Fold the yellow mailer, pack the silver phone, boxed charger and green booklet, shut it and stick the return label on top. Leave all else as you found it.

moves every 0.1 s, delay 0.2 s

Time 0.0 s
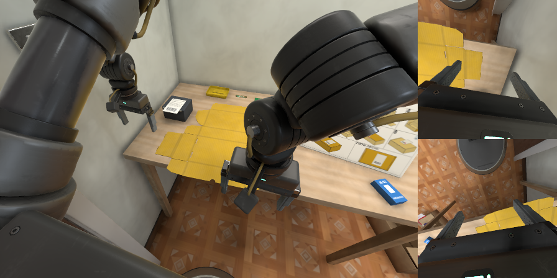C546 R524586294500600500405500532110e584498294 L439598367500600500405500532110e474493327 E519546

hold
R500497500 L500497500
R500491500e500491500 L500491500e500491500
R500482500e500482500 L500481500e500482500
R500474499e500475499 L500474499e500475499
R500472499e501474498 L500472499e500474498
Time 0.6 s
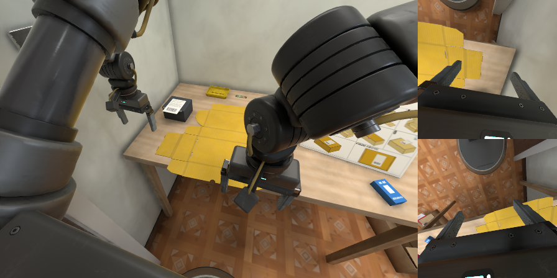C546 R524586294500600500405500532110e584499293 L439597367500600500405500532110e474494327 E519546

R500474499e501475499 L500474499e500476499
R500476500e500477500 L500476500e500477500
R500479500e500478501 L500479500e500478501
R500484501e499482503 L500484500e500481503
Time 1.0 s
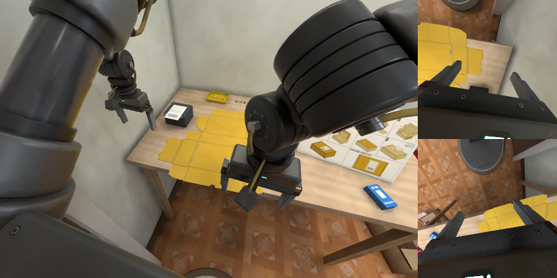C546 R524584294500600500405500532110e584498293 L439596367500600500405500532110e474493326 E519546

hold
R500498500
hold
hold
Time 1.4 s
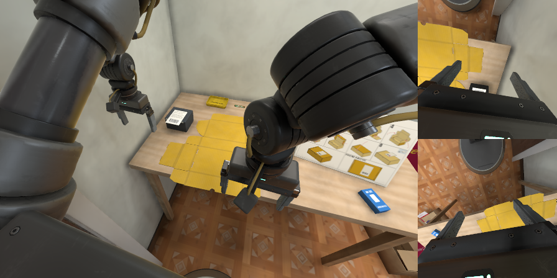C546 R524586294500600500405500532110e584498294 L439598367500600500405500532110e474493327 E519546

hold
L500499500
B500500498
B500500491
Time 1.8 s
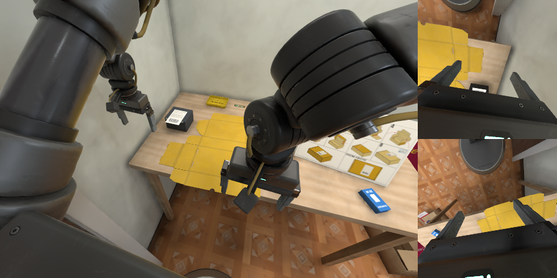C546 R524586294500600500405500532110e584498294 L439598367500600500405500532110e474493327 E519546

B500500482
B500500473
R502500499 L503499500 B500500464
B500500456
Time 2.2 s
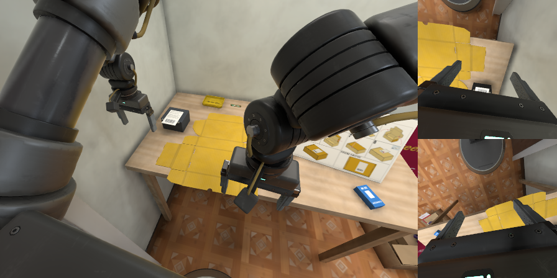C546 R525586294500600500405500532110e584498294 L439598367500600500405500532110e473493327 E519546

B500500448
B500500442
R501500499 B500500436
L501500500 B500500429
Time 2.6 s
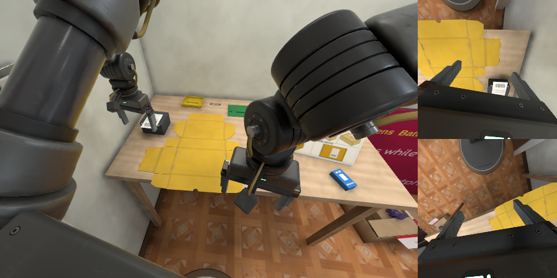C546 R525586294500600500405500532110e582498295 L439598367500600500405500532110e472493326 E519546

B500500425
L502499499 B500500421
L501499499 B500500417
B500500417
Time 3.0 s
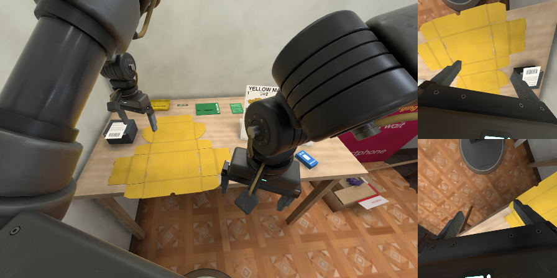C546 R525586294500600500405500532110e582498296 L439598367500600500405500532110e471493326 E519546

B500500415
B500500416
B500500417
B500500418
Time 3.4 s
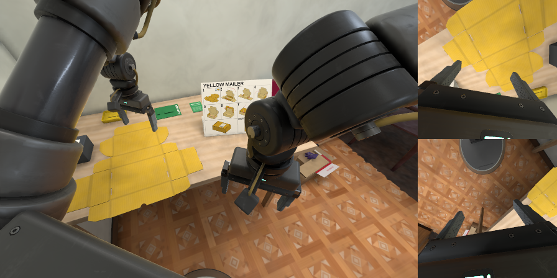C546 R525586294500600500405500532110e582498296 L439598367500600500405500532110e471493326 E519546

B500500421
B500500426
B500500431
B500500436
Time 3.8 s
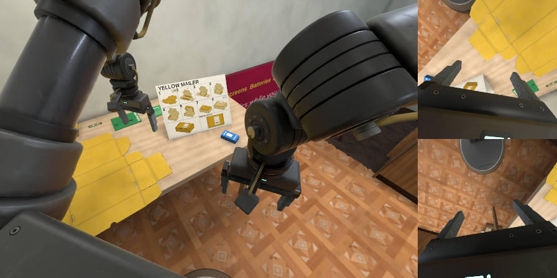C546 R525586294500600500405500532110e582498296 L439598367500600500405500532110e471493326 E519546

B500500442
B500500449
L499500500 B500500457
B500500465
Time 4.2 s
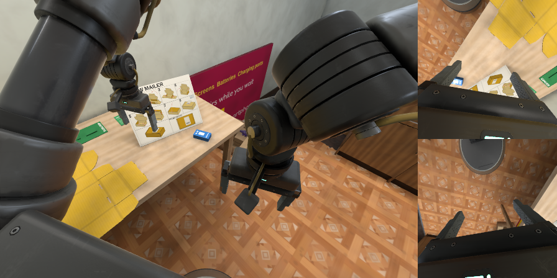C546 R525586294500600500405500532110e583498295 L439598367500600500405500532110e472493326 E519546

L498500499 B500500475
B500500483
R498499501 L497500499 B500500492
B505500498
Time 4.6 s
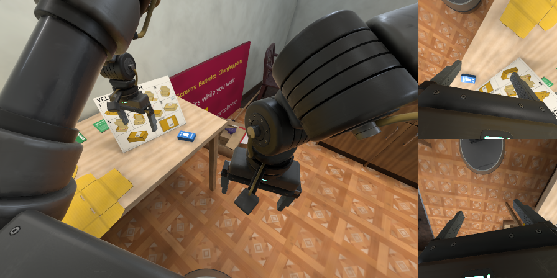C546 R525586294500600500405500532110e583498294 L439598367500600500405500532110e473493327 E519546

R499500500 L499500500 B515500501
B528500501
B540500501
B550500500
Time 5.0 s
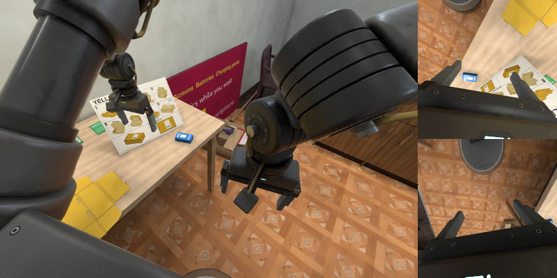C546 R525586295500600501405500532110e584498294 L439597368500600501405500532110e474493327 E519546

B559500500
B564500500
B565500501
B564500501
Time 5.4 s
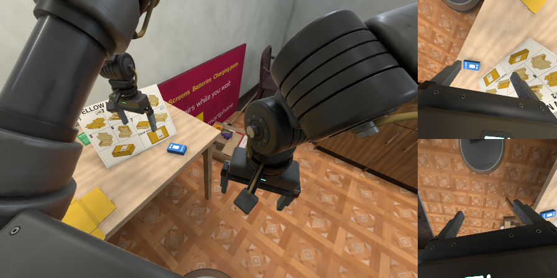C546 R524586294500600500405500532110e583498291 L439598367500600500405500532110e473493324 E519546

B562500500
B555500500
B547500500
B536500500
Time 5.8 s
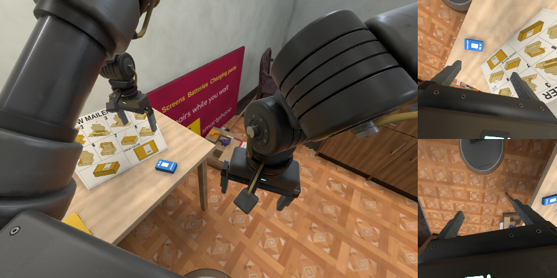C546 R524586294500600500405500532110e583498290 L439598367500600500405500532110e473493324 E519546

B524500500
B511500500
B502500503
B499500509
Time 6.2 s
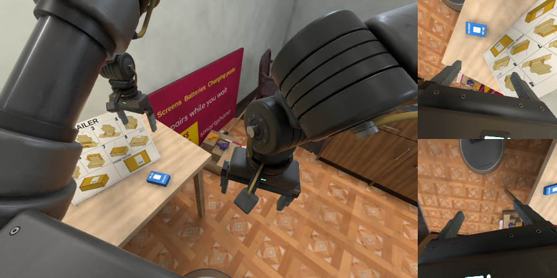C546 R524586294500600500405500532110e583498292 L439598367500600499405500532110e474493325 E519546

B499500516
B500500523
L499501502 B500500530
R499500502 B500500537
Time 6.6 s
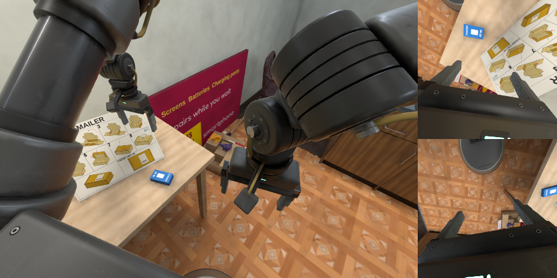C546 R524586294500600500405500532110e584498294 L439598367500600500405500532110e475493328 E519546

B500500543
B500500549
B500500555
L499500500 B500500561
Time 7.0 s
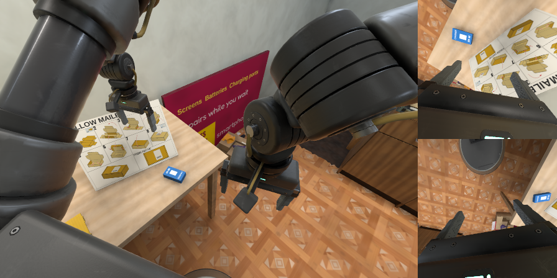C546 R524586294500600500405500532110e585498292 L438598367500600500405500532110e476493327 E519546

B500500565
B500500570
L499500499 B500500574
B500500578
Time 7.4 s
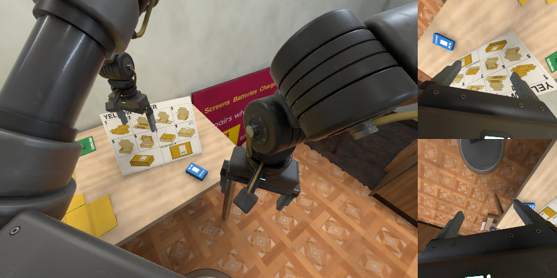C546 R524586294500600500405500532110e585498291 L438598367500600500405500532110e476493327 E519546

B500500580
B500500583
B500500584
B500500585
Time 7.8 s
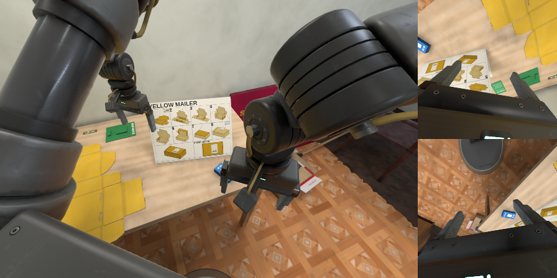C546 R524586294500600500405500532110e586498291 L438598367500600500405500532110e477493328 E519546

B500500587
R499500499 B500500588
L499499499 B500500587
B500500587
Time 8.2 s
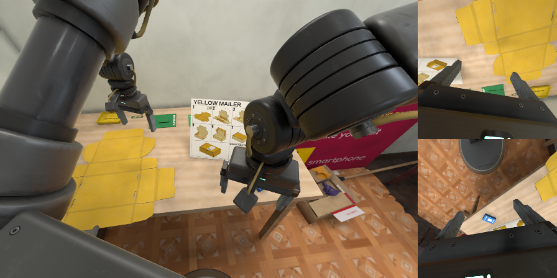C546 R524586294500600500405500532110e586498291 L438598367500600500405500532110e477493328 E519546

B500500585
B500500582
B500500580
B500500576
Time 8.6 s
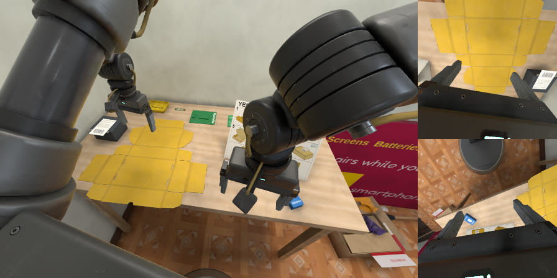C546 R524586294500600500405500532110e586498291 L438598367500600500405500532110e477493327 E519546

B500500573
L501500500 B500500570
B500500564
B500500559
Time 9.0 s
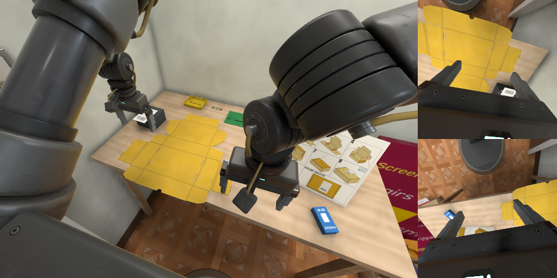C546 R524586294500600500405500532110e585498291 L438598367500600500405500532110e476493327 E519546

B500500554
L502499499 B500500548
B500500541
B500500536
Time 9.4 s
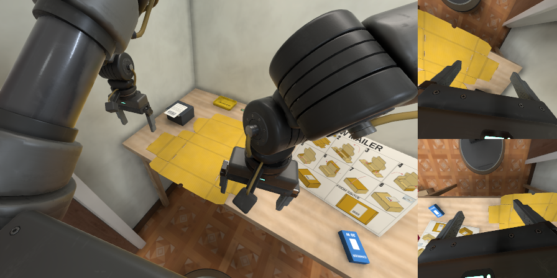C546 R524586294500600500405500532110e585498292 L438598367500600500405500532110e476493327 E519546

R502500500 L501500500 B500500530
B500500522
B500500515
R501500499 L502499500 B500500508
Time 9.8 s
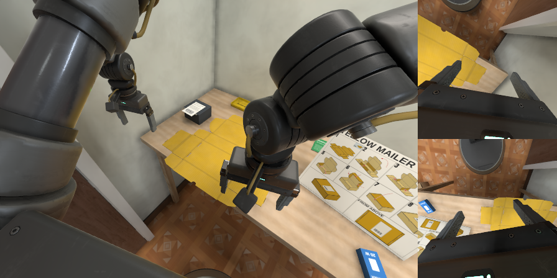C546 R524586294500600500405500532110e584498293 L439598367500600500405500532110e475493327 E519546

hold
hold
hold
hold
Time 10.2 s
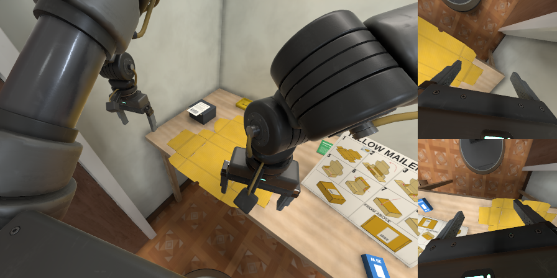C546 R524586294500600500405500532110e584498294 L439598367500600500405500532110e474493327 E519546

hold
E493507
E475524
E458540
E456543
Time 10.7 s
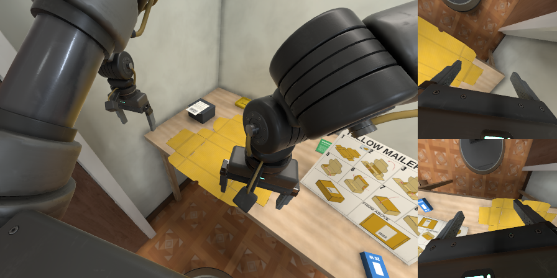C547 R524586295500600500405500531110e583498295 L437598366500600500405500531110e473493327 E518547

E469530
hold
hold
hold
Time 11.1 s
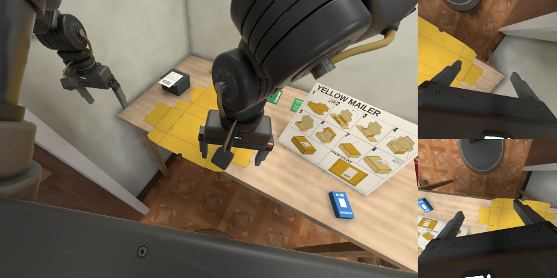C556 R513583300500600500401500515110e572495310 L416595357500600500401500515110e458490324 E509555

hold
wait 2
R497498502499504502480 L499507506503502501480
R493495504497509504500 L499516515506505502500
R488491507494517508500 L498530526511509503500
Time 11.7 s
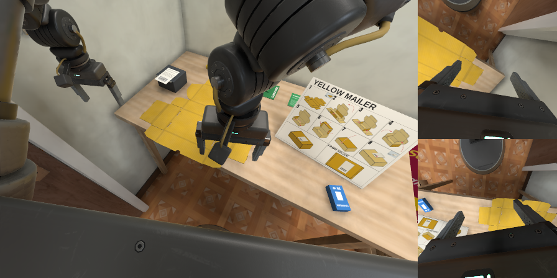C556 R512583301500600500401500514110e571495311 L415595356500600500401500514110e457490323 E508556

R484489510493522510500 L498540535516513504500
R482487512491525512500 L497545541519516506500
R482486512491526512500 L499545543520518507500
R483483514490527512500 L501542542521520508500
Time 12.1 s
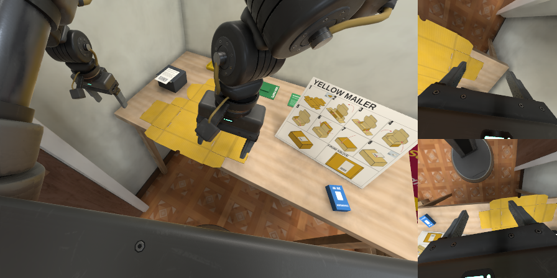C556 R507580304489599494408492537090e576498312 L414607367497599516404493526090e458498328 E508556

R485482516489527512500 L504539540522521508500
R487482518489527511500 L505532538522522508500
R489481519488526511500 L507526537521522508500
R491480521488526511500 L509519537521522509500
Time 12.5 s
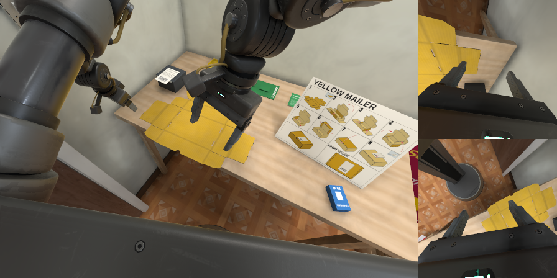C556 R501573309469594488429486569090e584504314 L414623383495590543415473546090e459514336 E508556

R493479523487525511500 L511514536520522510500e507542507
R496479524487525511500 L514508535520523511500e509540504
R498479526486525511500 L517503535519523512500
R501478527486525511500 L517497536519522512500
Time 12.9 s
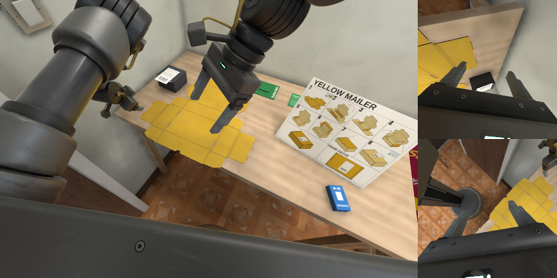C556 R498565318452587486459492591090e592510315 L418630397502575566436450559090e459530340 E508556

R503478528485525510500 L518492536519522512500
R505477529484525510500 L518487536519522513500
R508478530484524511500 L519483535518521514500
R512478532484524511500 L519478536519520516500
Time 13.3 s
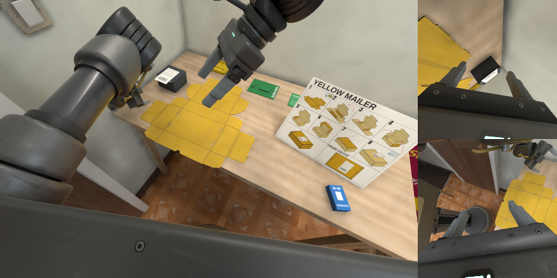C556 R498557329436576489492508599090e600516315 L425629411513558580464428559090e460541341 E508556

R516479532484524511500 L520474536519520517500
R519480532483523511500 L520470534518518517500
R521479532483523511500 L519467534518517518500
R523481532483523510500 L517464532519516519500
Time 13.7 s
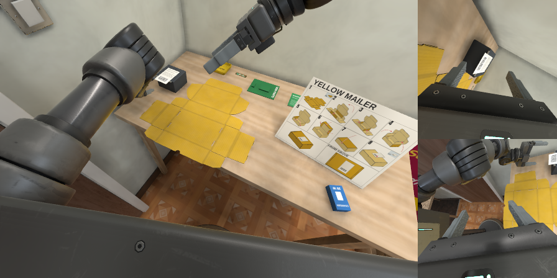C556 R503548341423564496521530593090e607522313 L432621425526542587496411544090e460548341 E508556

R526481531483523510500 L516462531519515519500
R530482531482523511500 L515460530519513520500
R533483530482522511500 L515457529520512520500
R536485529482522511500 L514456526520511521500
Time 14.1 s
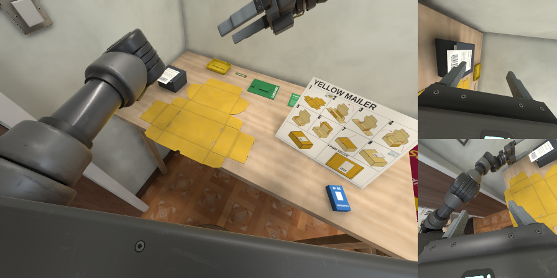C556 R513541353416553508541555573090e615528310 L439607438536528589527406519090e461550341 E508556

R537485527482522510500 L512455524520509522500
R539487525481522510500 L511454522520508522500
R540488522481522510500 L510454520520507522500
R542490520481523509500e519503485 L508454517520506523500
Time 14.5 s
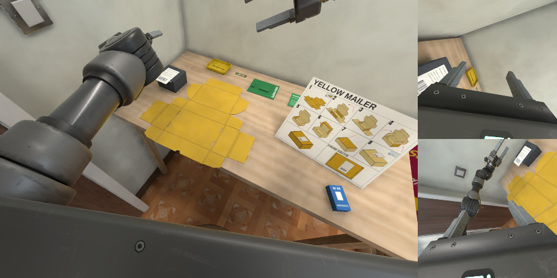C556 R527535365413544521549576542090e622532306 L445590448542516589554416489090e459549341 E508556

R542492517482523508500e519501484 L508455515520505523500
R541494514482523507500e517497484 L507457512520504523500
R539497512482524506500e514497486 L507459510520503523500
R535502510482525504500 L506462508519503524500
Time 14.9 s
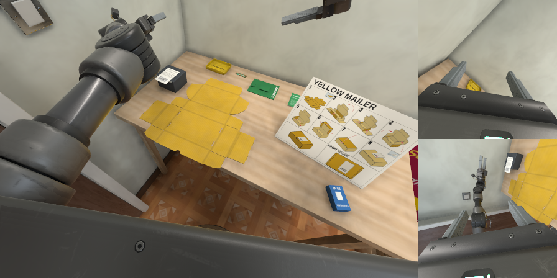C556 R543531372417541537546588506090e629534301 L448572455546506588574443465090e458547341 E508556

R530505508483523502500 L505467507518502522500
R519505504489515501500 L502479504512501515500
R508502502495507500500
hold
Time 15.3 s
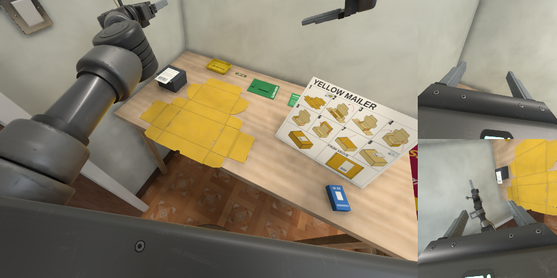C556 R556532376428547551538588472090e634532296 L450558458549499587585478452090e458546342 E508556

hold
hold
hold
R499500499
L499499499
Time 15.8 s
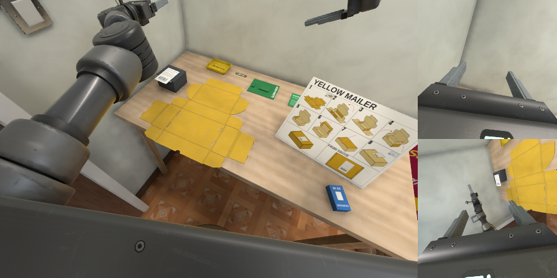C556 R557532376430548552537587469090e634531296 L450557458549499587586481452090e458546342 E508556

hold
R499499500
hold
hold
hold
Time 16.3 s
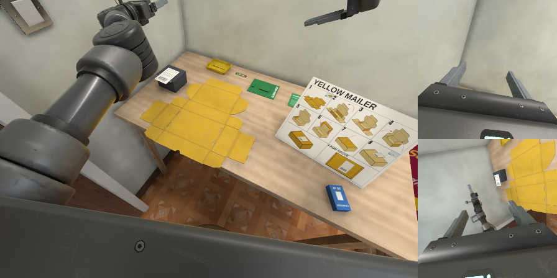C556 R557532376430548552537587469090e634531296 L450557458549499587586481452090e458546342 E508556

R507507504494510500500 L501490501507501510500
R513514510488520500500 L502481502513501519500
R514520516485526501500 L503478501517501525500
R509523520486527502500 L503482500517501526500
R503527525487527505500 L502489499516501527500
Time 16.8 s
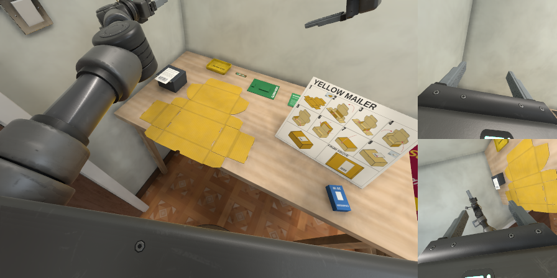C556 R559535378436552557533585458090e633530296 L450554459550498587587495450090e457546342 E508556

R498530528487527507500 L501494499514500527500
R494533531488527510500 L501499498513500527500
R492534531489526511500 L502503497513501527500
R491537531490526513500 L501508496512501528500
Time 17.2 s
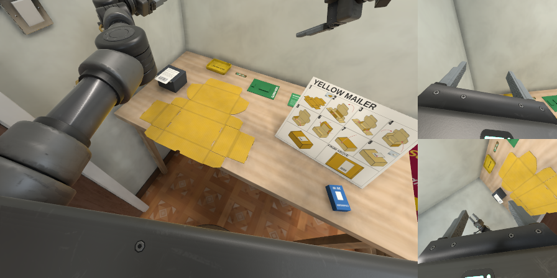C556 R561545387455561565508576435090e628531302 L451549458552498586580537453090e458548342 E508556

R490538530491526514500 L501513495511501529500
R489541529492526515500 L501517495510502529500
R490542528492526516500 L501522494509502529500
R490544526493525516500 L500525493508503529500
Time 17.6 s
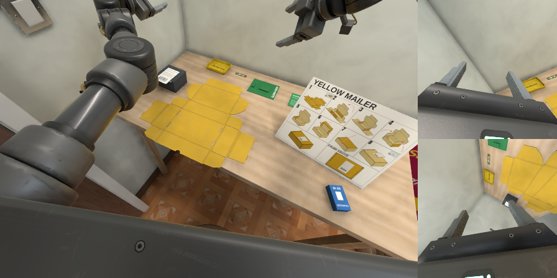C556 R558559399468564570472564428090e618537310 L452551457552504585559571461090e459554341 E508556

R491545523493525516500 L501527492507503530500
R492546520494526516500 L502529491506504530500
R493547518494527516500e475526510 L503532489505504530500
R494549516495527515500 L504535488504505529500
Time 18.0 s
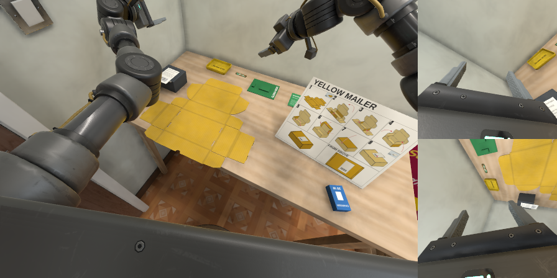C556 R554576409479566572437547438090e609547316 L452561454551515584524592468090e459563340 E508556

R495550514496527515500 L505536487504506529500
R496552511497527514500 L506537486504507530500
R497552509497527514500 L508538484503508530500
R498553505498527514500 L510539481503508529500
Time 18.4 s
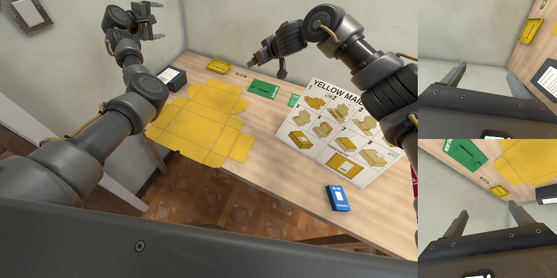C556 R552594416491568572411527463090e599558319 L454574450547530583484595474090e459575337 E508556

R498553502499528514500 L511540479502509529500
R499552499500528513500e477531497 L514540477502510529500
R500549498500527512500e477527497 L516540476502512529500
R501539497500522509500e481521497 L519541473502513527500
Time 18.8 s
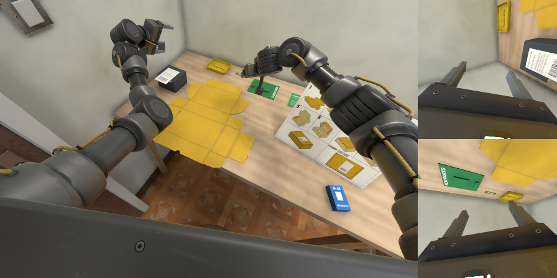C556 R551615418504570571400509498090e590571319 L457589443541545579446582482090e459589331 E508556

R500529497500515506500 L521541470501514527500
R500514498501508503500 L525541466501515527500
L527540463501516526500
L529540461501517524500
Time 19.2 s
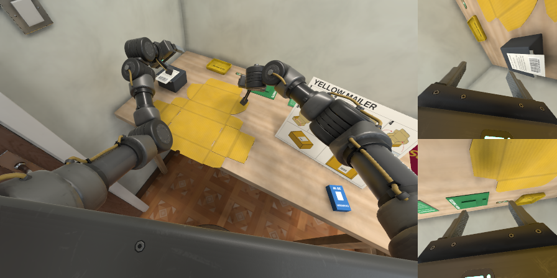C556 R551630418516572567404496528090e582579318 L464605433534558574417555495090e458603322 E508556

L530538459501517522500
L530537458501517521500
L529536458500517519510
R500500500 L525538463499515516500
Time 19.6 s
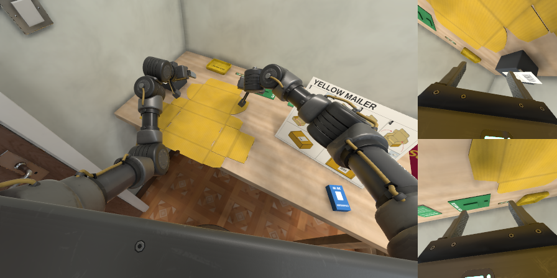C556 R551632417517572568405495530090e581580318 L475620418528567569404525515090e454616311 E508556

L518539472499511512500
L509536484499506508500
L502529493
L499517498500501501500
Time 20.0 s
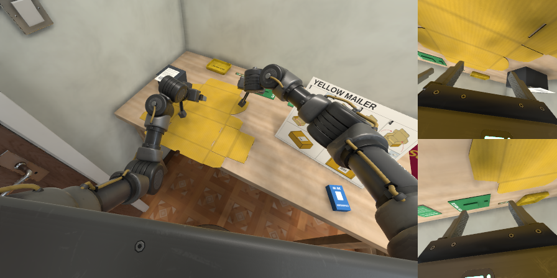C556 R551632418517572568405495530090e581580318 L485635404525573563406503534100e449624302 E508556

L499507500
hold
hold
hold
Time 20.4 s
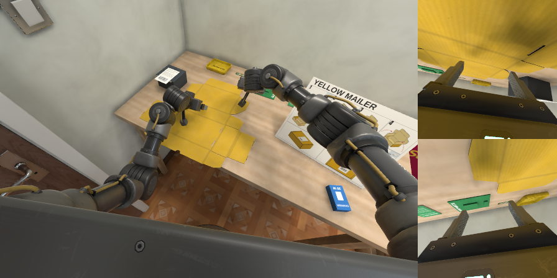C556 R551632417517572568405495530090e581580318 L485643402524574563407500536100e445626299 E508556

hold
hold
L501499500
hold
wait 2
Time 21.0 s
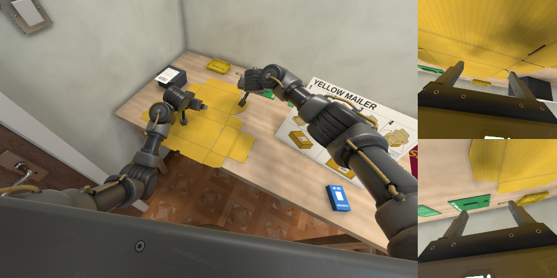C556 R551632417517572568405495530090e581580318 L486643402524574563407500536100e445626300 E508556

L500508501
L500516502
L500520502
L500518502
L500515500
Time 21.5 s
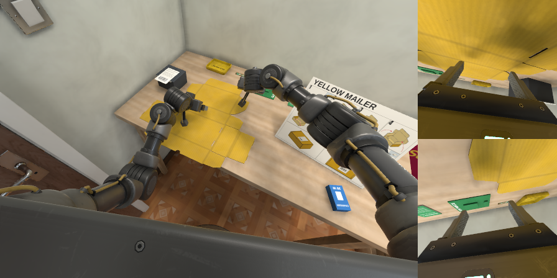C556 R551632417517572568405495530090e581580318 L486645402524574562407500536100e445626300 E508556

L500511500
L503512499499499500500
L507512498498497501500
L513512497497494501500
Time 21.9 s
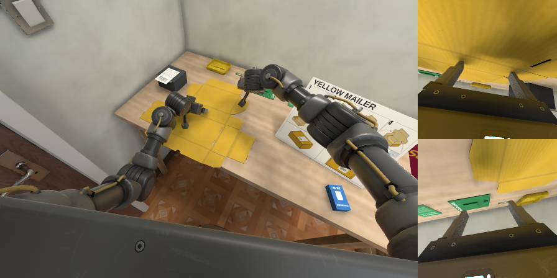C556 R551631418517571568405495530090e581580319 L486649404525573564407500537100e443626300 E508556

L520512496497491501500
L524512496498490501500
L524512495498490500500
L519512496498492500500
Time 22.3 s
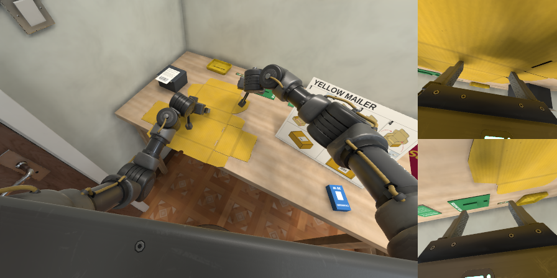C556 R551631418517571568405495530090e582580319 L490649403521573565405500531100e444626301 E508556

L514512497497494501500
L509510498
R501502502 L505508499
L504504499
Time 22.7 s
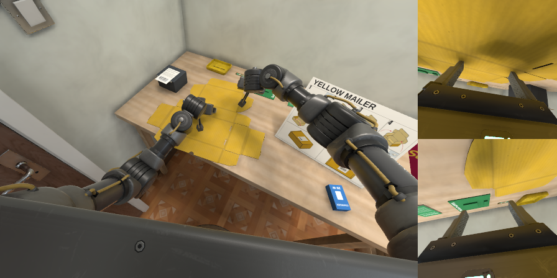C556 R551631418517571568405495530090e582580319 L496649402514573567402500520100e445624303 E508556

L502499499
L502493499499500500500
R499500500 L500488500
L499489500
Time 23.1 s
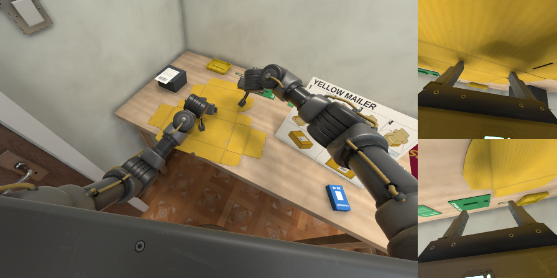C556 R551632417517572568405495530090e581580318 L497649401513574566402500519100e445624303 E508556

hold
hold
hold
hold
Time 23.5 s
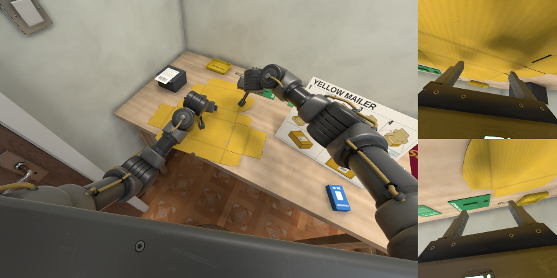C556 R551632417517572568405495530090e581580318 L497646401513574566402500519100e445623304 E508556

R500500500
L501500499
hold
R501500500 L502500500
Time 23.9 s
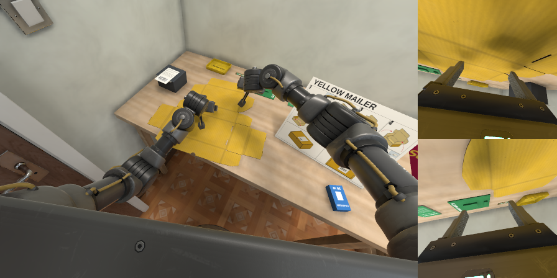C556 R551632417517572568405495530090e581580318 L497646401513574566402500519100e445623303 E508556

hold
L501500500
hold
hold
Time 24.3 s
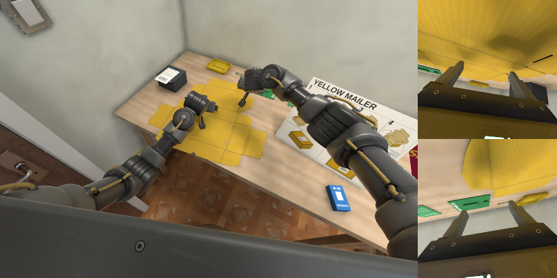C556 R551632417517572568405495530090e581580318 L497646401513574566402500519100e445623304 E508556

R499510498500502500500 L497500510500501500490
R498521497500503500500 L494500522500503499500
R497535495500504500500 L490499540501505498500
R497540496500504500500 L486499553501507498500
R498535497 L484499561501508497500
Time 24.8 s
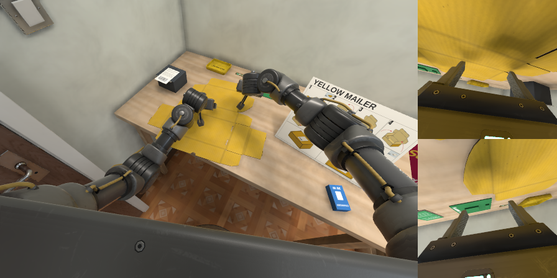C556 R551637417519572567406495532090e580582318 L496646406515574565402501522090e447622305 E508556

R499522499 L484499561501508497500
R500511499 L486501552501506497500
L488503543501505498500
R501502499 L492506529500504499500
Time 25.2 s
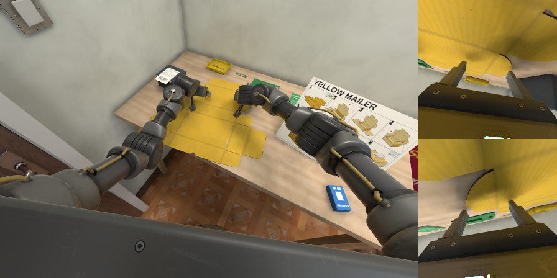C556 R550649416521572566407495535090e575587316 L490646429524573564405504531090e451609318 E508556

L495507517
L498508506500501500500
L499506501
hold
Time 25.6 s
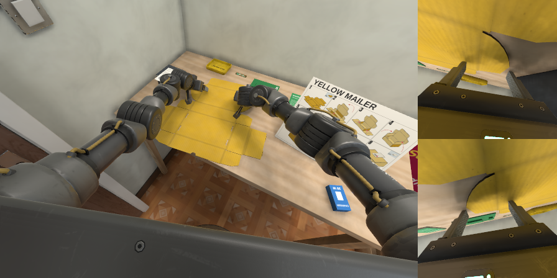C556 R550649416521571567406495535090e575587316 L488649439528572563407505536090e452590332 E508556

hold
R493501501500501501500 L506502497500500499500
R487500503500501502500 L511500494499500498500
R485497503 L512497493499500498500
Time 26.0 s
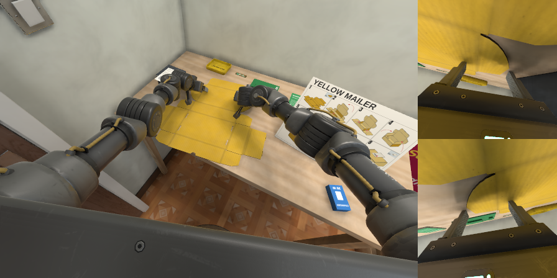C556 R550649416521571567406495535090e575587316 L487649440528572564407505536090e453587333 E508556

R489494502e494494503 L507494496
R489488502e497492504 L507489497
R488482502 L509485497e504506495
R486480503 L512482496
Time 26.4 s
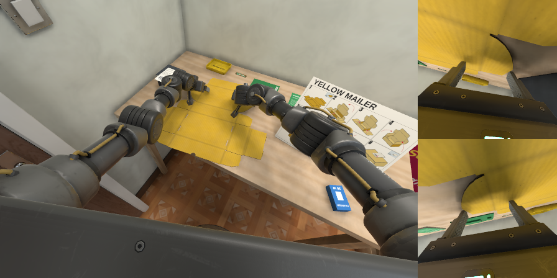C556 R548648416522572566407495537092e572586316 L489648438528572564406506534092e453592330 E508556

R486481503 L513483495
R498491499500498502500 L503493499500502499500
R510503494500498501500 L490506505500502500500
R514517494 L486519506
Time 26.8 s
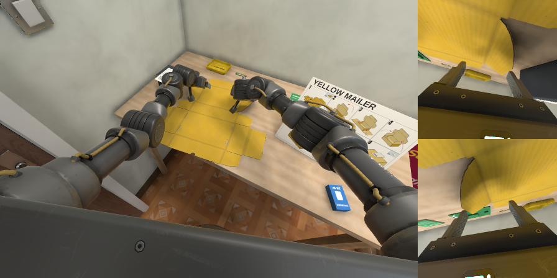C556 R546642417523571566407495537091e571583318 L491641438528572564406505534092e453595329 E508556

R508522498 L492522504499500499500
R497516501501500503500 L503516498498500497500
R489503503502500506490 L509502496498500494490
R491490503503500508500 L509490496497500492500
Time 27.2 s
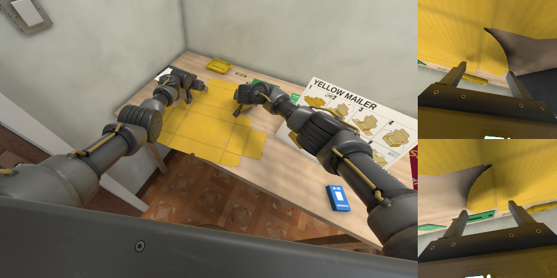C556 R549648415521572566407494535090e575586316 L487648439529572563407506536090e452592330 E508556

R496483502504500509480 L504483498497500491480
R493481501504499510500 L507482497496501490500
R489484502504499511488 L511487495496501490483
R489488503503499509500e509499499 L511492496496501491500
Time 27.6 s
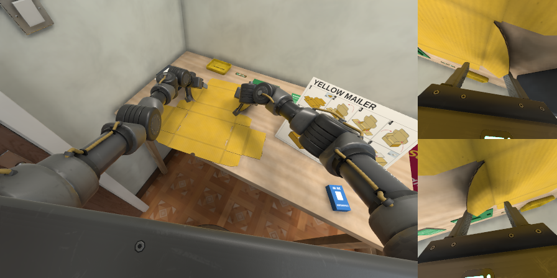C556 R548644416515571569408484536072e578587316 L488643439535571562407516534072e451591332 E508556

R488491504503499508497 L511495496497501493497
R487490506502499506500 L513493496497501494500
R484490507502499506496 L517492494497501494496
R480491508503500507500 L521493492497501493500
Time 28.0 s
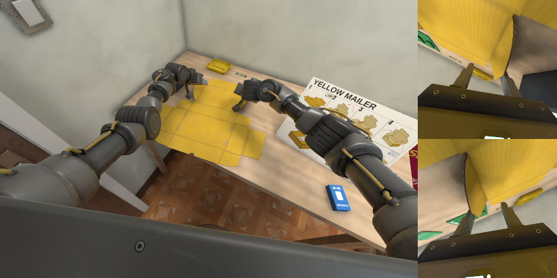C556 R545639417507569572410473535059e582587315 L492639437542569559410526534059e451591331 E508556

R479496508504500509493 L522498491497500491493
R479503508503500508500 L521503492497500492500
R481508507502499506487 L519508493498500494487
R485513505501500502500 L515513494499500498500
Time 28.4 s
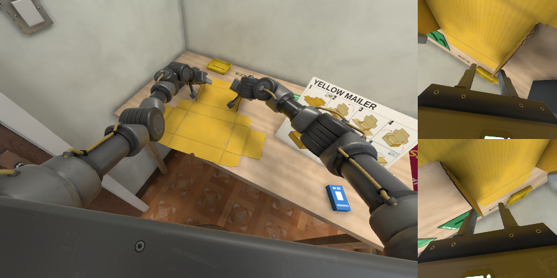C556 R538637420500567574413463533048e579587316 L499637434549567556413536533048e453592330 E508556

R488516504500500498492 L511517495501500502492
R492520502498500494500 L507520496502501506500
R495519502497500492500 L505519498503501508500
R496514501497500492500 L502514500503500508500
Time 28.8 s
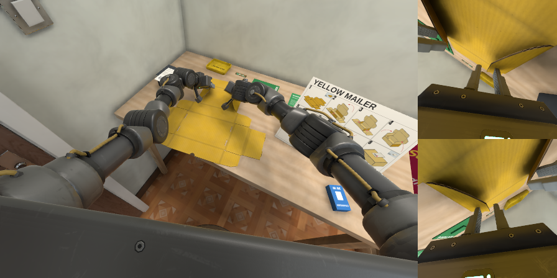C556 R532642422500566575413462533028e572588316 L504642432550567556413537533028e456593329 E508556

R498509501497500494500 L501509500502499506500
L500504500
R501502500499500499500 L501502500500500501500
hold
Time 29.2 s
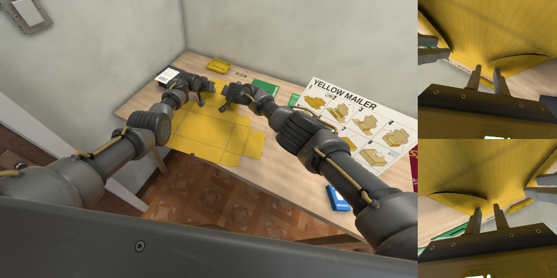C556 R531646422506569572410472534028e562586317 L506646432544569558410528534028e459594328 E508556

hold
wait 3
R500499500e499496501 L500500500
R500495500e499491501 L500495500e500493500
R500487500e499485501 L500488500e500486500
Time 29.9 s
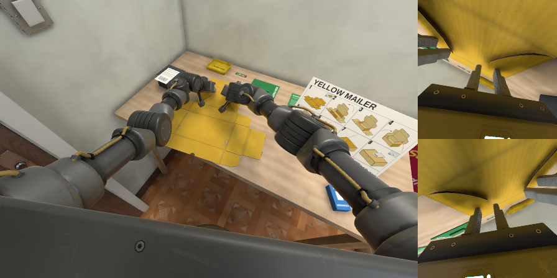C556 R531646422506569572410472534027e561585317 L506646432543569558410528534028e459594328 E508556

R500479500e501480500 L501479500e500481500
R500472500e503477501 L501473499e500480499
R500472500e503477501 L500472499e500480498
R500474500e501477500 L500475499e500479499
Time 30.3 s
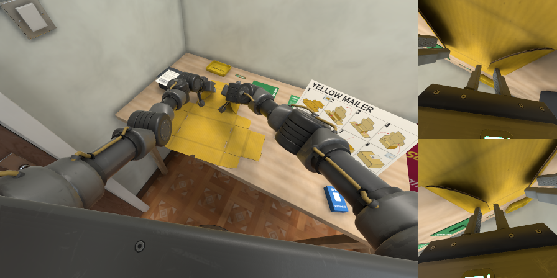C556 R531646422506569572410473534028e561585317 L506647432543569558410528534028e459594328 E508556

R498477500e499477500 L499477500e500477500
R498478500e498477500 L499478500e500477500
R499478500e499477500 L499478500e500477500
R500477500e500477500 L500477500e500477500
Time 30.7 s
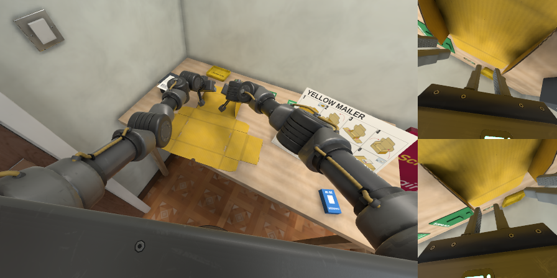C556 R531645422506569572410473534028e562585317 L506645432543569558410528534028e459595328 E508556

R500476500e501477500 L500476500e500477500
R501477500e502478500 L501476500e500477500
R501478500e501478500 L501479499e500477500
R501478499e501477500 L501478500e500476500
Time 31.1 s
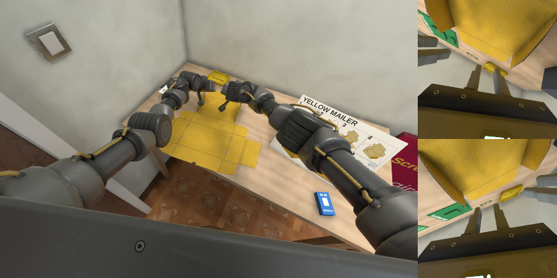C556 R531645422506569572410472534028e562584318 L505645432543569558410528534028e459595328 E508556

R500480499e498478500 L500480500e500476501
R500485500e495480499 L500484500e500475502
R500492500e495488499 Le500484501
hold
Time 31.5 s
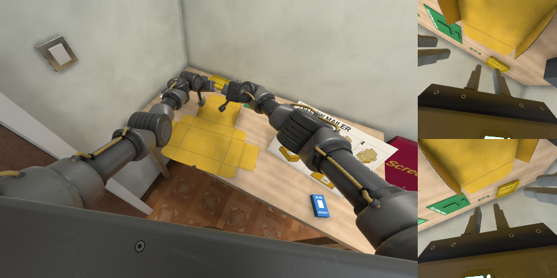C556 R531645422506569572410472534028e562584317 L506645432543569558410528534028e459594328 E508556

hold
hold
hold
hold
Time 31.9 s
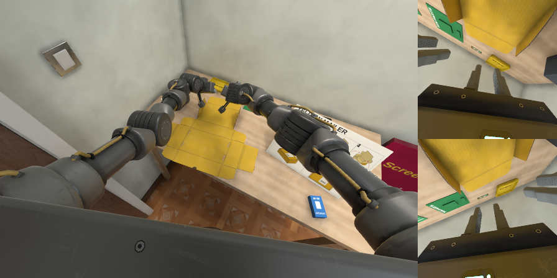C556 R531647422506569572410473534028e561585317 L506647432543569558410528534028e459594328 E508556

R500504491499500499540 L493503494500500502540
R502510481498500498540 L485509488500500503540
R504520467497500496540 L474519478500500505540
R505525457496499495540 L467525472500501507540
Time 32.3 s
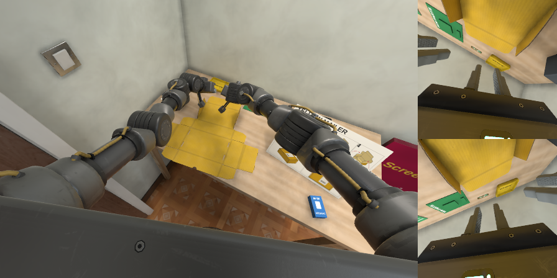C556 R531647421506569572410473534028e562586317 L505647431543569558410527534030e459595327 E508556

R506531449495499494540e531527483 L461530466500501509531
R506531448494499493527 L459530466501501509500
R507533449494500493500 L459532468501500508500
R510535453494500494500 L459534473500500508500
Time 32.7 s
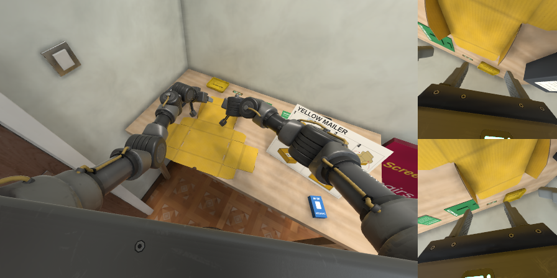C556 R533656406510572568408480535077e574595311 L493656422537573558408519535088e452611316 E508556

R516539463496500494500 L462538483500500507500
R520540474497500495500 L467539493501501506500
R518537485498500496500e505507494 L476537501501500504500
R513531493e500504497 L485530503
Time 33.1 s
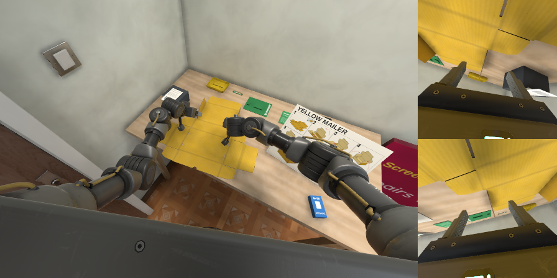C556 R537670388517576563407491536090e581604304 L478669411529576558407509535090e443622305 E508556

R506520498 L494521502500500501500
R502513499 L497513501
R500506499 L500506500
R500504499 L500503499
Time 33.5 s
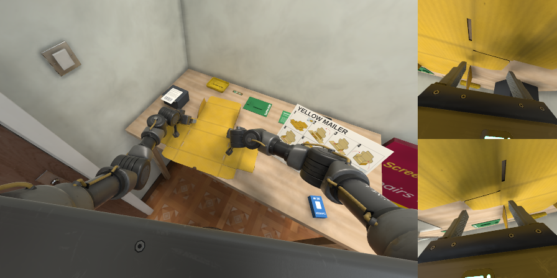C556 R542682384519576562407495536090e582606302 L470682411526577558407505535090e439622306 E508556

hold
hold
hold
L500502501
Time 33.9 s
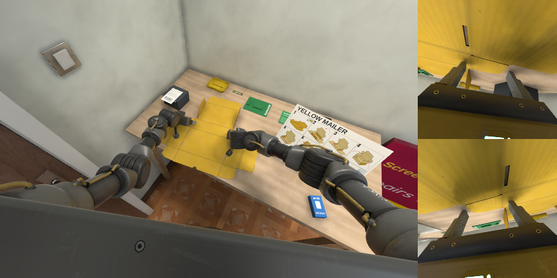C556 R542683384520576562407495536090e581607302 L470683412526577559407505536090e440621307 E508556

L500503501
hold
hold
R494502502499500502500 L506501498499500498500
R489500504 L512498497
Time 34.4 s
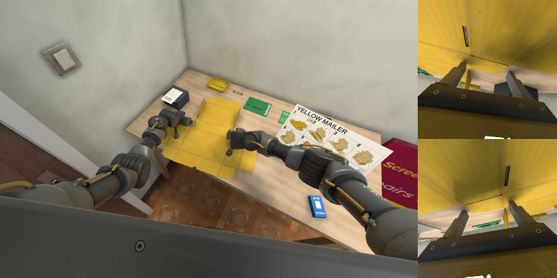C556 R542683385519576562407495535090e581607303 L470683412526577559407504536090e439621307 E508556

R488497505500500503500 L513495496
R491492504 L508491498
R492486503501499502500 L506486498
R491480502 L508481497
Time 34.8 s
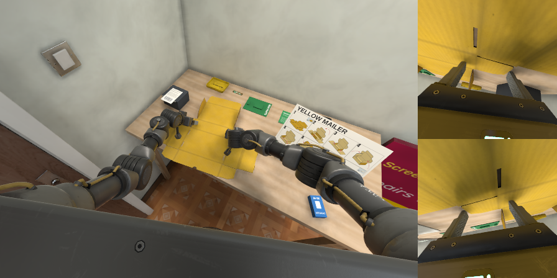C556 R540683385519576561407495536091e579607303 L473683411526577559406506535091e441622306 E508556

R488477503 L511479495
R488478504 L512482495
R500492500500499501500 L500495500
R513509495500499500500e512500497 L487511506500501500500
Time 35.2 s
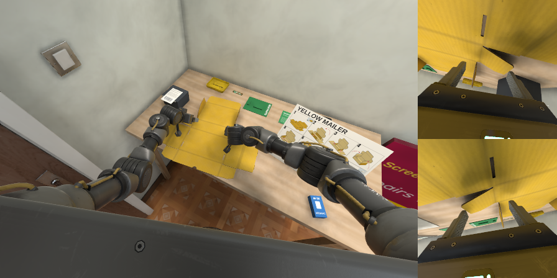C556 R539677386519576562407494536092e580606303 L474676410526576559406505535091e441623304 E508556

R516523494e508502496 L484523507
R508525498e498503498 L491525504
R496516501501500503500e493504499 L503516498499500497500
R490502503502500506490 L509502496498500494490
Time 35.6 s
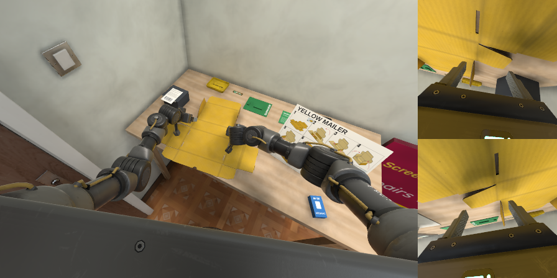C556 R542679385519576562407495535090e583606302 L472678411526576559407505535090e440622305 E508556

R490487503503500508500 L510487496497500492500
R495479502504500509480 L506479497496500491482
R491476502504499511500 L509478496496501490500
R486479503504499512487 L513484495496502490488
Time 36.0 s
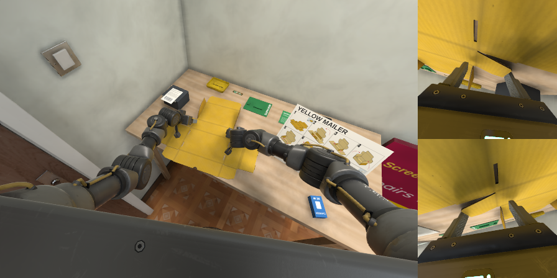C556 R541681385516576563407489536086e583607302 L473680411530576558407511534082e440622306 E508556

R487486504503499510500 L512489496496501491500
R488488505503500507500 L510490497497500493500
R486488506502500505500e499496503 L512488496497500494500
R483487506502500506495e494496505 L518487493498501494495
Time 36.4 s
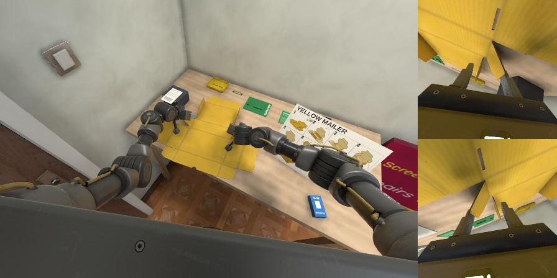C556 R538673386505574567409476535060e588606301 L475672410539574554409523534060e441621306 E508556

R478490508503500507500 L523490491498501493500
R475495509503500508493 L526496490497500492493
R474502510503500507500 L526503490497500492500
R476509509502500506488 L524509491498500494488
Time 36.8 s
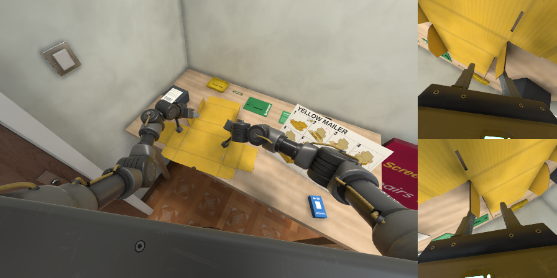C556 R532669389500572569412467534055e587606302 L482668407546573551411532534055e445622306 E508556

R481516507501500502500 L519516492499500498500
R485519505500500498492 L514520494501500503492
R490523503498500494500 L510523496502500506500
R493523502497500492500 L507523497503500508500
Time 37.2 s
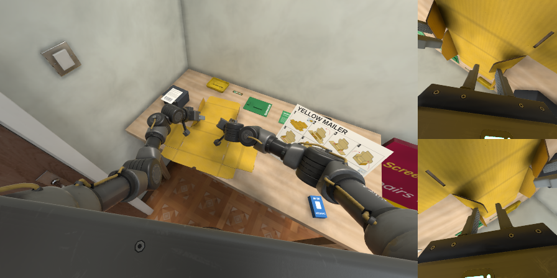C556 R522671392495570571414460533036e578607303 L491671404551570549414540533036e449622304 E508556

R496517501497500492500 L504517498503500508500
R497510501498500494500 L503510498502500506500
R499504500 L502504499
R500501500499500499500 L501501500501500501500
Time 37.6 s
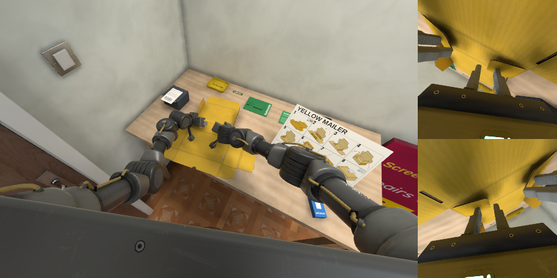C556 R519680393501573569411469534028e566607304 L494679403545573552411530534028e450623302 E508556

L501501500
R500501500
hold
hold
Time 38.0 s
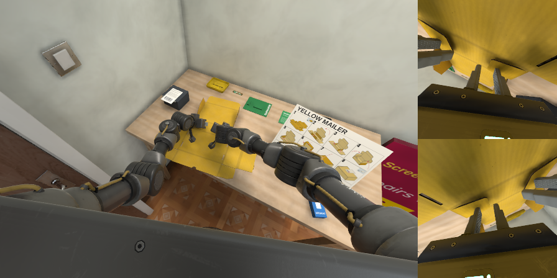C556 R519681394503573568410472534028e563606304 L494680403542573553410527534028e451624302 E508556

hold
R500492500e507496504 L500491500
R500482499e514494505 L500481500
R501468497500500499500e522493505 L497467498
R502461490501500498540e525495503 L492461494501500501540
R505465477502500495540 L480466486505499503540
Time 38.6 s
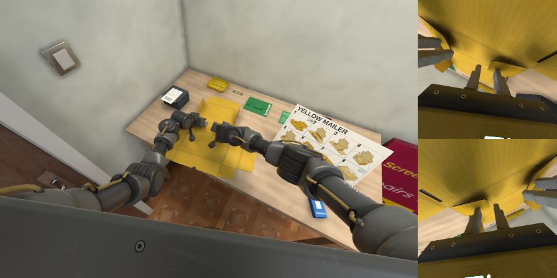C556 R519677393503573568410472534028e566605305 L494677402542574553410527534028e451624300 E508556

R507476463502501492540 L468477478507499505540
R508490451501501490540 L458491470508498506540
R507499445500501490529 L453499466508498506535
R506509442496500493500 L454508462507499506500
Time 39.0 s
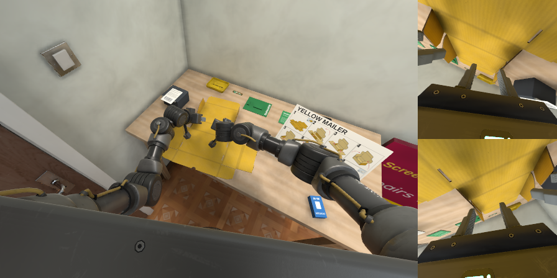C556 R520665385508572569409477534061e576605304 L488665398539572557409522535055e448629292 E508556

R505515442492500496500 L456513460504500506500
R504519443488499499500 L460517459502500505500
R503521443487499500500 L461519459501500504500
R502523446487499500500 L463522459500500504500
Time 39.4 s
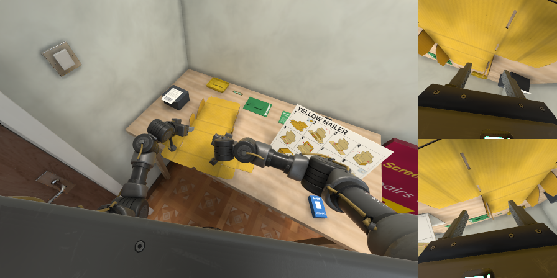C556 R523667364515574566407487535090e584612296 L471666384533570564407512535068e438637275 E508556

R501524451489499500500 L465524463500500504500
R501526465491499500500 L474526473e487502471
R501526478494500500500 L484526483500500502500
R501521491 L493521493
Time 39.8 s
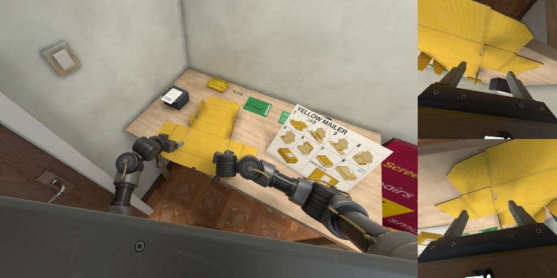C556 R523675343513584553407493535090e585625281 L456674368529571564406506535090e429640259 E508556

R501514497 L498514498
R500508500 L500508500
R500504500e500497505
L500502499
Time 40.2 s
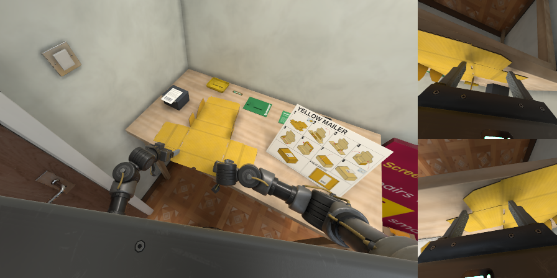C556 R524684337513586549406495535090e585626277 L451682364527572564406505535090e427640253 E508556

hold
R499503500 L500501501
hold
hold
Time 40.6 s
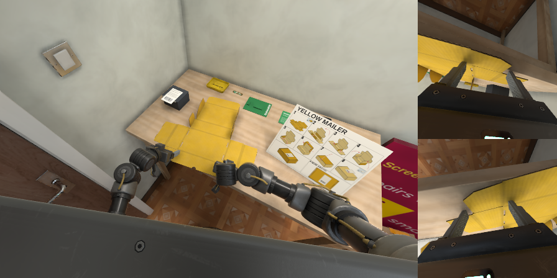C556 R524684337514586549406495535090e585626279 L452684364527572564406505535090e427640253 E508556

L500502501
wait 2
R493502500500500502500 L505500497499500498500
R487500501501500503500 L510498494
R486497501 L510495494
R488493502 L505491497
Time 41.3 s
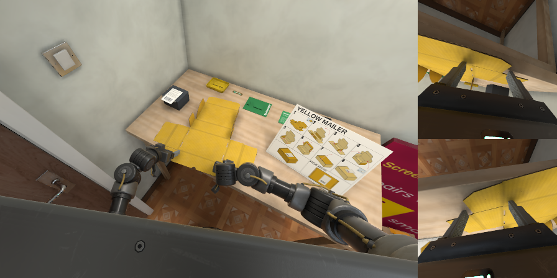C556 R524684337515586549406496535091e584626279 L452684363527572564406505534090e427640253 E508556

R491486502 L505486498
R491481502 L508482497
R489478503 L513479496
R489479504 L513481496
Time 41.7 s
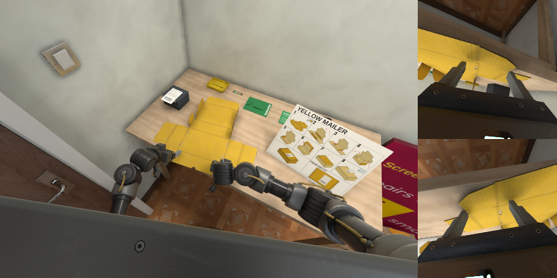C556 R521682337514586549407495535092e582626279 L454680362527572564406505534092e429640251 E508556

R500492499500499502500 L501495501
R512508495500499501500 L487511506499502500500
R515522495 L484523507500501500500
R508525498 L491525504
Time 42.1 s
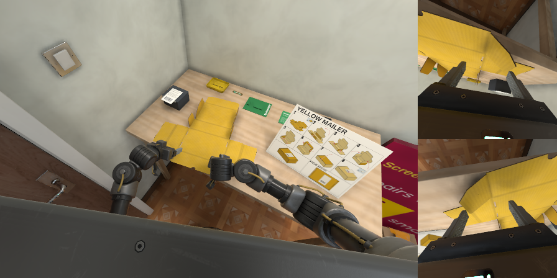C556 R519675338513586549407494535090e579628277 L456674361527572564406505534090e429640252 E508556

R497516501501500503500 L504518498499500497500
R491503503502500506490 L510503496498500494490
R491488503503500508500 L509488496497500492500
R495480502503500509480 L506479498497500491480
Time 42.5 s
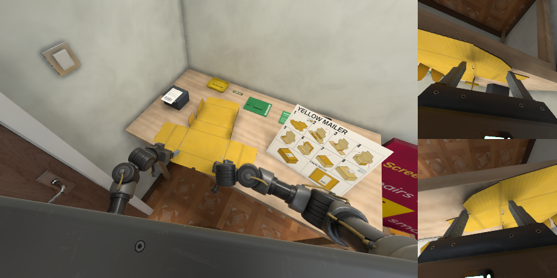C556 R522683337512586549406493535090e585626278 L452682362528572564406506535090e427640252 E508556

R491476502504499511500 L510479496496501490500
R486479503504499512487 L513483495495502489487
R486484504503500510500 L511488496496502490500
R487487505502500508500 L509489498497501493500e503500508
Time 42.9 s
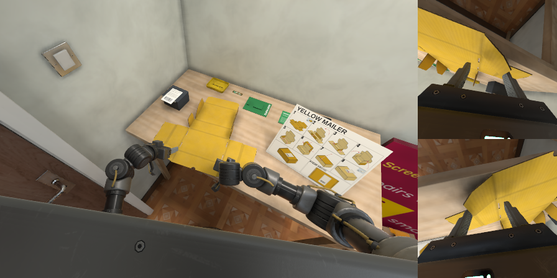C556 R521677338504585552408483535071e588626277 L453675362535571562407516533072e426640256 E508556

R486487506502500506500 L512488496498500494500
R483487506503500505495e494496510 L517487493498500495495
R479490508503500507500e495492517 L523491491497500493500
R475496509503500508493e495489520 L527495491497500492493
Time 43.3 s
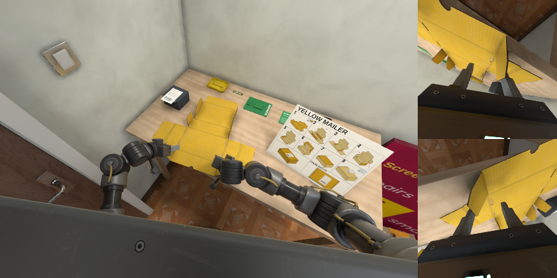C556 R516671339495583555410472534060e589626276 L458670360543569558410528534060e428640258 E508556

R474503510503500508500 L527503491497500492500
R476509509502499506488 L524509491498501494488
R481515507501499502500 L519516492499501498500
R486520505499500498492 L515520494501500502492
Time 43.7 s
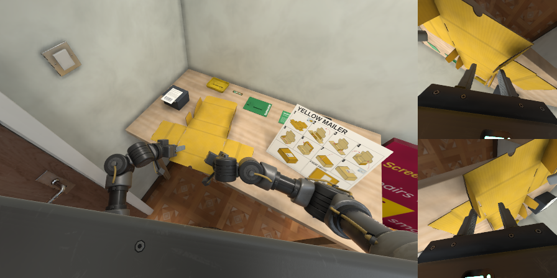C556 R507669342487580558413462533048e586622283 L467668357549567556413537532048e432640258 E508556

R490522503498500494500 L510523496503500506500
R493522502497500492500 L507523497503500508500
R497520501497500492500 L504518498503500508500
R499515500497500494500 L503512499502499507500
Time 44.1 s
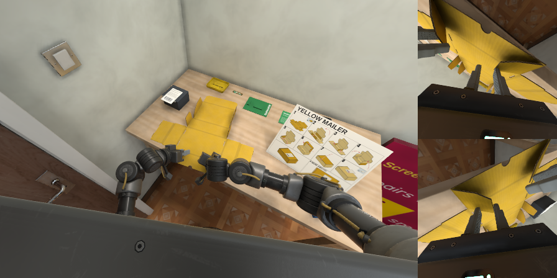C556 R500676345488580558413463532029e579621287 L474675355549567556413536533028e438641252 E508556

R501507500498500497500
R500502500499500499500 L501502499
hold
hold
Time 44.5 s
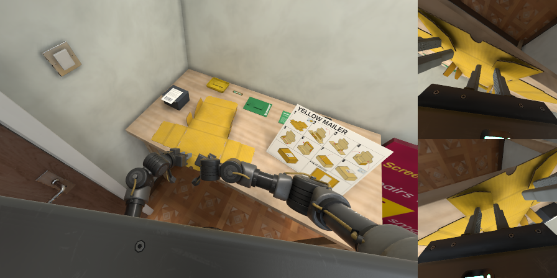C556 R499681345495583556410472534027e573622288 L475680354542569558410527533028e441641248 E508556

hold
hold
hold
R500490500 L500490500
R500478500 L500478500
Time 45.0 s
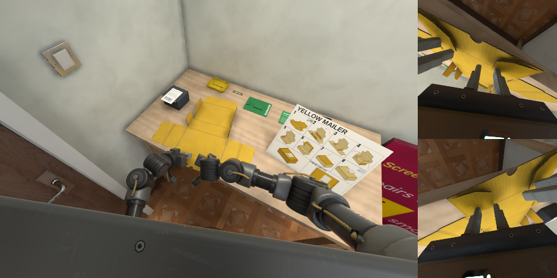C556 R499681345495583555410472534028e573622287 L475680354542569559410527533028e441641248 E508556

R500463499500499501500 L501462504500501501500
R501456495500498502472 L503457508499501503540e506499526
R503461483498494506500 L506465524497501508540e509497544
R505473470497490511500 L510480540494501514540e507493559
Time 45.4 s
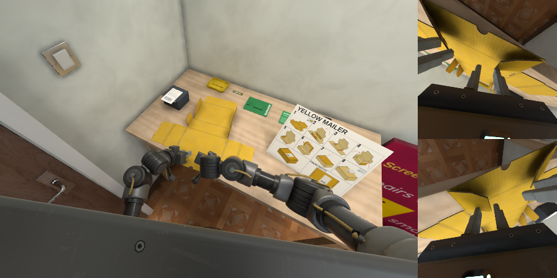C556 R499674345494583555410472533028e574623285 L475673354542569558410527534028e441641249 E508556

R509489458497488513500e513528440 L514493553492502519540e495487572
R511501454498489512500e520520445 L516500556492502520540
R509517459499493508500e537505472 L517508555494501517533
R506529469e546492499 L519516552496501512500
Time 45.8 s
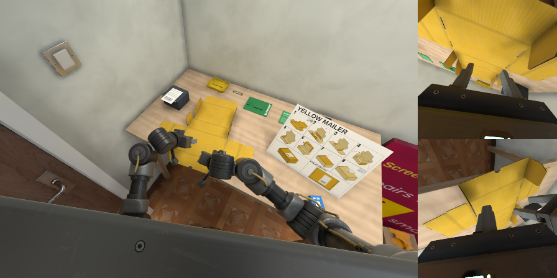C556 R501662335478583551411462524000e575633268 L479663367531579553407514534067e442638270 E508556

R505533484e539486515 L521524550498500506500
R504529495e522489513 L524529546499500502500
R502517500e509494507 L521531538
L516530527
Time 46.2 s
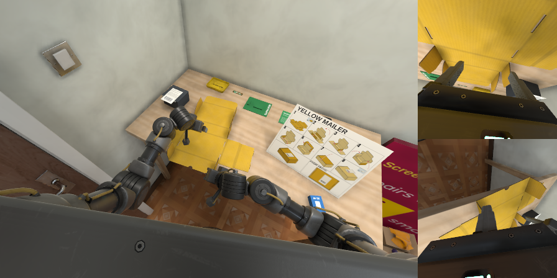C556 R504671322470582549412456519000e590632263 L486668388517587547406500535100e439628297 E508556

R500501499 L509526514
R500500499 L504522505
L501518500
L501514500
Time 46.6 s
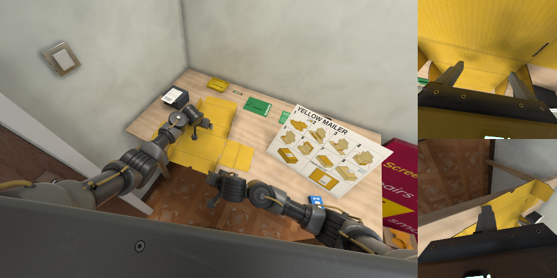C556 R504675322469582549412456519000e592631265 L492680400516587547406499535100e445619308 E508556

L501511499
L501513499
hold
hold
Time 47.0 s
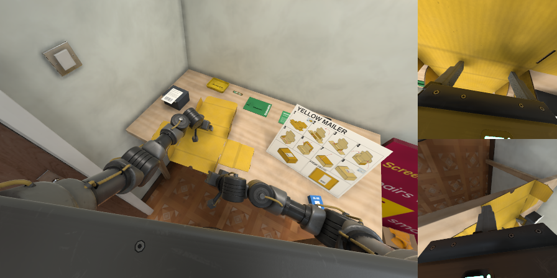C556 R504675323469582549412456519000e592631266 L493684401518586548406500535100e446619311 E508556

hold
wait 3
R501502504
R501502505
hold
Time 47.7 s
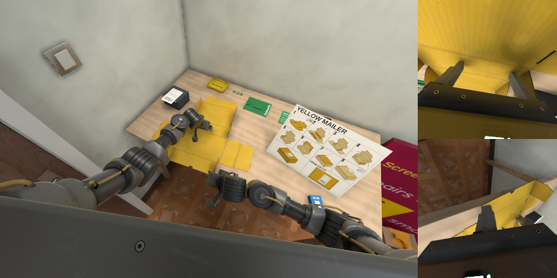C556 R504675323469582549412456519000e592631266 L493684401518586548406500535100e446619310 E508556

hold
hold
R501500508
R502499514499501499500 L501513499
R504494519499504498500
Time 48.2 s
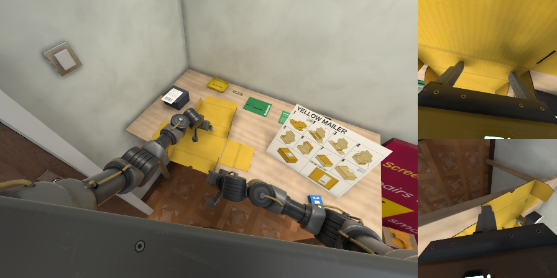C556 R505675324469582549412456519000e592631266 L493684401518586548406500535100e446619310 E508556

R505488521499507496500
R507483523499509494500
R508483525498510493500
R510486528498511492500
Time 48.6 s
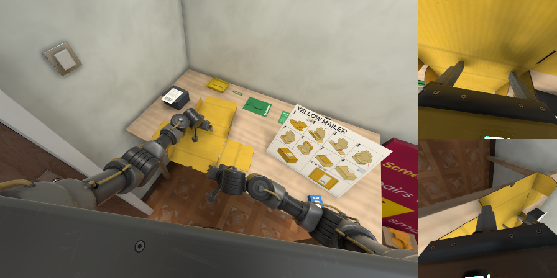C556 R506673329474583550412458523000e588631267 L493684401518586548406500535100e446619310 E508556

R511490530498510492500
R512494532498507492500
R512498532498504492500
R512500531498501492500
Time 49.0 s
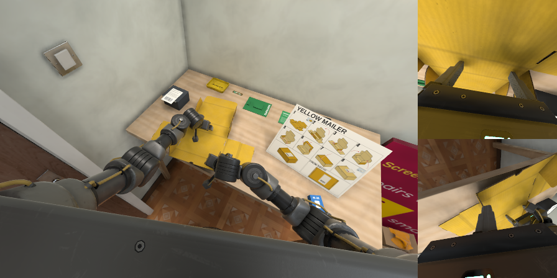C556 R509667337488586550412467535000e578633269 L493684402517586548406500534100e446619311 E508556

R511502530498500492500
R512505529498499493500
R511508528498498493500
R510510524498498494500
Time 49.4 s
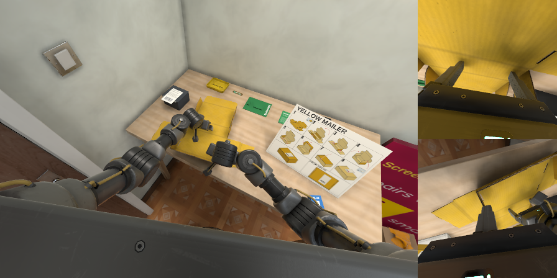C556 R513666348498588548411477539000e571631275 L493684402517586548406500534100e446619310 E508556

R508510519499498495500 L500511498
R505508512 L498501496
R503505507 L496489492498502501500
L488476481
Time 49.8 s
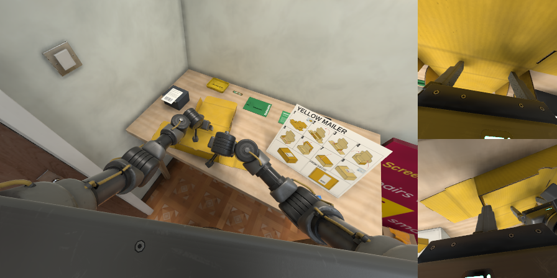C556 R516668356504589546408485537000e570627281 L493684401517586548406500534100e446619310 E508556

L480466471
R500503500 L470466465
L465469468500500500510
L458482480500500501500
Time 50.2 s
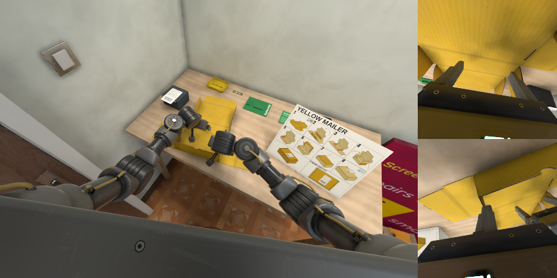C556 R516668357504589546408486537000e570626281 L489676394517587547406500535100e440624302 E508556

R500504500499500500500 L455497491
L464516499500500501500
L479529501
L492533501
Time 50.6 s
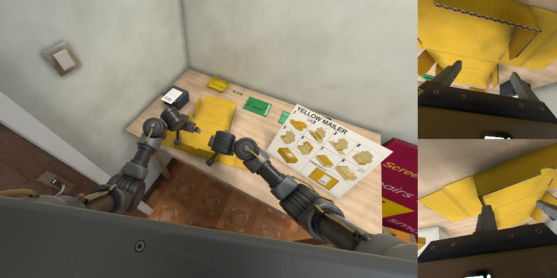C556 R516668357505589546408486537000e570626282 L474668386517587547406499535110e434631292 E508556

R501503500 L498529500
L500522499
L500516500
L500513500
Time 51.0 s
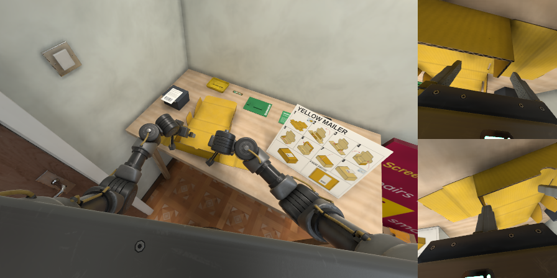C556 R516668357505589546408486537000e570626281 L468679386517587547407499536110e429631290 E508556

L500512500
L500511500
R501504500 L500513500
L500513500
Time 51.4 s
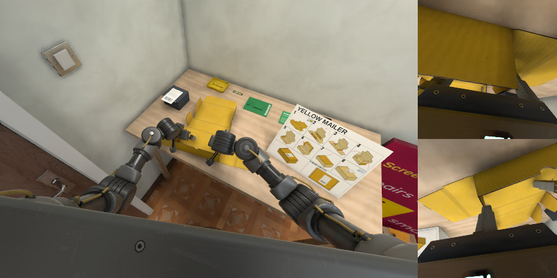C556 R516668357505589546408486537000e570626282 L468684386517586548407499535110e428631291 E508556

hold
hold
R504497508
R508489516499500501500
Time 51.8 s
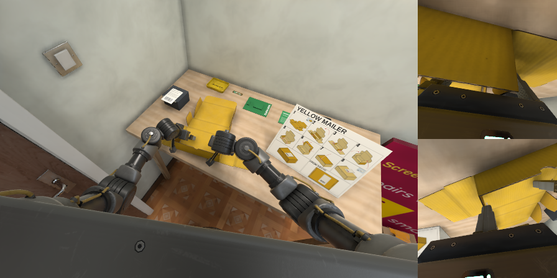C556 R516668357505589546408486537000e570626282 L468684387518586548406500535110e428631292 E508556

R514484532499499505500e493495509
R518486545499497509500
R520492555498496512500
R521497560498496513500
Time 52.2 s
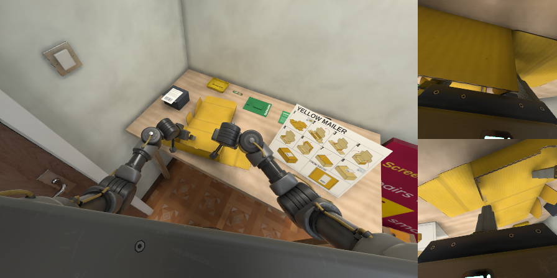C556 R520663365501589545408483536000e568626283 L468684387518586548406500535110e428631292 E508556

R520501561498496513500
R519504560498496512500
R517512554499498509500
R514519547500499505500
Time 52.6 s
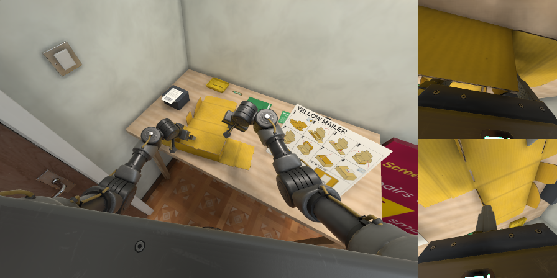C556 R528662386483589542411468532000e567618294 L468684386518586548406500535110e428631291 E508556

R510526535500500502500
R507529524e481463525
R505528513e480470518
R502523505e483478511
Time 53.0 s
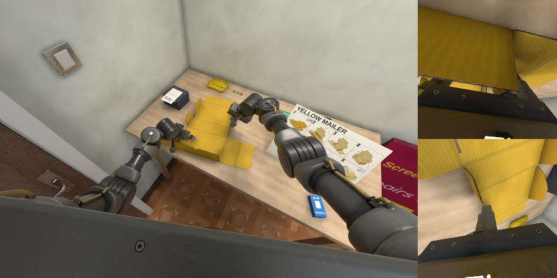C556 R532669402476588541413462531000e565601309 L468684386518586548406500535110e427631291 E508556

R502515502e490486507
R500509500500500499500e495494503
hold
hold
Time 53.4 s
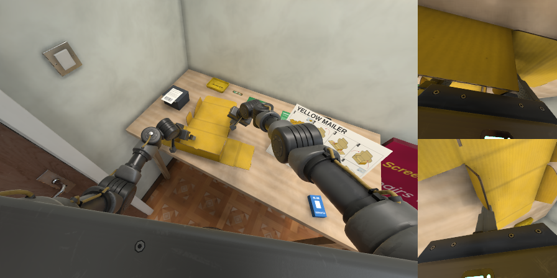C556 R533676403476588541413462531000e559592315 L468684387518586548406500535110e428631292 E508556

hold
hold
Re502508496
R499502500
R498498496501500498500
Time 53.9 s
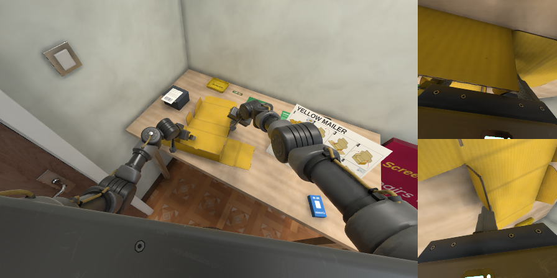C556 R533677403476588541413462531000e558591315 L468684387518586548406500535110e428631292 E508556

R497493491503500497500
R494489487505499496500
R494487485506499495500
R492488482506499494500
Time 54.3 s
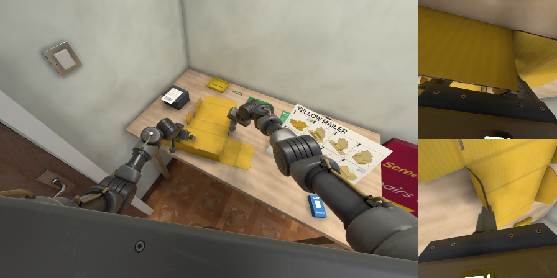C556 R532675401479588543412464530000e562602308 L468684386518586548406500535110e428631291 E508556

R492489481506499494500
R491490480505499495500
R491492479505499495500
R490495478506498495500
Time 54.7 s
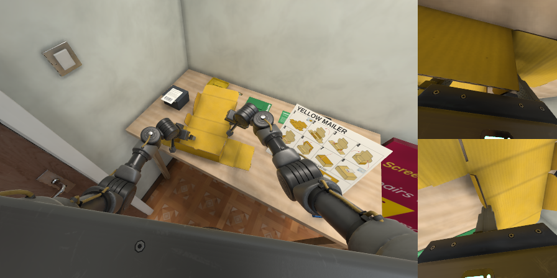C556 R530668395485585551409468526000e567615297 L468684386518586548407500536110e427631291 E508556

R491498478506498494500
R491502477506498494500
R491506477506499495500
R491510477506499495500
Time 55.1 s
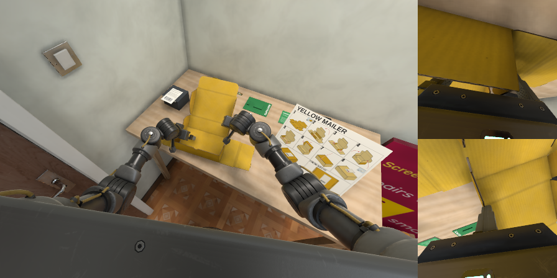C556 R527665386490580559407472522000e572622288 L468684387518586548407500536110e428631292 E508556

R491512479506498495500
R493514482505498496500
R495514486504499497500
R498511492 L500509501500498502500
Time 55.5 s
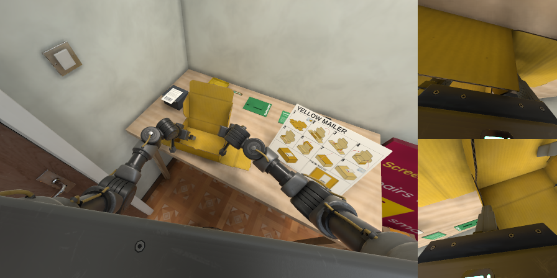C556 R523666377494575566404477518000e579625284 L468684387518586548407500536110e428631292 E508556

L500503502501497502460
R499508498498499499500 L498500506506497499500
L494498512513497496460
R500507499 L493500511513498495500
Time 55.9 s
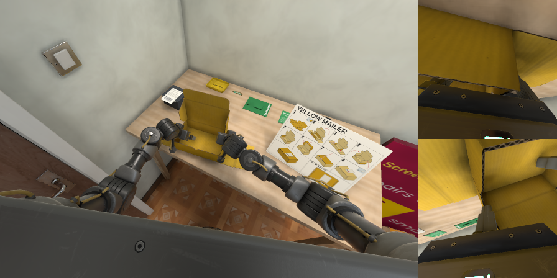C556 R522668373495571570404478516000e582624283 L468684386518586548406499535110e427631291 E508556

R499507499 L495504506508500496460
L498507501503500498460
L498508500501500499460
hold
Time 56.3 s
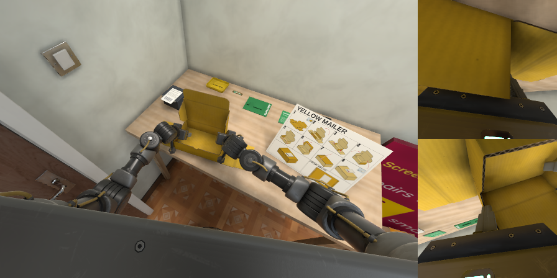C556 R522668372495571570404478515000e582624283 L466682389520578559405499533070e423632288 E508556

hold
L498508499501501499500
L498507499501501499490
L498507498
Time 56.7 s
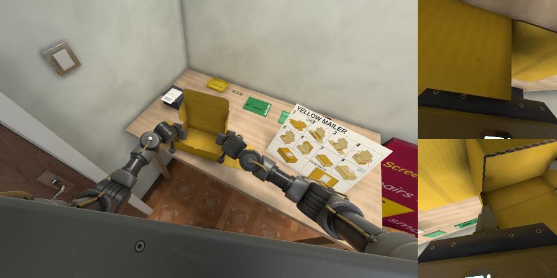C556 R521668372495572570404478515000e582624283 L466682390519579559405499532030e423632288 E508556

L497508497501501499480
hold
L498508497
hold
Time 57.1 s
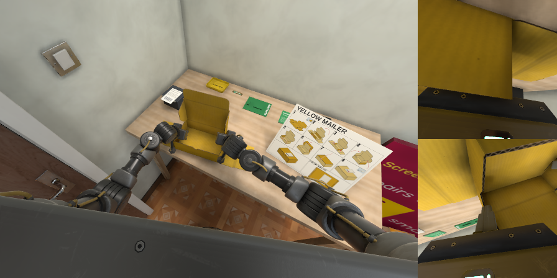C556 R521668372495572570404478515000e582624283 L466682389519579559405499532008e423632288 E508556

R501507500
hold
hold
R498501492
R495494484498500499540
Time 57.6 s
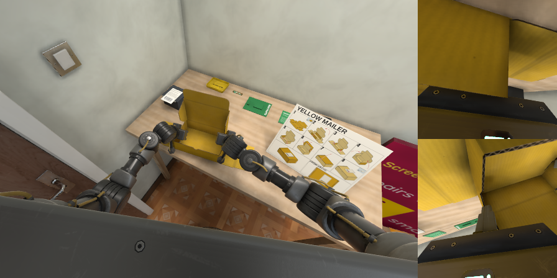C556 R522668372495572570404478515000e582624282 L466682389520579558406500533003e423632288 E508556

R491484476499497495540
R489474478500493491540
R489469486500487485540
R489469495500483480540
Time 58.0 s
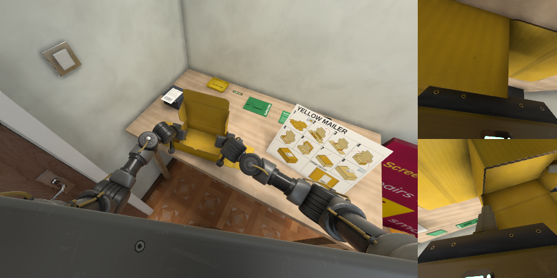C556 R520665366496572569403481514001e584624282 L466682389521579558406500534003e423632288 E508556

R490469501501480477540
R490470503501479476540
R489467505502478477540
R489464508502477479536
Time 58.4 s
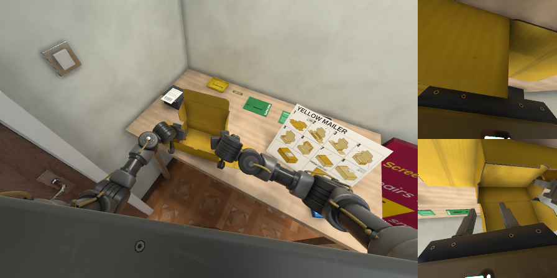C556 R516653362499572569400504494059e585620288 L466682389521579558406500534003e423632288 E508556

R489461512503476480500
R489460514503475481500
R490459516504475481500
R491460516504475482500
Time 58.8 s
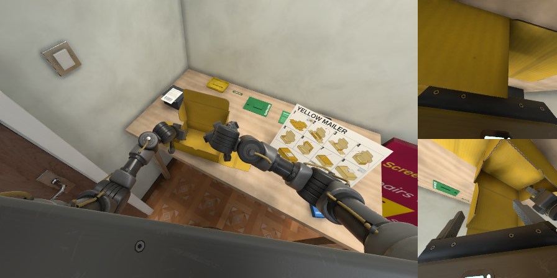C556 R512639364498570571412533465109e581618292 L466682389521579558406500534002e423632288 E508556

R496464519504475482500
R501470522504475482500
R505480526503476483500
R505489528503479485500
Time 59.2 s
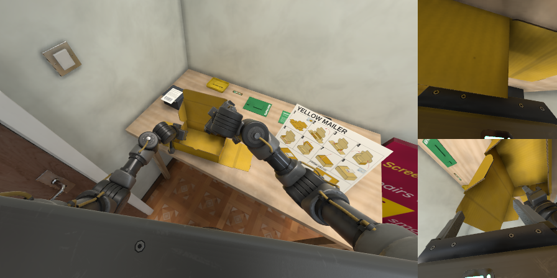C556 R509623370490568573440554441109e571619291 L466682389521579558406500534002e423632288 E508556

R500507529502486489500e509484518
R495521528502492493500
R495528520501497497500
R496524511500499500460
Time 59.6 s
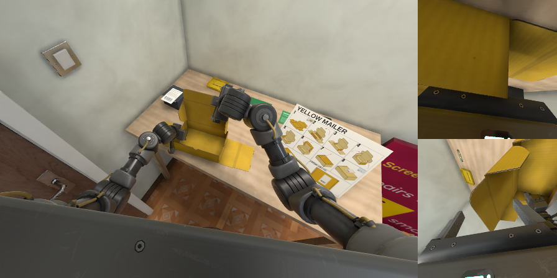C556 R510619380483568572470566431109e565618294 L466682389521579558406500534002e423632288 E508556

R496514503500500501460
R498506501500500500460
R499503501500500500460
R500502502500500500460
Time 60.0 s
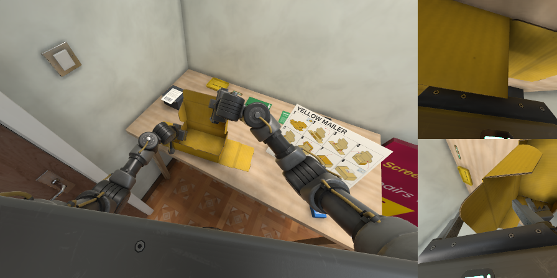C556 R508627385483568572474567430098e572613298 L466682389521579558406500534002e423632287 E508556

R500503501500500500460
R500502501500500500460
R499504502499500500460
R499504503499500500462
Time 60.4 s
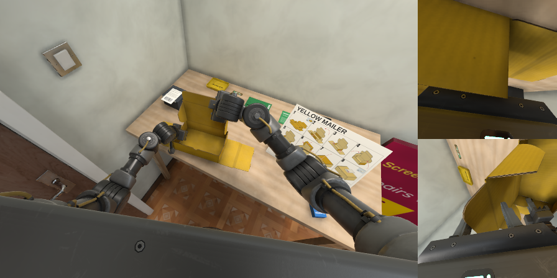C556 R508627385483567572474568431052e572613299 L466682389521579558406500534002e423632288 E508556

hold
hold
hold
hold
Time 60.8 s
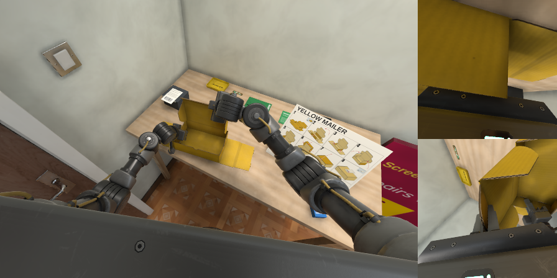C556 R508629384483569571475566430003e571613298 L466682389520579558406500533002e423632287 E508556

hold
R503498508
R506500516
R510503527
R513506535
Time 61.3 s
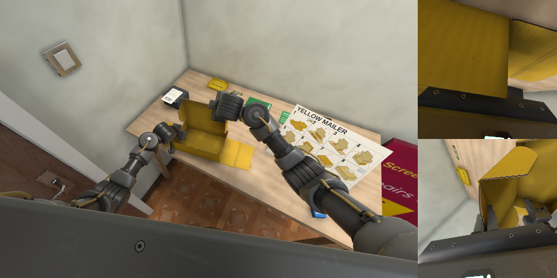C556 R508628385483569570475566429002e571613298 L466682389521579558406500533002e423632287 E508556

R515511539502501500500
R515516539
R514522536503501499500
R513526534504501499500
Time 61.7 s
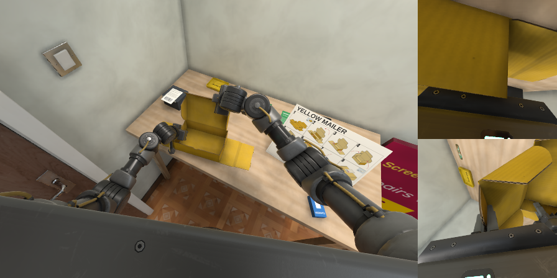C556 R512630397482569570475566429002e572607304 L466682389520578559406500533002e423632288 E508556

R513531530
R512535527503501500500
R510539523503501499500
R509541519503501499500
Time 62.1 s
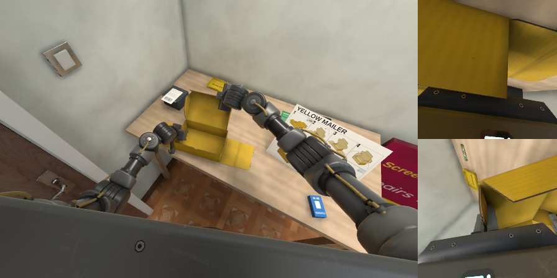C556 R517638410483566573476569432002e572601308 L466682389520578559405500533002e423632287 E508556

R507543514502501499500
R505543510502501500500
R503538506 L500508500
R501530503
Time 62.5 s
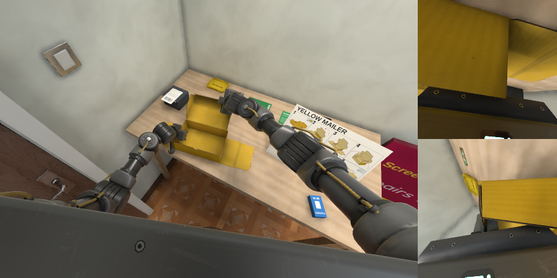C556 R520652418484563576476572435002e564599310 L466682389521579558406500533003e423632287 E508556

R500518500
R500511499
hold
R498506499 L499508500
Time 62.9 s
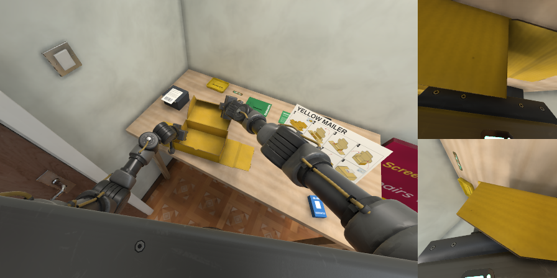C556 R521662420484562577476573436002e552594312 L466682389521579558406500534002e423632287 E508556

hold
R499505499 L500508500
R498505499 L499508500
hold
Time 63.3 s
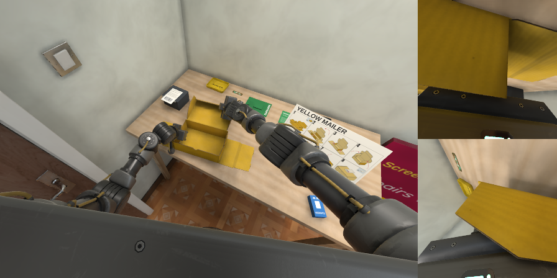C556 R521662420484562577476573436002e551594312 L466682389521579558406500534002e423632287 E508556

R499501501500500500500
hold
hold
hold
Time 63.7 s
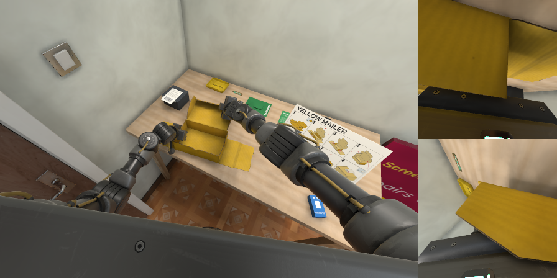C556 R521662420484562576476573436002e552594312 L466682389521579558406500534002e423632287 E508556

hold
R500505501501500500528
hold
R499505501
hold
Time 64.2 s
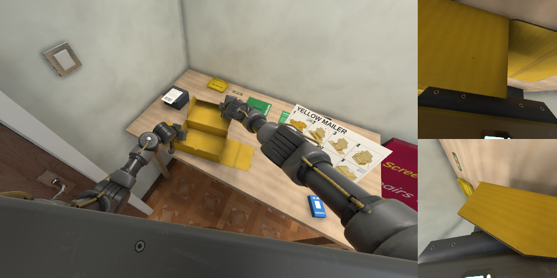C556 R521661420484563576476573435005e552594313 L466682389521579558406500534002e423632288 E508556

R497502499500500500530
R496496495500501499500
R496488491
R496473486
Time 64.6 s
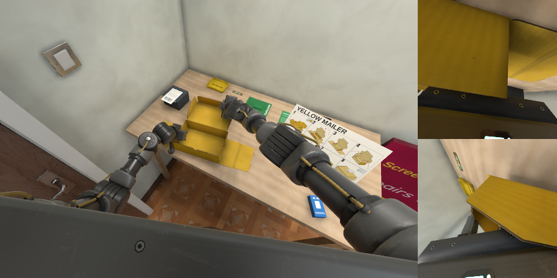C556 R521661421484562577476573436044e552594312 L466682389521579558406500534002e423632287 E508556

R496461482
R496453478
R495449475
R494452472499502502500
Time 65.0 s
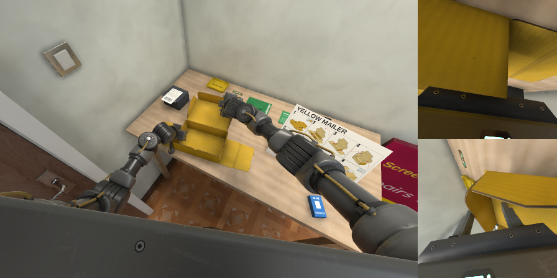C556 R520652415485562577476574436060e567602308 L466682389521579558406500534002e423632287 E508556

R495458470498505504500
R497471466496512508500
R499484462495517512500
R500494459494521515500
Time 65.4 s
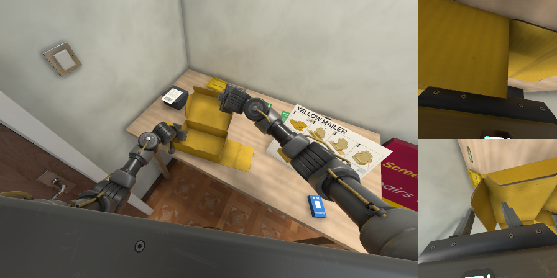C556 R518633404486562577473572437060e576606305 L466682389521579558406500534002e423632288 E508556

R501499458493523516530
R505506460494524516500
R509513463495525516500
R517522468495526516500
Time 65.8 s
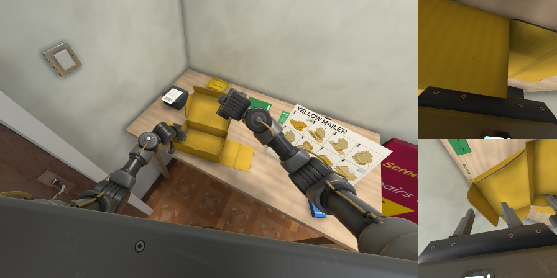C556 R519628389493566575445560443060e576614297 L466682389521579558406500534002e423632288 E508556

R522529472496526516500
R525533474497526515500
R525534474497525514500
R525533474497525514500
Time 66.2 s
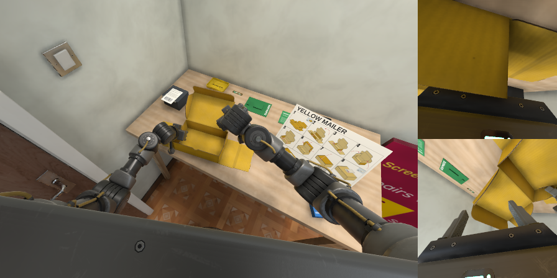C556 R524634375503570572417542463090e582618291 L466682389521579558406500534002e423632287 E508556

R524534474497525515500
R524536476497525515500
R523541479497523514500
R521547485497521513500
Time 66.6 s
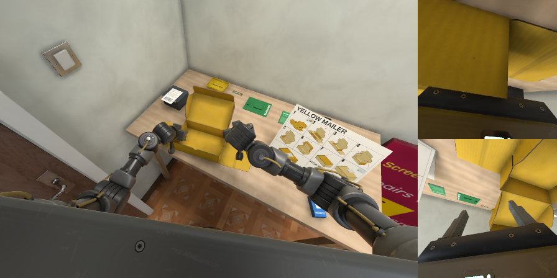C556 R534647365513573567403524493090e591618287 L466682389521579558406500534002e423632287 E508556

R519553489498519513500
R516554493499516512500
R514552494499513510500
R509542497500508507500
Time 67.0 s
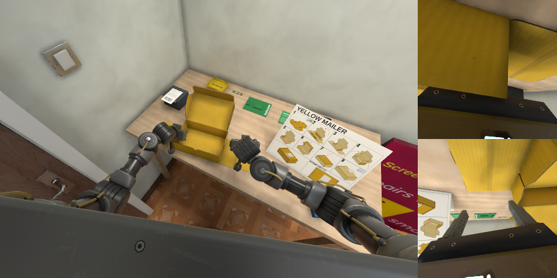C556 R542664358517578560402505521090e593624278 L466682389521579558406500534002e423632287 E508556

R504531499500504504500
R501520501
R500512501
R500508501
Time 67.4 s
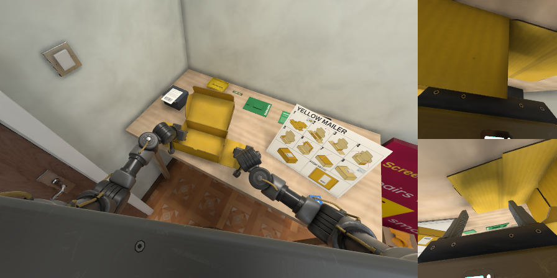C556 R547681356516581557406495534090e588631268 L466682389521579558406500534002e423632287 E508556

R499505502500500500500
hold
hold
R492504505500499502500
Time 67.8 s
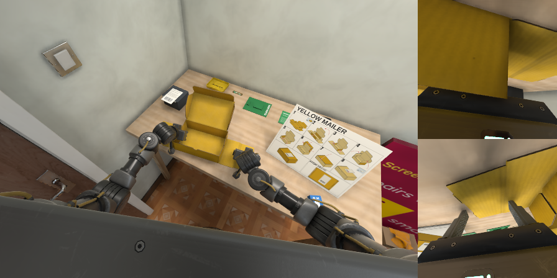C556 R547684356517580557406495534090e587631268 L466682389521578558406500534002e423632288 E508556

R485502509500498503500e490501503
R483499510
R486496508
R489489506
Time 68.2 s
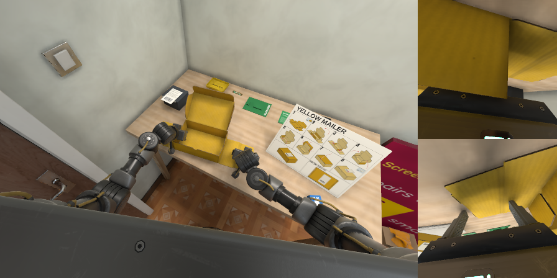C556 R545684357517581557406495534090e586631269 L466682389521579558406500534002e422632288 E508556

R489483504
R487479505 L503508499
R484478506
R480478507
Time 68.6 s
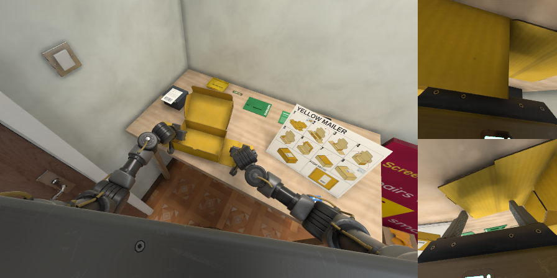C556 R543681358516581557406495534092e585630271 L465682389520578559406500533003e422632287 E508556

R477480508
R474484509
R476487508
R493488502
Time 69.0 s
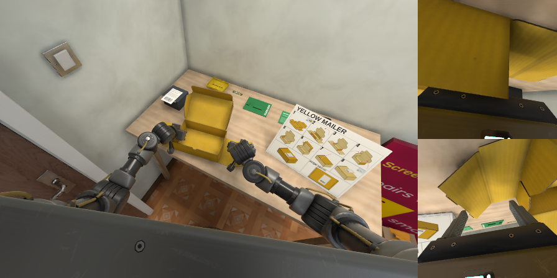C556 R539672360517581557406495534093e584628276 L465682389520578559406500533003e422632288 E508556

R515491495
R532505490500500502500
R535522488500500500500 L503508499
R525539492
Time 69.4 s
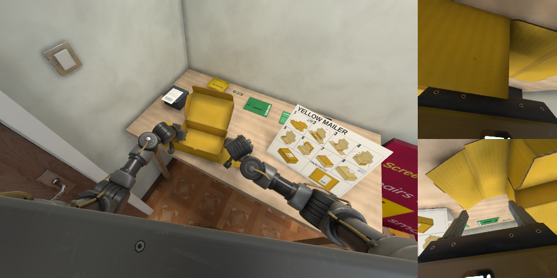C556 R538667360515581557406494533090e586627277 L466682389520578559406500533003e423632287 E508556

R512543498 L503508499
R500535501
R495521503
R491508504501500503500
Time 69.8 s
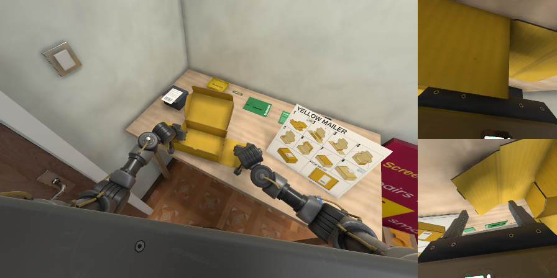C556 R547678356515581557406494533090e588631268 L465682389520579558406500533003e423632287 E508556

R490499505502500506480 L502508500
R494489503502500508500
R499481501503500509463
R499481501503499508500 L502508500
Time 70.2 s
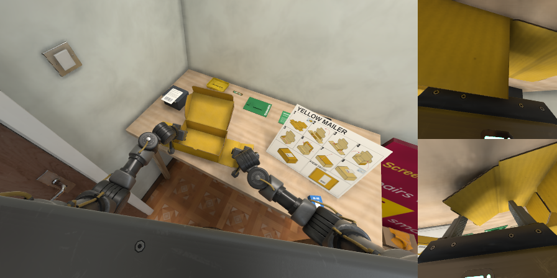C556 R544683357513580558406491533086e585632266 L466682389520579558406500533003e423632287 E508556

R496485502502499506471e502503492
R494489504501500503500
R492493505500500501479
R490498505500500499500
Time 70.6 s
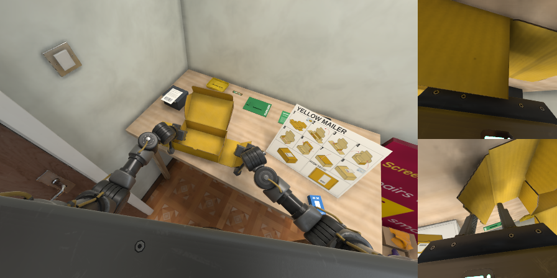C556 R544676357504579561407480532036e586634261 L465682389520579558406500533003e423632288 E508556

R490501505499500497483
hold
R498502503
hold
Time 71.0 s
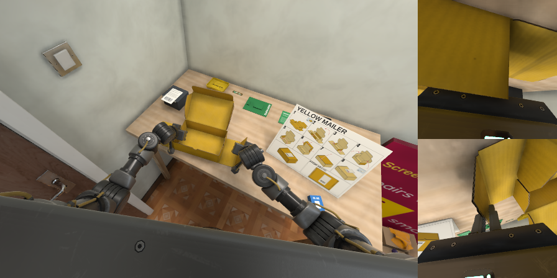C556 R541674358505579561407481532004e585633264 L465682389520579559406500533003e423632287 E508556

R501501502
R499495502500500498500
R497488502500500496500
R494480504501500495500
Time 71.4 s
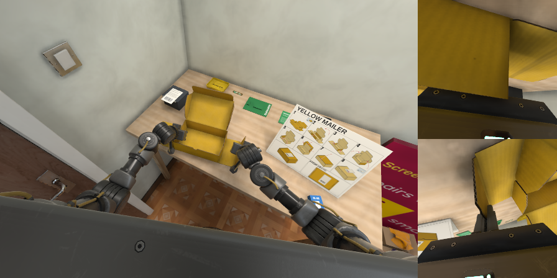C556 R540674359506579561407482533002e585633265 L466682389520579558406500533002e423632288 E508556

R490476506502500495500
R486474508503500494500
R482476509503500494500
R479479510503500494500
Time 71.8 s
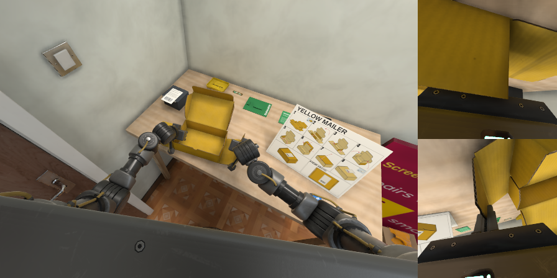C556 R538667359510580560407487533002e586629272 L466682389520578558406500533002e423632287 E508556

R476482510503500494500
R475486511504500493500
R473489512504500494500
R476493511504499495500
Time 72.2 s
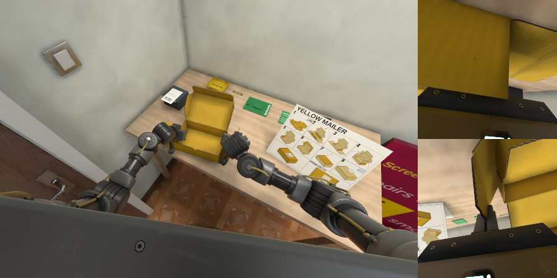C556 R531659362516578560406494534002e583622286 L466682389521578558406500533002e423632287 E508556

R480496510504499496500
R488498507
R494499504
hold
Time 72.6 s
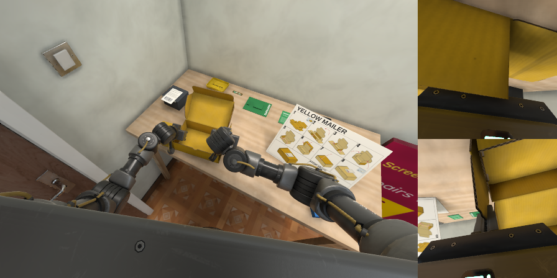C556 R522656365522576561406500534002e575617294 L466682389521578558406500534002e423632287 E508556

hold
R494501504502499501520
R489503506501499503540
R486504511502499507500
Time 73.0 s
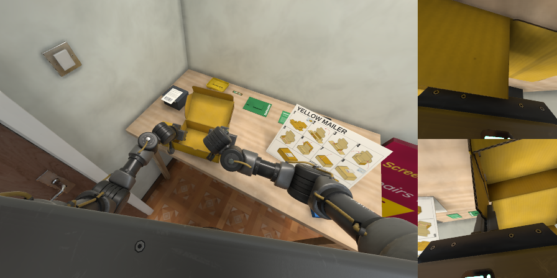C556 R520656365522575562406500534002e574616295 L466682389521578558406500534002e422632287 E508556

R488504515503500512531
R488504514504500514500
R487503511505499515500
R487504507505499515500
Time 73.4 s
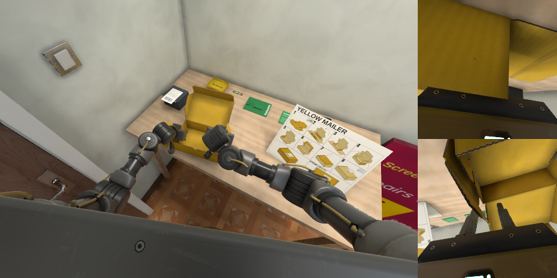C556 R516656369515576563406491533049e570619292 L466682389521579558406500533002e423632288 E508556

R488507506505500515500
R490511505505500513500
R492513504504500511478
R499513501502500507500
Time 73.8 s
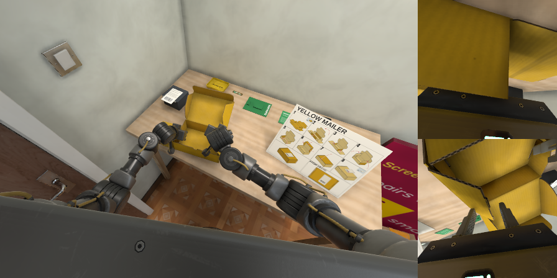C556 R511657372501573568410471532052e567625284 L466682389521579558406500533002e423632288 E508556

R505511499
R504507499500500501476
hold
R498503502
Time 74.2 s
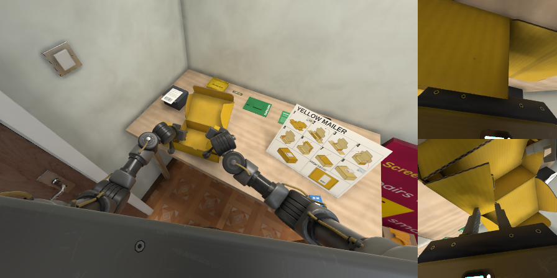C556 R511661372494570571413461531030e566629278 L465682389521579558406500533002e423632288 E508556

hold
R499503501499499499500
R502503500497499493500
R505504499495500487521
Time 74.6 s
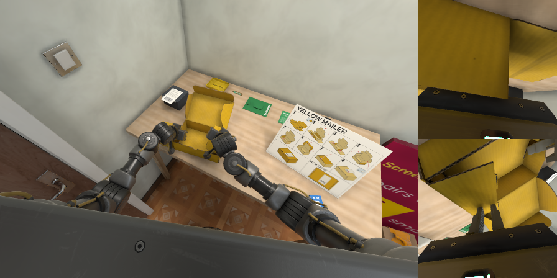C556 R511661372494570571413461531016e567629277 L466682389521579558406500533002e423632288 E508556

R509504498493500483500
R513504497493500483540
R515504496495500488530
R515503496497501495534
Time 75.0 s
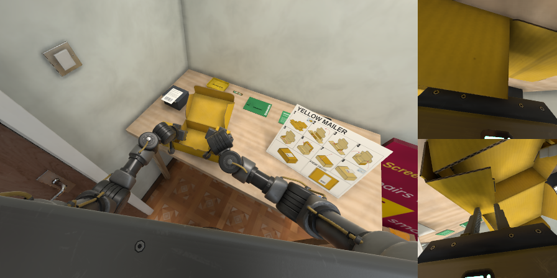C556 R513661371505574567408478532037e567626283 L466682389521578558406500533002e423632287 E508556

R514504497499501500500
R512504498500500501509
R509504499
R505504500500500501500
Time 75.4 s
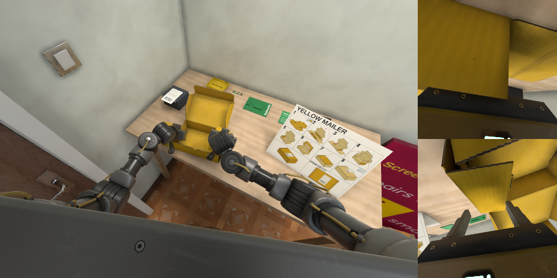C556 R519662369510575565407484533082e570624286 L466682389521578558406500533002e423632287 E508556

R501508501502500506500
R500512502504500511492
R499514502503500511500
R498513502502500508474
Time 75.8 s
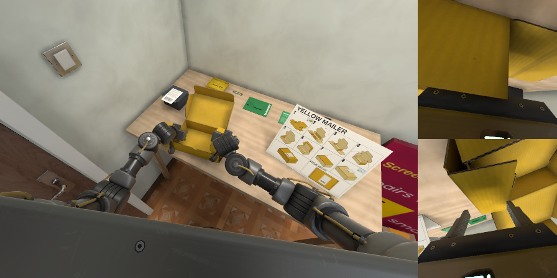C556 R520664368506574567408479532082e573626282 L466682389521578558406500533002e423632287 E508556

R494510503500500501500
R492508505498500496483
R492510506494500490500
R498514506491500487494
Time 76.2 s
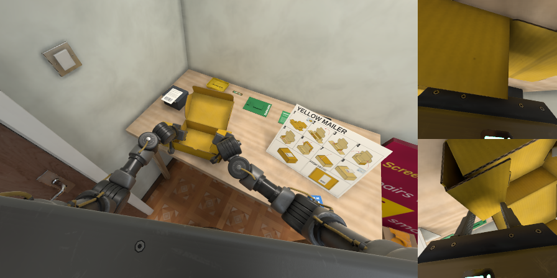C556 R519668369500573568410471531050e571630276 L466682389520578558406500533002e423632288 E508556

R501516504490499486500
R503519504490499488492
R505520503489499491500
R505520501490500494491
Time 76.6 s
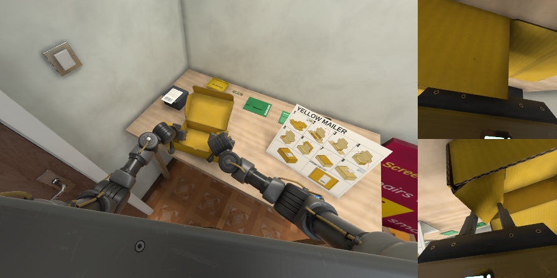C556 R518672370512579561406489533038e565626283 L466682389521578559406500533003e423632288 E508556

R505518500493500497500
R504517500
R504512501
hold
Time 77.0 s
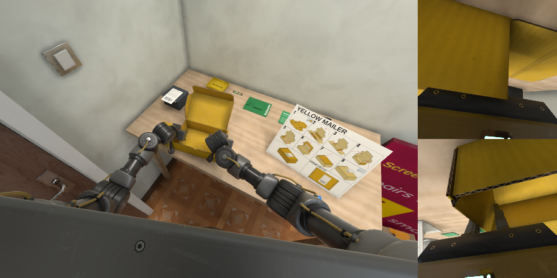C556 R519678370518583552406499533028e560624285 L466682389521578559406500533002e423632287 E508556

hold
hold
hold
R505505501499500499490
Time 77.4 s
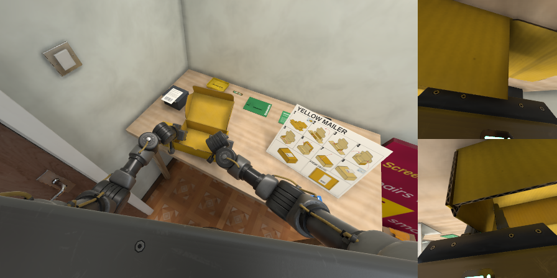C556 R519679370517584552406499533028e559625284 L466682389521578559406500533002e423632287 E508556

R507506501
R509505501
R508504501
R508503501500501500490
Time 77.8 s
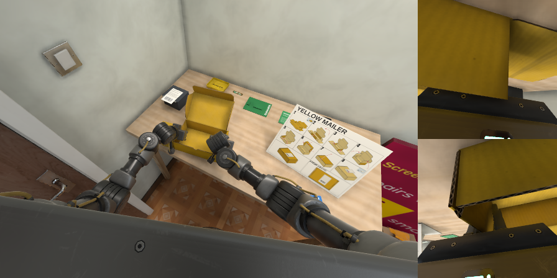C556 R520680370517584552405499533021e560625284 L466682389521578559406500533002e423632288 E508556

R506503501500501499490
R505503501500501499492
R504506502
R503510502
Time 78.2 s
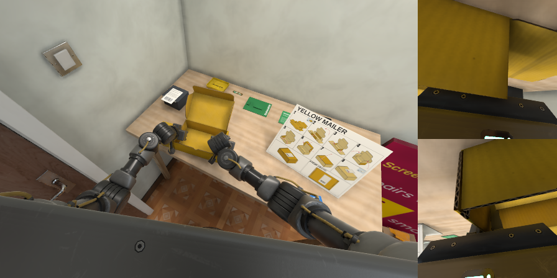C556 R521681370518584552406499533012e561625283 L466682389520578559406500533002e423632287 E508556

R503514502
R503519502499500499496
R503522502498500499504
R503524502498500500507
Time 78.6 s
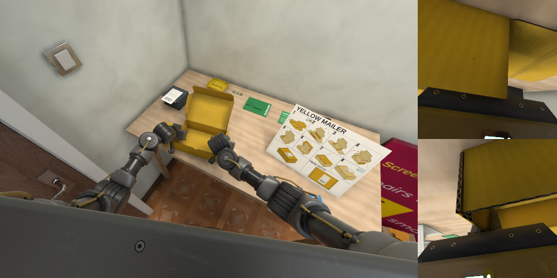C556 R521681370518583553406499533010e560625284 L466682390520578559406500533002e423632289 E508556

R503524502
hold
R503521504
R503521504
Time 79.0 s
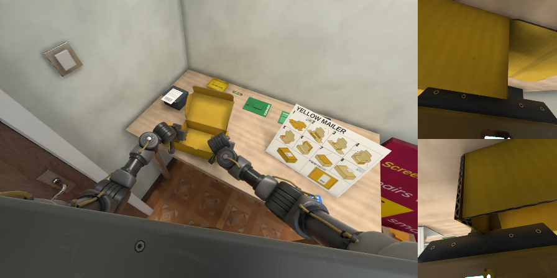C556 R521683370518585550406500534010e559625285 L466682390520578559406500533002e423632289 E508556

hold
hold
R503521505
R503522505
R503523505
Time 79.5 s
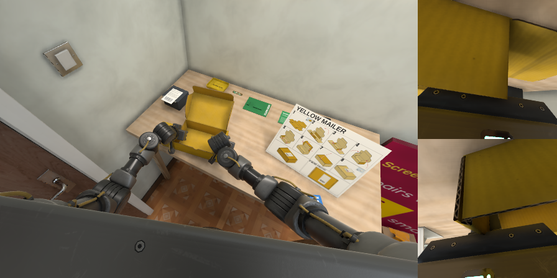C556 R521683370517585549406499534009e558625285 L466682390520578559406500533002e423632289 E508556

hold
hold
R503515505
R503508505
R503500505
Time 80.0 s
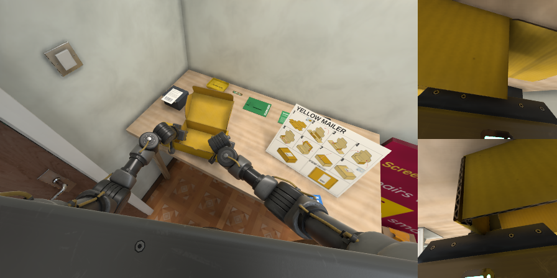C556 R521683371517586549406499534009e558625285 L466682390520578559406500533002e423632289 E508556

R503494505
R502493505
R503495504 L501508501
hold
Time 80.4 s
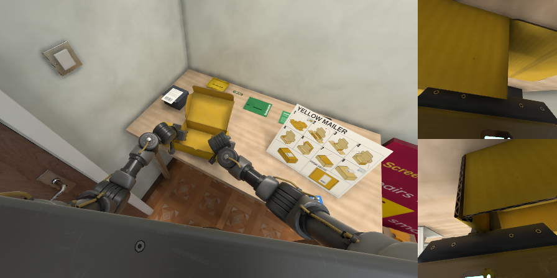C556 R521682369517585549406500533009e559625283 L466682389520578559406500533002e423632287 E508556

hold
hold
R502499502502500500490
L500508501501500500500
hold
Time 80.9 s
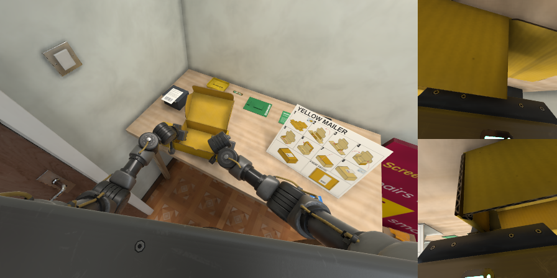C556 R522681369518585550406501533009e560625283 L466682388521578559406500533002e423632287 E508556

R501499503 L499508501
hold
hold
R501502503
R501506503
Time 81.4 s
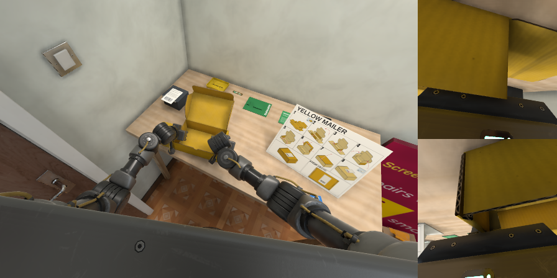C556 R522681369518584550406501533009e560625283 L466682389521578559406500533002e423632287 E508556

R501510503
R501512502e500500501
R501516502
R501520502
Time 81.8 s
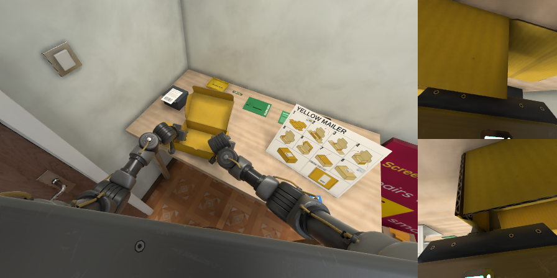C556 R521682370518584551406500533009e559625284 L466682389520578559405500533002e423632288 E508556

R501522502501500499509
L500508501
hold
R501521503
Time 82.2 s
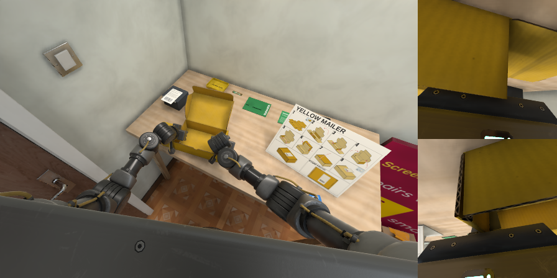C556 R521683371518584551406500533009e559625285 L466682390520578559406500533002e423632289 E508556

R502521503
R502522503
R502523503
hold
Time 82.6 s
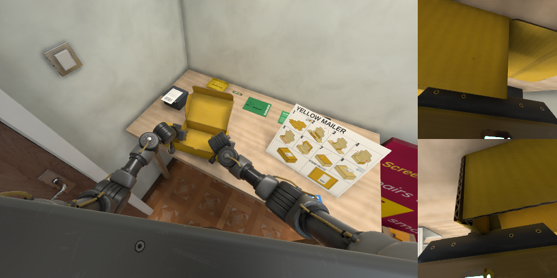C556 R521683371517585549406499533010e559625285 L466682390520578559405500533002e423632289 E508556

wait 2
R502515504
R503508503503500498505
R503502503
R504497503
R504497503
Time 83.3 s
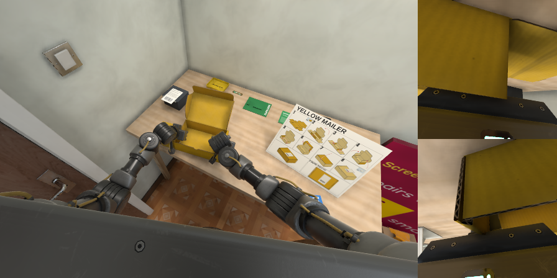C556 R521683370517586549406499533010e559625284 L466682389520578559405500533002e423632288 E508556

R505498503504501499500 L500508501
R505502503
R505506503
R505509503
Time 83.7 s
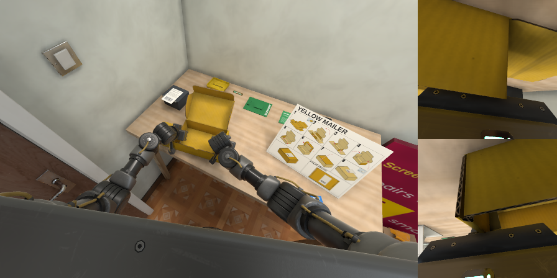C556 R522682369517585549406500533009e560625283 L466682388520578559406500533002e423632287 E508556

R505513503
R505516503
R504519503503500499509 L499508501
hold
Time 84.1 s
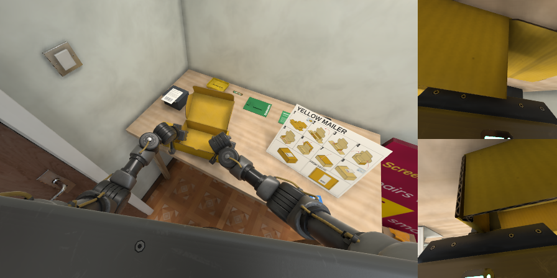C556 R522683370517585550406499533009e560625284 L466682389520578559406500533002e423632288 E508556

hold
R505520503
R505522503
hold
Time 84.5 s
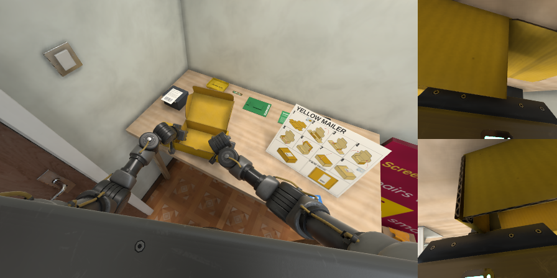C556 R521683370517585550406499533009e559625284 L466682390520578559406500533002e423632289 E508556

hold
hold
hold
hold
R505520503503500498490
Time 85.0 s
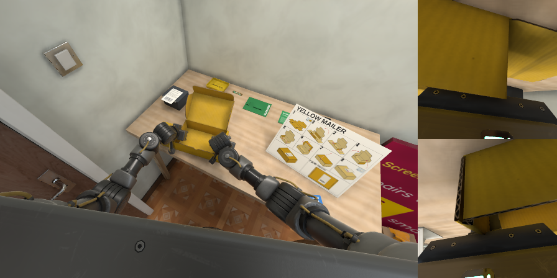C556 R521683370516585550406499533010e559626284 L466682390520578559406500533002e423632289 E508556

hold
hold
R505520503503500498500
hold
R506520503
hold
R506520502
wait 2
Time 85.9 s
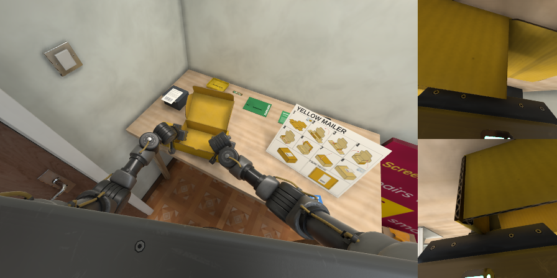C556 R522683370517585549406499533009e559625284 L466682390520578559405500533002e423632289 E508556

R505513503503500498509
R504507503503500498510
R503500504503500497509
R503495504
R504495503502500496500
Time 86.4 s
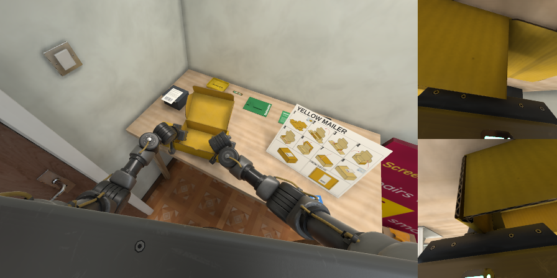C556 R522682369517586549406500533019e560625283 L466682389520578559405500533002e423632288 E508556

R505497502501500495500
R504500501
R505503500
R506507500
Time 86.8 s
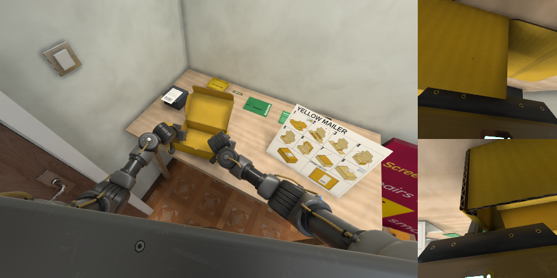C556 R523681369521584550406504533018e561625284 L466682388521578559406500533002e423632287 E508556

R507510500
R508513499
R510517499
R511519498
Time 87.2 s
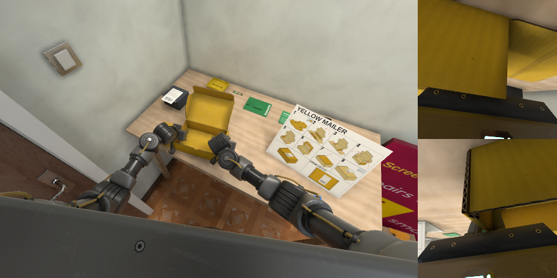C556 R523681369521583551405503532019e562625284 L466682389520578559406500533002e423632287 E508556

R512521498499501498500
R513522498
R513523498
hold
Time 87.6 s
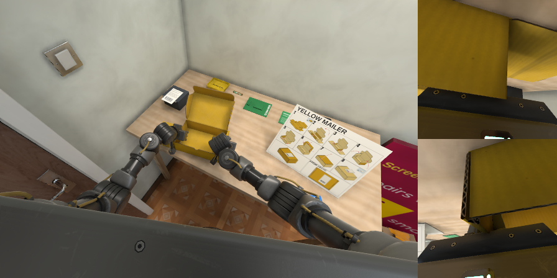C556 R524683370520584550406503533019e561625284 L467682389520578559405500533002e424632288 E508556

hold
hold
R508513501
R504506503502500498500
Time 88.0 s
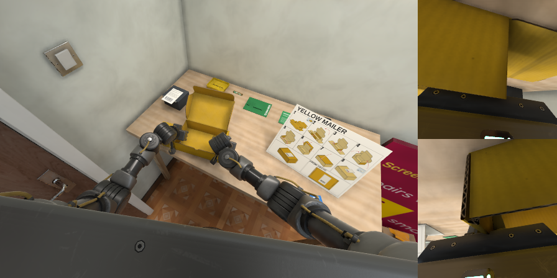C556 R524683369519585549406502533019e561625284 L467682389520578559405500533002e424632288 E508556

R499499505503500500500
R497494506504501501494
R495494506
R495496505502500500500
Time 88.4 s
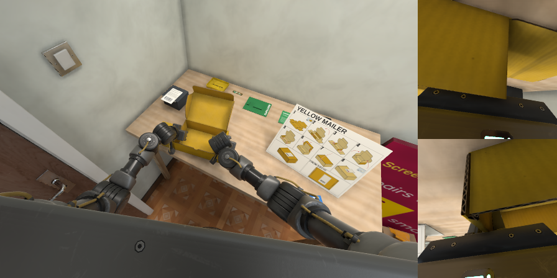C556 R522682369518585549406501533018e560625283 L466682389520578559406500533002e423632287 E508556

hold
R499500502501500500497
hold
hold
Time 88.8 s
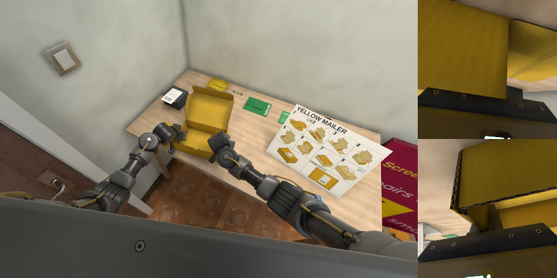C556 R521680370518584551406500533011e560625284 L466682389520578559406500533002e423632287 E508556

hold
hold
R499504502
R500507501
R501509501
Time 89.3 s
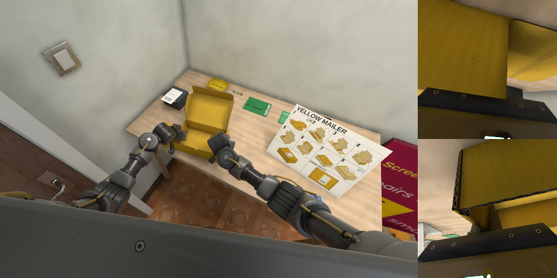C556 R521680370518584552406500533011e560625284 L466682389520578559406500533002e423632287 E508556

R502511500499500499500
R503514500
R504517500
R505519500
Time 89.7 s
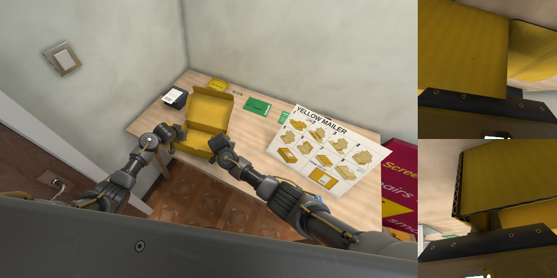C556 R522682370518584552406500533011e560625284 L466682389520578559405500533002e423632288 E508556

R506522500
hold
hold
hold
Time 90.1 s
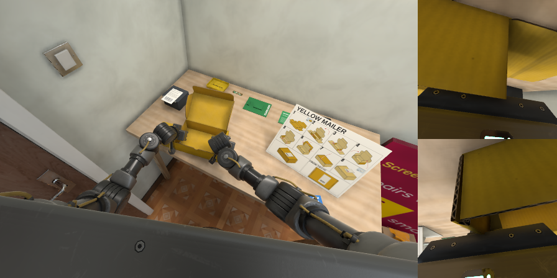C556 R522683370517585550406499533012e559625284 L466682389520578559405500533002e423632288 E508556

R507520501502500497497
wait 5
R507519501503500497496
hold
hold
hold
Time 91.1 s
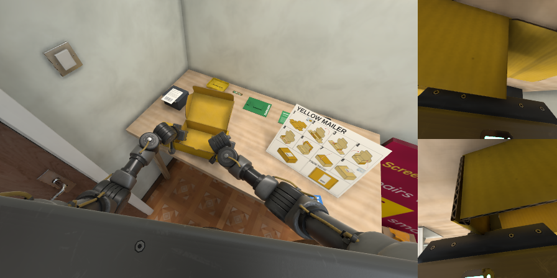C556 R522683370517585549406500533010e559625284 L466682389520578559405500533002e423632288 E508556

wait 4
R500503503500500500500
hold
hold
R500503503500500499490
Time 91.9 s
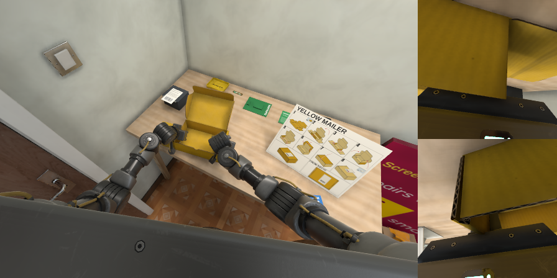C556 R522683370517586548406499534010e558625283 L466682389520578559405500533002e423632288 E508556

hold
R499501502500500500500
hold
hold
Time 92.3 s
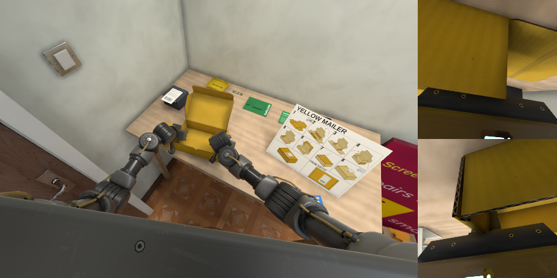C556 R521683370516586548406499533009e558625283 L466682389520578559405500532002e423632287 E508556

hold
R499501501500500500509
hold
hold
hold
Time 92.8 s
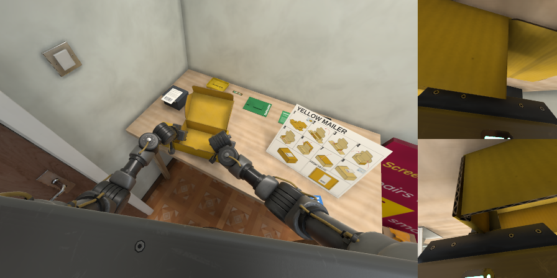C556 R521683369516586548406500533009e558625283 L466682389520578559405500532002e423632287 E508556

R500502502
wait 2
R503511501502501499500
R506519501503501498500
R507524500503501497500
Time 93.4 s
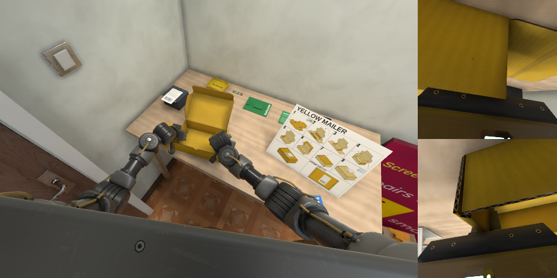C556 R521683369516587547406499533009e558625283 L466682389520578559405500532002e423632287 E508556

R508527500503500497500
R509531499
R510534499
R510534499
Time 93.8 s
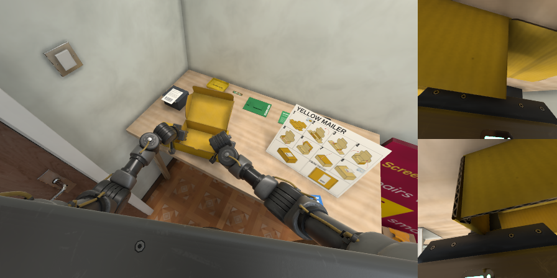C556 R522684371516586548406499533010e558625284 L466682390520578559405500532002e423632289 E508556

R500503504499500500500 L500504504499500500500
hold
R501502506
hold
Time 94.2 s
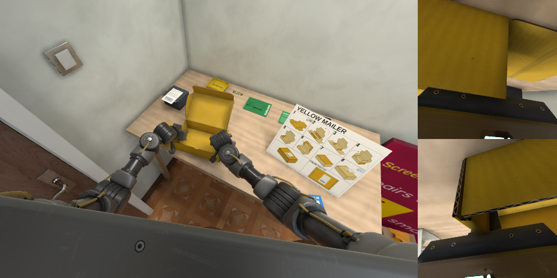C556 R522683370515588544406499533010e557625283 L466682389520578559405500532003e424632288 E508556

hold
R501503502504500498500
R502502503505499497500
R503502504506499496500
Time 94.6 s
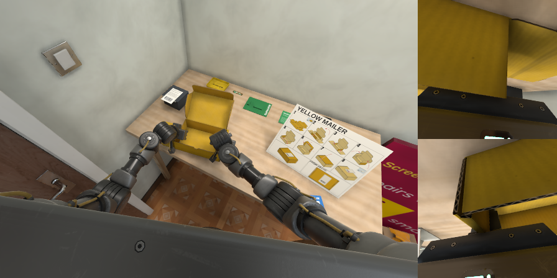C556 R521683370515588545406499533009e557625283 L466682389520579559405500532002e423632288 E508556

R503504504506499496500
R503505504506500497500
R503507503505500498500
R504509503
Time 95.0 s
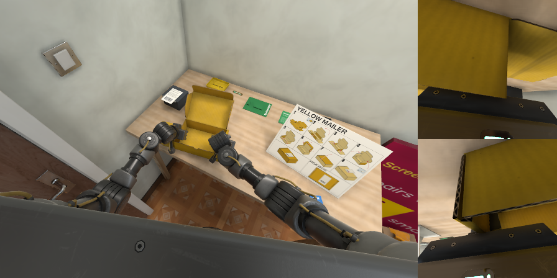C556 R522683371517585550405500532009e558625284 L466682389520579559405500532002e423632288 E508556

R504511502
hold
hold
R503510502503500498510
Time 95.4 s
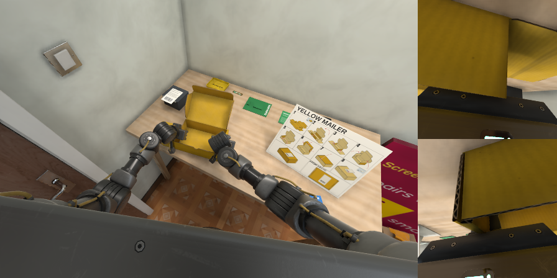C556 R522683371517584551405500532009e559625284 L466682390520579559405500532002e424632288 E508556

R501508502503500499503
R501506502
R501504502503500499495
R502504502503500498488
R501504502
hold
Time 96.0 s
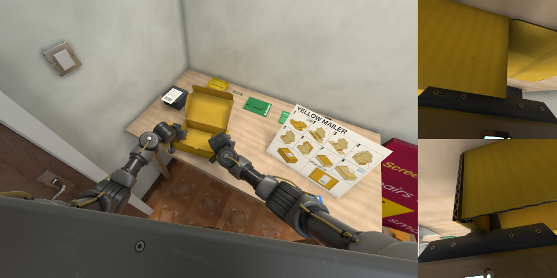C556 R522682371517584552405500532009e559625283 L466682389520579559405500532002e423632288 E508556

hold
hold
L500501501
hold
hold
hold
L500501501500500500528
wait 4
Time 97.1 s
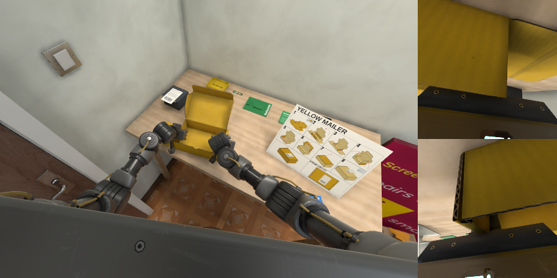C556 R522682371517584552405500532009e559625283 L466682389520579559405500532003e423632287 E508556

hold
L500498500500500500520
L499491496501500500500
L497479492
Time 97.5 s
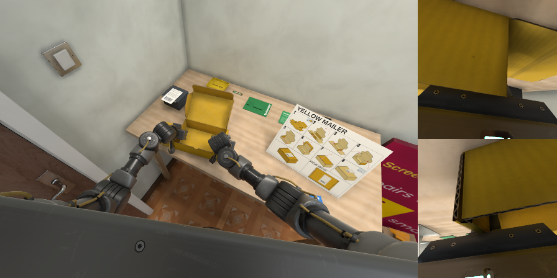C556 R522682371517584552405500532009e559625283 L466682389520579558405500532030e423632288 E508556

L493464488502500499500
L485459490501500499539
L471466499499499500500
L459483509496499501500
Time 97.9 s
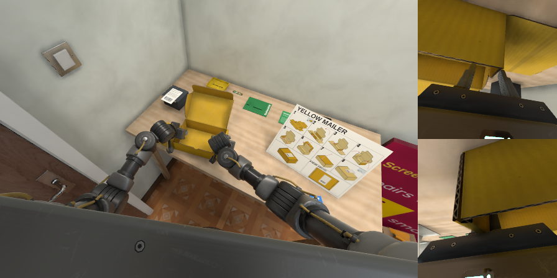C556 R521682371517584552405500532009e559625283 L465674386520578560405500532050e421633284 E508556

R501505502502500499500 L453502518495500500500
L453519521495500499500
L460532520496500498500
R502504501 L469538516498500497500
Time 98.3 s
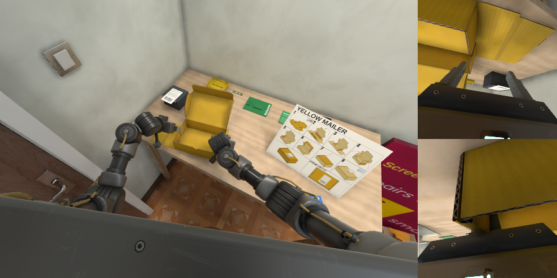C556 R521682371517584552405500532009e559625283 L451666388519580557405500531089e419631286 E508556

L481536511
L490528506500500499500
L497518502
L499511500
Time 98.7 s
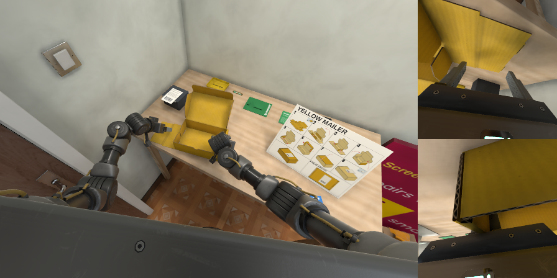C556 R522682371517584552405500531009e559625283 L438679394522581554405505532089e414628291 E508556

L500507500
L501505500
hold
hold
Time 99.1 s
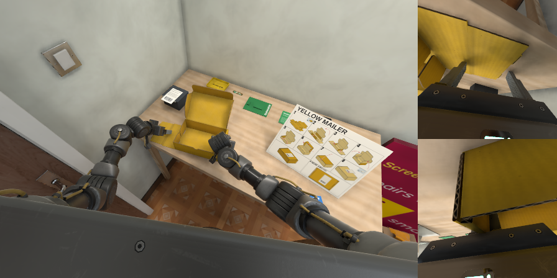C556 R521682371517584552405500531009e559625283 L437684395522581555405505532089e414628292 E508556

L509503497499500498500
L516502494498500497500
L517499493
L513495495
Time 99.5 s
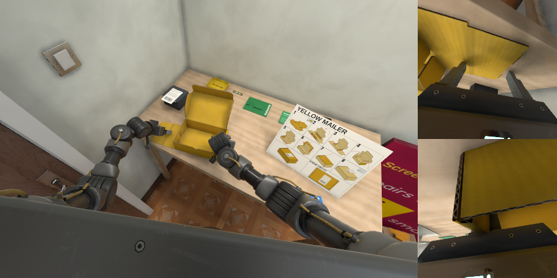C556 R522682371517584552405500532009e559625283 L438684394522581555405504531090e414628291 E508556

L511490497
L512485497
L514482496
L517481496
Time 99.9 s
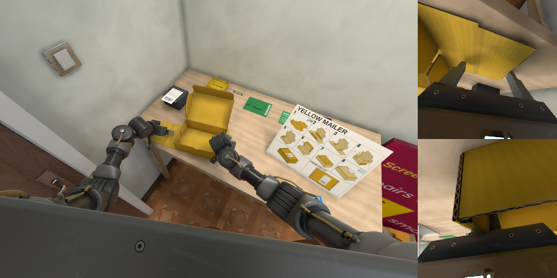C556 R522682371517584552405500531009e560625283 L441682393522581555405505530092e416629290 E508556

L520482495
L522484494
L525487493
L523489494
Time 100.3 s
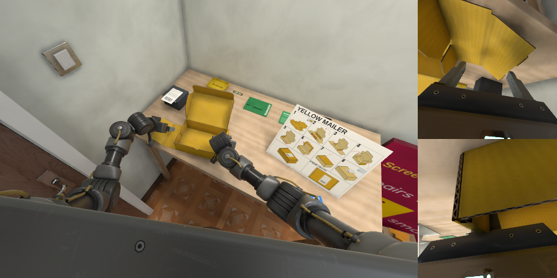C556 R523682371517584552405500531009e560625283 L444673392521581555405505530092e417629290 E508556

L504488501
L481489508
L466504513500500500500
L465522513
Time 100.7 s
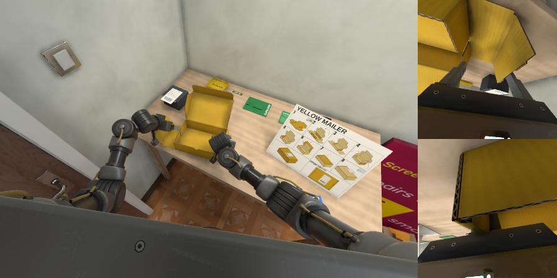C556 R522682371517584552405500531009e559625283 L450668390523581554405506531090e420630290 E508556

L476538508500500501500
L489542504
L499535500
L504521499
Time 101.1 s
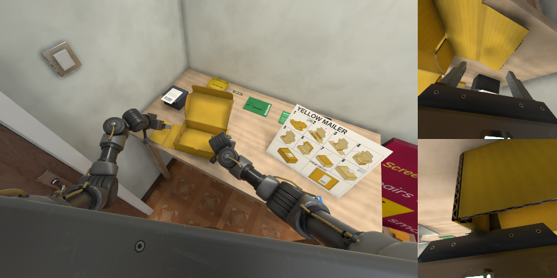C556 R522682371517584552405500531009e560625283 L438674394523581554405506531089e415627292 E508556

L508508497500500498500
L511499496499500495480
L506489498497500492500
L500482501497500491461
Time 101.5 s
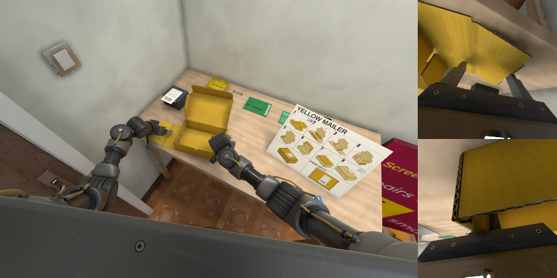C556 R522682371517584552405500531009e559625283 L439683394523581554405506531089e415628291 E508556

L499481501497501492500
L503485500498501494461
L507490499498500496500
L510494498499500498476
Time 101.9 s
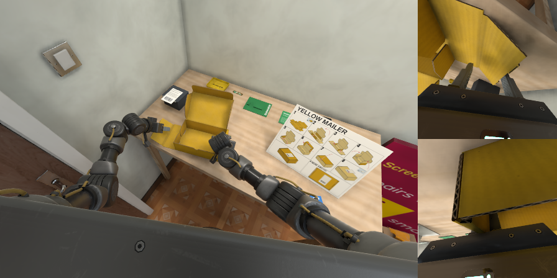C556 R522682371517584552405500531009e560625283 L440677393531580552406517531055e415627293 E508556

L511498498500500501500
L511501497501500503483
L507503498
hold
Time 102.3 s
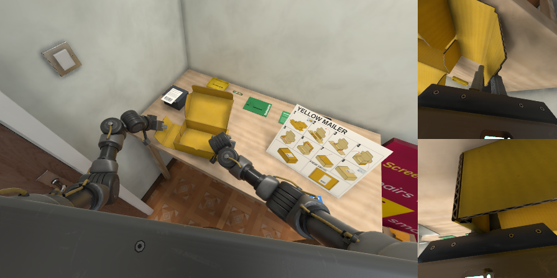C556 R522682371517584552405500531009e559625283 L442674393533579551407520530017e416627294 E508556

L500502501500501501500
L500501501
L501495500501501501500
L503487499502500502500
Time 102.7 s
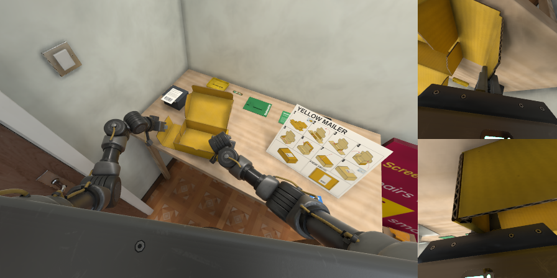C556 R522682371517584552405500531009e559625283 L444674392532580552406518530002e417628292 E508556

L507480498503500503500
L511475497505500503500
L516474496506501503500
L519476495506501503500
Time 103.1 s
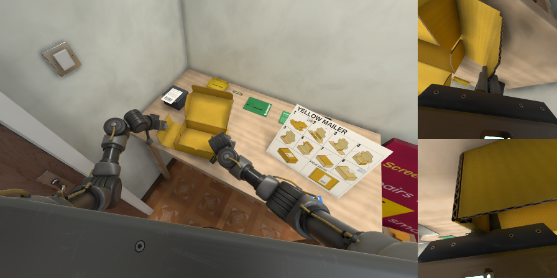C556 R522682371517584552405500531009e560625283 L445670391529580553406514530002e418628292 E508556

L523479495506501502500
L525483494506501502500
L528486493507501502500
L528490492507501502500
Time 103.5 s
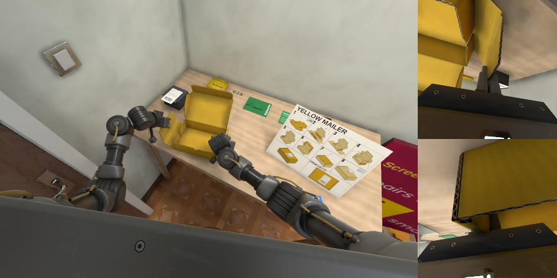C556 R522682371517583553405500531009e560625283 L451660389524579557405507530002e421630290 E508556

L526494493506501501500
L521498494505501500500
L513500497
hold
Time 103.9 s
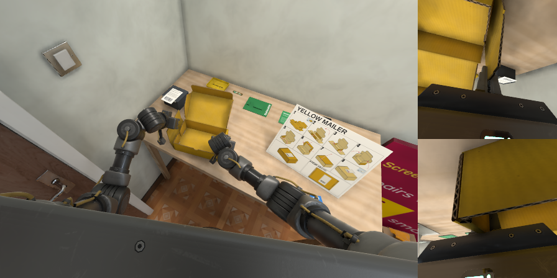C556 R522682371517583553405500531009e560625283 L461656386520576561405501530002e424632286 E508556

L502501500502502499500
hold
hold
L506503499500502497520
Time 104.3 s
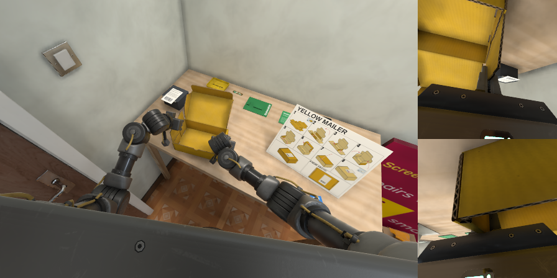C556 R522682371517583553405500531009e560625283 L464656385519576563405499530002e424633285 E508556

L511504499499502496540
L518505501497502492500
L519504504495501488539
L519503503494500486500
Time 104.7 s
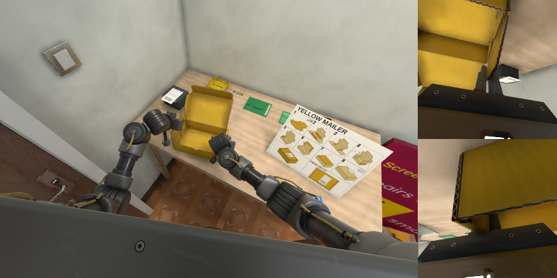C556 R522682371517584552405500530009e560625283 L466656385521576562405501531013e425633285 E508556

L517502499494500485500
L514503497495500485500
L512506497495500485500
L510510497495500487500
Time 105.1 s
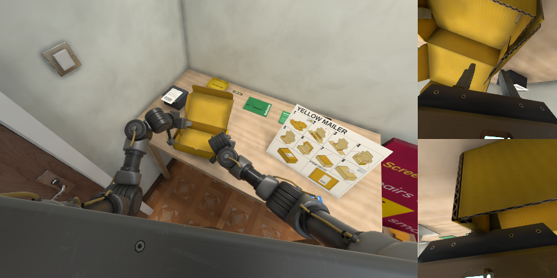C556 R522682371517584552405500531009e559625283 L473657385534575557407519530052e435633287 E508556

L507512498496500489478
L501512500
L495510502499500497500
L495507502
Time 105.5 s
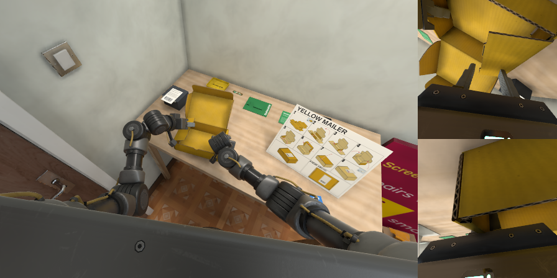C556 R522682371517584552405500531009e559625283 L476659384546571553411536529052e439633287 E508556

hold
hold
L499503501499501500486
hold
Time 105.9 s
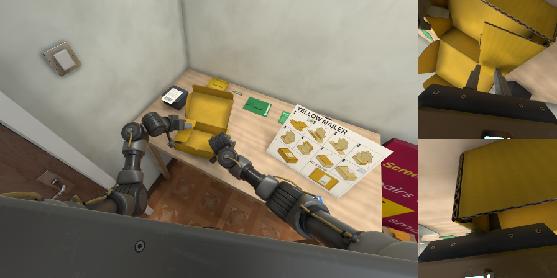C556 R522682371517584552405500531009e559625283 L475661384548570552413539529030e438633287 E508556

hold
hold
L500502501500500502500
L497502502502500508500
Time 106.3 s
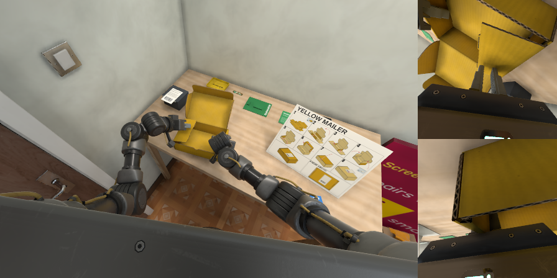C556 R522682371517584552405500531009e559625283 L475662384549570552413539529016e437633288 E508556

L493503503504499515522
L489502505506499518500e492504491
L487502505505500517540
L486502505504500512540
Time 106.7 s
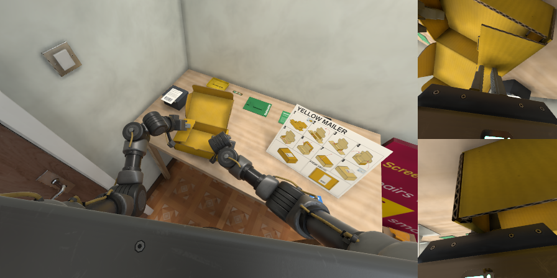C556 R522682371517584552405500531009e559625283 L474662385542573554410531530016e436633287 E508556

L486503505501500505540
L486503505500500500532
L488503505499500499522
L492502503500500499500
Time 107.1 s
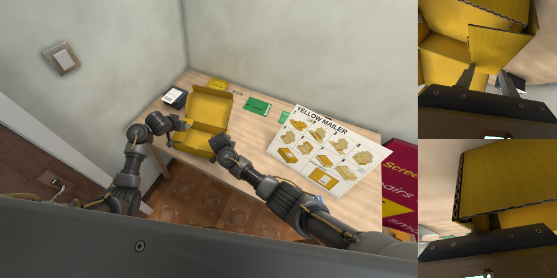C556 R522682371517584552405500531009e559625283 L469662386530576558406514531060e432634285 E508556

L496503502499500499500
L498507502498500494500
L499511502496500489491
L501513501496500488500
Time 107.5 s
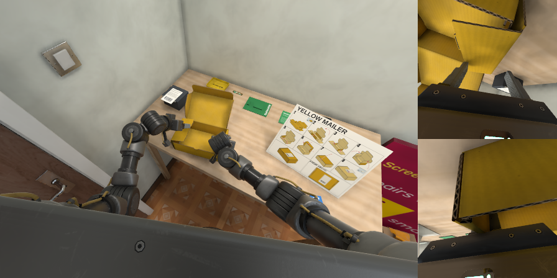C556 R522682371517584552405500531009e559625283 L466663387532576557406516531083e431633286 E508556

L504511499497500493473
L507509498500500499500
L508507498501500505482
L507510500502500511500
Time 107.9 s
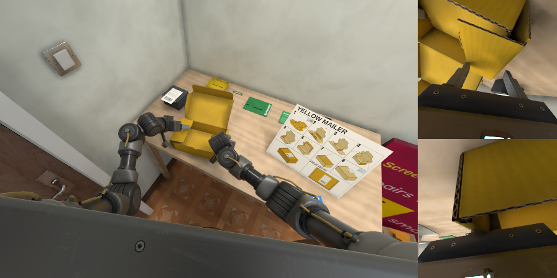C556 R522682371517584552405500531009e559625283 L467667387542573554409530530067e433633287 E508556

L504513503501500516493
L501517504500501517500
L499518504499501516492
L496518503498500513500
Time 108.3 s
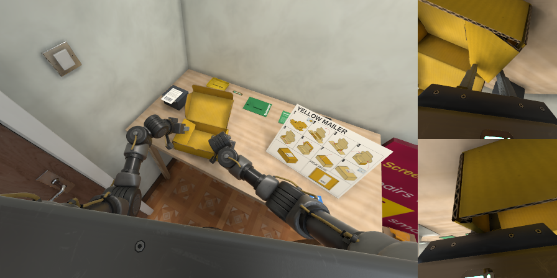C556 R522682371517584552405500531009e559625283 L469670387533577555407518531043e432634285 E508556

L497518502497500510492
L495516503497500506500
L497516502
L497511502
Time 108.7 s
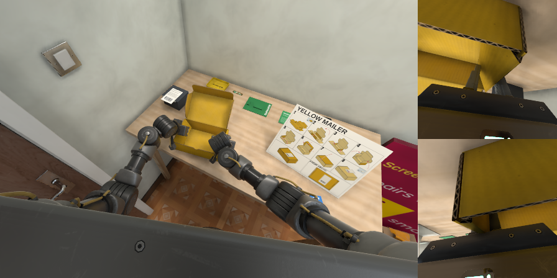C556 R522682371517584552405500531009e559625283 L468676388519583553405502531027e429632288 E508556

hold
hold
hold
L496503503500500501490
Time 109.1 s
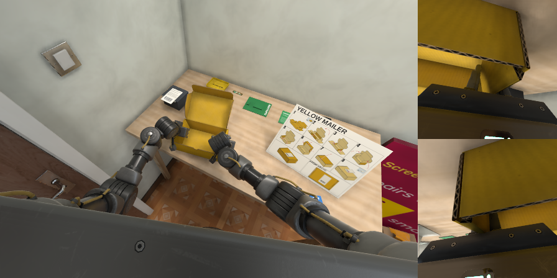C556 R521682371517584552405500531009e559625283 L467680388518584552405500532028e429632289 E508556

L495504504
L494503504
L495502504
hold
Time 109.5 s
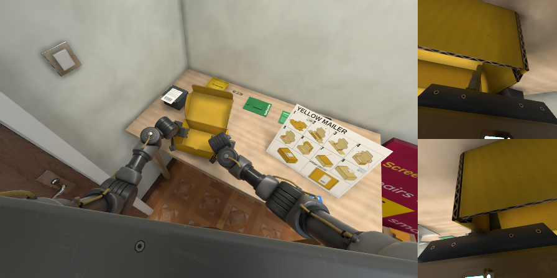C556 R521682371517584552405500531009e559625283 L467681389517584552405500532021e428631290 E508556

L496501503500499500490
L496501503500499500491
hold
L499500502500500500496
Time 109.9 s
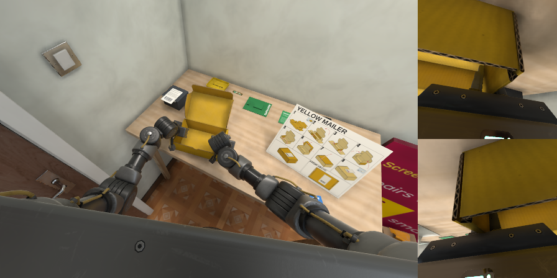C556 R521682371517584552405500531009e559625283 L466681389517584552405500531014e428631290 E508556

L499501502
L499504502
L499507502
L498510502
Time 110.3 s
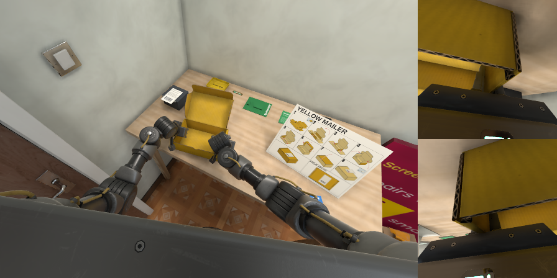C556 R521682371517584552405500531009e559625283 L466681389517584551405500531012e428631290 E508556

L498514502
L498516502
L497518502
L497520502
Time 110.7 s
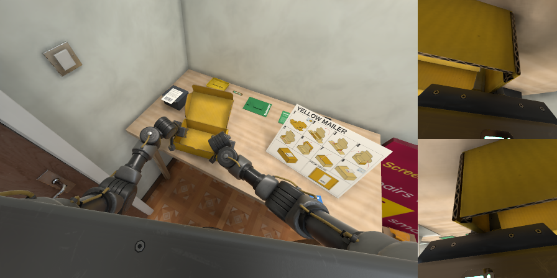C556 R521682372517584552405500532009e558625284 L466681390517584552405500531010e428631291 E508556

L497520502
L497519502
hold
hold
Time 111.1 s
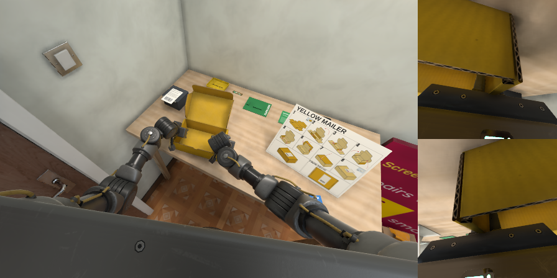C556 R521682372517584552405500532009e558625285 L465683390517584551405500531010e428631292 E508556

R501502502502500499511 L499509502501500500510
R501499501502500499531 L500499501502500500530
R500489497 L500487497
R498477492 L499475493
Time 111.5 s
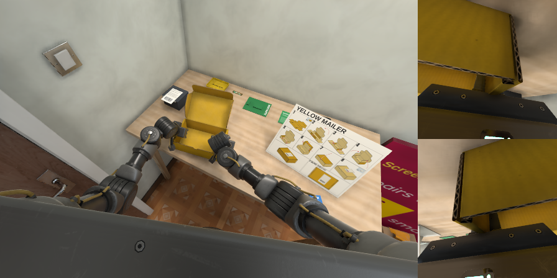C556 R521682372517584552405500532011e558625284 L465683390516585550405500531010e428631292 E508556

R496464485 L497462487502500499500
R495458482 L496456483
R495461483 L495459483
R497467488501500499540 L494467487
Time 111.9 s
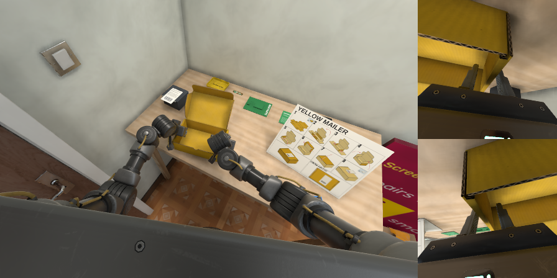C556 R521674367518583553405500532040e564625283 L465675386517584551405500531040e429632286 E508556

R502474495502498499540 L489479487502497500500
R511478504504496500540 L481487484505494499500
R520473511508493500540 L467490474509490499500
R528465515511490500537 L456488466512487499500
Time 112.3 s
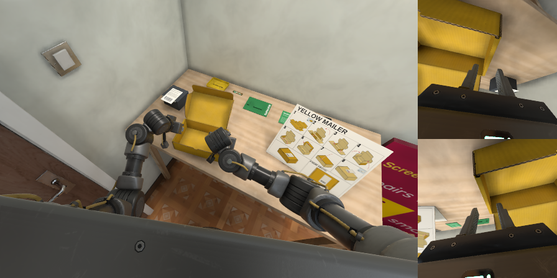C556 R519661362517582555405500531048e570622287 L462661380516584552405500530040e436635282 E508556

R531460517513489500500 L452486461514485499500
R531461517513489500500 L454486462514486498500
R531460519514489500500 L455486463514486498500e445488442
R533458520514488500500 L452487462514485498500e476493437
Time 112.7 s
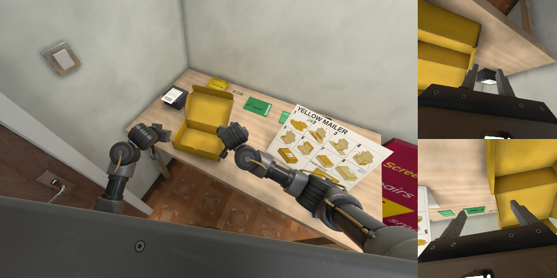C556 R529649368510574566402496519099e583621287 L447657369508575566401498514040e418637264 E508556

R535457520515487500500 L456488465512486499500e496497442
R536456520515487500500e489522466 L465490473510489500500e504498456
R536456520515488500500e483516477 L478494485506493501500
R536457521515488500500e488507491
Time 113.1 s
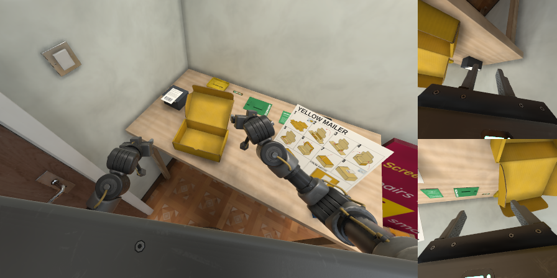C556 R541632375498561579400494502099e589626276 L431652354497563578400500496040e404634241 E508556

R536459521515488500500e503497505
R536459521514487500500
R536458519514487500500
R534459517513488500500
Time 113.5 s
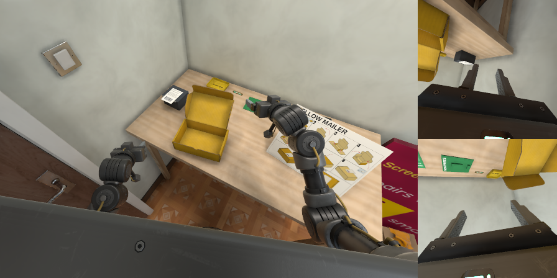C556 R555615383484544589401496485099e586629272 L425650350492558581401500490040e405634235 E508556

R528465514511490500500
R519474511509492500500
R510485507
R504493504
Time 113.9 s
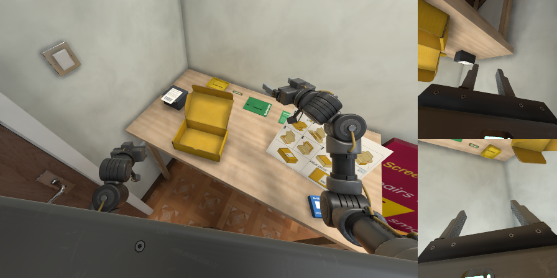C556 R568600390470528591405500469099e597622279 L425650351491558581401500490040e405634235 E508556

hold
hold
hold
hold
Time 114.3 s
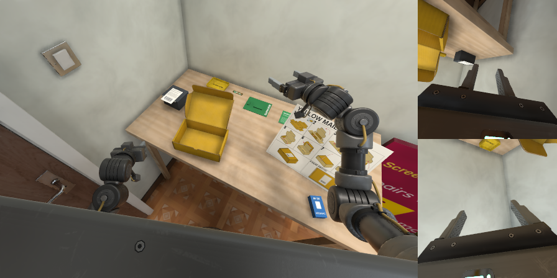C556 R571596392467524591406502465099e600620280 L425650350491558581401500490040e406634235 E508556

R500501499
R500501498
R500500498
hold
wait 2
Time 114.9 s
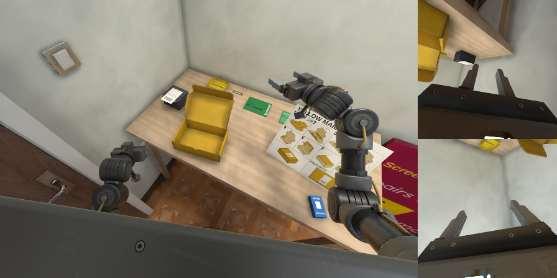C556 R571596391467524591406502465099e600620279 L425650350491558581401500490040e406634235 E508556

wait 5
B503500502
B512500508
B526500518
B540501529
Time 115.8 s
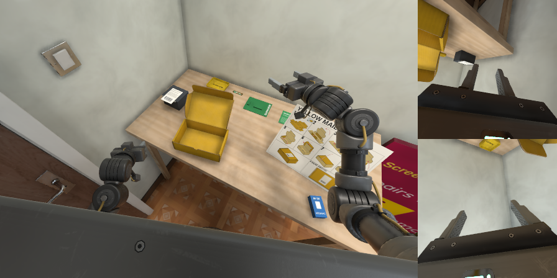C556 R571596391467524591406502465099e600620280 L425650351491558581401500490040e406634235 E508556

R499505508500499500500 L499503506 B551502537
B558502541
B562502542
B561502542
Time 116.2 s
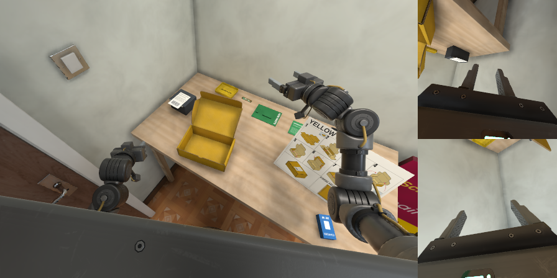C556 R570595391466524591406502465099e600620280 L425650351491558581401500490040e405634236 E508556

B555502539
B547502533
L500499497 B536501525
L500499497 B522501514
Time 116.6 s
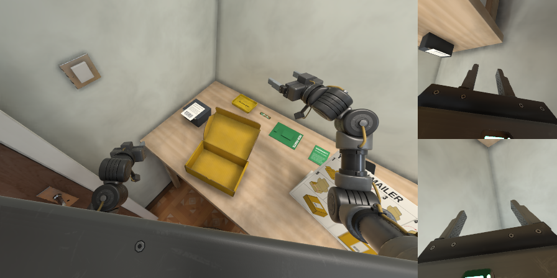C556 R570596391466524591406502465099e600620278 L425650350491559581401500490040e405634234 E508556

R501497495 L501498497
hold
hold
hold
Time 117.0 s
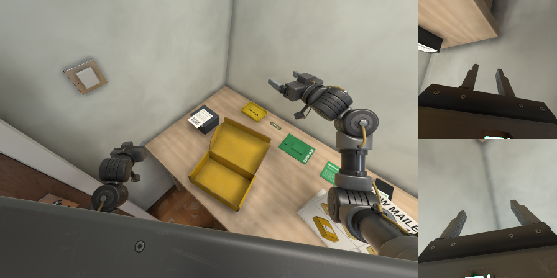C557 R570597391466524591406502465099e601620278 L425651350492559580401500490040e405634233 E508556

hold
hold
hold
hold
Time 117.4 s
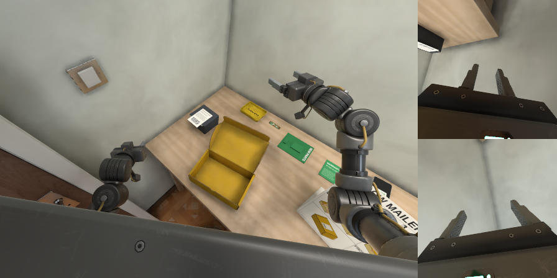C556 R571596391466524591406502465099e601620279 L425650351491558581401500490040e406634235 E508556

R493494501502496500500
R485490506504490501500
R474484512507482501500
R469479513509476502500
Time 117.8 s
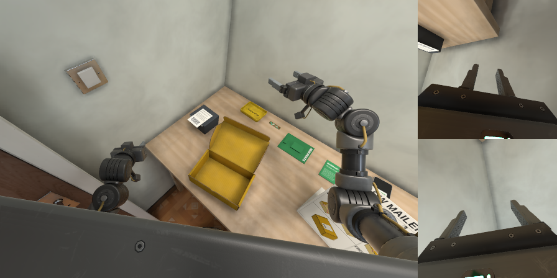C556 R570595392465523591407502463099e601620280 L425650351491558581401500490040e405634235 E508556

R471478510510473502500
R480480504509471503500
R498488498505471502500
R517497493501473501500
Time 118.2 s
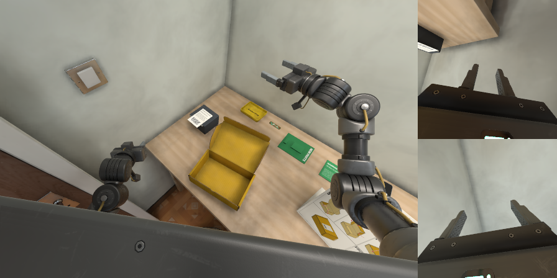C556 R559588396440513579421506439099e602612288 L425650350491558581401500490040e406634235 E508556

R536509490497479498500e540446514
R548519486494486496500e544448505
R552529483492492492500e543455495
R550535480491496490500e537464490
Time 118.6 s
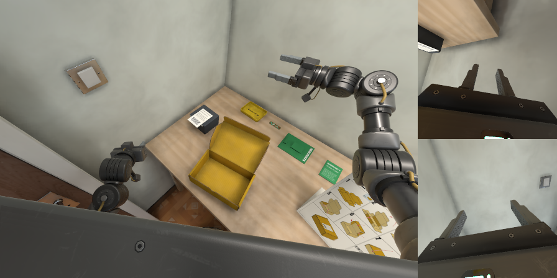C556 R563587394416509554447507416099e613594298 L425650350492558581401500490040e406634235 E508556

R545540478490498487500e530473488
R541542476491498485500e524479488
R537544474492497482500e522481487
R536544471493496481500e520482487
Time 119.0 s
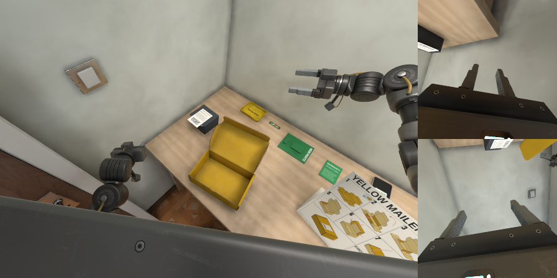C556 R582599387415525545454503411099e628580295 L425650351491558581401500490040e405634235 E508556

R536543469493495480500e517482489
R537541467494494479500e515483490
R538538467496492478500e513484492
R540537467497490477500e511483491
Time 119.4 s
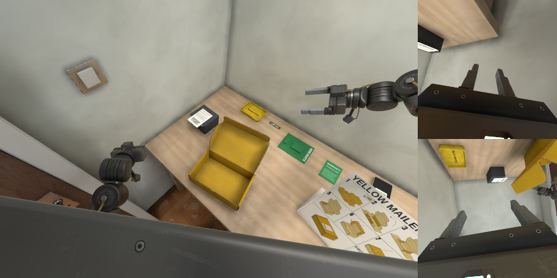C556 R597617376422549538459505409099e636573290 L425650350491558581401500490040e405634235 E508556

R542534467497489476500e511482493
R545531468498488475500e510483493
R548527469499487476500
R551525470500486476500
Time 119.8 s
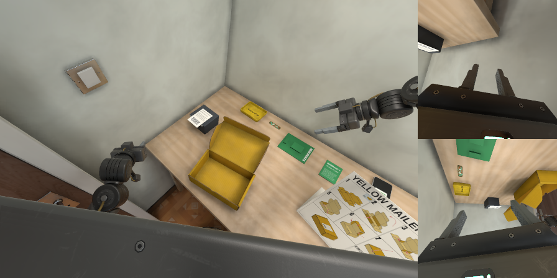C556 R612631363436572526473511404099e641566286 L425650350491558581401500490040e405634235 E508556

R553522472500485476500
R554519473500484476500
R556516473500484476500
R555514473501483478500
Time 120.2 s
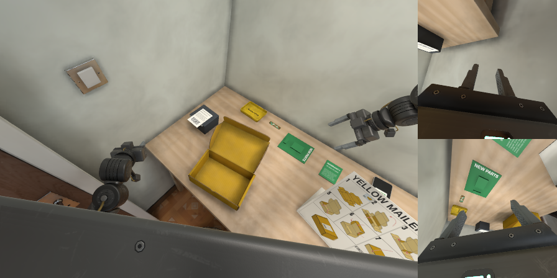C556 R632641351459590516495516401099e644562283 L425650350491558581401500490040e406634235 E508556

R555513472501482479500
R554512471501481480500
R554513467500481481500
R551514463499480484500
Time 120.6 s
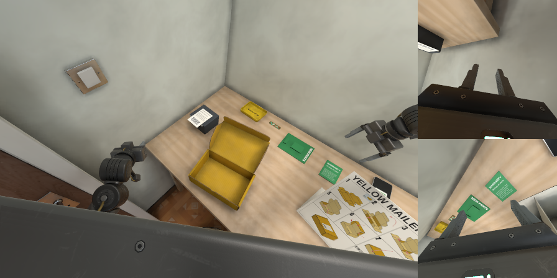C556 R653647341484598511523514404099e647559278 L425650350491558581401500490040e406634235 E508556

R546515459499480486500
R541516455499480488500
R534517452498481491500
R527518451498482494500
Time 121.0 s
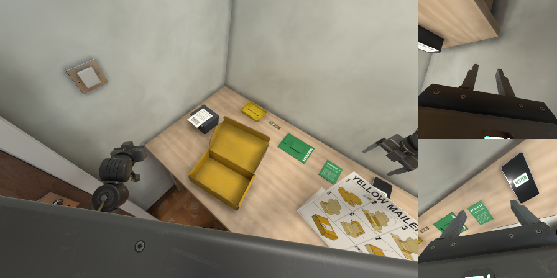C556 R673652327504600508550505414099e653559268 L425650350491558581401500490040e405634235 E508556

R519515459498486496500
R512511470499490498500
R505506485499495499500
hold
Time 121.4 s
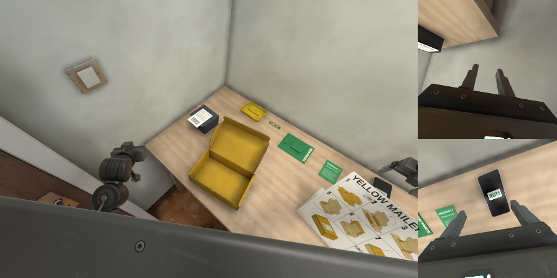C556 R685659309511599508569498428099e657559255 L425650351491558581401500490040e405634235 E508556

hold
hold
hold
hold
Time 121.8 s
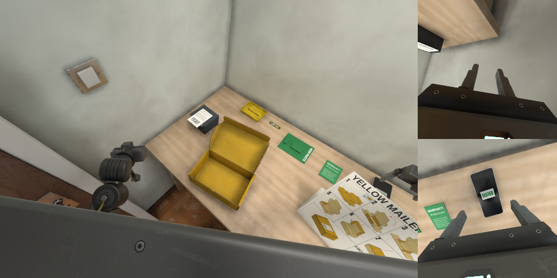C556 R686661305512599507573496431099e658559252 L425650350491558581401500490040e405634235 E508556

hold
R500499500
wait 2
R500499499
hold
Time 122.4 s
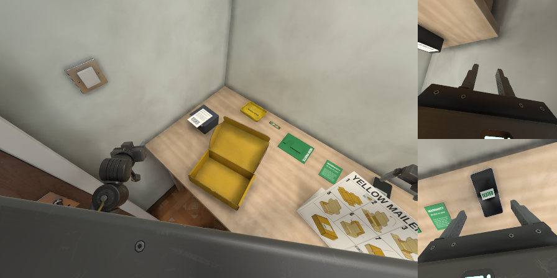C556 R686660305512599507572497431099e658559252 L425650350491558581401500490040e406634235 E508556

hold
R502509501499499501500
R504519501499498503500
R506532502498497504500
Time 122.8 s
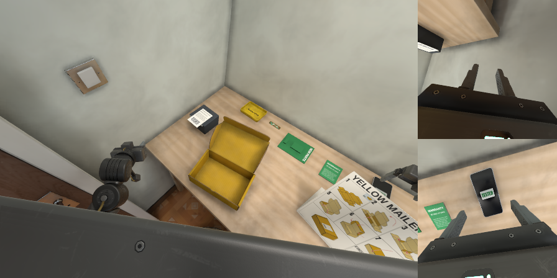C556 R686660305512599507572497431099e658559252 L425650350491558581401500490040e405634235 E508556

R508537502497496505500
R507540502497496505500
R506536502498496504500
R504529501499498502500
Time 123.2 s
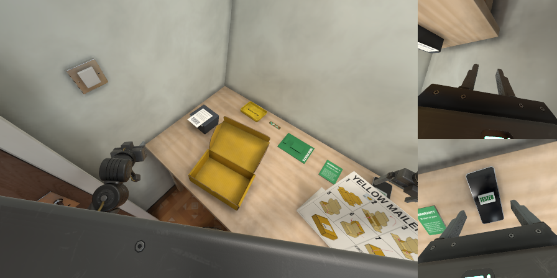C556 R689673305505600504576499435099e654566260 L425650350491558581401500490040e405634235 E508556

R502520500
R501513500500500500500
R500509500
R500506500
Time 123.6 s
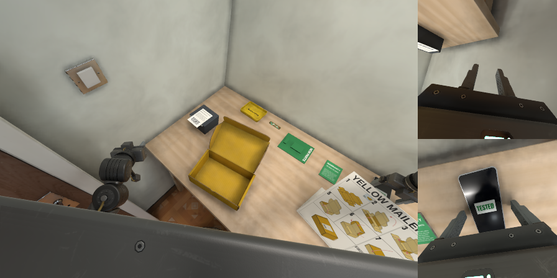C556 R690683306502600503577501437099e645579271 L425650350491558581401500490040e406634235 E508556

hold
hold
R500499500500500500460
R500499500500500500460
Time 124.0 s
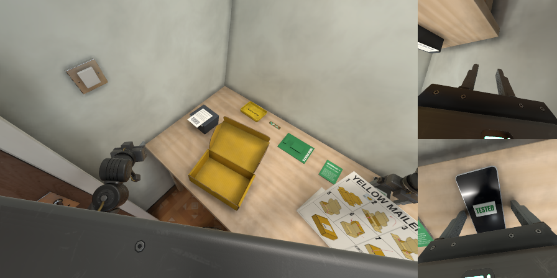C556 R690685306502600503577501437099e643582273 L425650350491558581401500490040e405634235 E508556

R500500500500500500460
R500500500500500500470
hold
R500500500
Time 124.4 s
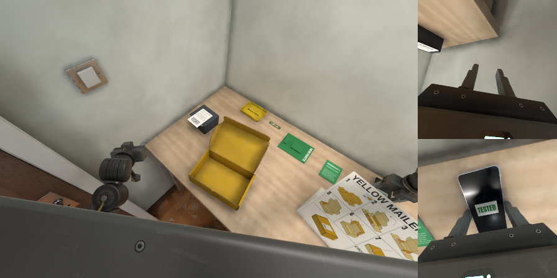C556 R690685306502600503577501437073e643582274 L425650350491558581401500490040e406634235 E508556

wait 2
R500495500
R500487500500500499500
R501470501501500497500
R501455501503500495500
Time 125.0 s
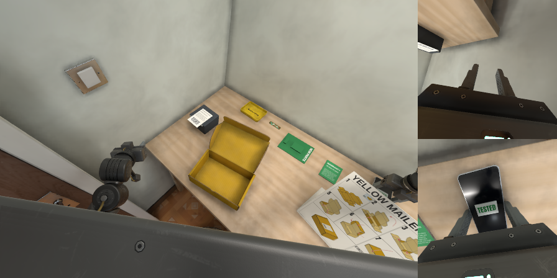C556 R690684306502600503577501437073e643581273 L425650350491558581401500490040e405634235 E508556

R499443500504500494500
R496438500505501494500
R487443503505503496500
R477452507505507499500
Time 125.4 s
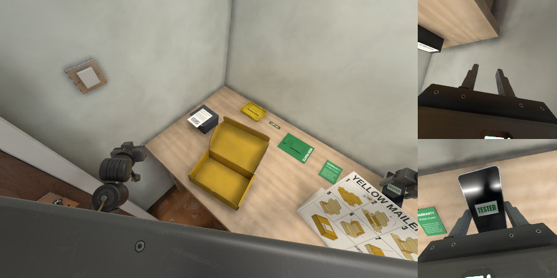C556 R690667306509599507577497436073e654566260 L425650351491558581401500490040e405634235 E508556

R462463513504511504500
R452470516504514507500
R445474518504515509500e501491497
R443475518504516509500e501490501
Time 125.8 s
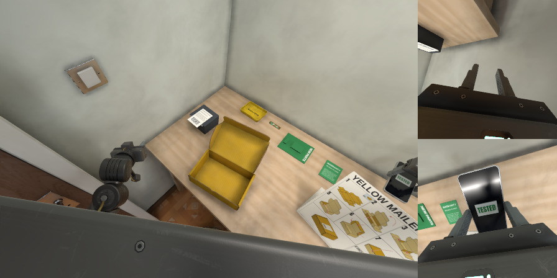C556 R680649309510599512570502428073e659555247 L425650351491558581401500490040e405634235 E508556

R442475519505516510500
R442475518505516510500
R442475518504516510500
R442476519504516510500
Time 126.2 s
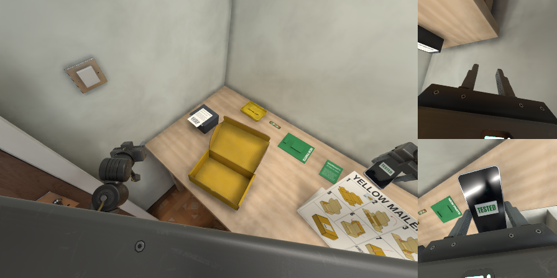C556 R659639316503598518552514416073e660551247 L425649350491558581401500490040e406634235 E508556

R442476518504516509500
R442475519504516509500
R442475518504516509500
R443475518504516510500
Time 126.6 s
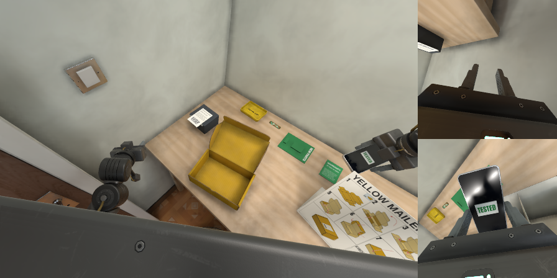C556 R637629323496597524531524408073e659550250 L425649350491558581401500490040e405634235 E508556

R443476518504516509500
R444475518505516509500
R443475518505516509500e488492534
R443475518505516509500e486486537
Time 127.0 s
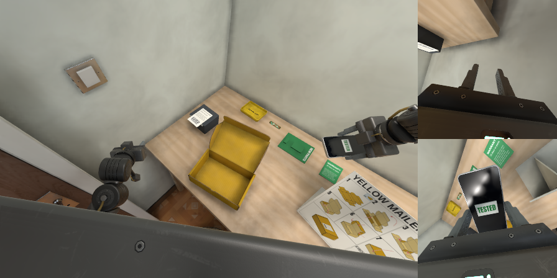C556 R615619330491595531507532405073e657549259 L425649350491558581401500490040e406634235 E508556

R442474518504515509500e482480541 Le500498500
R444474518504515509500e478476542
R444475518504516509500e473473544
R448477516504515508500e470470542
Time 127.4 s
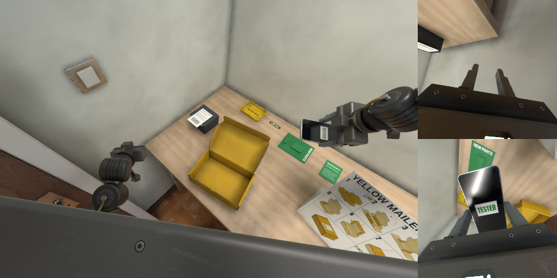C556 R593610337487591539483537409073e651545273 L425650350491558581401500490040e406634235 E508556

R465484510503510506500e480478526
hold
hold
hold
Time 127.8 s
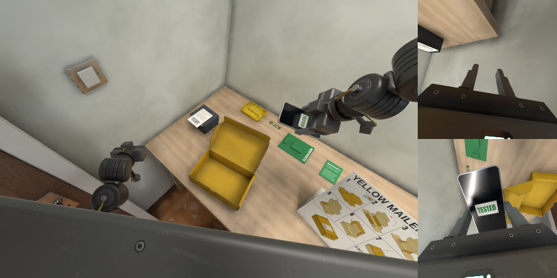C556 R576603342486588546465539415073e642535288 L425650350491558581401500490040e406634234 E508556

hold
hold
R498499501
R497499501
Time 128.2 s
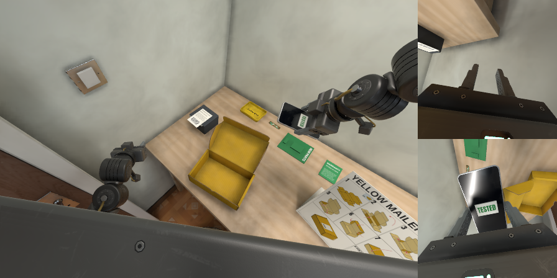C556 R576603343486588546464539415073e641535288 L425650350491558581401499490040e405634235 E508556

hold
hold
hold
hold
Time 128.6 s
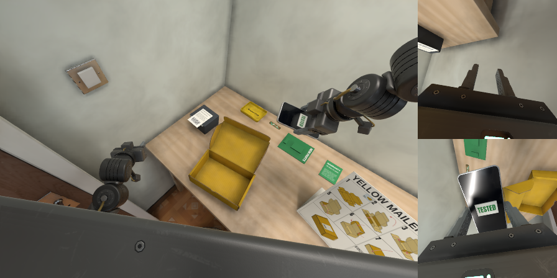C556 R576603343486588546464539415073e641535288 L425650350491558581401500490040e406634235 E508556

hold
R478491506502506503500e482487518
R458485511503512506500e464474534
R447490509502513506500e455475542
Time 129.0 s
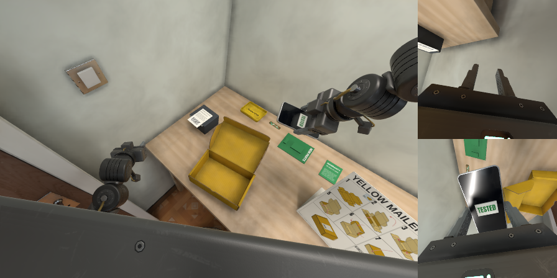C556 R575603343486588546464539415073e641535288 L425650350491558581401500490040e405634235 E508556

R449505501499509504500e452482539
R455524491496505502500e455493535
R461537483495502501500e455505533
R464544478494501501500
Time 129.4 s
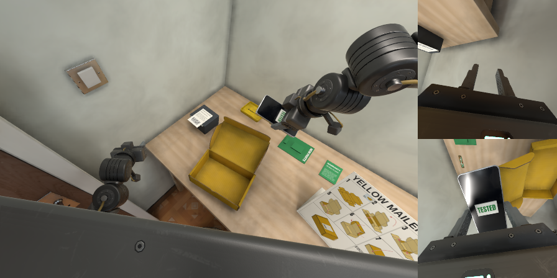C556 R557602345487586549449537422073e627527302 L425650350491558581401500490040e406634235 E508556

R464545477493501501500
R462545477492501500500
R461546477493501500500
R460546477493501500500
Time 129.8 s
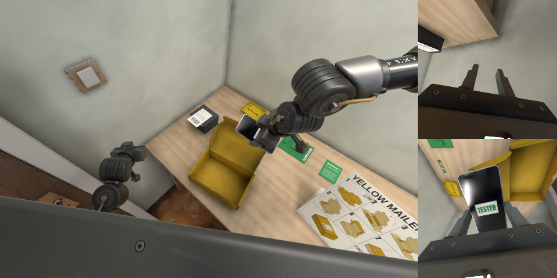C556 R542618338487590542447529421073e608532315 L425650350491558581401499490040e405634235 E508556

R462545478493501501500
R463545478493501501500e458537510
R465545479493501500500e460537507
R470544482492500499500e465536502
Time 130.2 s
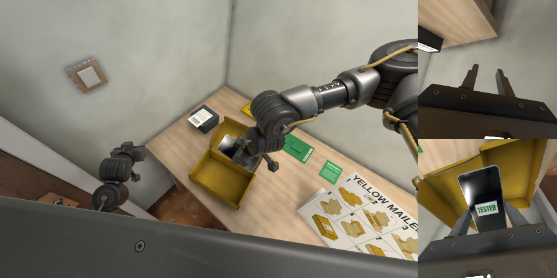C556 R527636329488594533446521419073e591546323 L425650350491558581401500490040e406634235 E508556

R477543487491500498500e475534499
R488542493490500496500
R496542497490500495500
R500542499490500495500e489533493
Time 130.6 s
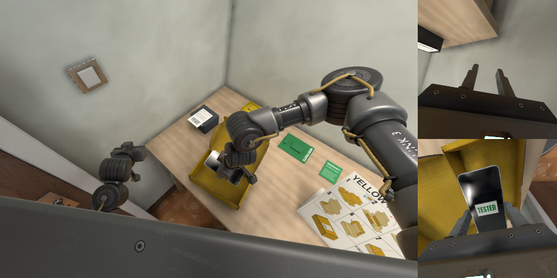C556 R516654323490597522446513417073e577560324 L425650350491558581401500490040e406634235 E508556

R501542499489500494500
R500541499489500494500
R500538500490500495500
R499531500493500496500
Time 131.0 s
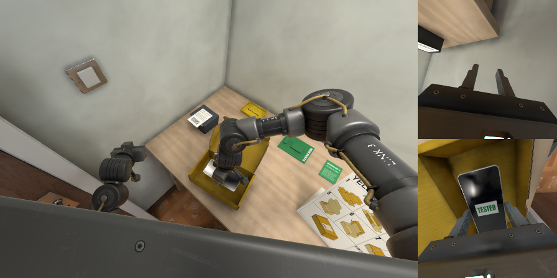C556 R515671322498600507446505416073e571573322 L425650350491558581401500490040e405634235 E508556

R500523500
R500513500499500499500
R501507500
R500502500
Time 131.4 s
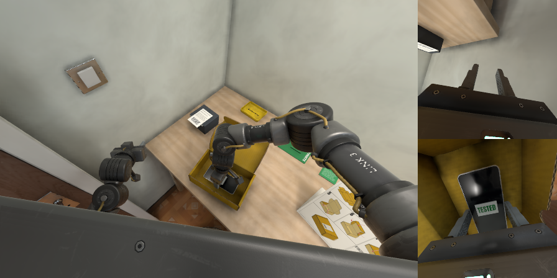C556 R516683322503600499446500416073e565581319 L425650350491558581401500490040e406634235 E508556

R500501500
hold
hold
R500500500500500500515
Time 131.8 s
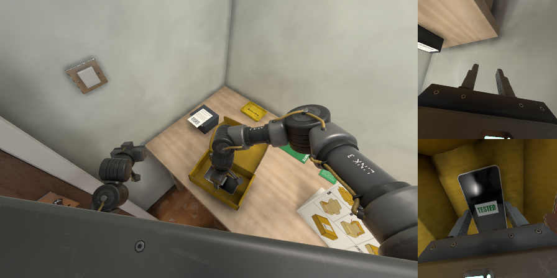C556 R515684322503600499446500416073e564582319 L425650350491558581401500490040e406634235 E508556

hold
hold
hold
hold
hold
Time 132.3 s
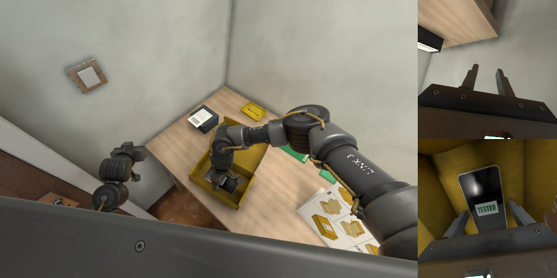C556 R515684323503600499446501416088e564582318 L425650350491558581401500490040e406634235 E508556

R501490499502500502500
R501471499507500504500e519481507
R501451500512500507500e526470510
R501439500514500508500e527462511
R501437499515500508500e523461510
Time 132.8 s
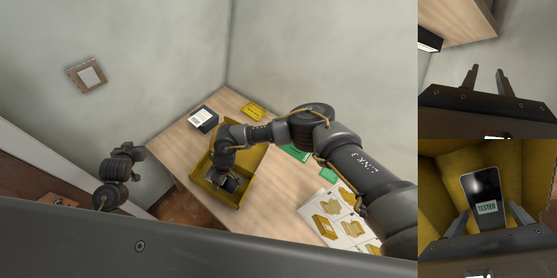C556 R516680322501600502446502416088e568580319 L425650350492558581401500490040e406634235 E508556

R500440499514500508500
R502457498510498506482
R506479497504493503500
R513498494500486500500
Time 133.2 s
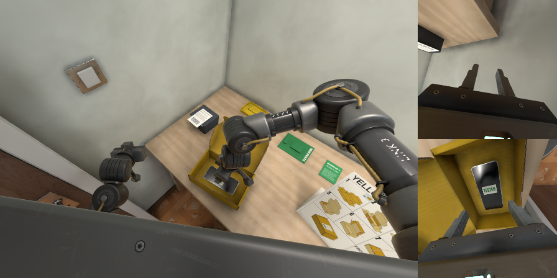C556 R516657322490597522446513417088e576565323 L425650350491558581401500490040e405634235 E508556

R521505491497479499500
R527507487496473499500
R529508486496471499500
R529508485496470499500
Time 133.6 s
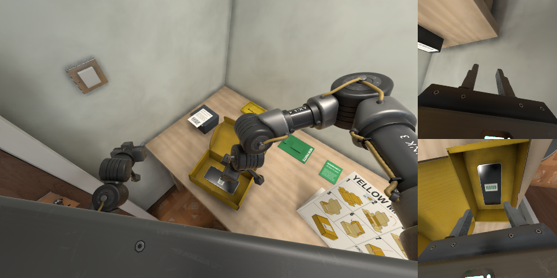C556 R520652320485596522459514410070e585563322 L425650350492558581401500490040e406634235 E508556

R528508486496470499500e537498487
R528507486496469499500
R528507486496470499500
R529508486496470499500
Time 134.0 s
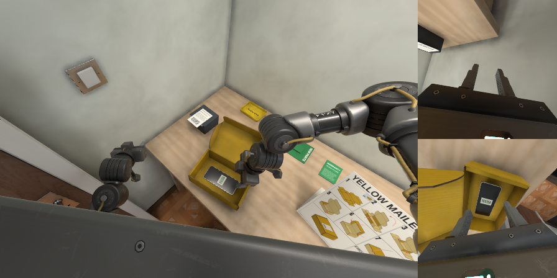C556 R531655315480597509498509400070e601564317 L425650350491558581401500490040e405634235 E508556

R529508486496470499500
R529508485496470499500
R529507484496470499500
R529507480496473499500
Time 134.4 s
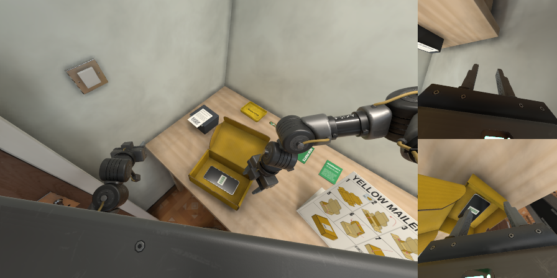C556 R542658309480598496538504407070e611563313 L425650350492558581401500490040e405634235 E508556

R531505472496478499500e516498490
R533505462496484499500e522499486
R534503454497489499500e526502481
R535503449497491499500e529504477
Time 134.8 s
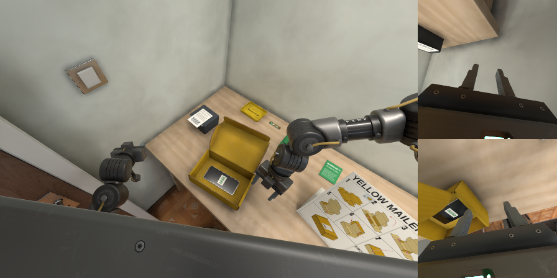C556 R554661301485598484568499427070e618563309 L425650350492558581401500490040e406634235 E508556

R535502446497492499500e530505474
R535503447497493500500e533510466
R534503447497493500500e533515460
R534503448497492499500e534514458
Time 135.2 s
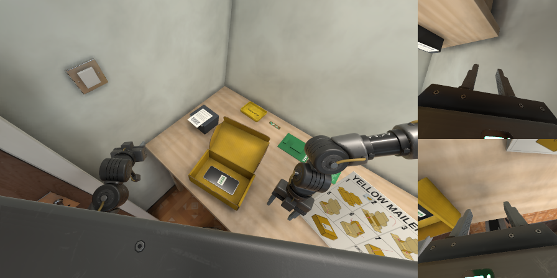C556 R567662283488597479577495437070e628564301 L425650351491558581401500490040e405634235 E508556

R535502447497492499500e532514452
R535502447497492499500e531510449
R535503447496493499500
R534503448496493499500e527502445
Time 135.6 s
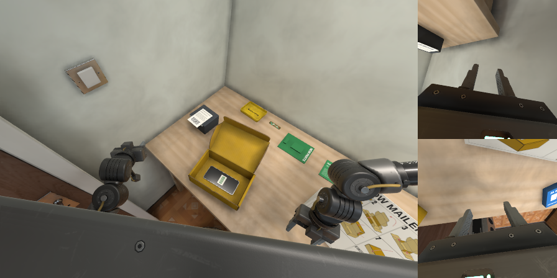C556 R581663262491596474583493445070e641569284 L425650350492558581401500490040e405634235 E508556

R535503448497493499500e526500438
R535502448497492499500
R535502447497492499500
R534502448497493499500
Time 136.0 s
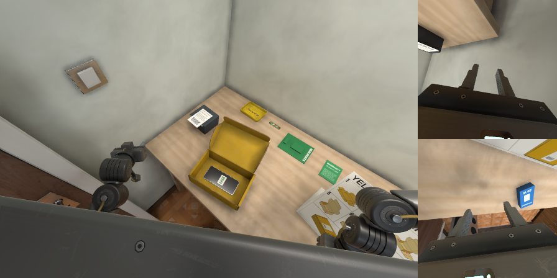C556 R594664242495595469588490454070e653570262 L425650350492558581401500490040e405634235 E508556

R534503449497493499500
R530502456498493499500
R522501467498495500500
R514500480499497500500
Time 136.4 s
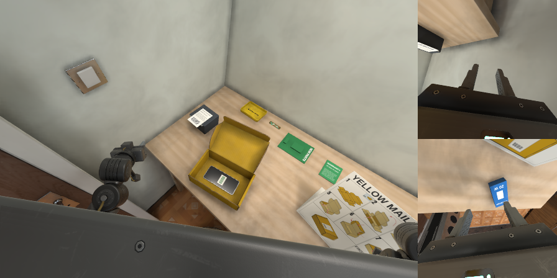C556 R608665221499594465592487464070e659564238 L425650350492558581401500490040e405634235 E508556

R506500491
hold
hold
hold
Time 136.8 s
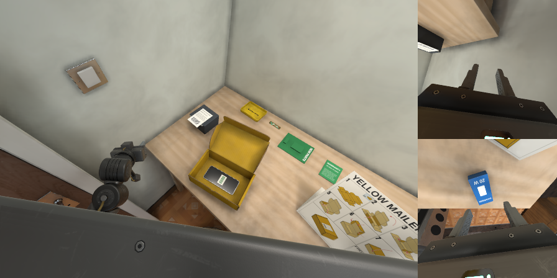C556 R614665212501593463594486469070e660559228 L425650351491558581401500490040e405634235 E508556

R500500500
hold
R500505501501500502500
R501514502502500505500
R502522502503499508500
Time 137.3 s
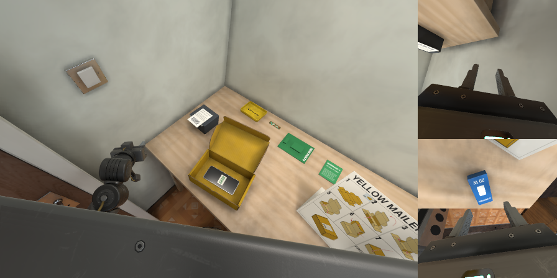C556 R614665212501593463594487469070e660559228 L425650350491558581401500490040e405634235 E508556

R502527502503499510500
R502526502503499508500
R501521502
R500517501
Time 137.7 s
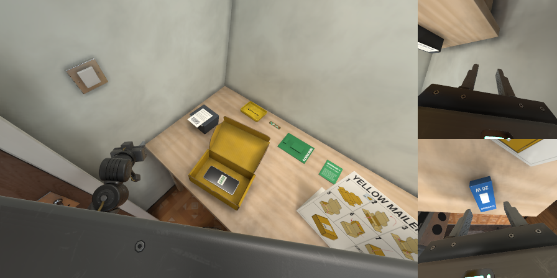C556 R615674213492594466595498469070e660560227 L425650351491558581401500490040e405634235 E508556

R499515501e498512503
R500513500e499509501
R500511499
R500508500
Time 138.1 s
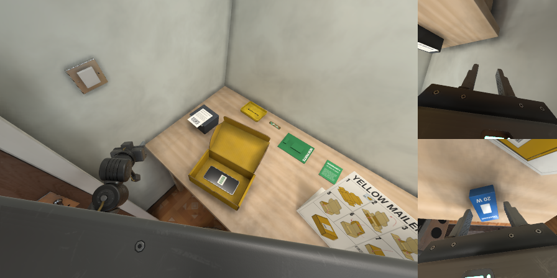C556 R615681213490594467595500470070e659564229 L425650350491558581401500490040e406634235 E508556

hold
hold
hold
R500500500500500501460
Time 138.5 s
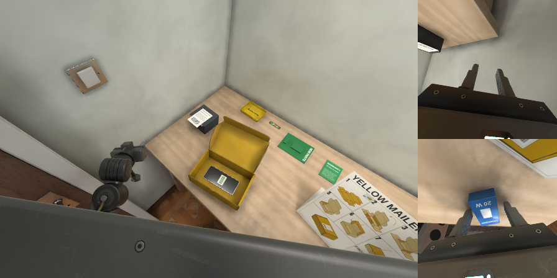C556 R615684213490594467595500470070e659567230 L425650350491558581401500490040e405634235 E508556

R500500500500500501460
R501500500500500500460
R500500501500500500469
hold
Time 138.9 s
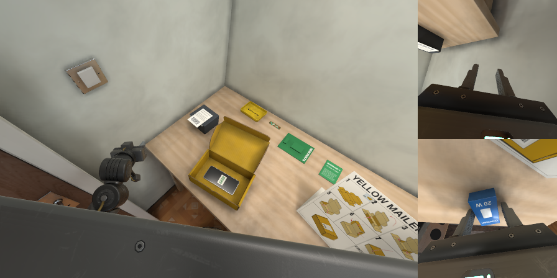C556 R615684213489594467595501470052e659567230 L425650350491558581401500490040e405634235 E508556

R500500500
hold
hold
hold
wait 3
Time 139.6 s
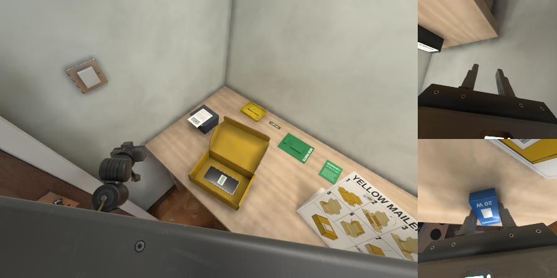C556 R615684213489594467595500470045e659567230 L425650350491558581401500490040e405634235 E508556

R501500499
hold
R501500499
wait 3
R500495500500500499500
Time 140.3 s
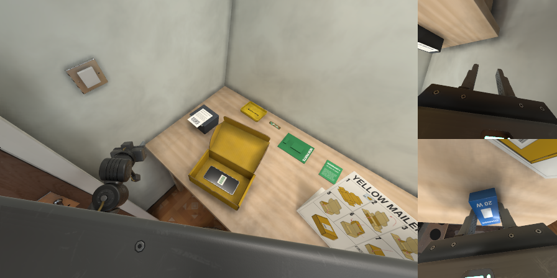C556 R615684213489594467595500470045e659566230 L425650350491558581401500490040e405634235 E508556

R499487500
R499473501499501496500
R497462502497502493500
R491459510497506492500
R484464520497511494500
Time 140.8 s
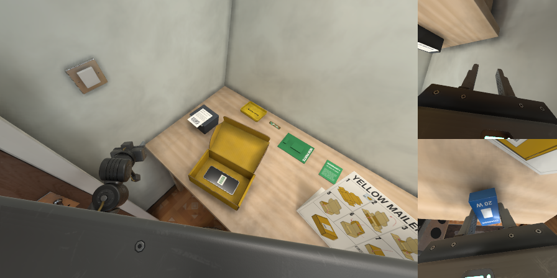C556 R615679213491594467595498469045e659563228 L425650350491558581401500490040e405634235 E508556

R475476533499517498500
R468488542501521502500
R462495548502525504500
R460496549502526505500
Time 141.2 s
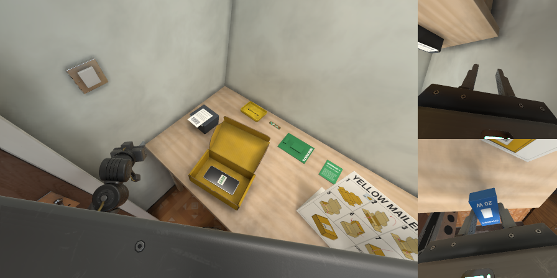C556 R610665220494594466590490457045e660560229 L425650351491558581401500490040e406634235 E508556

R460496550503526506500
R460496549503526506500e496508524
R461496549503526505500
R461496549503526505500
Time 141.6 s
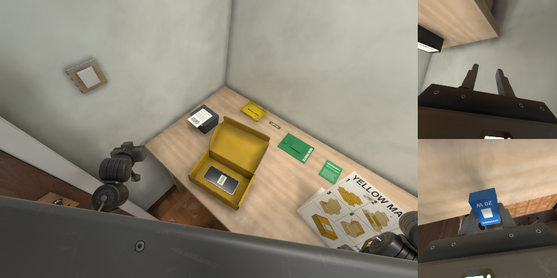C556 R595663238478594473571497429045e659565238 L425650350491558581401500490040e405634235 E508556

R461496550503526506500
R461496550504526506500
R461496549504526505500
R461496549503526505500
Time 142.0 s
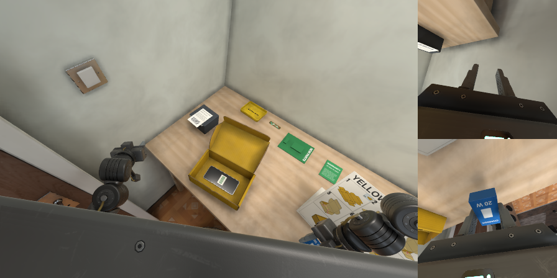C556 R580662257464592487542504409045e657569248 L425650350491558581401500490040e405634235 E508556

R460496550503526506500
R461496549503526505500e483518531
R461496548504526505500e480519532
R461496549504526505500
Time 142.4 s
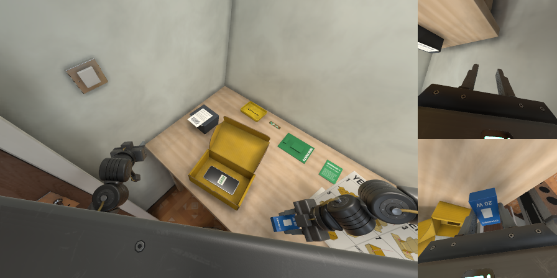C556 R565661277456590505508509401045e652576259 L425650350491558581401500490040e406634235 E508556

R461497549504526505500
R461496549503525505500
R460496546503523505500
R458497544502520504500
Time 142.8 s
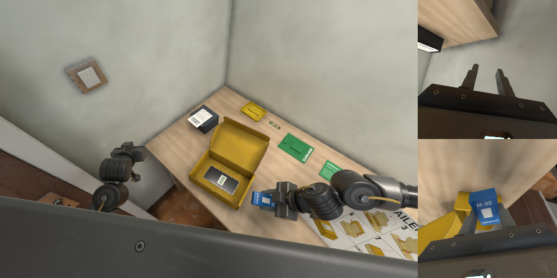C556 R549660296456586525472513405045e643584272 L425650350491558581401500490040e405634235 E508556

R453498539500514502500e448509553
R449499534498507500500e440501558
R450503527497503498500e439497553
R457510521495501497500
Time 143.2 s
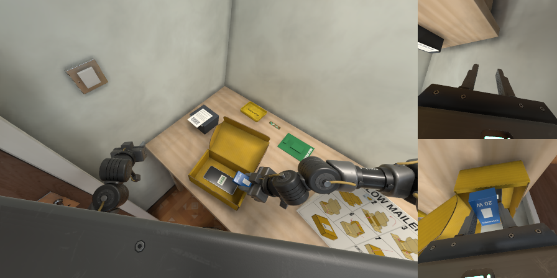C556 R533659313459583538447513416045e627591288 L425650350491558581401499490040e405634235 E508556

R472520513492500496500
R486530507490500495500
R496536502489500494500
R500537500489500494500
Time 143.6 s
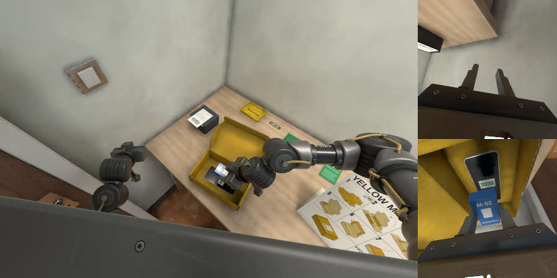C556 R517662322463587533446509416045e606591304 L425650350491558581401500490040e406634235 E508556

R500531500492500495500
R500523500495500497500
R500514500e494503501
R501508499e497501501
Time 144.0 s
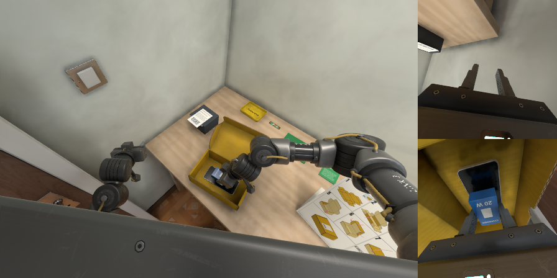C556 R515676323470593521446501416045e597595306 L425650350491558581401500490040e405634235 E508556

Re499500500
hold
hold
R499500500
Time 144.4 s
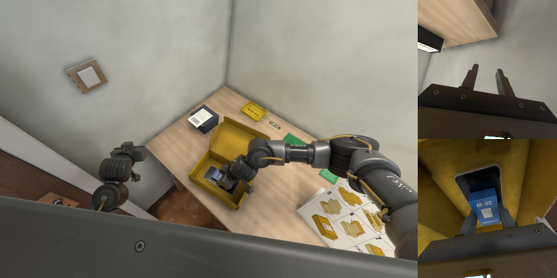C556 R515680323471594519446500416045e595596306 L425650350491558581401500490040e405634235 E508556

hold
R500500500500500500515
hold
hold
hold
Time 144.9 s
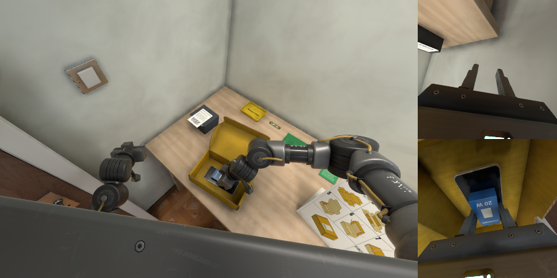C556 R515681323471594519446500416045e596596306 L425650350491558581401500490040e406634235 E508556

hold
hold
R500493500501500501500
R500481500504500502500
R500468500508500504500
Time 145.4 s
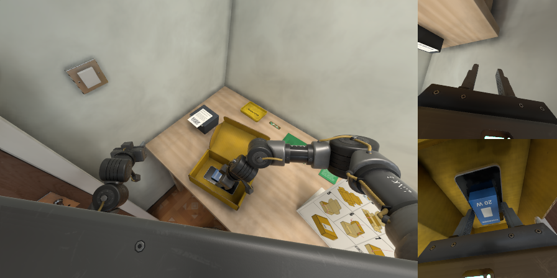C556 R515680323471594519446500416060e596596306 L425650350491558581401500490040e406634235 E508556

R500459500511500506500
R501457499511500506500
R500461499510500506500e518488499
R502468502508498503540e512485503
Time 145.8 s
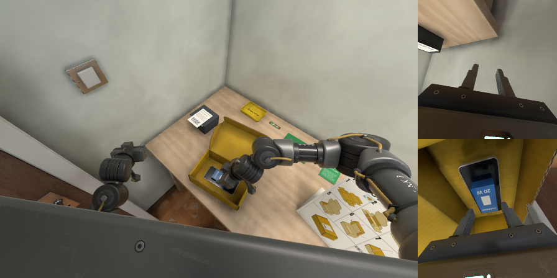C556 R515670323467590527446505416060e601593306 L425650350492558581401500490040e406634235 E508556

R507474506505494499500e509479507
R515471511503489495500e508467512
R523462517502484491500
R529454520502480489500
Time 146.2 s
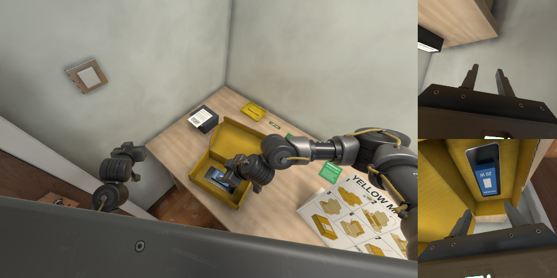C556 R516657323462585536448512415079e606587307 L425650351491558581401500490040e405634235 E508556

R531450522503478487500
R532448522503477487500
R532447522503477486500
R532448522502477486500e512442501
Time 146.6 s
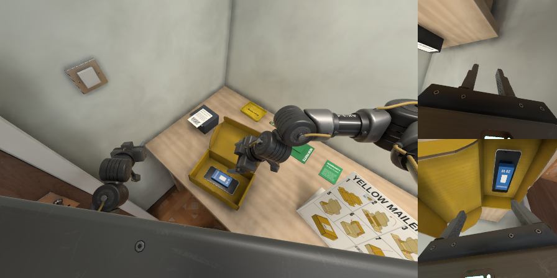C556 R526640330465589530473521406100e611567312 L425650350491558581401500490040e405634235 E508556

R532448523503477486500e509443497
R533450522503477487500
R534452521502478487500e507448491
R536465516501480489500e509456488
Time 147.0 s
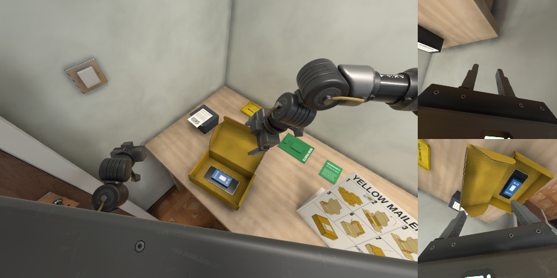C556 R538619339473593524507527404100e616545312 L425650350491558581401500490040e406634235 E508556

R541485509501484491500e515474485
R547508501500488493500e524497482
R552524496499491494500
R554533493498492495500
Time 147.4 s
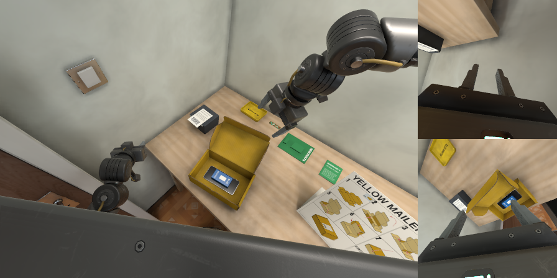C556 R553606345481596521536526411100e621529307 L425650351492558581401500490040e406634235 E508556

R555536492498493495500
R554535492498493495500
R553535491498493495500
R553534492498493496500e522515477
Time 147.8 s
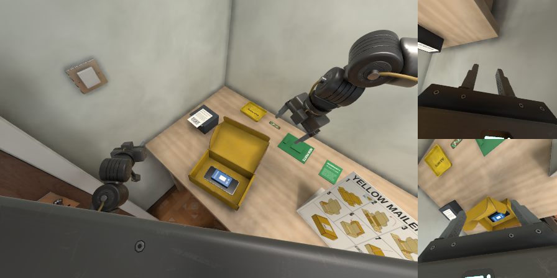C556 R573617343486598517548522415100e631535299 L425650350491558581401500490040e405634235 E508556

R554536492498493495500e520519478
R554535492498493495500e518519480
R553535491498493495500e514517481
R554534492498493495500
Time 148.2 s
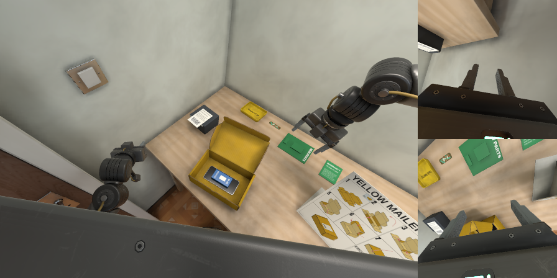C556 R594631340490599513558516420100e640542290 L425650350492558581401500490040e405634235 E508556

R554535491498493495500
R554535491498493495500
R554535492499493496500
R553535492499493495500
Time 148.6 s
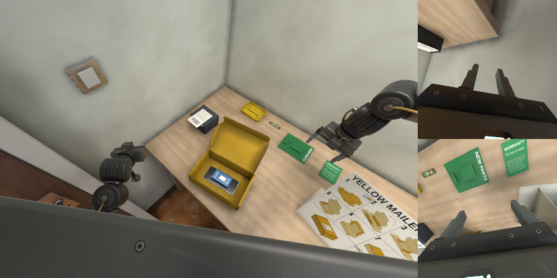C556 R615645337496600509566509425100e645549284 L425650350491558581401500490040e405634235 E508556

R552533492499493495500
R546529492498494496500
R535522495499496497500
R521514497500497498500
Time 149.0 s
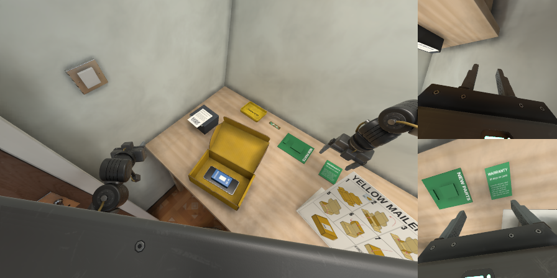C556 R635659334501600506573504432100e647555280 L425650350491558581401500490040e405634235 E508556

hold
R502501500500500499500
hold
hold
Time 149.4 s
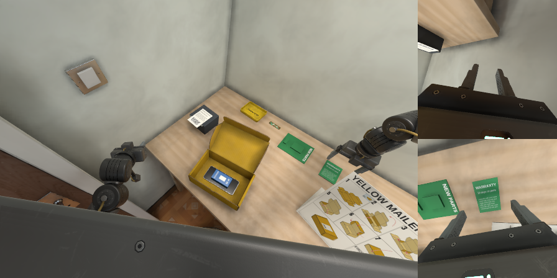C556 R646665332503600505576501436100e647559279 L425650350491558581401500490040e405634235 E508556

hold
hold
hold
R499500500
hold
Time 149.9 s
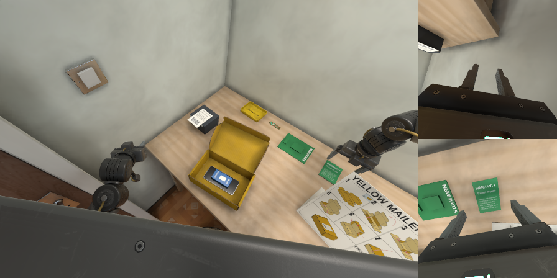C556 R646665332504600505576500435100e647559280 L425650350491558581401500490040e405634235 E508556

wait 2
R501510501499500501500
R502521501498501501500
R503534501497503502500e485519516
R503540501497503502500
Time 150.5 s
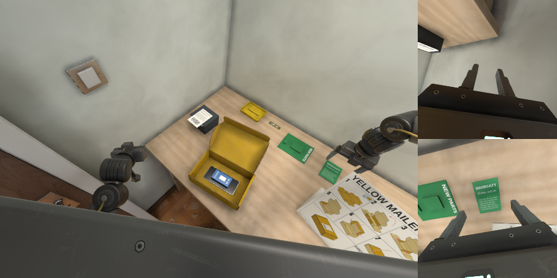C556 R646667332503600504576501435100e646559280 L425650351491558581401500490040e405634235 E508556

R503536502498502502500
R502528501499501501500
R501519500
R500513499
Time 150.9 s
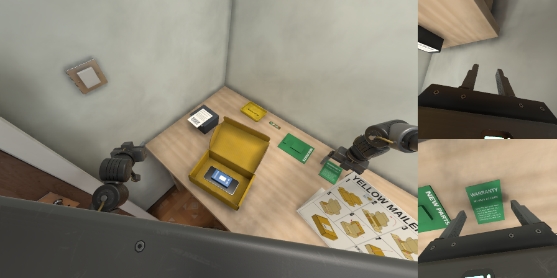C556 R647681333500600500574500433100e640568286 L425650350491558581401500490040e405634235 E508556

R500506500500501500500
hold
R500500500500500500500
R500500499500500500460
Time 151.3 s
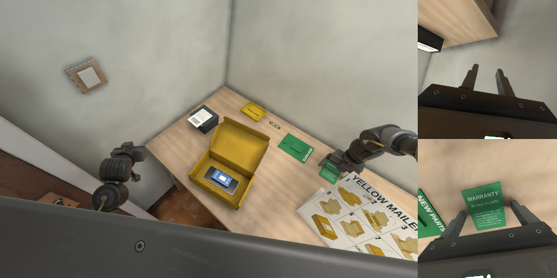C556 R647685333500600500573500432100e637573288 L425650351491558581401500490040e405634235 E508556

R500500499500500500460
R500500500500500500460
R500500500500500500468
hold
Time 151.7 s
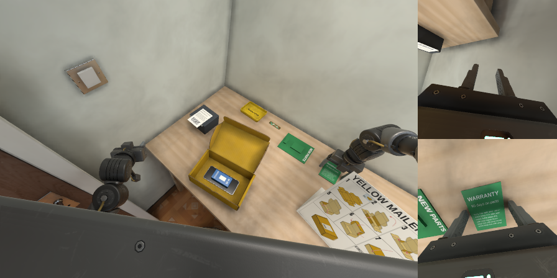C556 R647686333500600500573500432082e637573288 L425650350491558581401500490040e405634235 E508556

hold
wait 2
R500494500
R500485500500499499500
R500469500502498499500
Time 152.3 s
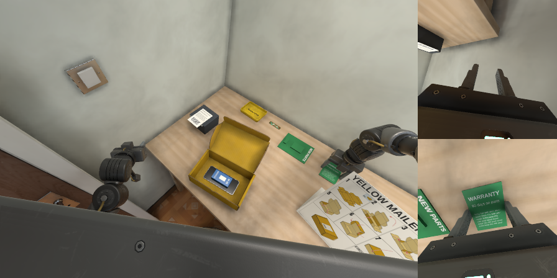C556 R647686333500600500573500432074e637573288 L425650350491558581401500490040e405634235 E508556

R499456500503497498500
R491449500503497498500
R480449500502497498500
R466454501
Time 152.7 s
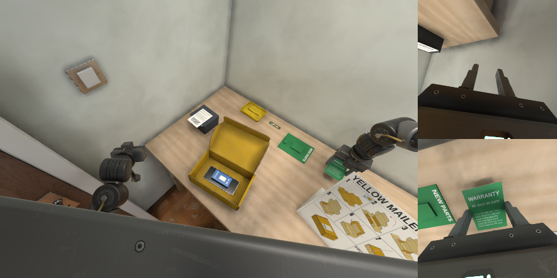C556 R646673333502600503575501434074e642565284 L425650350491558581401500490040e405634235 E508556

R455460502499498500500
R447464502498498501500e495478511
R444465502498498501500
R444465501
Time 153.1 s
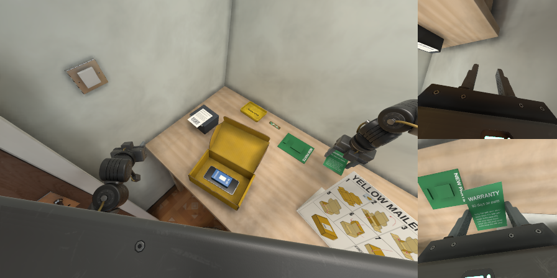C556 R633655333503600504577500436074e647554281 L425650351491558581401500490040e405634235 E508556

R444465501498499501500
R444465501498498501500
R444465502498498501500
R444465502498498501500e476473527
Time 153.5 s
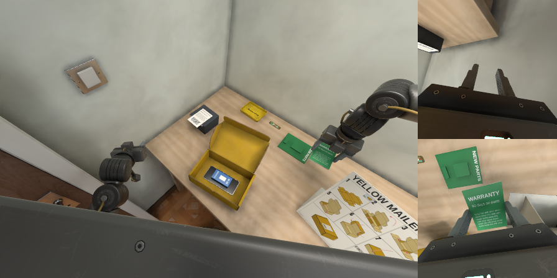C556 R612642334502600503578500438074e643547287 L425650351491558581401500490040e405634235 E508556

R444466501498499501500e470466529
R444465501498499501500e465460529
R445465501498499501500e465465526
R445464501498498501500e464466523
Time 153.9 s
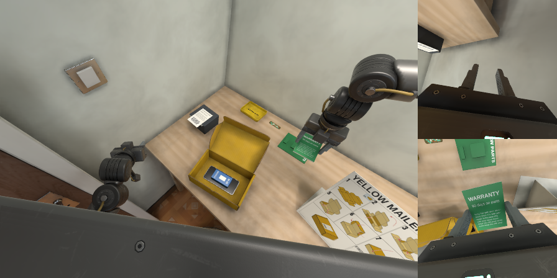C556 R590628334501600502580500440074e634537297 L425650350491558581401500490040e405634235 E508556

R445466501e460465521
R446470500499498501500e459469519
R447478499e461479518
R451498495500498501500e465498519
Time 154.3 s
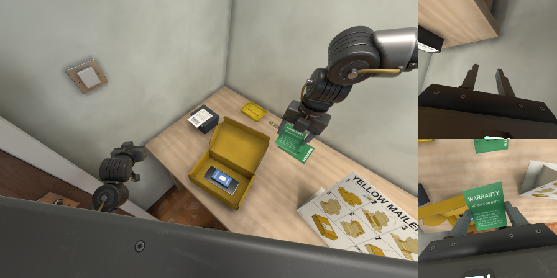C556 R569615335501600500581499441074e619523306 L425650350491558581401500490040e405634235 E508556

R454519492e467513521
R458537490501499502500e468527522
R459545489503499502500
R460548488503498502500
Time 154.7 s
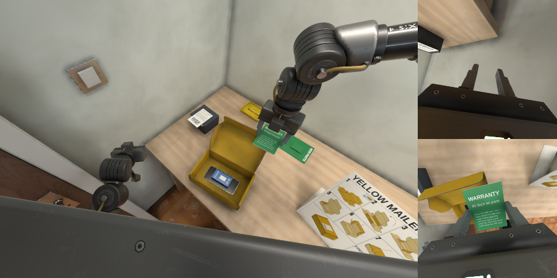C556 R550616333500600500582500443074e605520314 L425650350491558581401500490040e406634235 E508556

R459550487503498501500e464546518
R459548487503499501500
R459549487503499501500
R461548488503499501500
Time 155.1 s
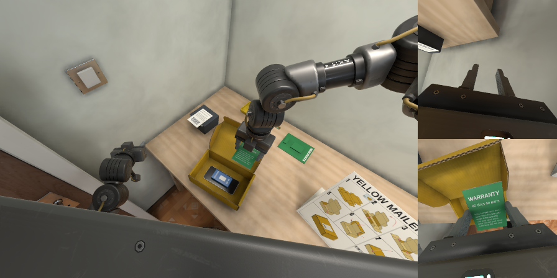C556 R534634328498600503583503444074e591535322 L425650350491558581401500490040e405634235 E508556

R464548488502498501500
R471547490
R480545494499499499500
R490543497497500498500
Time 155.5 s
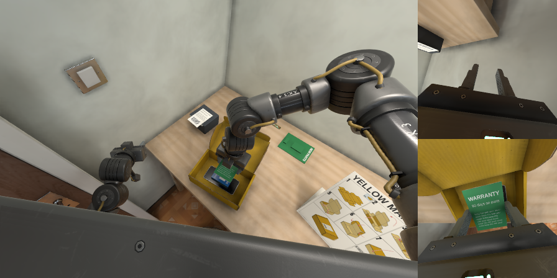C556 R519653323497600506584506446074e576552325 L425650350491558581401500490040e406634235 E508556

R497541499496500498500e485527495
R500533500497500499500
R501525501498500499500
R501516500
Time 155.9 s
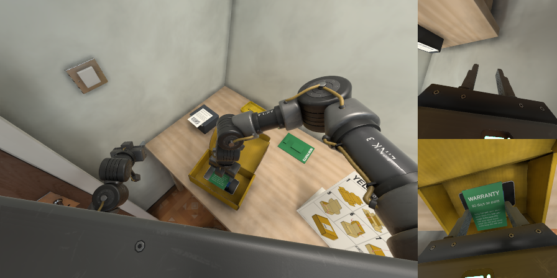C556 R516670322499600501584501446074e567566324 L425650350491558581401500490040e406634235 E508556

R500509499
hold
hold
hold
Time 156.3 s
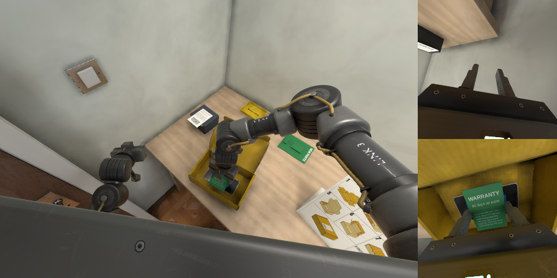C556 R516676322500600500584500446074e565571322 L425650350491558581401500490040e406634235 E508556

hold
hold
R501499500
hold
hold
hold
R500500500500500500515
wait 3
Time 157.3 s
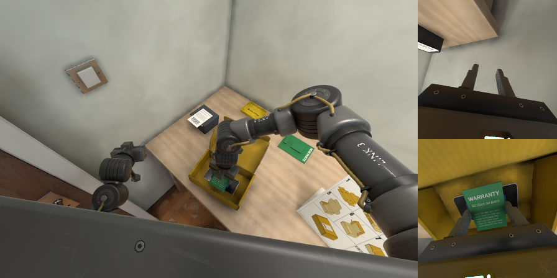C556 R516676322500600500584500446074e566571322 L425650350491558581401500490040e405634235 E508556

hold
hold
R500490500501500501500
R500473500503500502500
R501458500505500502500
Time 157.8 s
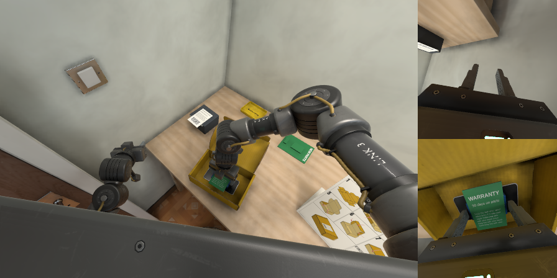C556 R516676322500600500584500446089e566571322 L425650350491558581401500490040e405634235 E508556

R501452500505500502500
R500459501504502502460
R500473502501506502460
R500482504498512503460
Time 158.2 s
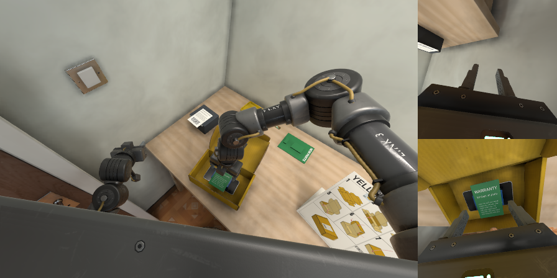C556 R516660322497600506584506446089e570562324 L425650350491558581401500490040e405634235 E508556

R500481508497519503460e510487501
R500477510497524504460e510484501
R500474510497526504460
R500473510496527505460
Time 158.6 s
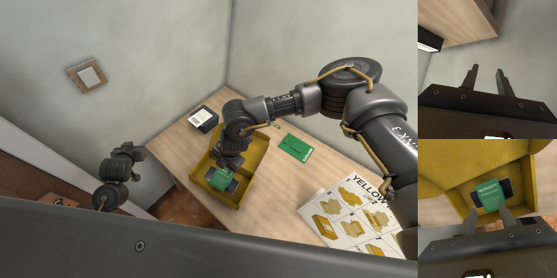C556 R516652324494600506572508431048e573556325 L425650350491558581401500490040e405634235 E508556

R499472511496528505472
R500473511496528505500
R499473511496528505500
R500473511496528505500
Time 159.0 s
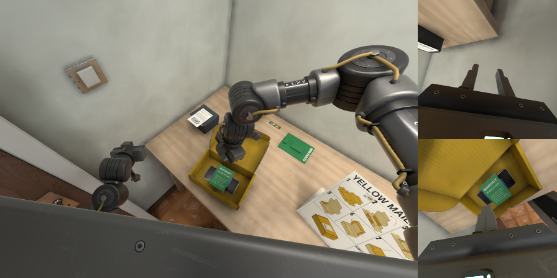C556 R516641329489599504542508410000e579550325 L425650350492558581401500490040e405634235 E508556

R499473510496528505500
R500473510496527505500
R500474510497526504500
R500477509497522504500
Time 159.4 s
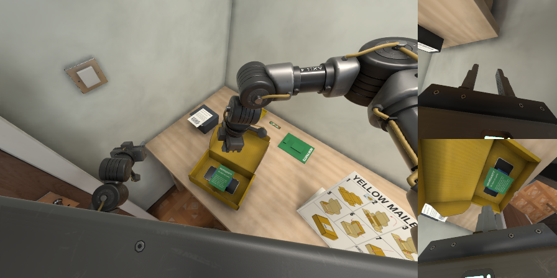C556 R515630333484599504505505400000e584546324 L425650350491558581401500490040e405634235 E508556

R499483507498517503500
R500490504498510502500
R500496502499505501500
hold
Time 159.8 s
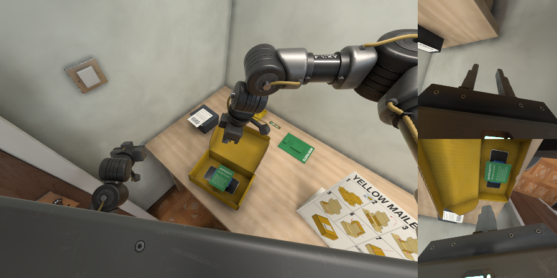C556 R515622336481598505477501403000e587542324 L425650350491558581401500490040e405634235 E508556

R500500500
hold
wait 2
B496500498
B484500492
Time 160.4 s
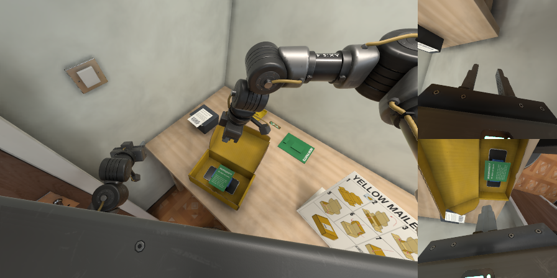C556 R515622336480598505475500403000e588542323 L425650350491558581401500490040e405634235 E508556

B468500487
B455500487
B448500486
B447500484
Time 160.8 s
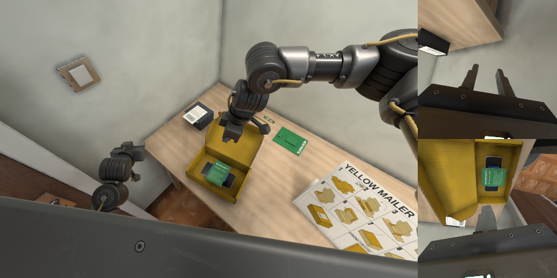C557 R515622335480598504475499403000e587542324 L425650349491559580401499490040e405634234 E508556

B455499486
B469499491
B485498498
hold
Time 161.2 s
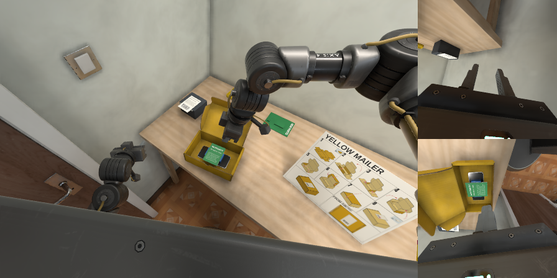C556 R516621337480598506475501403000e588542328 L425649351492558581401500490040e406634239 E508556

hold
hold
hold
hold
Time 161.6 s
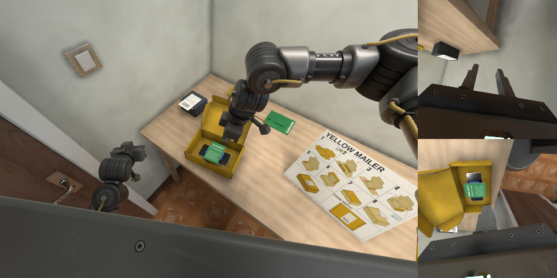C556 R515622336480598505475500403000e588542322 L425650350491559581401500490040e406634234 E508556

hold
hold
hold
hold
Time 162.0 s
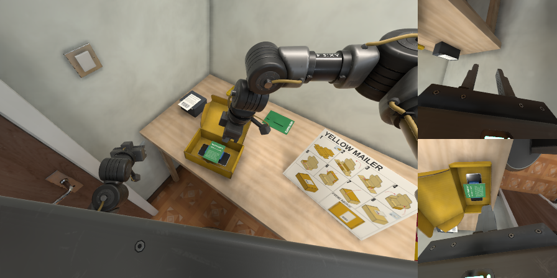C556 R515622336480598505475500403000e587542324 L425650351491558581401500490040e405634235 E508556

hold
R505504501499504501500 L508495502501502499460 B500500500
R511510504498509503500 L518490507501504498500
R520519510497516505500 L533483514502507497500
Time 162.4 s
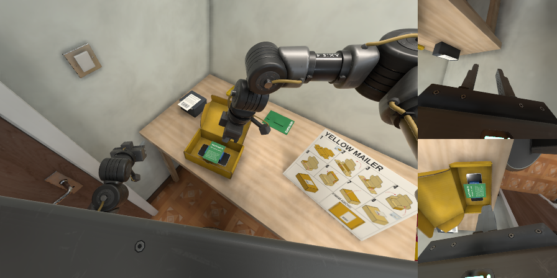C556 R515622336480598505475500403000e588542323 L425650351492558581401500490040e406634235 E508556

R527526513496521506500 L544478518503510496500
R532530515496525507500 L552474521504512495500
R534532515496527508500 L554472521503512495500
R533531515495527508500 L554472521503512495500
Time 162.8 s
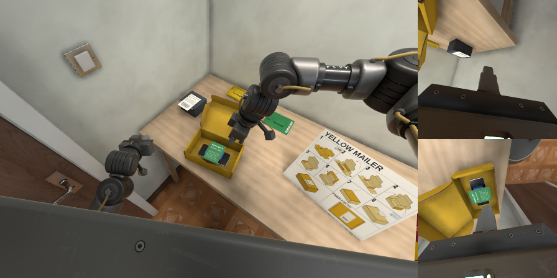C556 R523629340475597506454494411000e596549321 L438643356503556583400504500000e407635241 E508556

R533530515495527508500 L553472520504512495500
R532527514493527507500 L553472521504512495500
R533524513492526506500e524519482 L554473521504513494500
R533520512490526506500e521512484 L554473521503513494500
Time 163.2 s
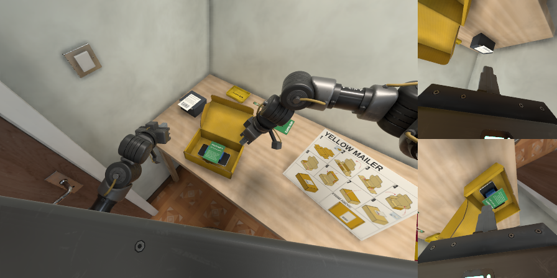C556 R536641346468594510427482434000e610561314 L458632364519551584402510516000e409636257 E508556

R533518511490525506500 L554473521503513495500
R532517510489525506500 L553473521503512495500
R531515510490523505500 L554473520504513494500
R525512507492519504500 L555473520504513494500
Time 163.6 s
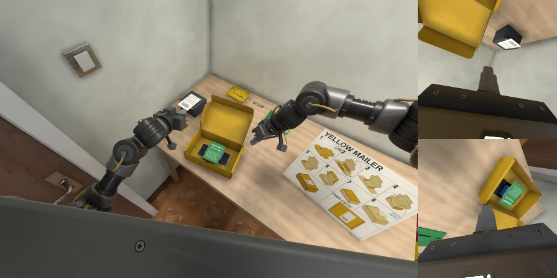C556 R549649350464593509411469466000e619567307 L479621373536545582407515532000e411633276 E508556

R517509505494513503500 L555473521503513495500
R508505503 L552477523501512496500
R503501502499502500500 L549485524498510498500
L545502528491507502500
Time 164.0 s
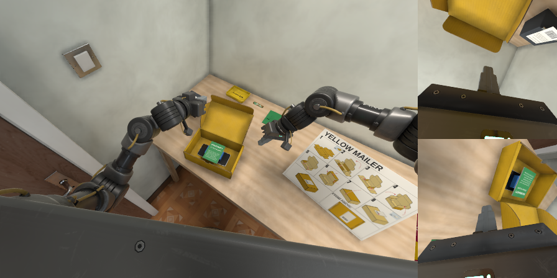C556 R558654353461592508408461491000e622571303 L500611381551539577414520548000e421629293 E508556

L541517531485505506500
L537530534480503509500
L533537532479502510500
L526544526483501509500
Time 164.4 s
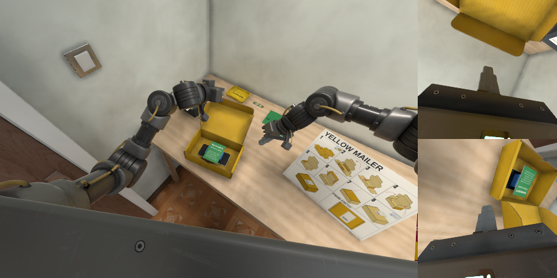C556 R558654353461592508408462492000e622571303 L517613392556550566418523552000e436620309 E508556

L517548518488500506500
L508543510494500503500
L502531505
L499517502
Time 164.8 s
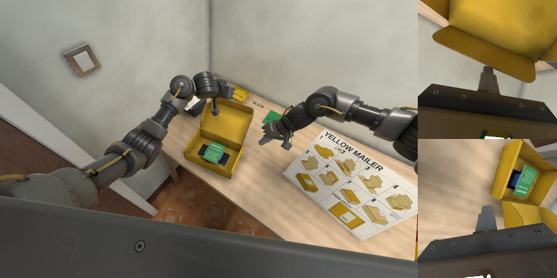C556 R558654353461592508408462492000e622571303 L526630402551568553416525548000e449608319 E508556

L499509501
hold
hold
hold
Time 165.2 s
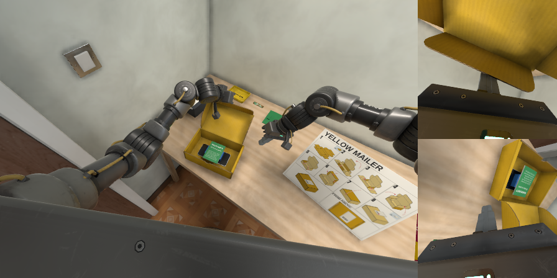C556 R558654353461592508408462492000e622571303 L527636403551568553416525548000e450608319 E508556

hold
hold
R499500499
hold
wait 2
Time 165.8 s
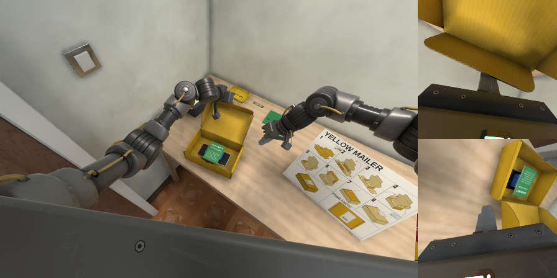C556 R558654353461592508408462492000e622571303 L527636403551568553416525548000e449609319 E508556

L495496490500501500500
L490490480501502499500
L485485469502503498500e482518485
L482483463503503498500e481519483
L479484458503504498500
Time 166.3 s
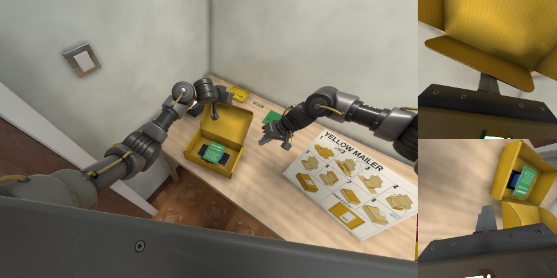C556 R558654353461592508408462492000e622571303 L525634399551568552417525549000e447611317 E508556

L478487457503505498500
L478491457503505498500
L478497457503505498500
L478503456503506497500
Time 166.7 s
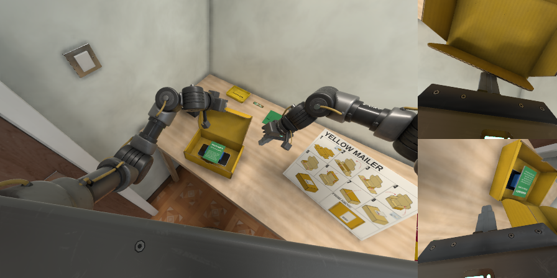C556 R558654353461592508408462492000e622571303 L518628384556564553420525555000e440619310 E508556

L478508456503507497500
L479513456503507497500
R497500501 L479518458503506497500
R486500505 L480523460503506497500
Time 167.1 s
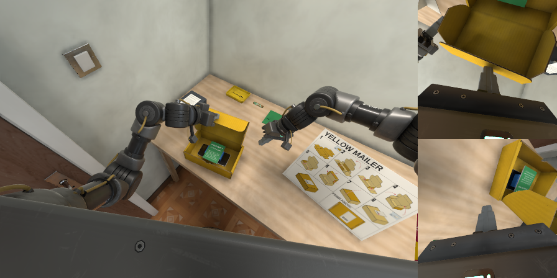C556 R558654353461592508408462492000e622571303 L509628368562559551425525561000e430626299 E508556

R471501511 L482526463503506497500
R457501517 L485525470503505497500
R450502520 L488521477502504497500
R447501522e452501525 L492513487
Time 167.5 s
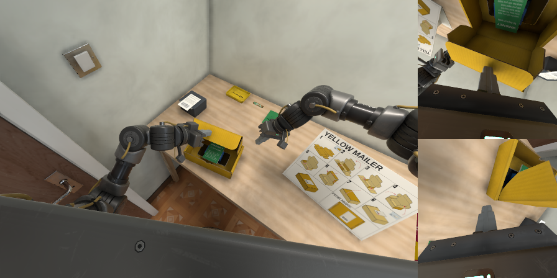C556 R553654355461592508408462492000e618572306 L501635352568555548431525568000e419634281 E508556

R447501522e449500523
R447501522e446499521 L500501500501500500500
R449502520e446500517
R453503516e451500512 L500501500
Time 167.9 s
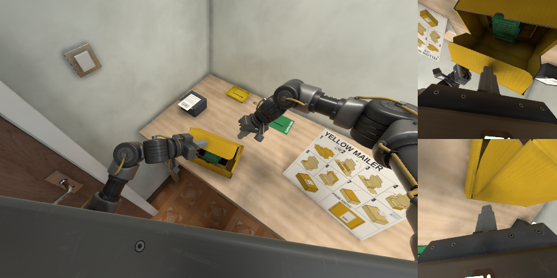C556 R533655363461592508408462492000e600573315 L498641346572552547435525571000e416636270 E508556

R460505509
R472508500
R484509493 L499500498
R494506493 L494501488500501500500
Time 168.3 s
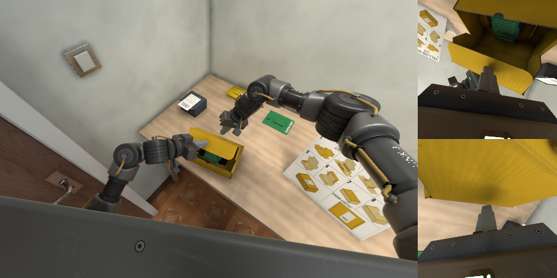C556 R515656369461592507408462492000e581573321 L499641346572551547435525572000e417636269 E508556

R498503495 L490501479501502499500
L492506483501503498500e493502479
L498511495
R499501498 L503516505501502498500
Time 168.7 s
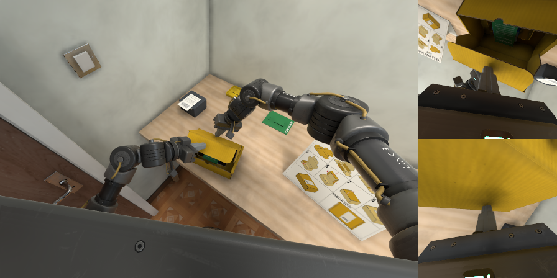C556 R510658368461592508408462492000e578575320 L496642341572551547436525572000e413636265 E508556

R500502498 L505517508502502499500
R500503497 L505517508502503499500
R499503496 L504516507501502499500
R498504495500501500500 L501516503
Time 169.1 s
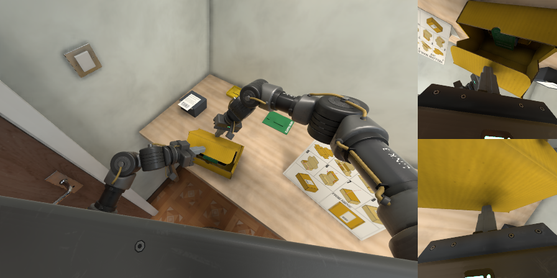C556 R510658367461592508408462492000e578575320 L496647342575549545439525575000e415637261 E508556

R498505494501501500500 L499516499
L499511498500500500500
hold
L500501501
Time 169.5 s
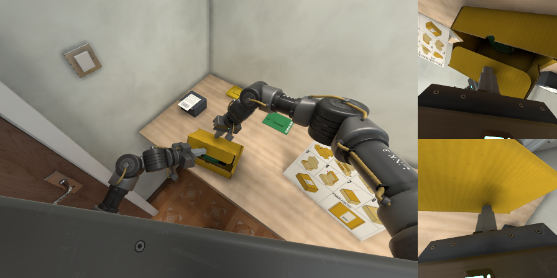C556 R510659366461592509408462493000e579577320 L497653342576548544441525576000e416638259 E508556

hold
hold
R499504497500500500500 L500508500
R498506495501500500500 L499515498
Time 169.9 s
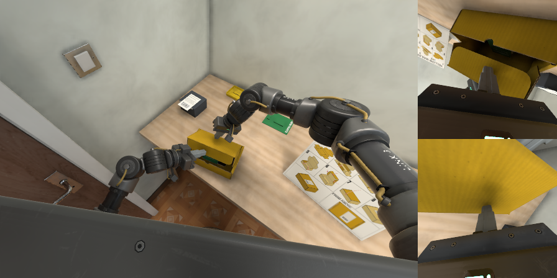C556 R510660366461592510408462492000e580577320 L497654342577547544441525577000e416638258 E508556

R497507494 L498518496
R497507494501500501500 L498515496
R497507494501500501500 L498514496
R497507494502501501500 L497513495
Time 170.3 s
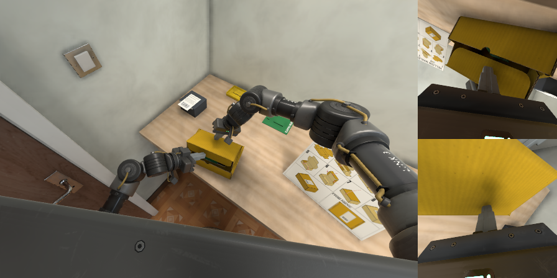C556 R509661365461591512408462492000e580578319 L496659341577547544441525577000e416638256 E508556

R497509494502501500500 L496508492
R498511494502501500500 L492501490
R498513495501501500500 L481495493
R498514496501501500500 L470494499
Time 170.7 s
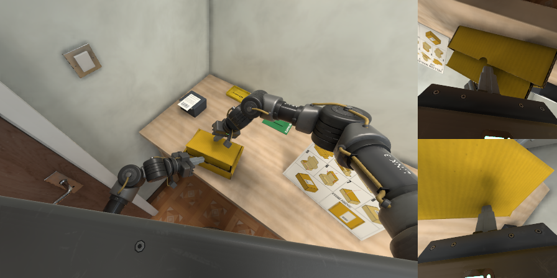C556 R509662364461591516408462492000e582580318 L495664338576548544441525576000e416638252 E508556

R498511498 L462494506
R499508498 L463495509
L474497508
R499504499
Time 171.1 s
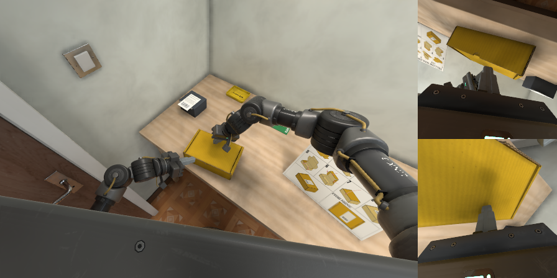C556 R508666363461590518408462492000e583583317 L483661338576547544440525576000e408636251 E508556

R499498499
R500490498499499500500
R507482496500498500500e512487503
R516475493500496500500
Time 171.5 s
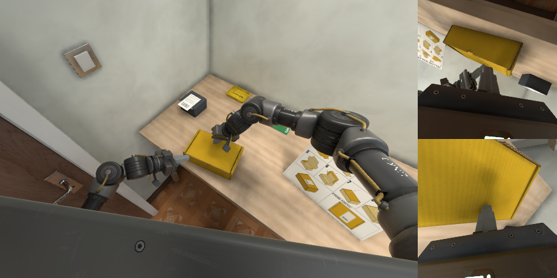C556 R508666362461590518408462492000e583583317 L479661340576547544441525576000e403634252 E508556

R531476487500493500500
R542480481500490500500
R549483479500488500500
R547484479500488501500e546485486
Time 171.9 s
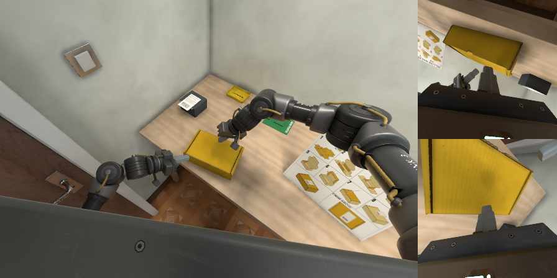C556 R516657359460590515409462486000e591578317 L479661340576547544441525576000e403634252 E508556

R540485482499490501500e539484487
R531488486499492500500
R518493492
R507498497500498500500
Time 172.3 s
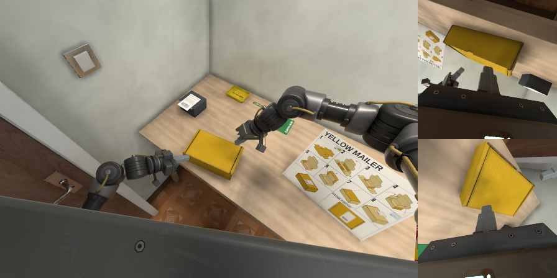C556 R533651351458590509412461473000e609572311 L479661340576547544441525576000e402634252 E508556

hold
hold
hold
L499496509505500502530
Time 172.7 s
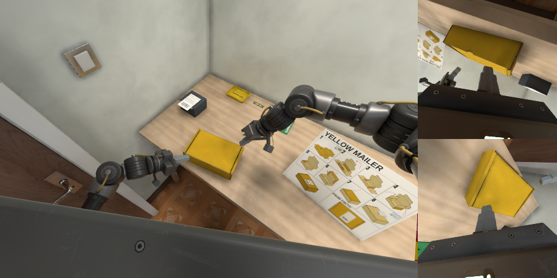C556 R536650350457590508413461471000e613571309 L479661339576547544441525576000e403634252 E508556

L498491520510500504500
L496483536517500507500e508501516
L494478548523500510500
L494474556527500511500
L493474557528500512500
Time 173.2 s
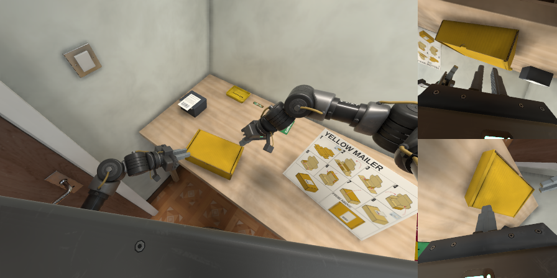C556 R536650350457590508413461471000e613571310 L478658347574545549440513579025e404634255 E508556

L493472558529500512500
L493473557529499512500
L493475557529499513500
L492479555527499513500
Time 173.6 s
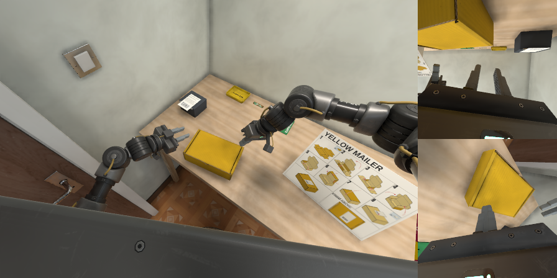C556 R536650350457590508413461471000e613571310 L475648368568535564441474577030e407634266 E508556

L491492549525500516500
L488507541523500519500
L487522533522500522500
L485531529521500523500
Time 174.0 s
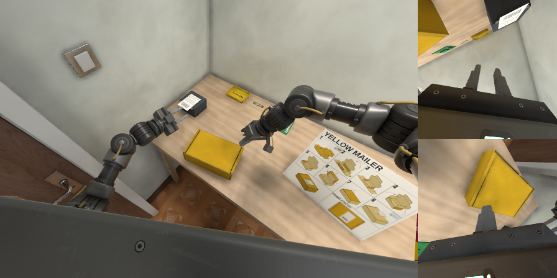C556 R536650350457590508413461471000e613571310 L472640390563521575449439560030e410632278 E508556

L485536526520500524500
L485538526519499525500
L485537526519499525500
L486535525518499523500
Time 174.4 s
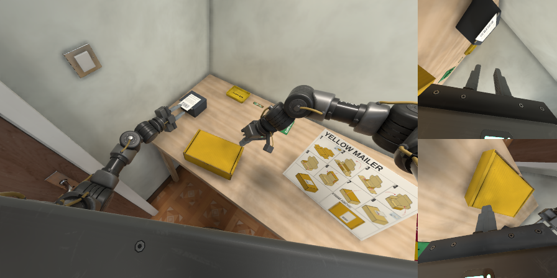C556 R536650350458590508413461471000e613571310 L467650402558517580472412539030e411629286 E508556

L488528519514500519500
L492519513510500513500
L495510507505499508500
R500499499
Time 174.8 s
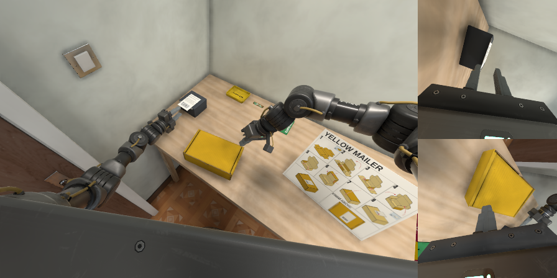C556 R536650350458590508413461471000e613571309 L462663411553514584501401516030e415625296 E508556

hold
hold
hold
L503500505
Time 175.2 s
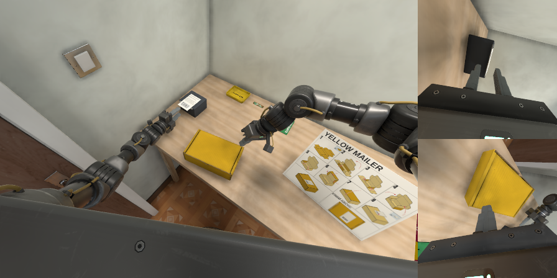C556 R536650350457590508413461471000e613571310 L461666413551514585508401512030e417624299 E508556

L506501511
L511500517
L512502519
L511501518
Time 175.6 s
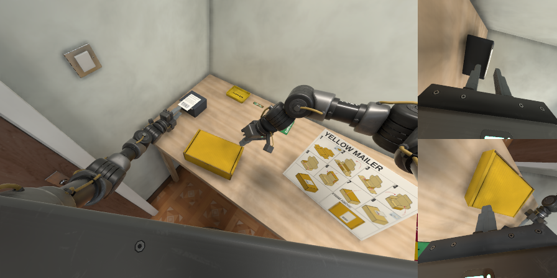C556 R536650350458590508413461471000e613571310 L462666416551514585507401512030e419623301 E508556

L509501515
L505500508500500500500
L502499503
hold
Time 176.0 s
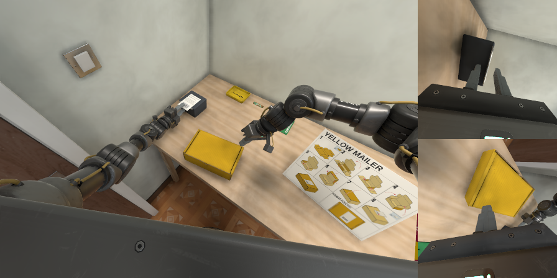C556 R536650350457590508413461471000e613571309 L466667422551514585507401512030e427617311 E508556

L500500500500500500470
R500500500
hold
hold
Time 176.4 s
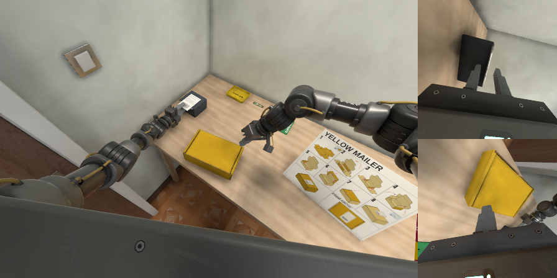C556 R536650350458590508413461471000e613571310 L467667423551514585507401512025e428616312 E508556

hold
hold
hold
hold
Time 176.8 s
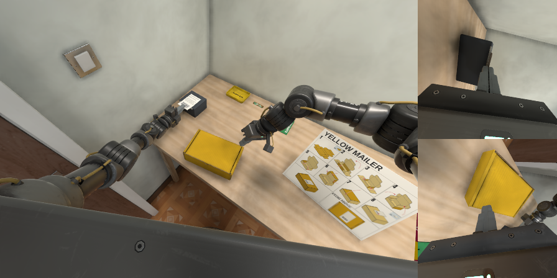C556 R536650350457590508413461471000e613571310 L467666423551513585508401511000e429616313 E508556

L500499500
L500494499
L498482497
L496472493
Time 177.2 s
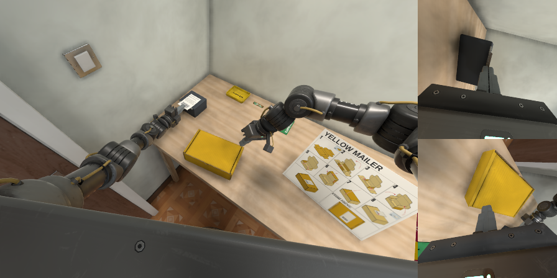C556 R536650350457590508413461471000e613571310 L467665423551513585508401511000e428616312 E508556

L500463486500499500500
L508462480500497500500e482520465
L523465475500495499500e498523465
L537469473501494499500e515523468
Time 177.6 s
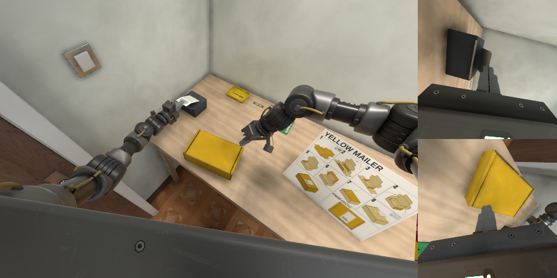C556 R536650350457590508413461471000e613571310 L467655420550514585508401512000e420621304 E508556

L548473472501493500500
L549474472501492500500
L550475471500492500500
L548476471500492499500
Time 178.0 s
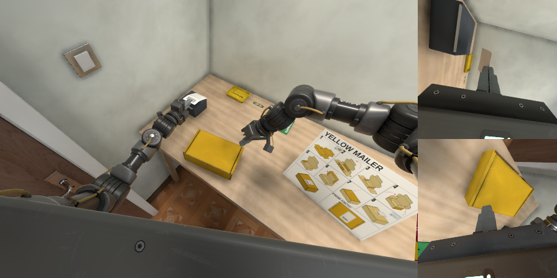C556 R536650350457590508413461471000e613571310 L481643409543514589507401513000e422630291 E508556

L544481468500493499500
L537487464501494500500
L527497455500496500500
L516505448
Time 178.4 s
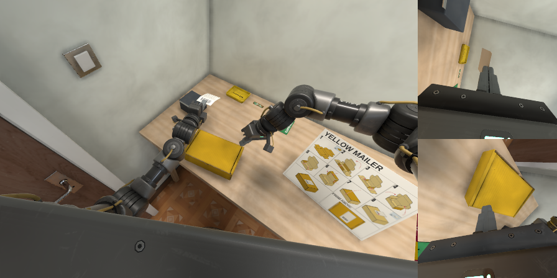C556 R536650350457590508413461471000e613571310 L498635397534514593505401514000e437635282 E508556

L510511442500499500500
L507513441
L507514441
L507515441
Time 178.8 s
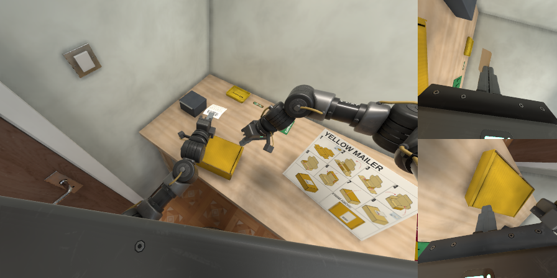C556 R536650350457590508413461471000e613571310 L505636377531515594505401514000e443639266 E508556

L507515442
L507514445
L505510456
L503507469
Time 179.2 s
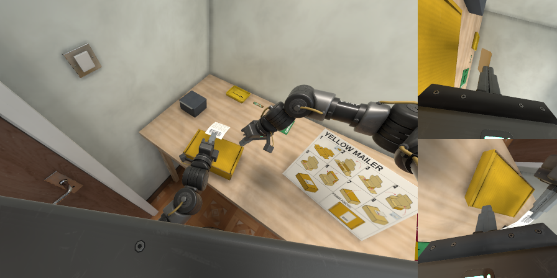C556 R536650350457590508413461471000e613571310 L507642354531514594505401514000e443640246 E508556

L502504484
hold
hold
hold
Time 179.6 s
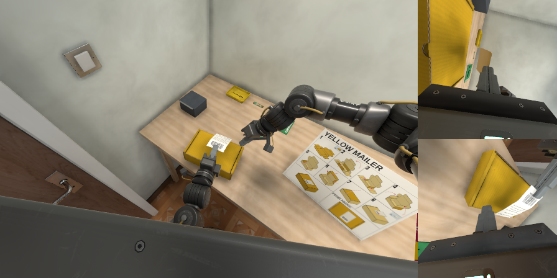C556 R536650350457590508413461471000e613571310 L509645343531514594505401513000e442639235 E508556

hold
L499506499
L498512498
L497522498
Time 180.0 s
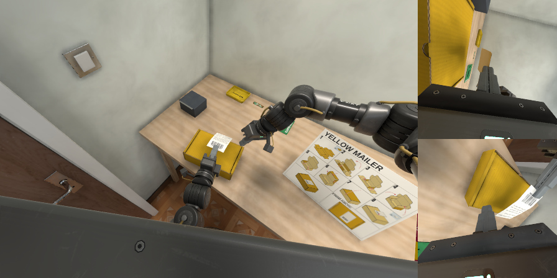C556 R536650350457590508413461471000e613571310 L509645343531514594505401513000e442639234 E508556

R498501501500499499500 L496527497
R487505506503497496500 L496528496
R473510512506494493500 L497525496
R458517518508491489500 L498522497
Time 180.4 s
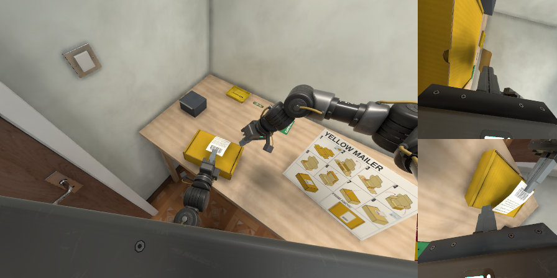C556 R535650350458590508412462470000e613571310 L507653342531514594505401513000e441639234 E508556

R453522520509489487500 L497519497
R463529515508491490500 L498514498
R480534508505495494500e465513505 L498510498
R495529502
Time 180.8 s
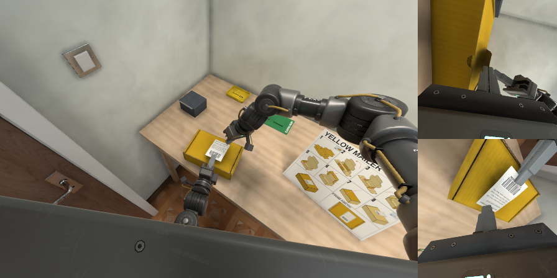C556 R520657357470594513413478456000e595572318 L507662341531514594504401513000e440639234 E508556

R501517501
hold
R501505500
hold
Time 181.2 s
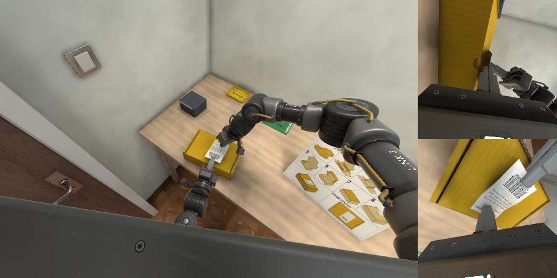C556 R517666358472595515414482453000e584577319 L506664341530514594505401513000e440640234 E508556

hold
L500501500500500499510
hold
hold
hold
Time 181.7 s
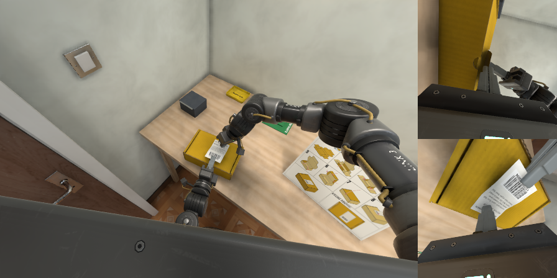C556 R517666359472595515414482453000e585577319 L506664341530514594505401513000e440639235 E508556

L498501496
L495501489
L489500480
L482498472
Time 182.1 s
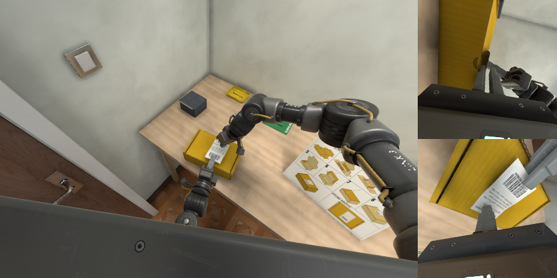C556 R517666358472595515413482453000e585577319 L506663341531513594504401513010e440639234 E508556

R501501500 L476492471
R501495500 L471486474
R497492491 L475486481
R489493475 L486491489
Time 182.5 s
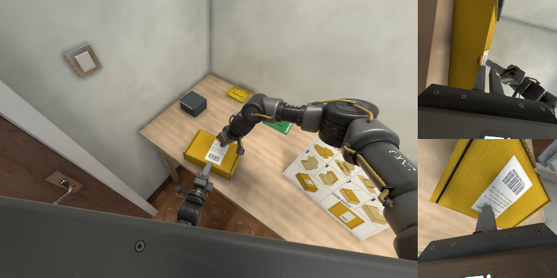C556 R517666359472595515413482453000e585577319 L501662332531514594504401513010e433638226 E508556

R485500470 L496497496
R491508480
R497511494
R500510500
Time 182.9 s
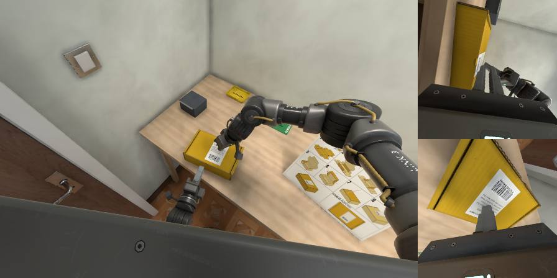C556 R514664351472595515413482453000e586577318 L494659326531514594504401513010e426636220 E508556

R500501501
R500494501
R495491492
R487492476e498497502
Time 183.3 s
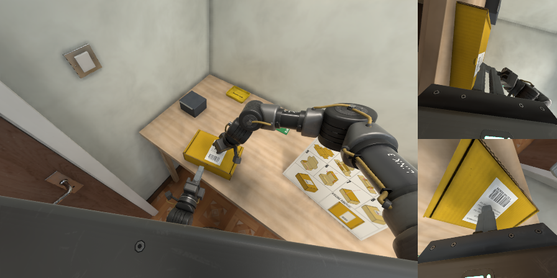C556 R513667350472595515413482453000e585579318 L494659326531514594504401513010e426636221 E508556

R485500470
R491508481
R498511494
R500509500
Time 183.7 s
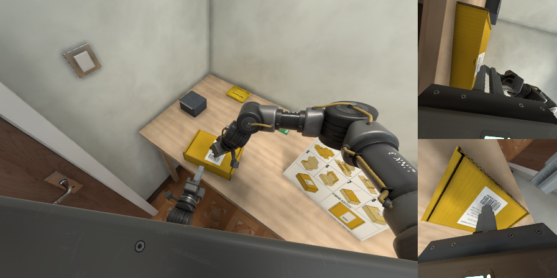C556 R509664343472595515413482453000e585578318 L494658326531514594504401513010e426636220 E508556

R500505501
hold
hold
hold
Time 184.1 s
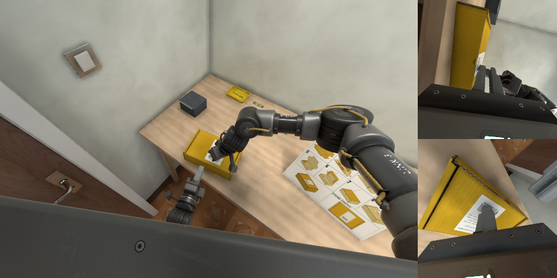C556 R508667341472595515413482453000e584580318 L494658326531514594504401513010e426636221 E508556

hold
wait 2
L499501502
hold
hold
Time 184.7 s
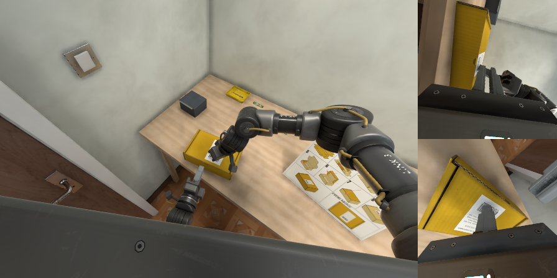C556 R509667341472595515413482453000e584580318 L494658326531514594504401513010e426636221 E508556

hold
R501499501 L500495500
R502493500500500500540 L499489501500500500540
R506482496500500500540 L493480501500500500540
R511473490500500500540 L485473502500500500540
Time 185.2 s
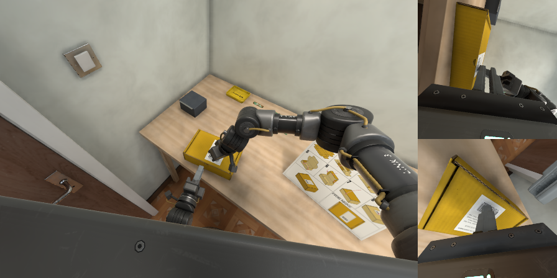C556 R509667341472595515413482453000e584580318 L494658327531514594504401513010e426636221 E508556

R519468480500500500540 L473468503500500500540
R526467474500500500530 L464467504
R530467470e533477496 L458467506
R529470471 L460470506
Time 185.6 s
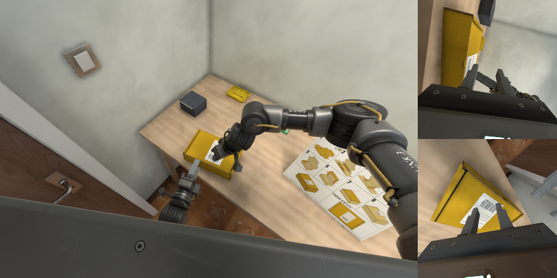C556 R513658337472595515413482453045e590576318 L488649327531514594504401513048e421634219 E508556

R523476477 L467476505
R516484484 L477484503
R509492492 L488491502
R503497496
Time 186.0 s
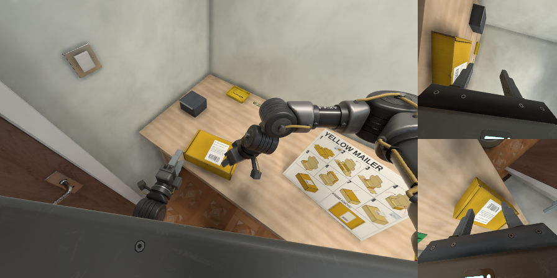C556 R523646327472595515413482453060e602568316 L473637329531514594504401513060e407631220 E508556

hold
R500500500
hold
hold
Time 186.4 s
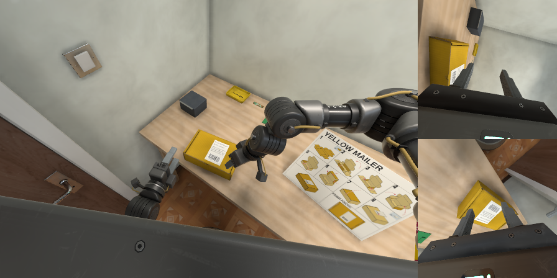C556 R525644324472595515413482453060e604566315 L470635330531514594504401513060e404630221 E508556

hold
L500500499
hold
hold
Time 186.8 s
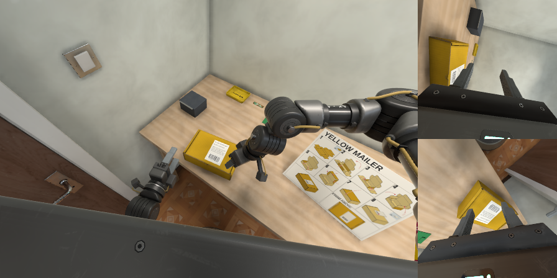C556 R526644324472595515413482453060e604566315 L470635330531514594504401513060e404630221 E508556

hold
hold
hold
hold
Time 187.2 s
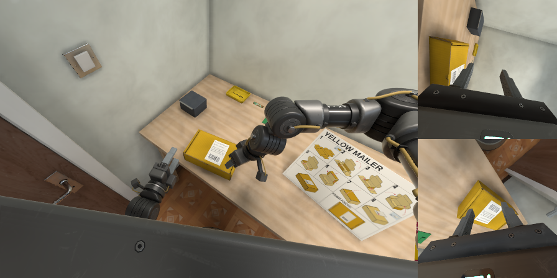C556 R526644324472595515413482453060e604566315 L470635329531514594504401513060e404630220 E508556

done
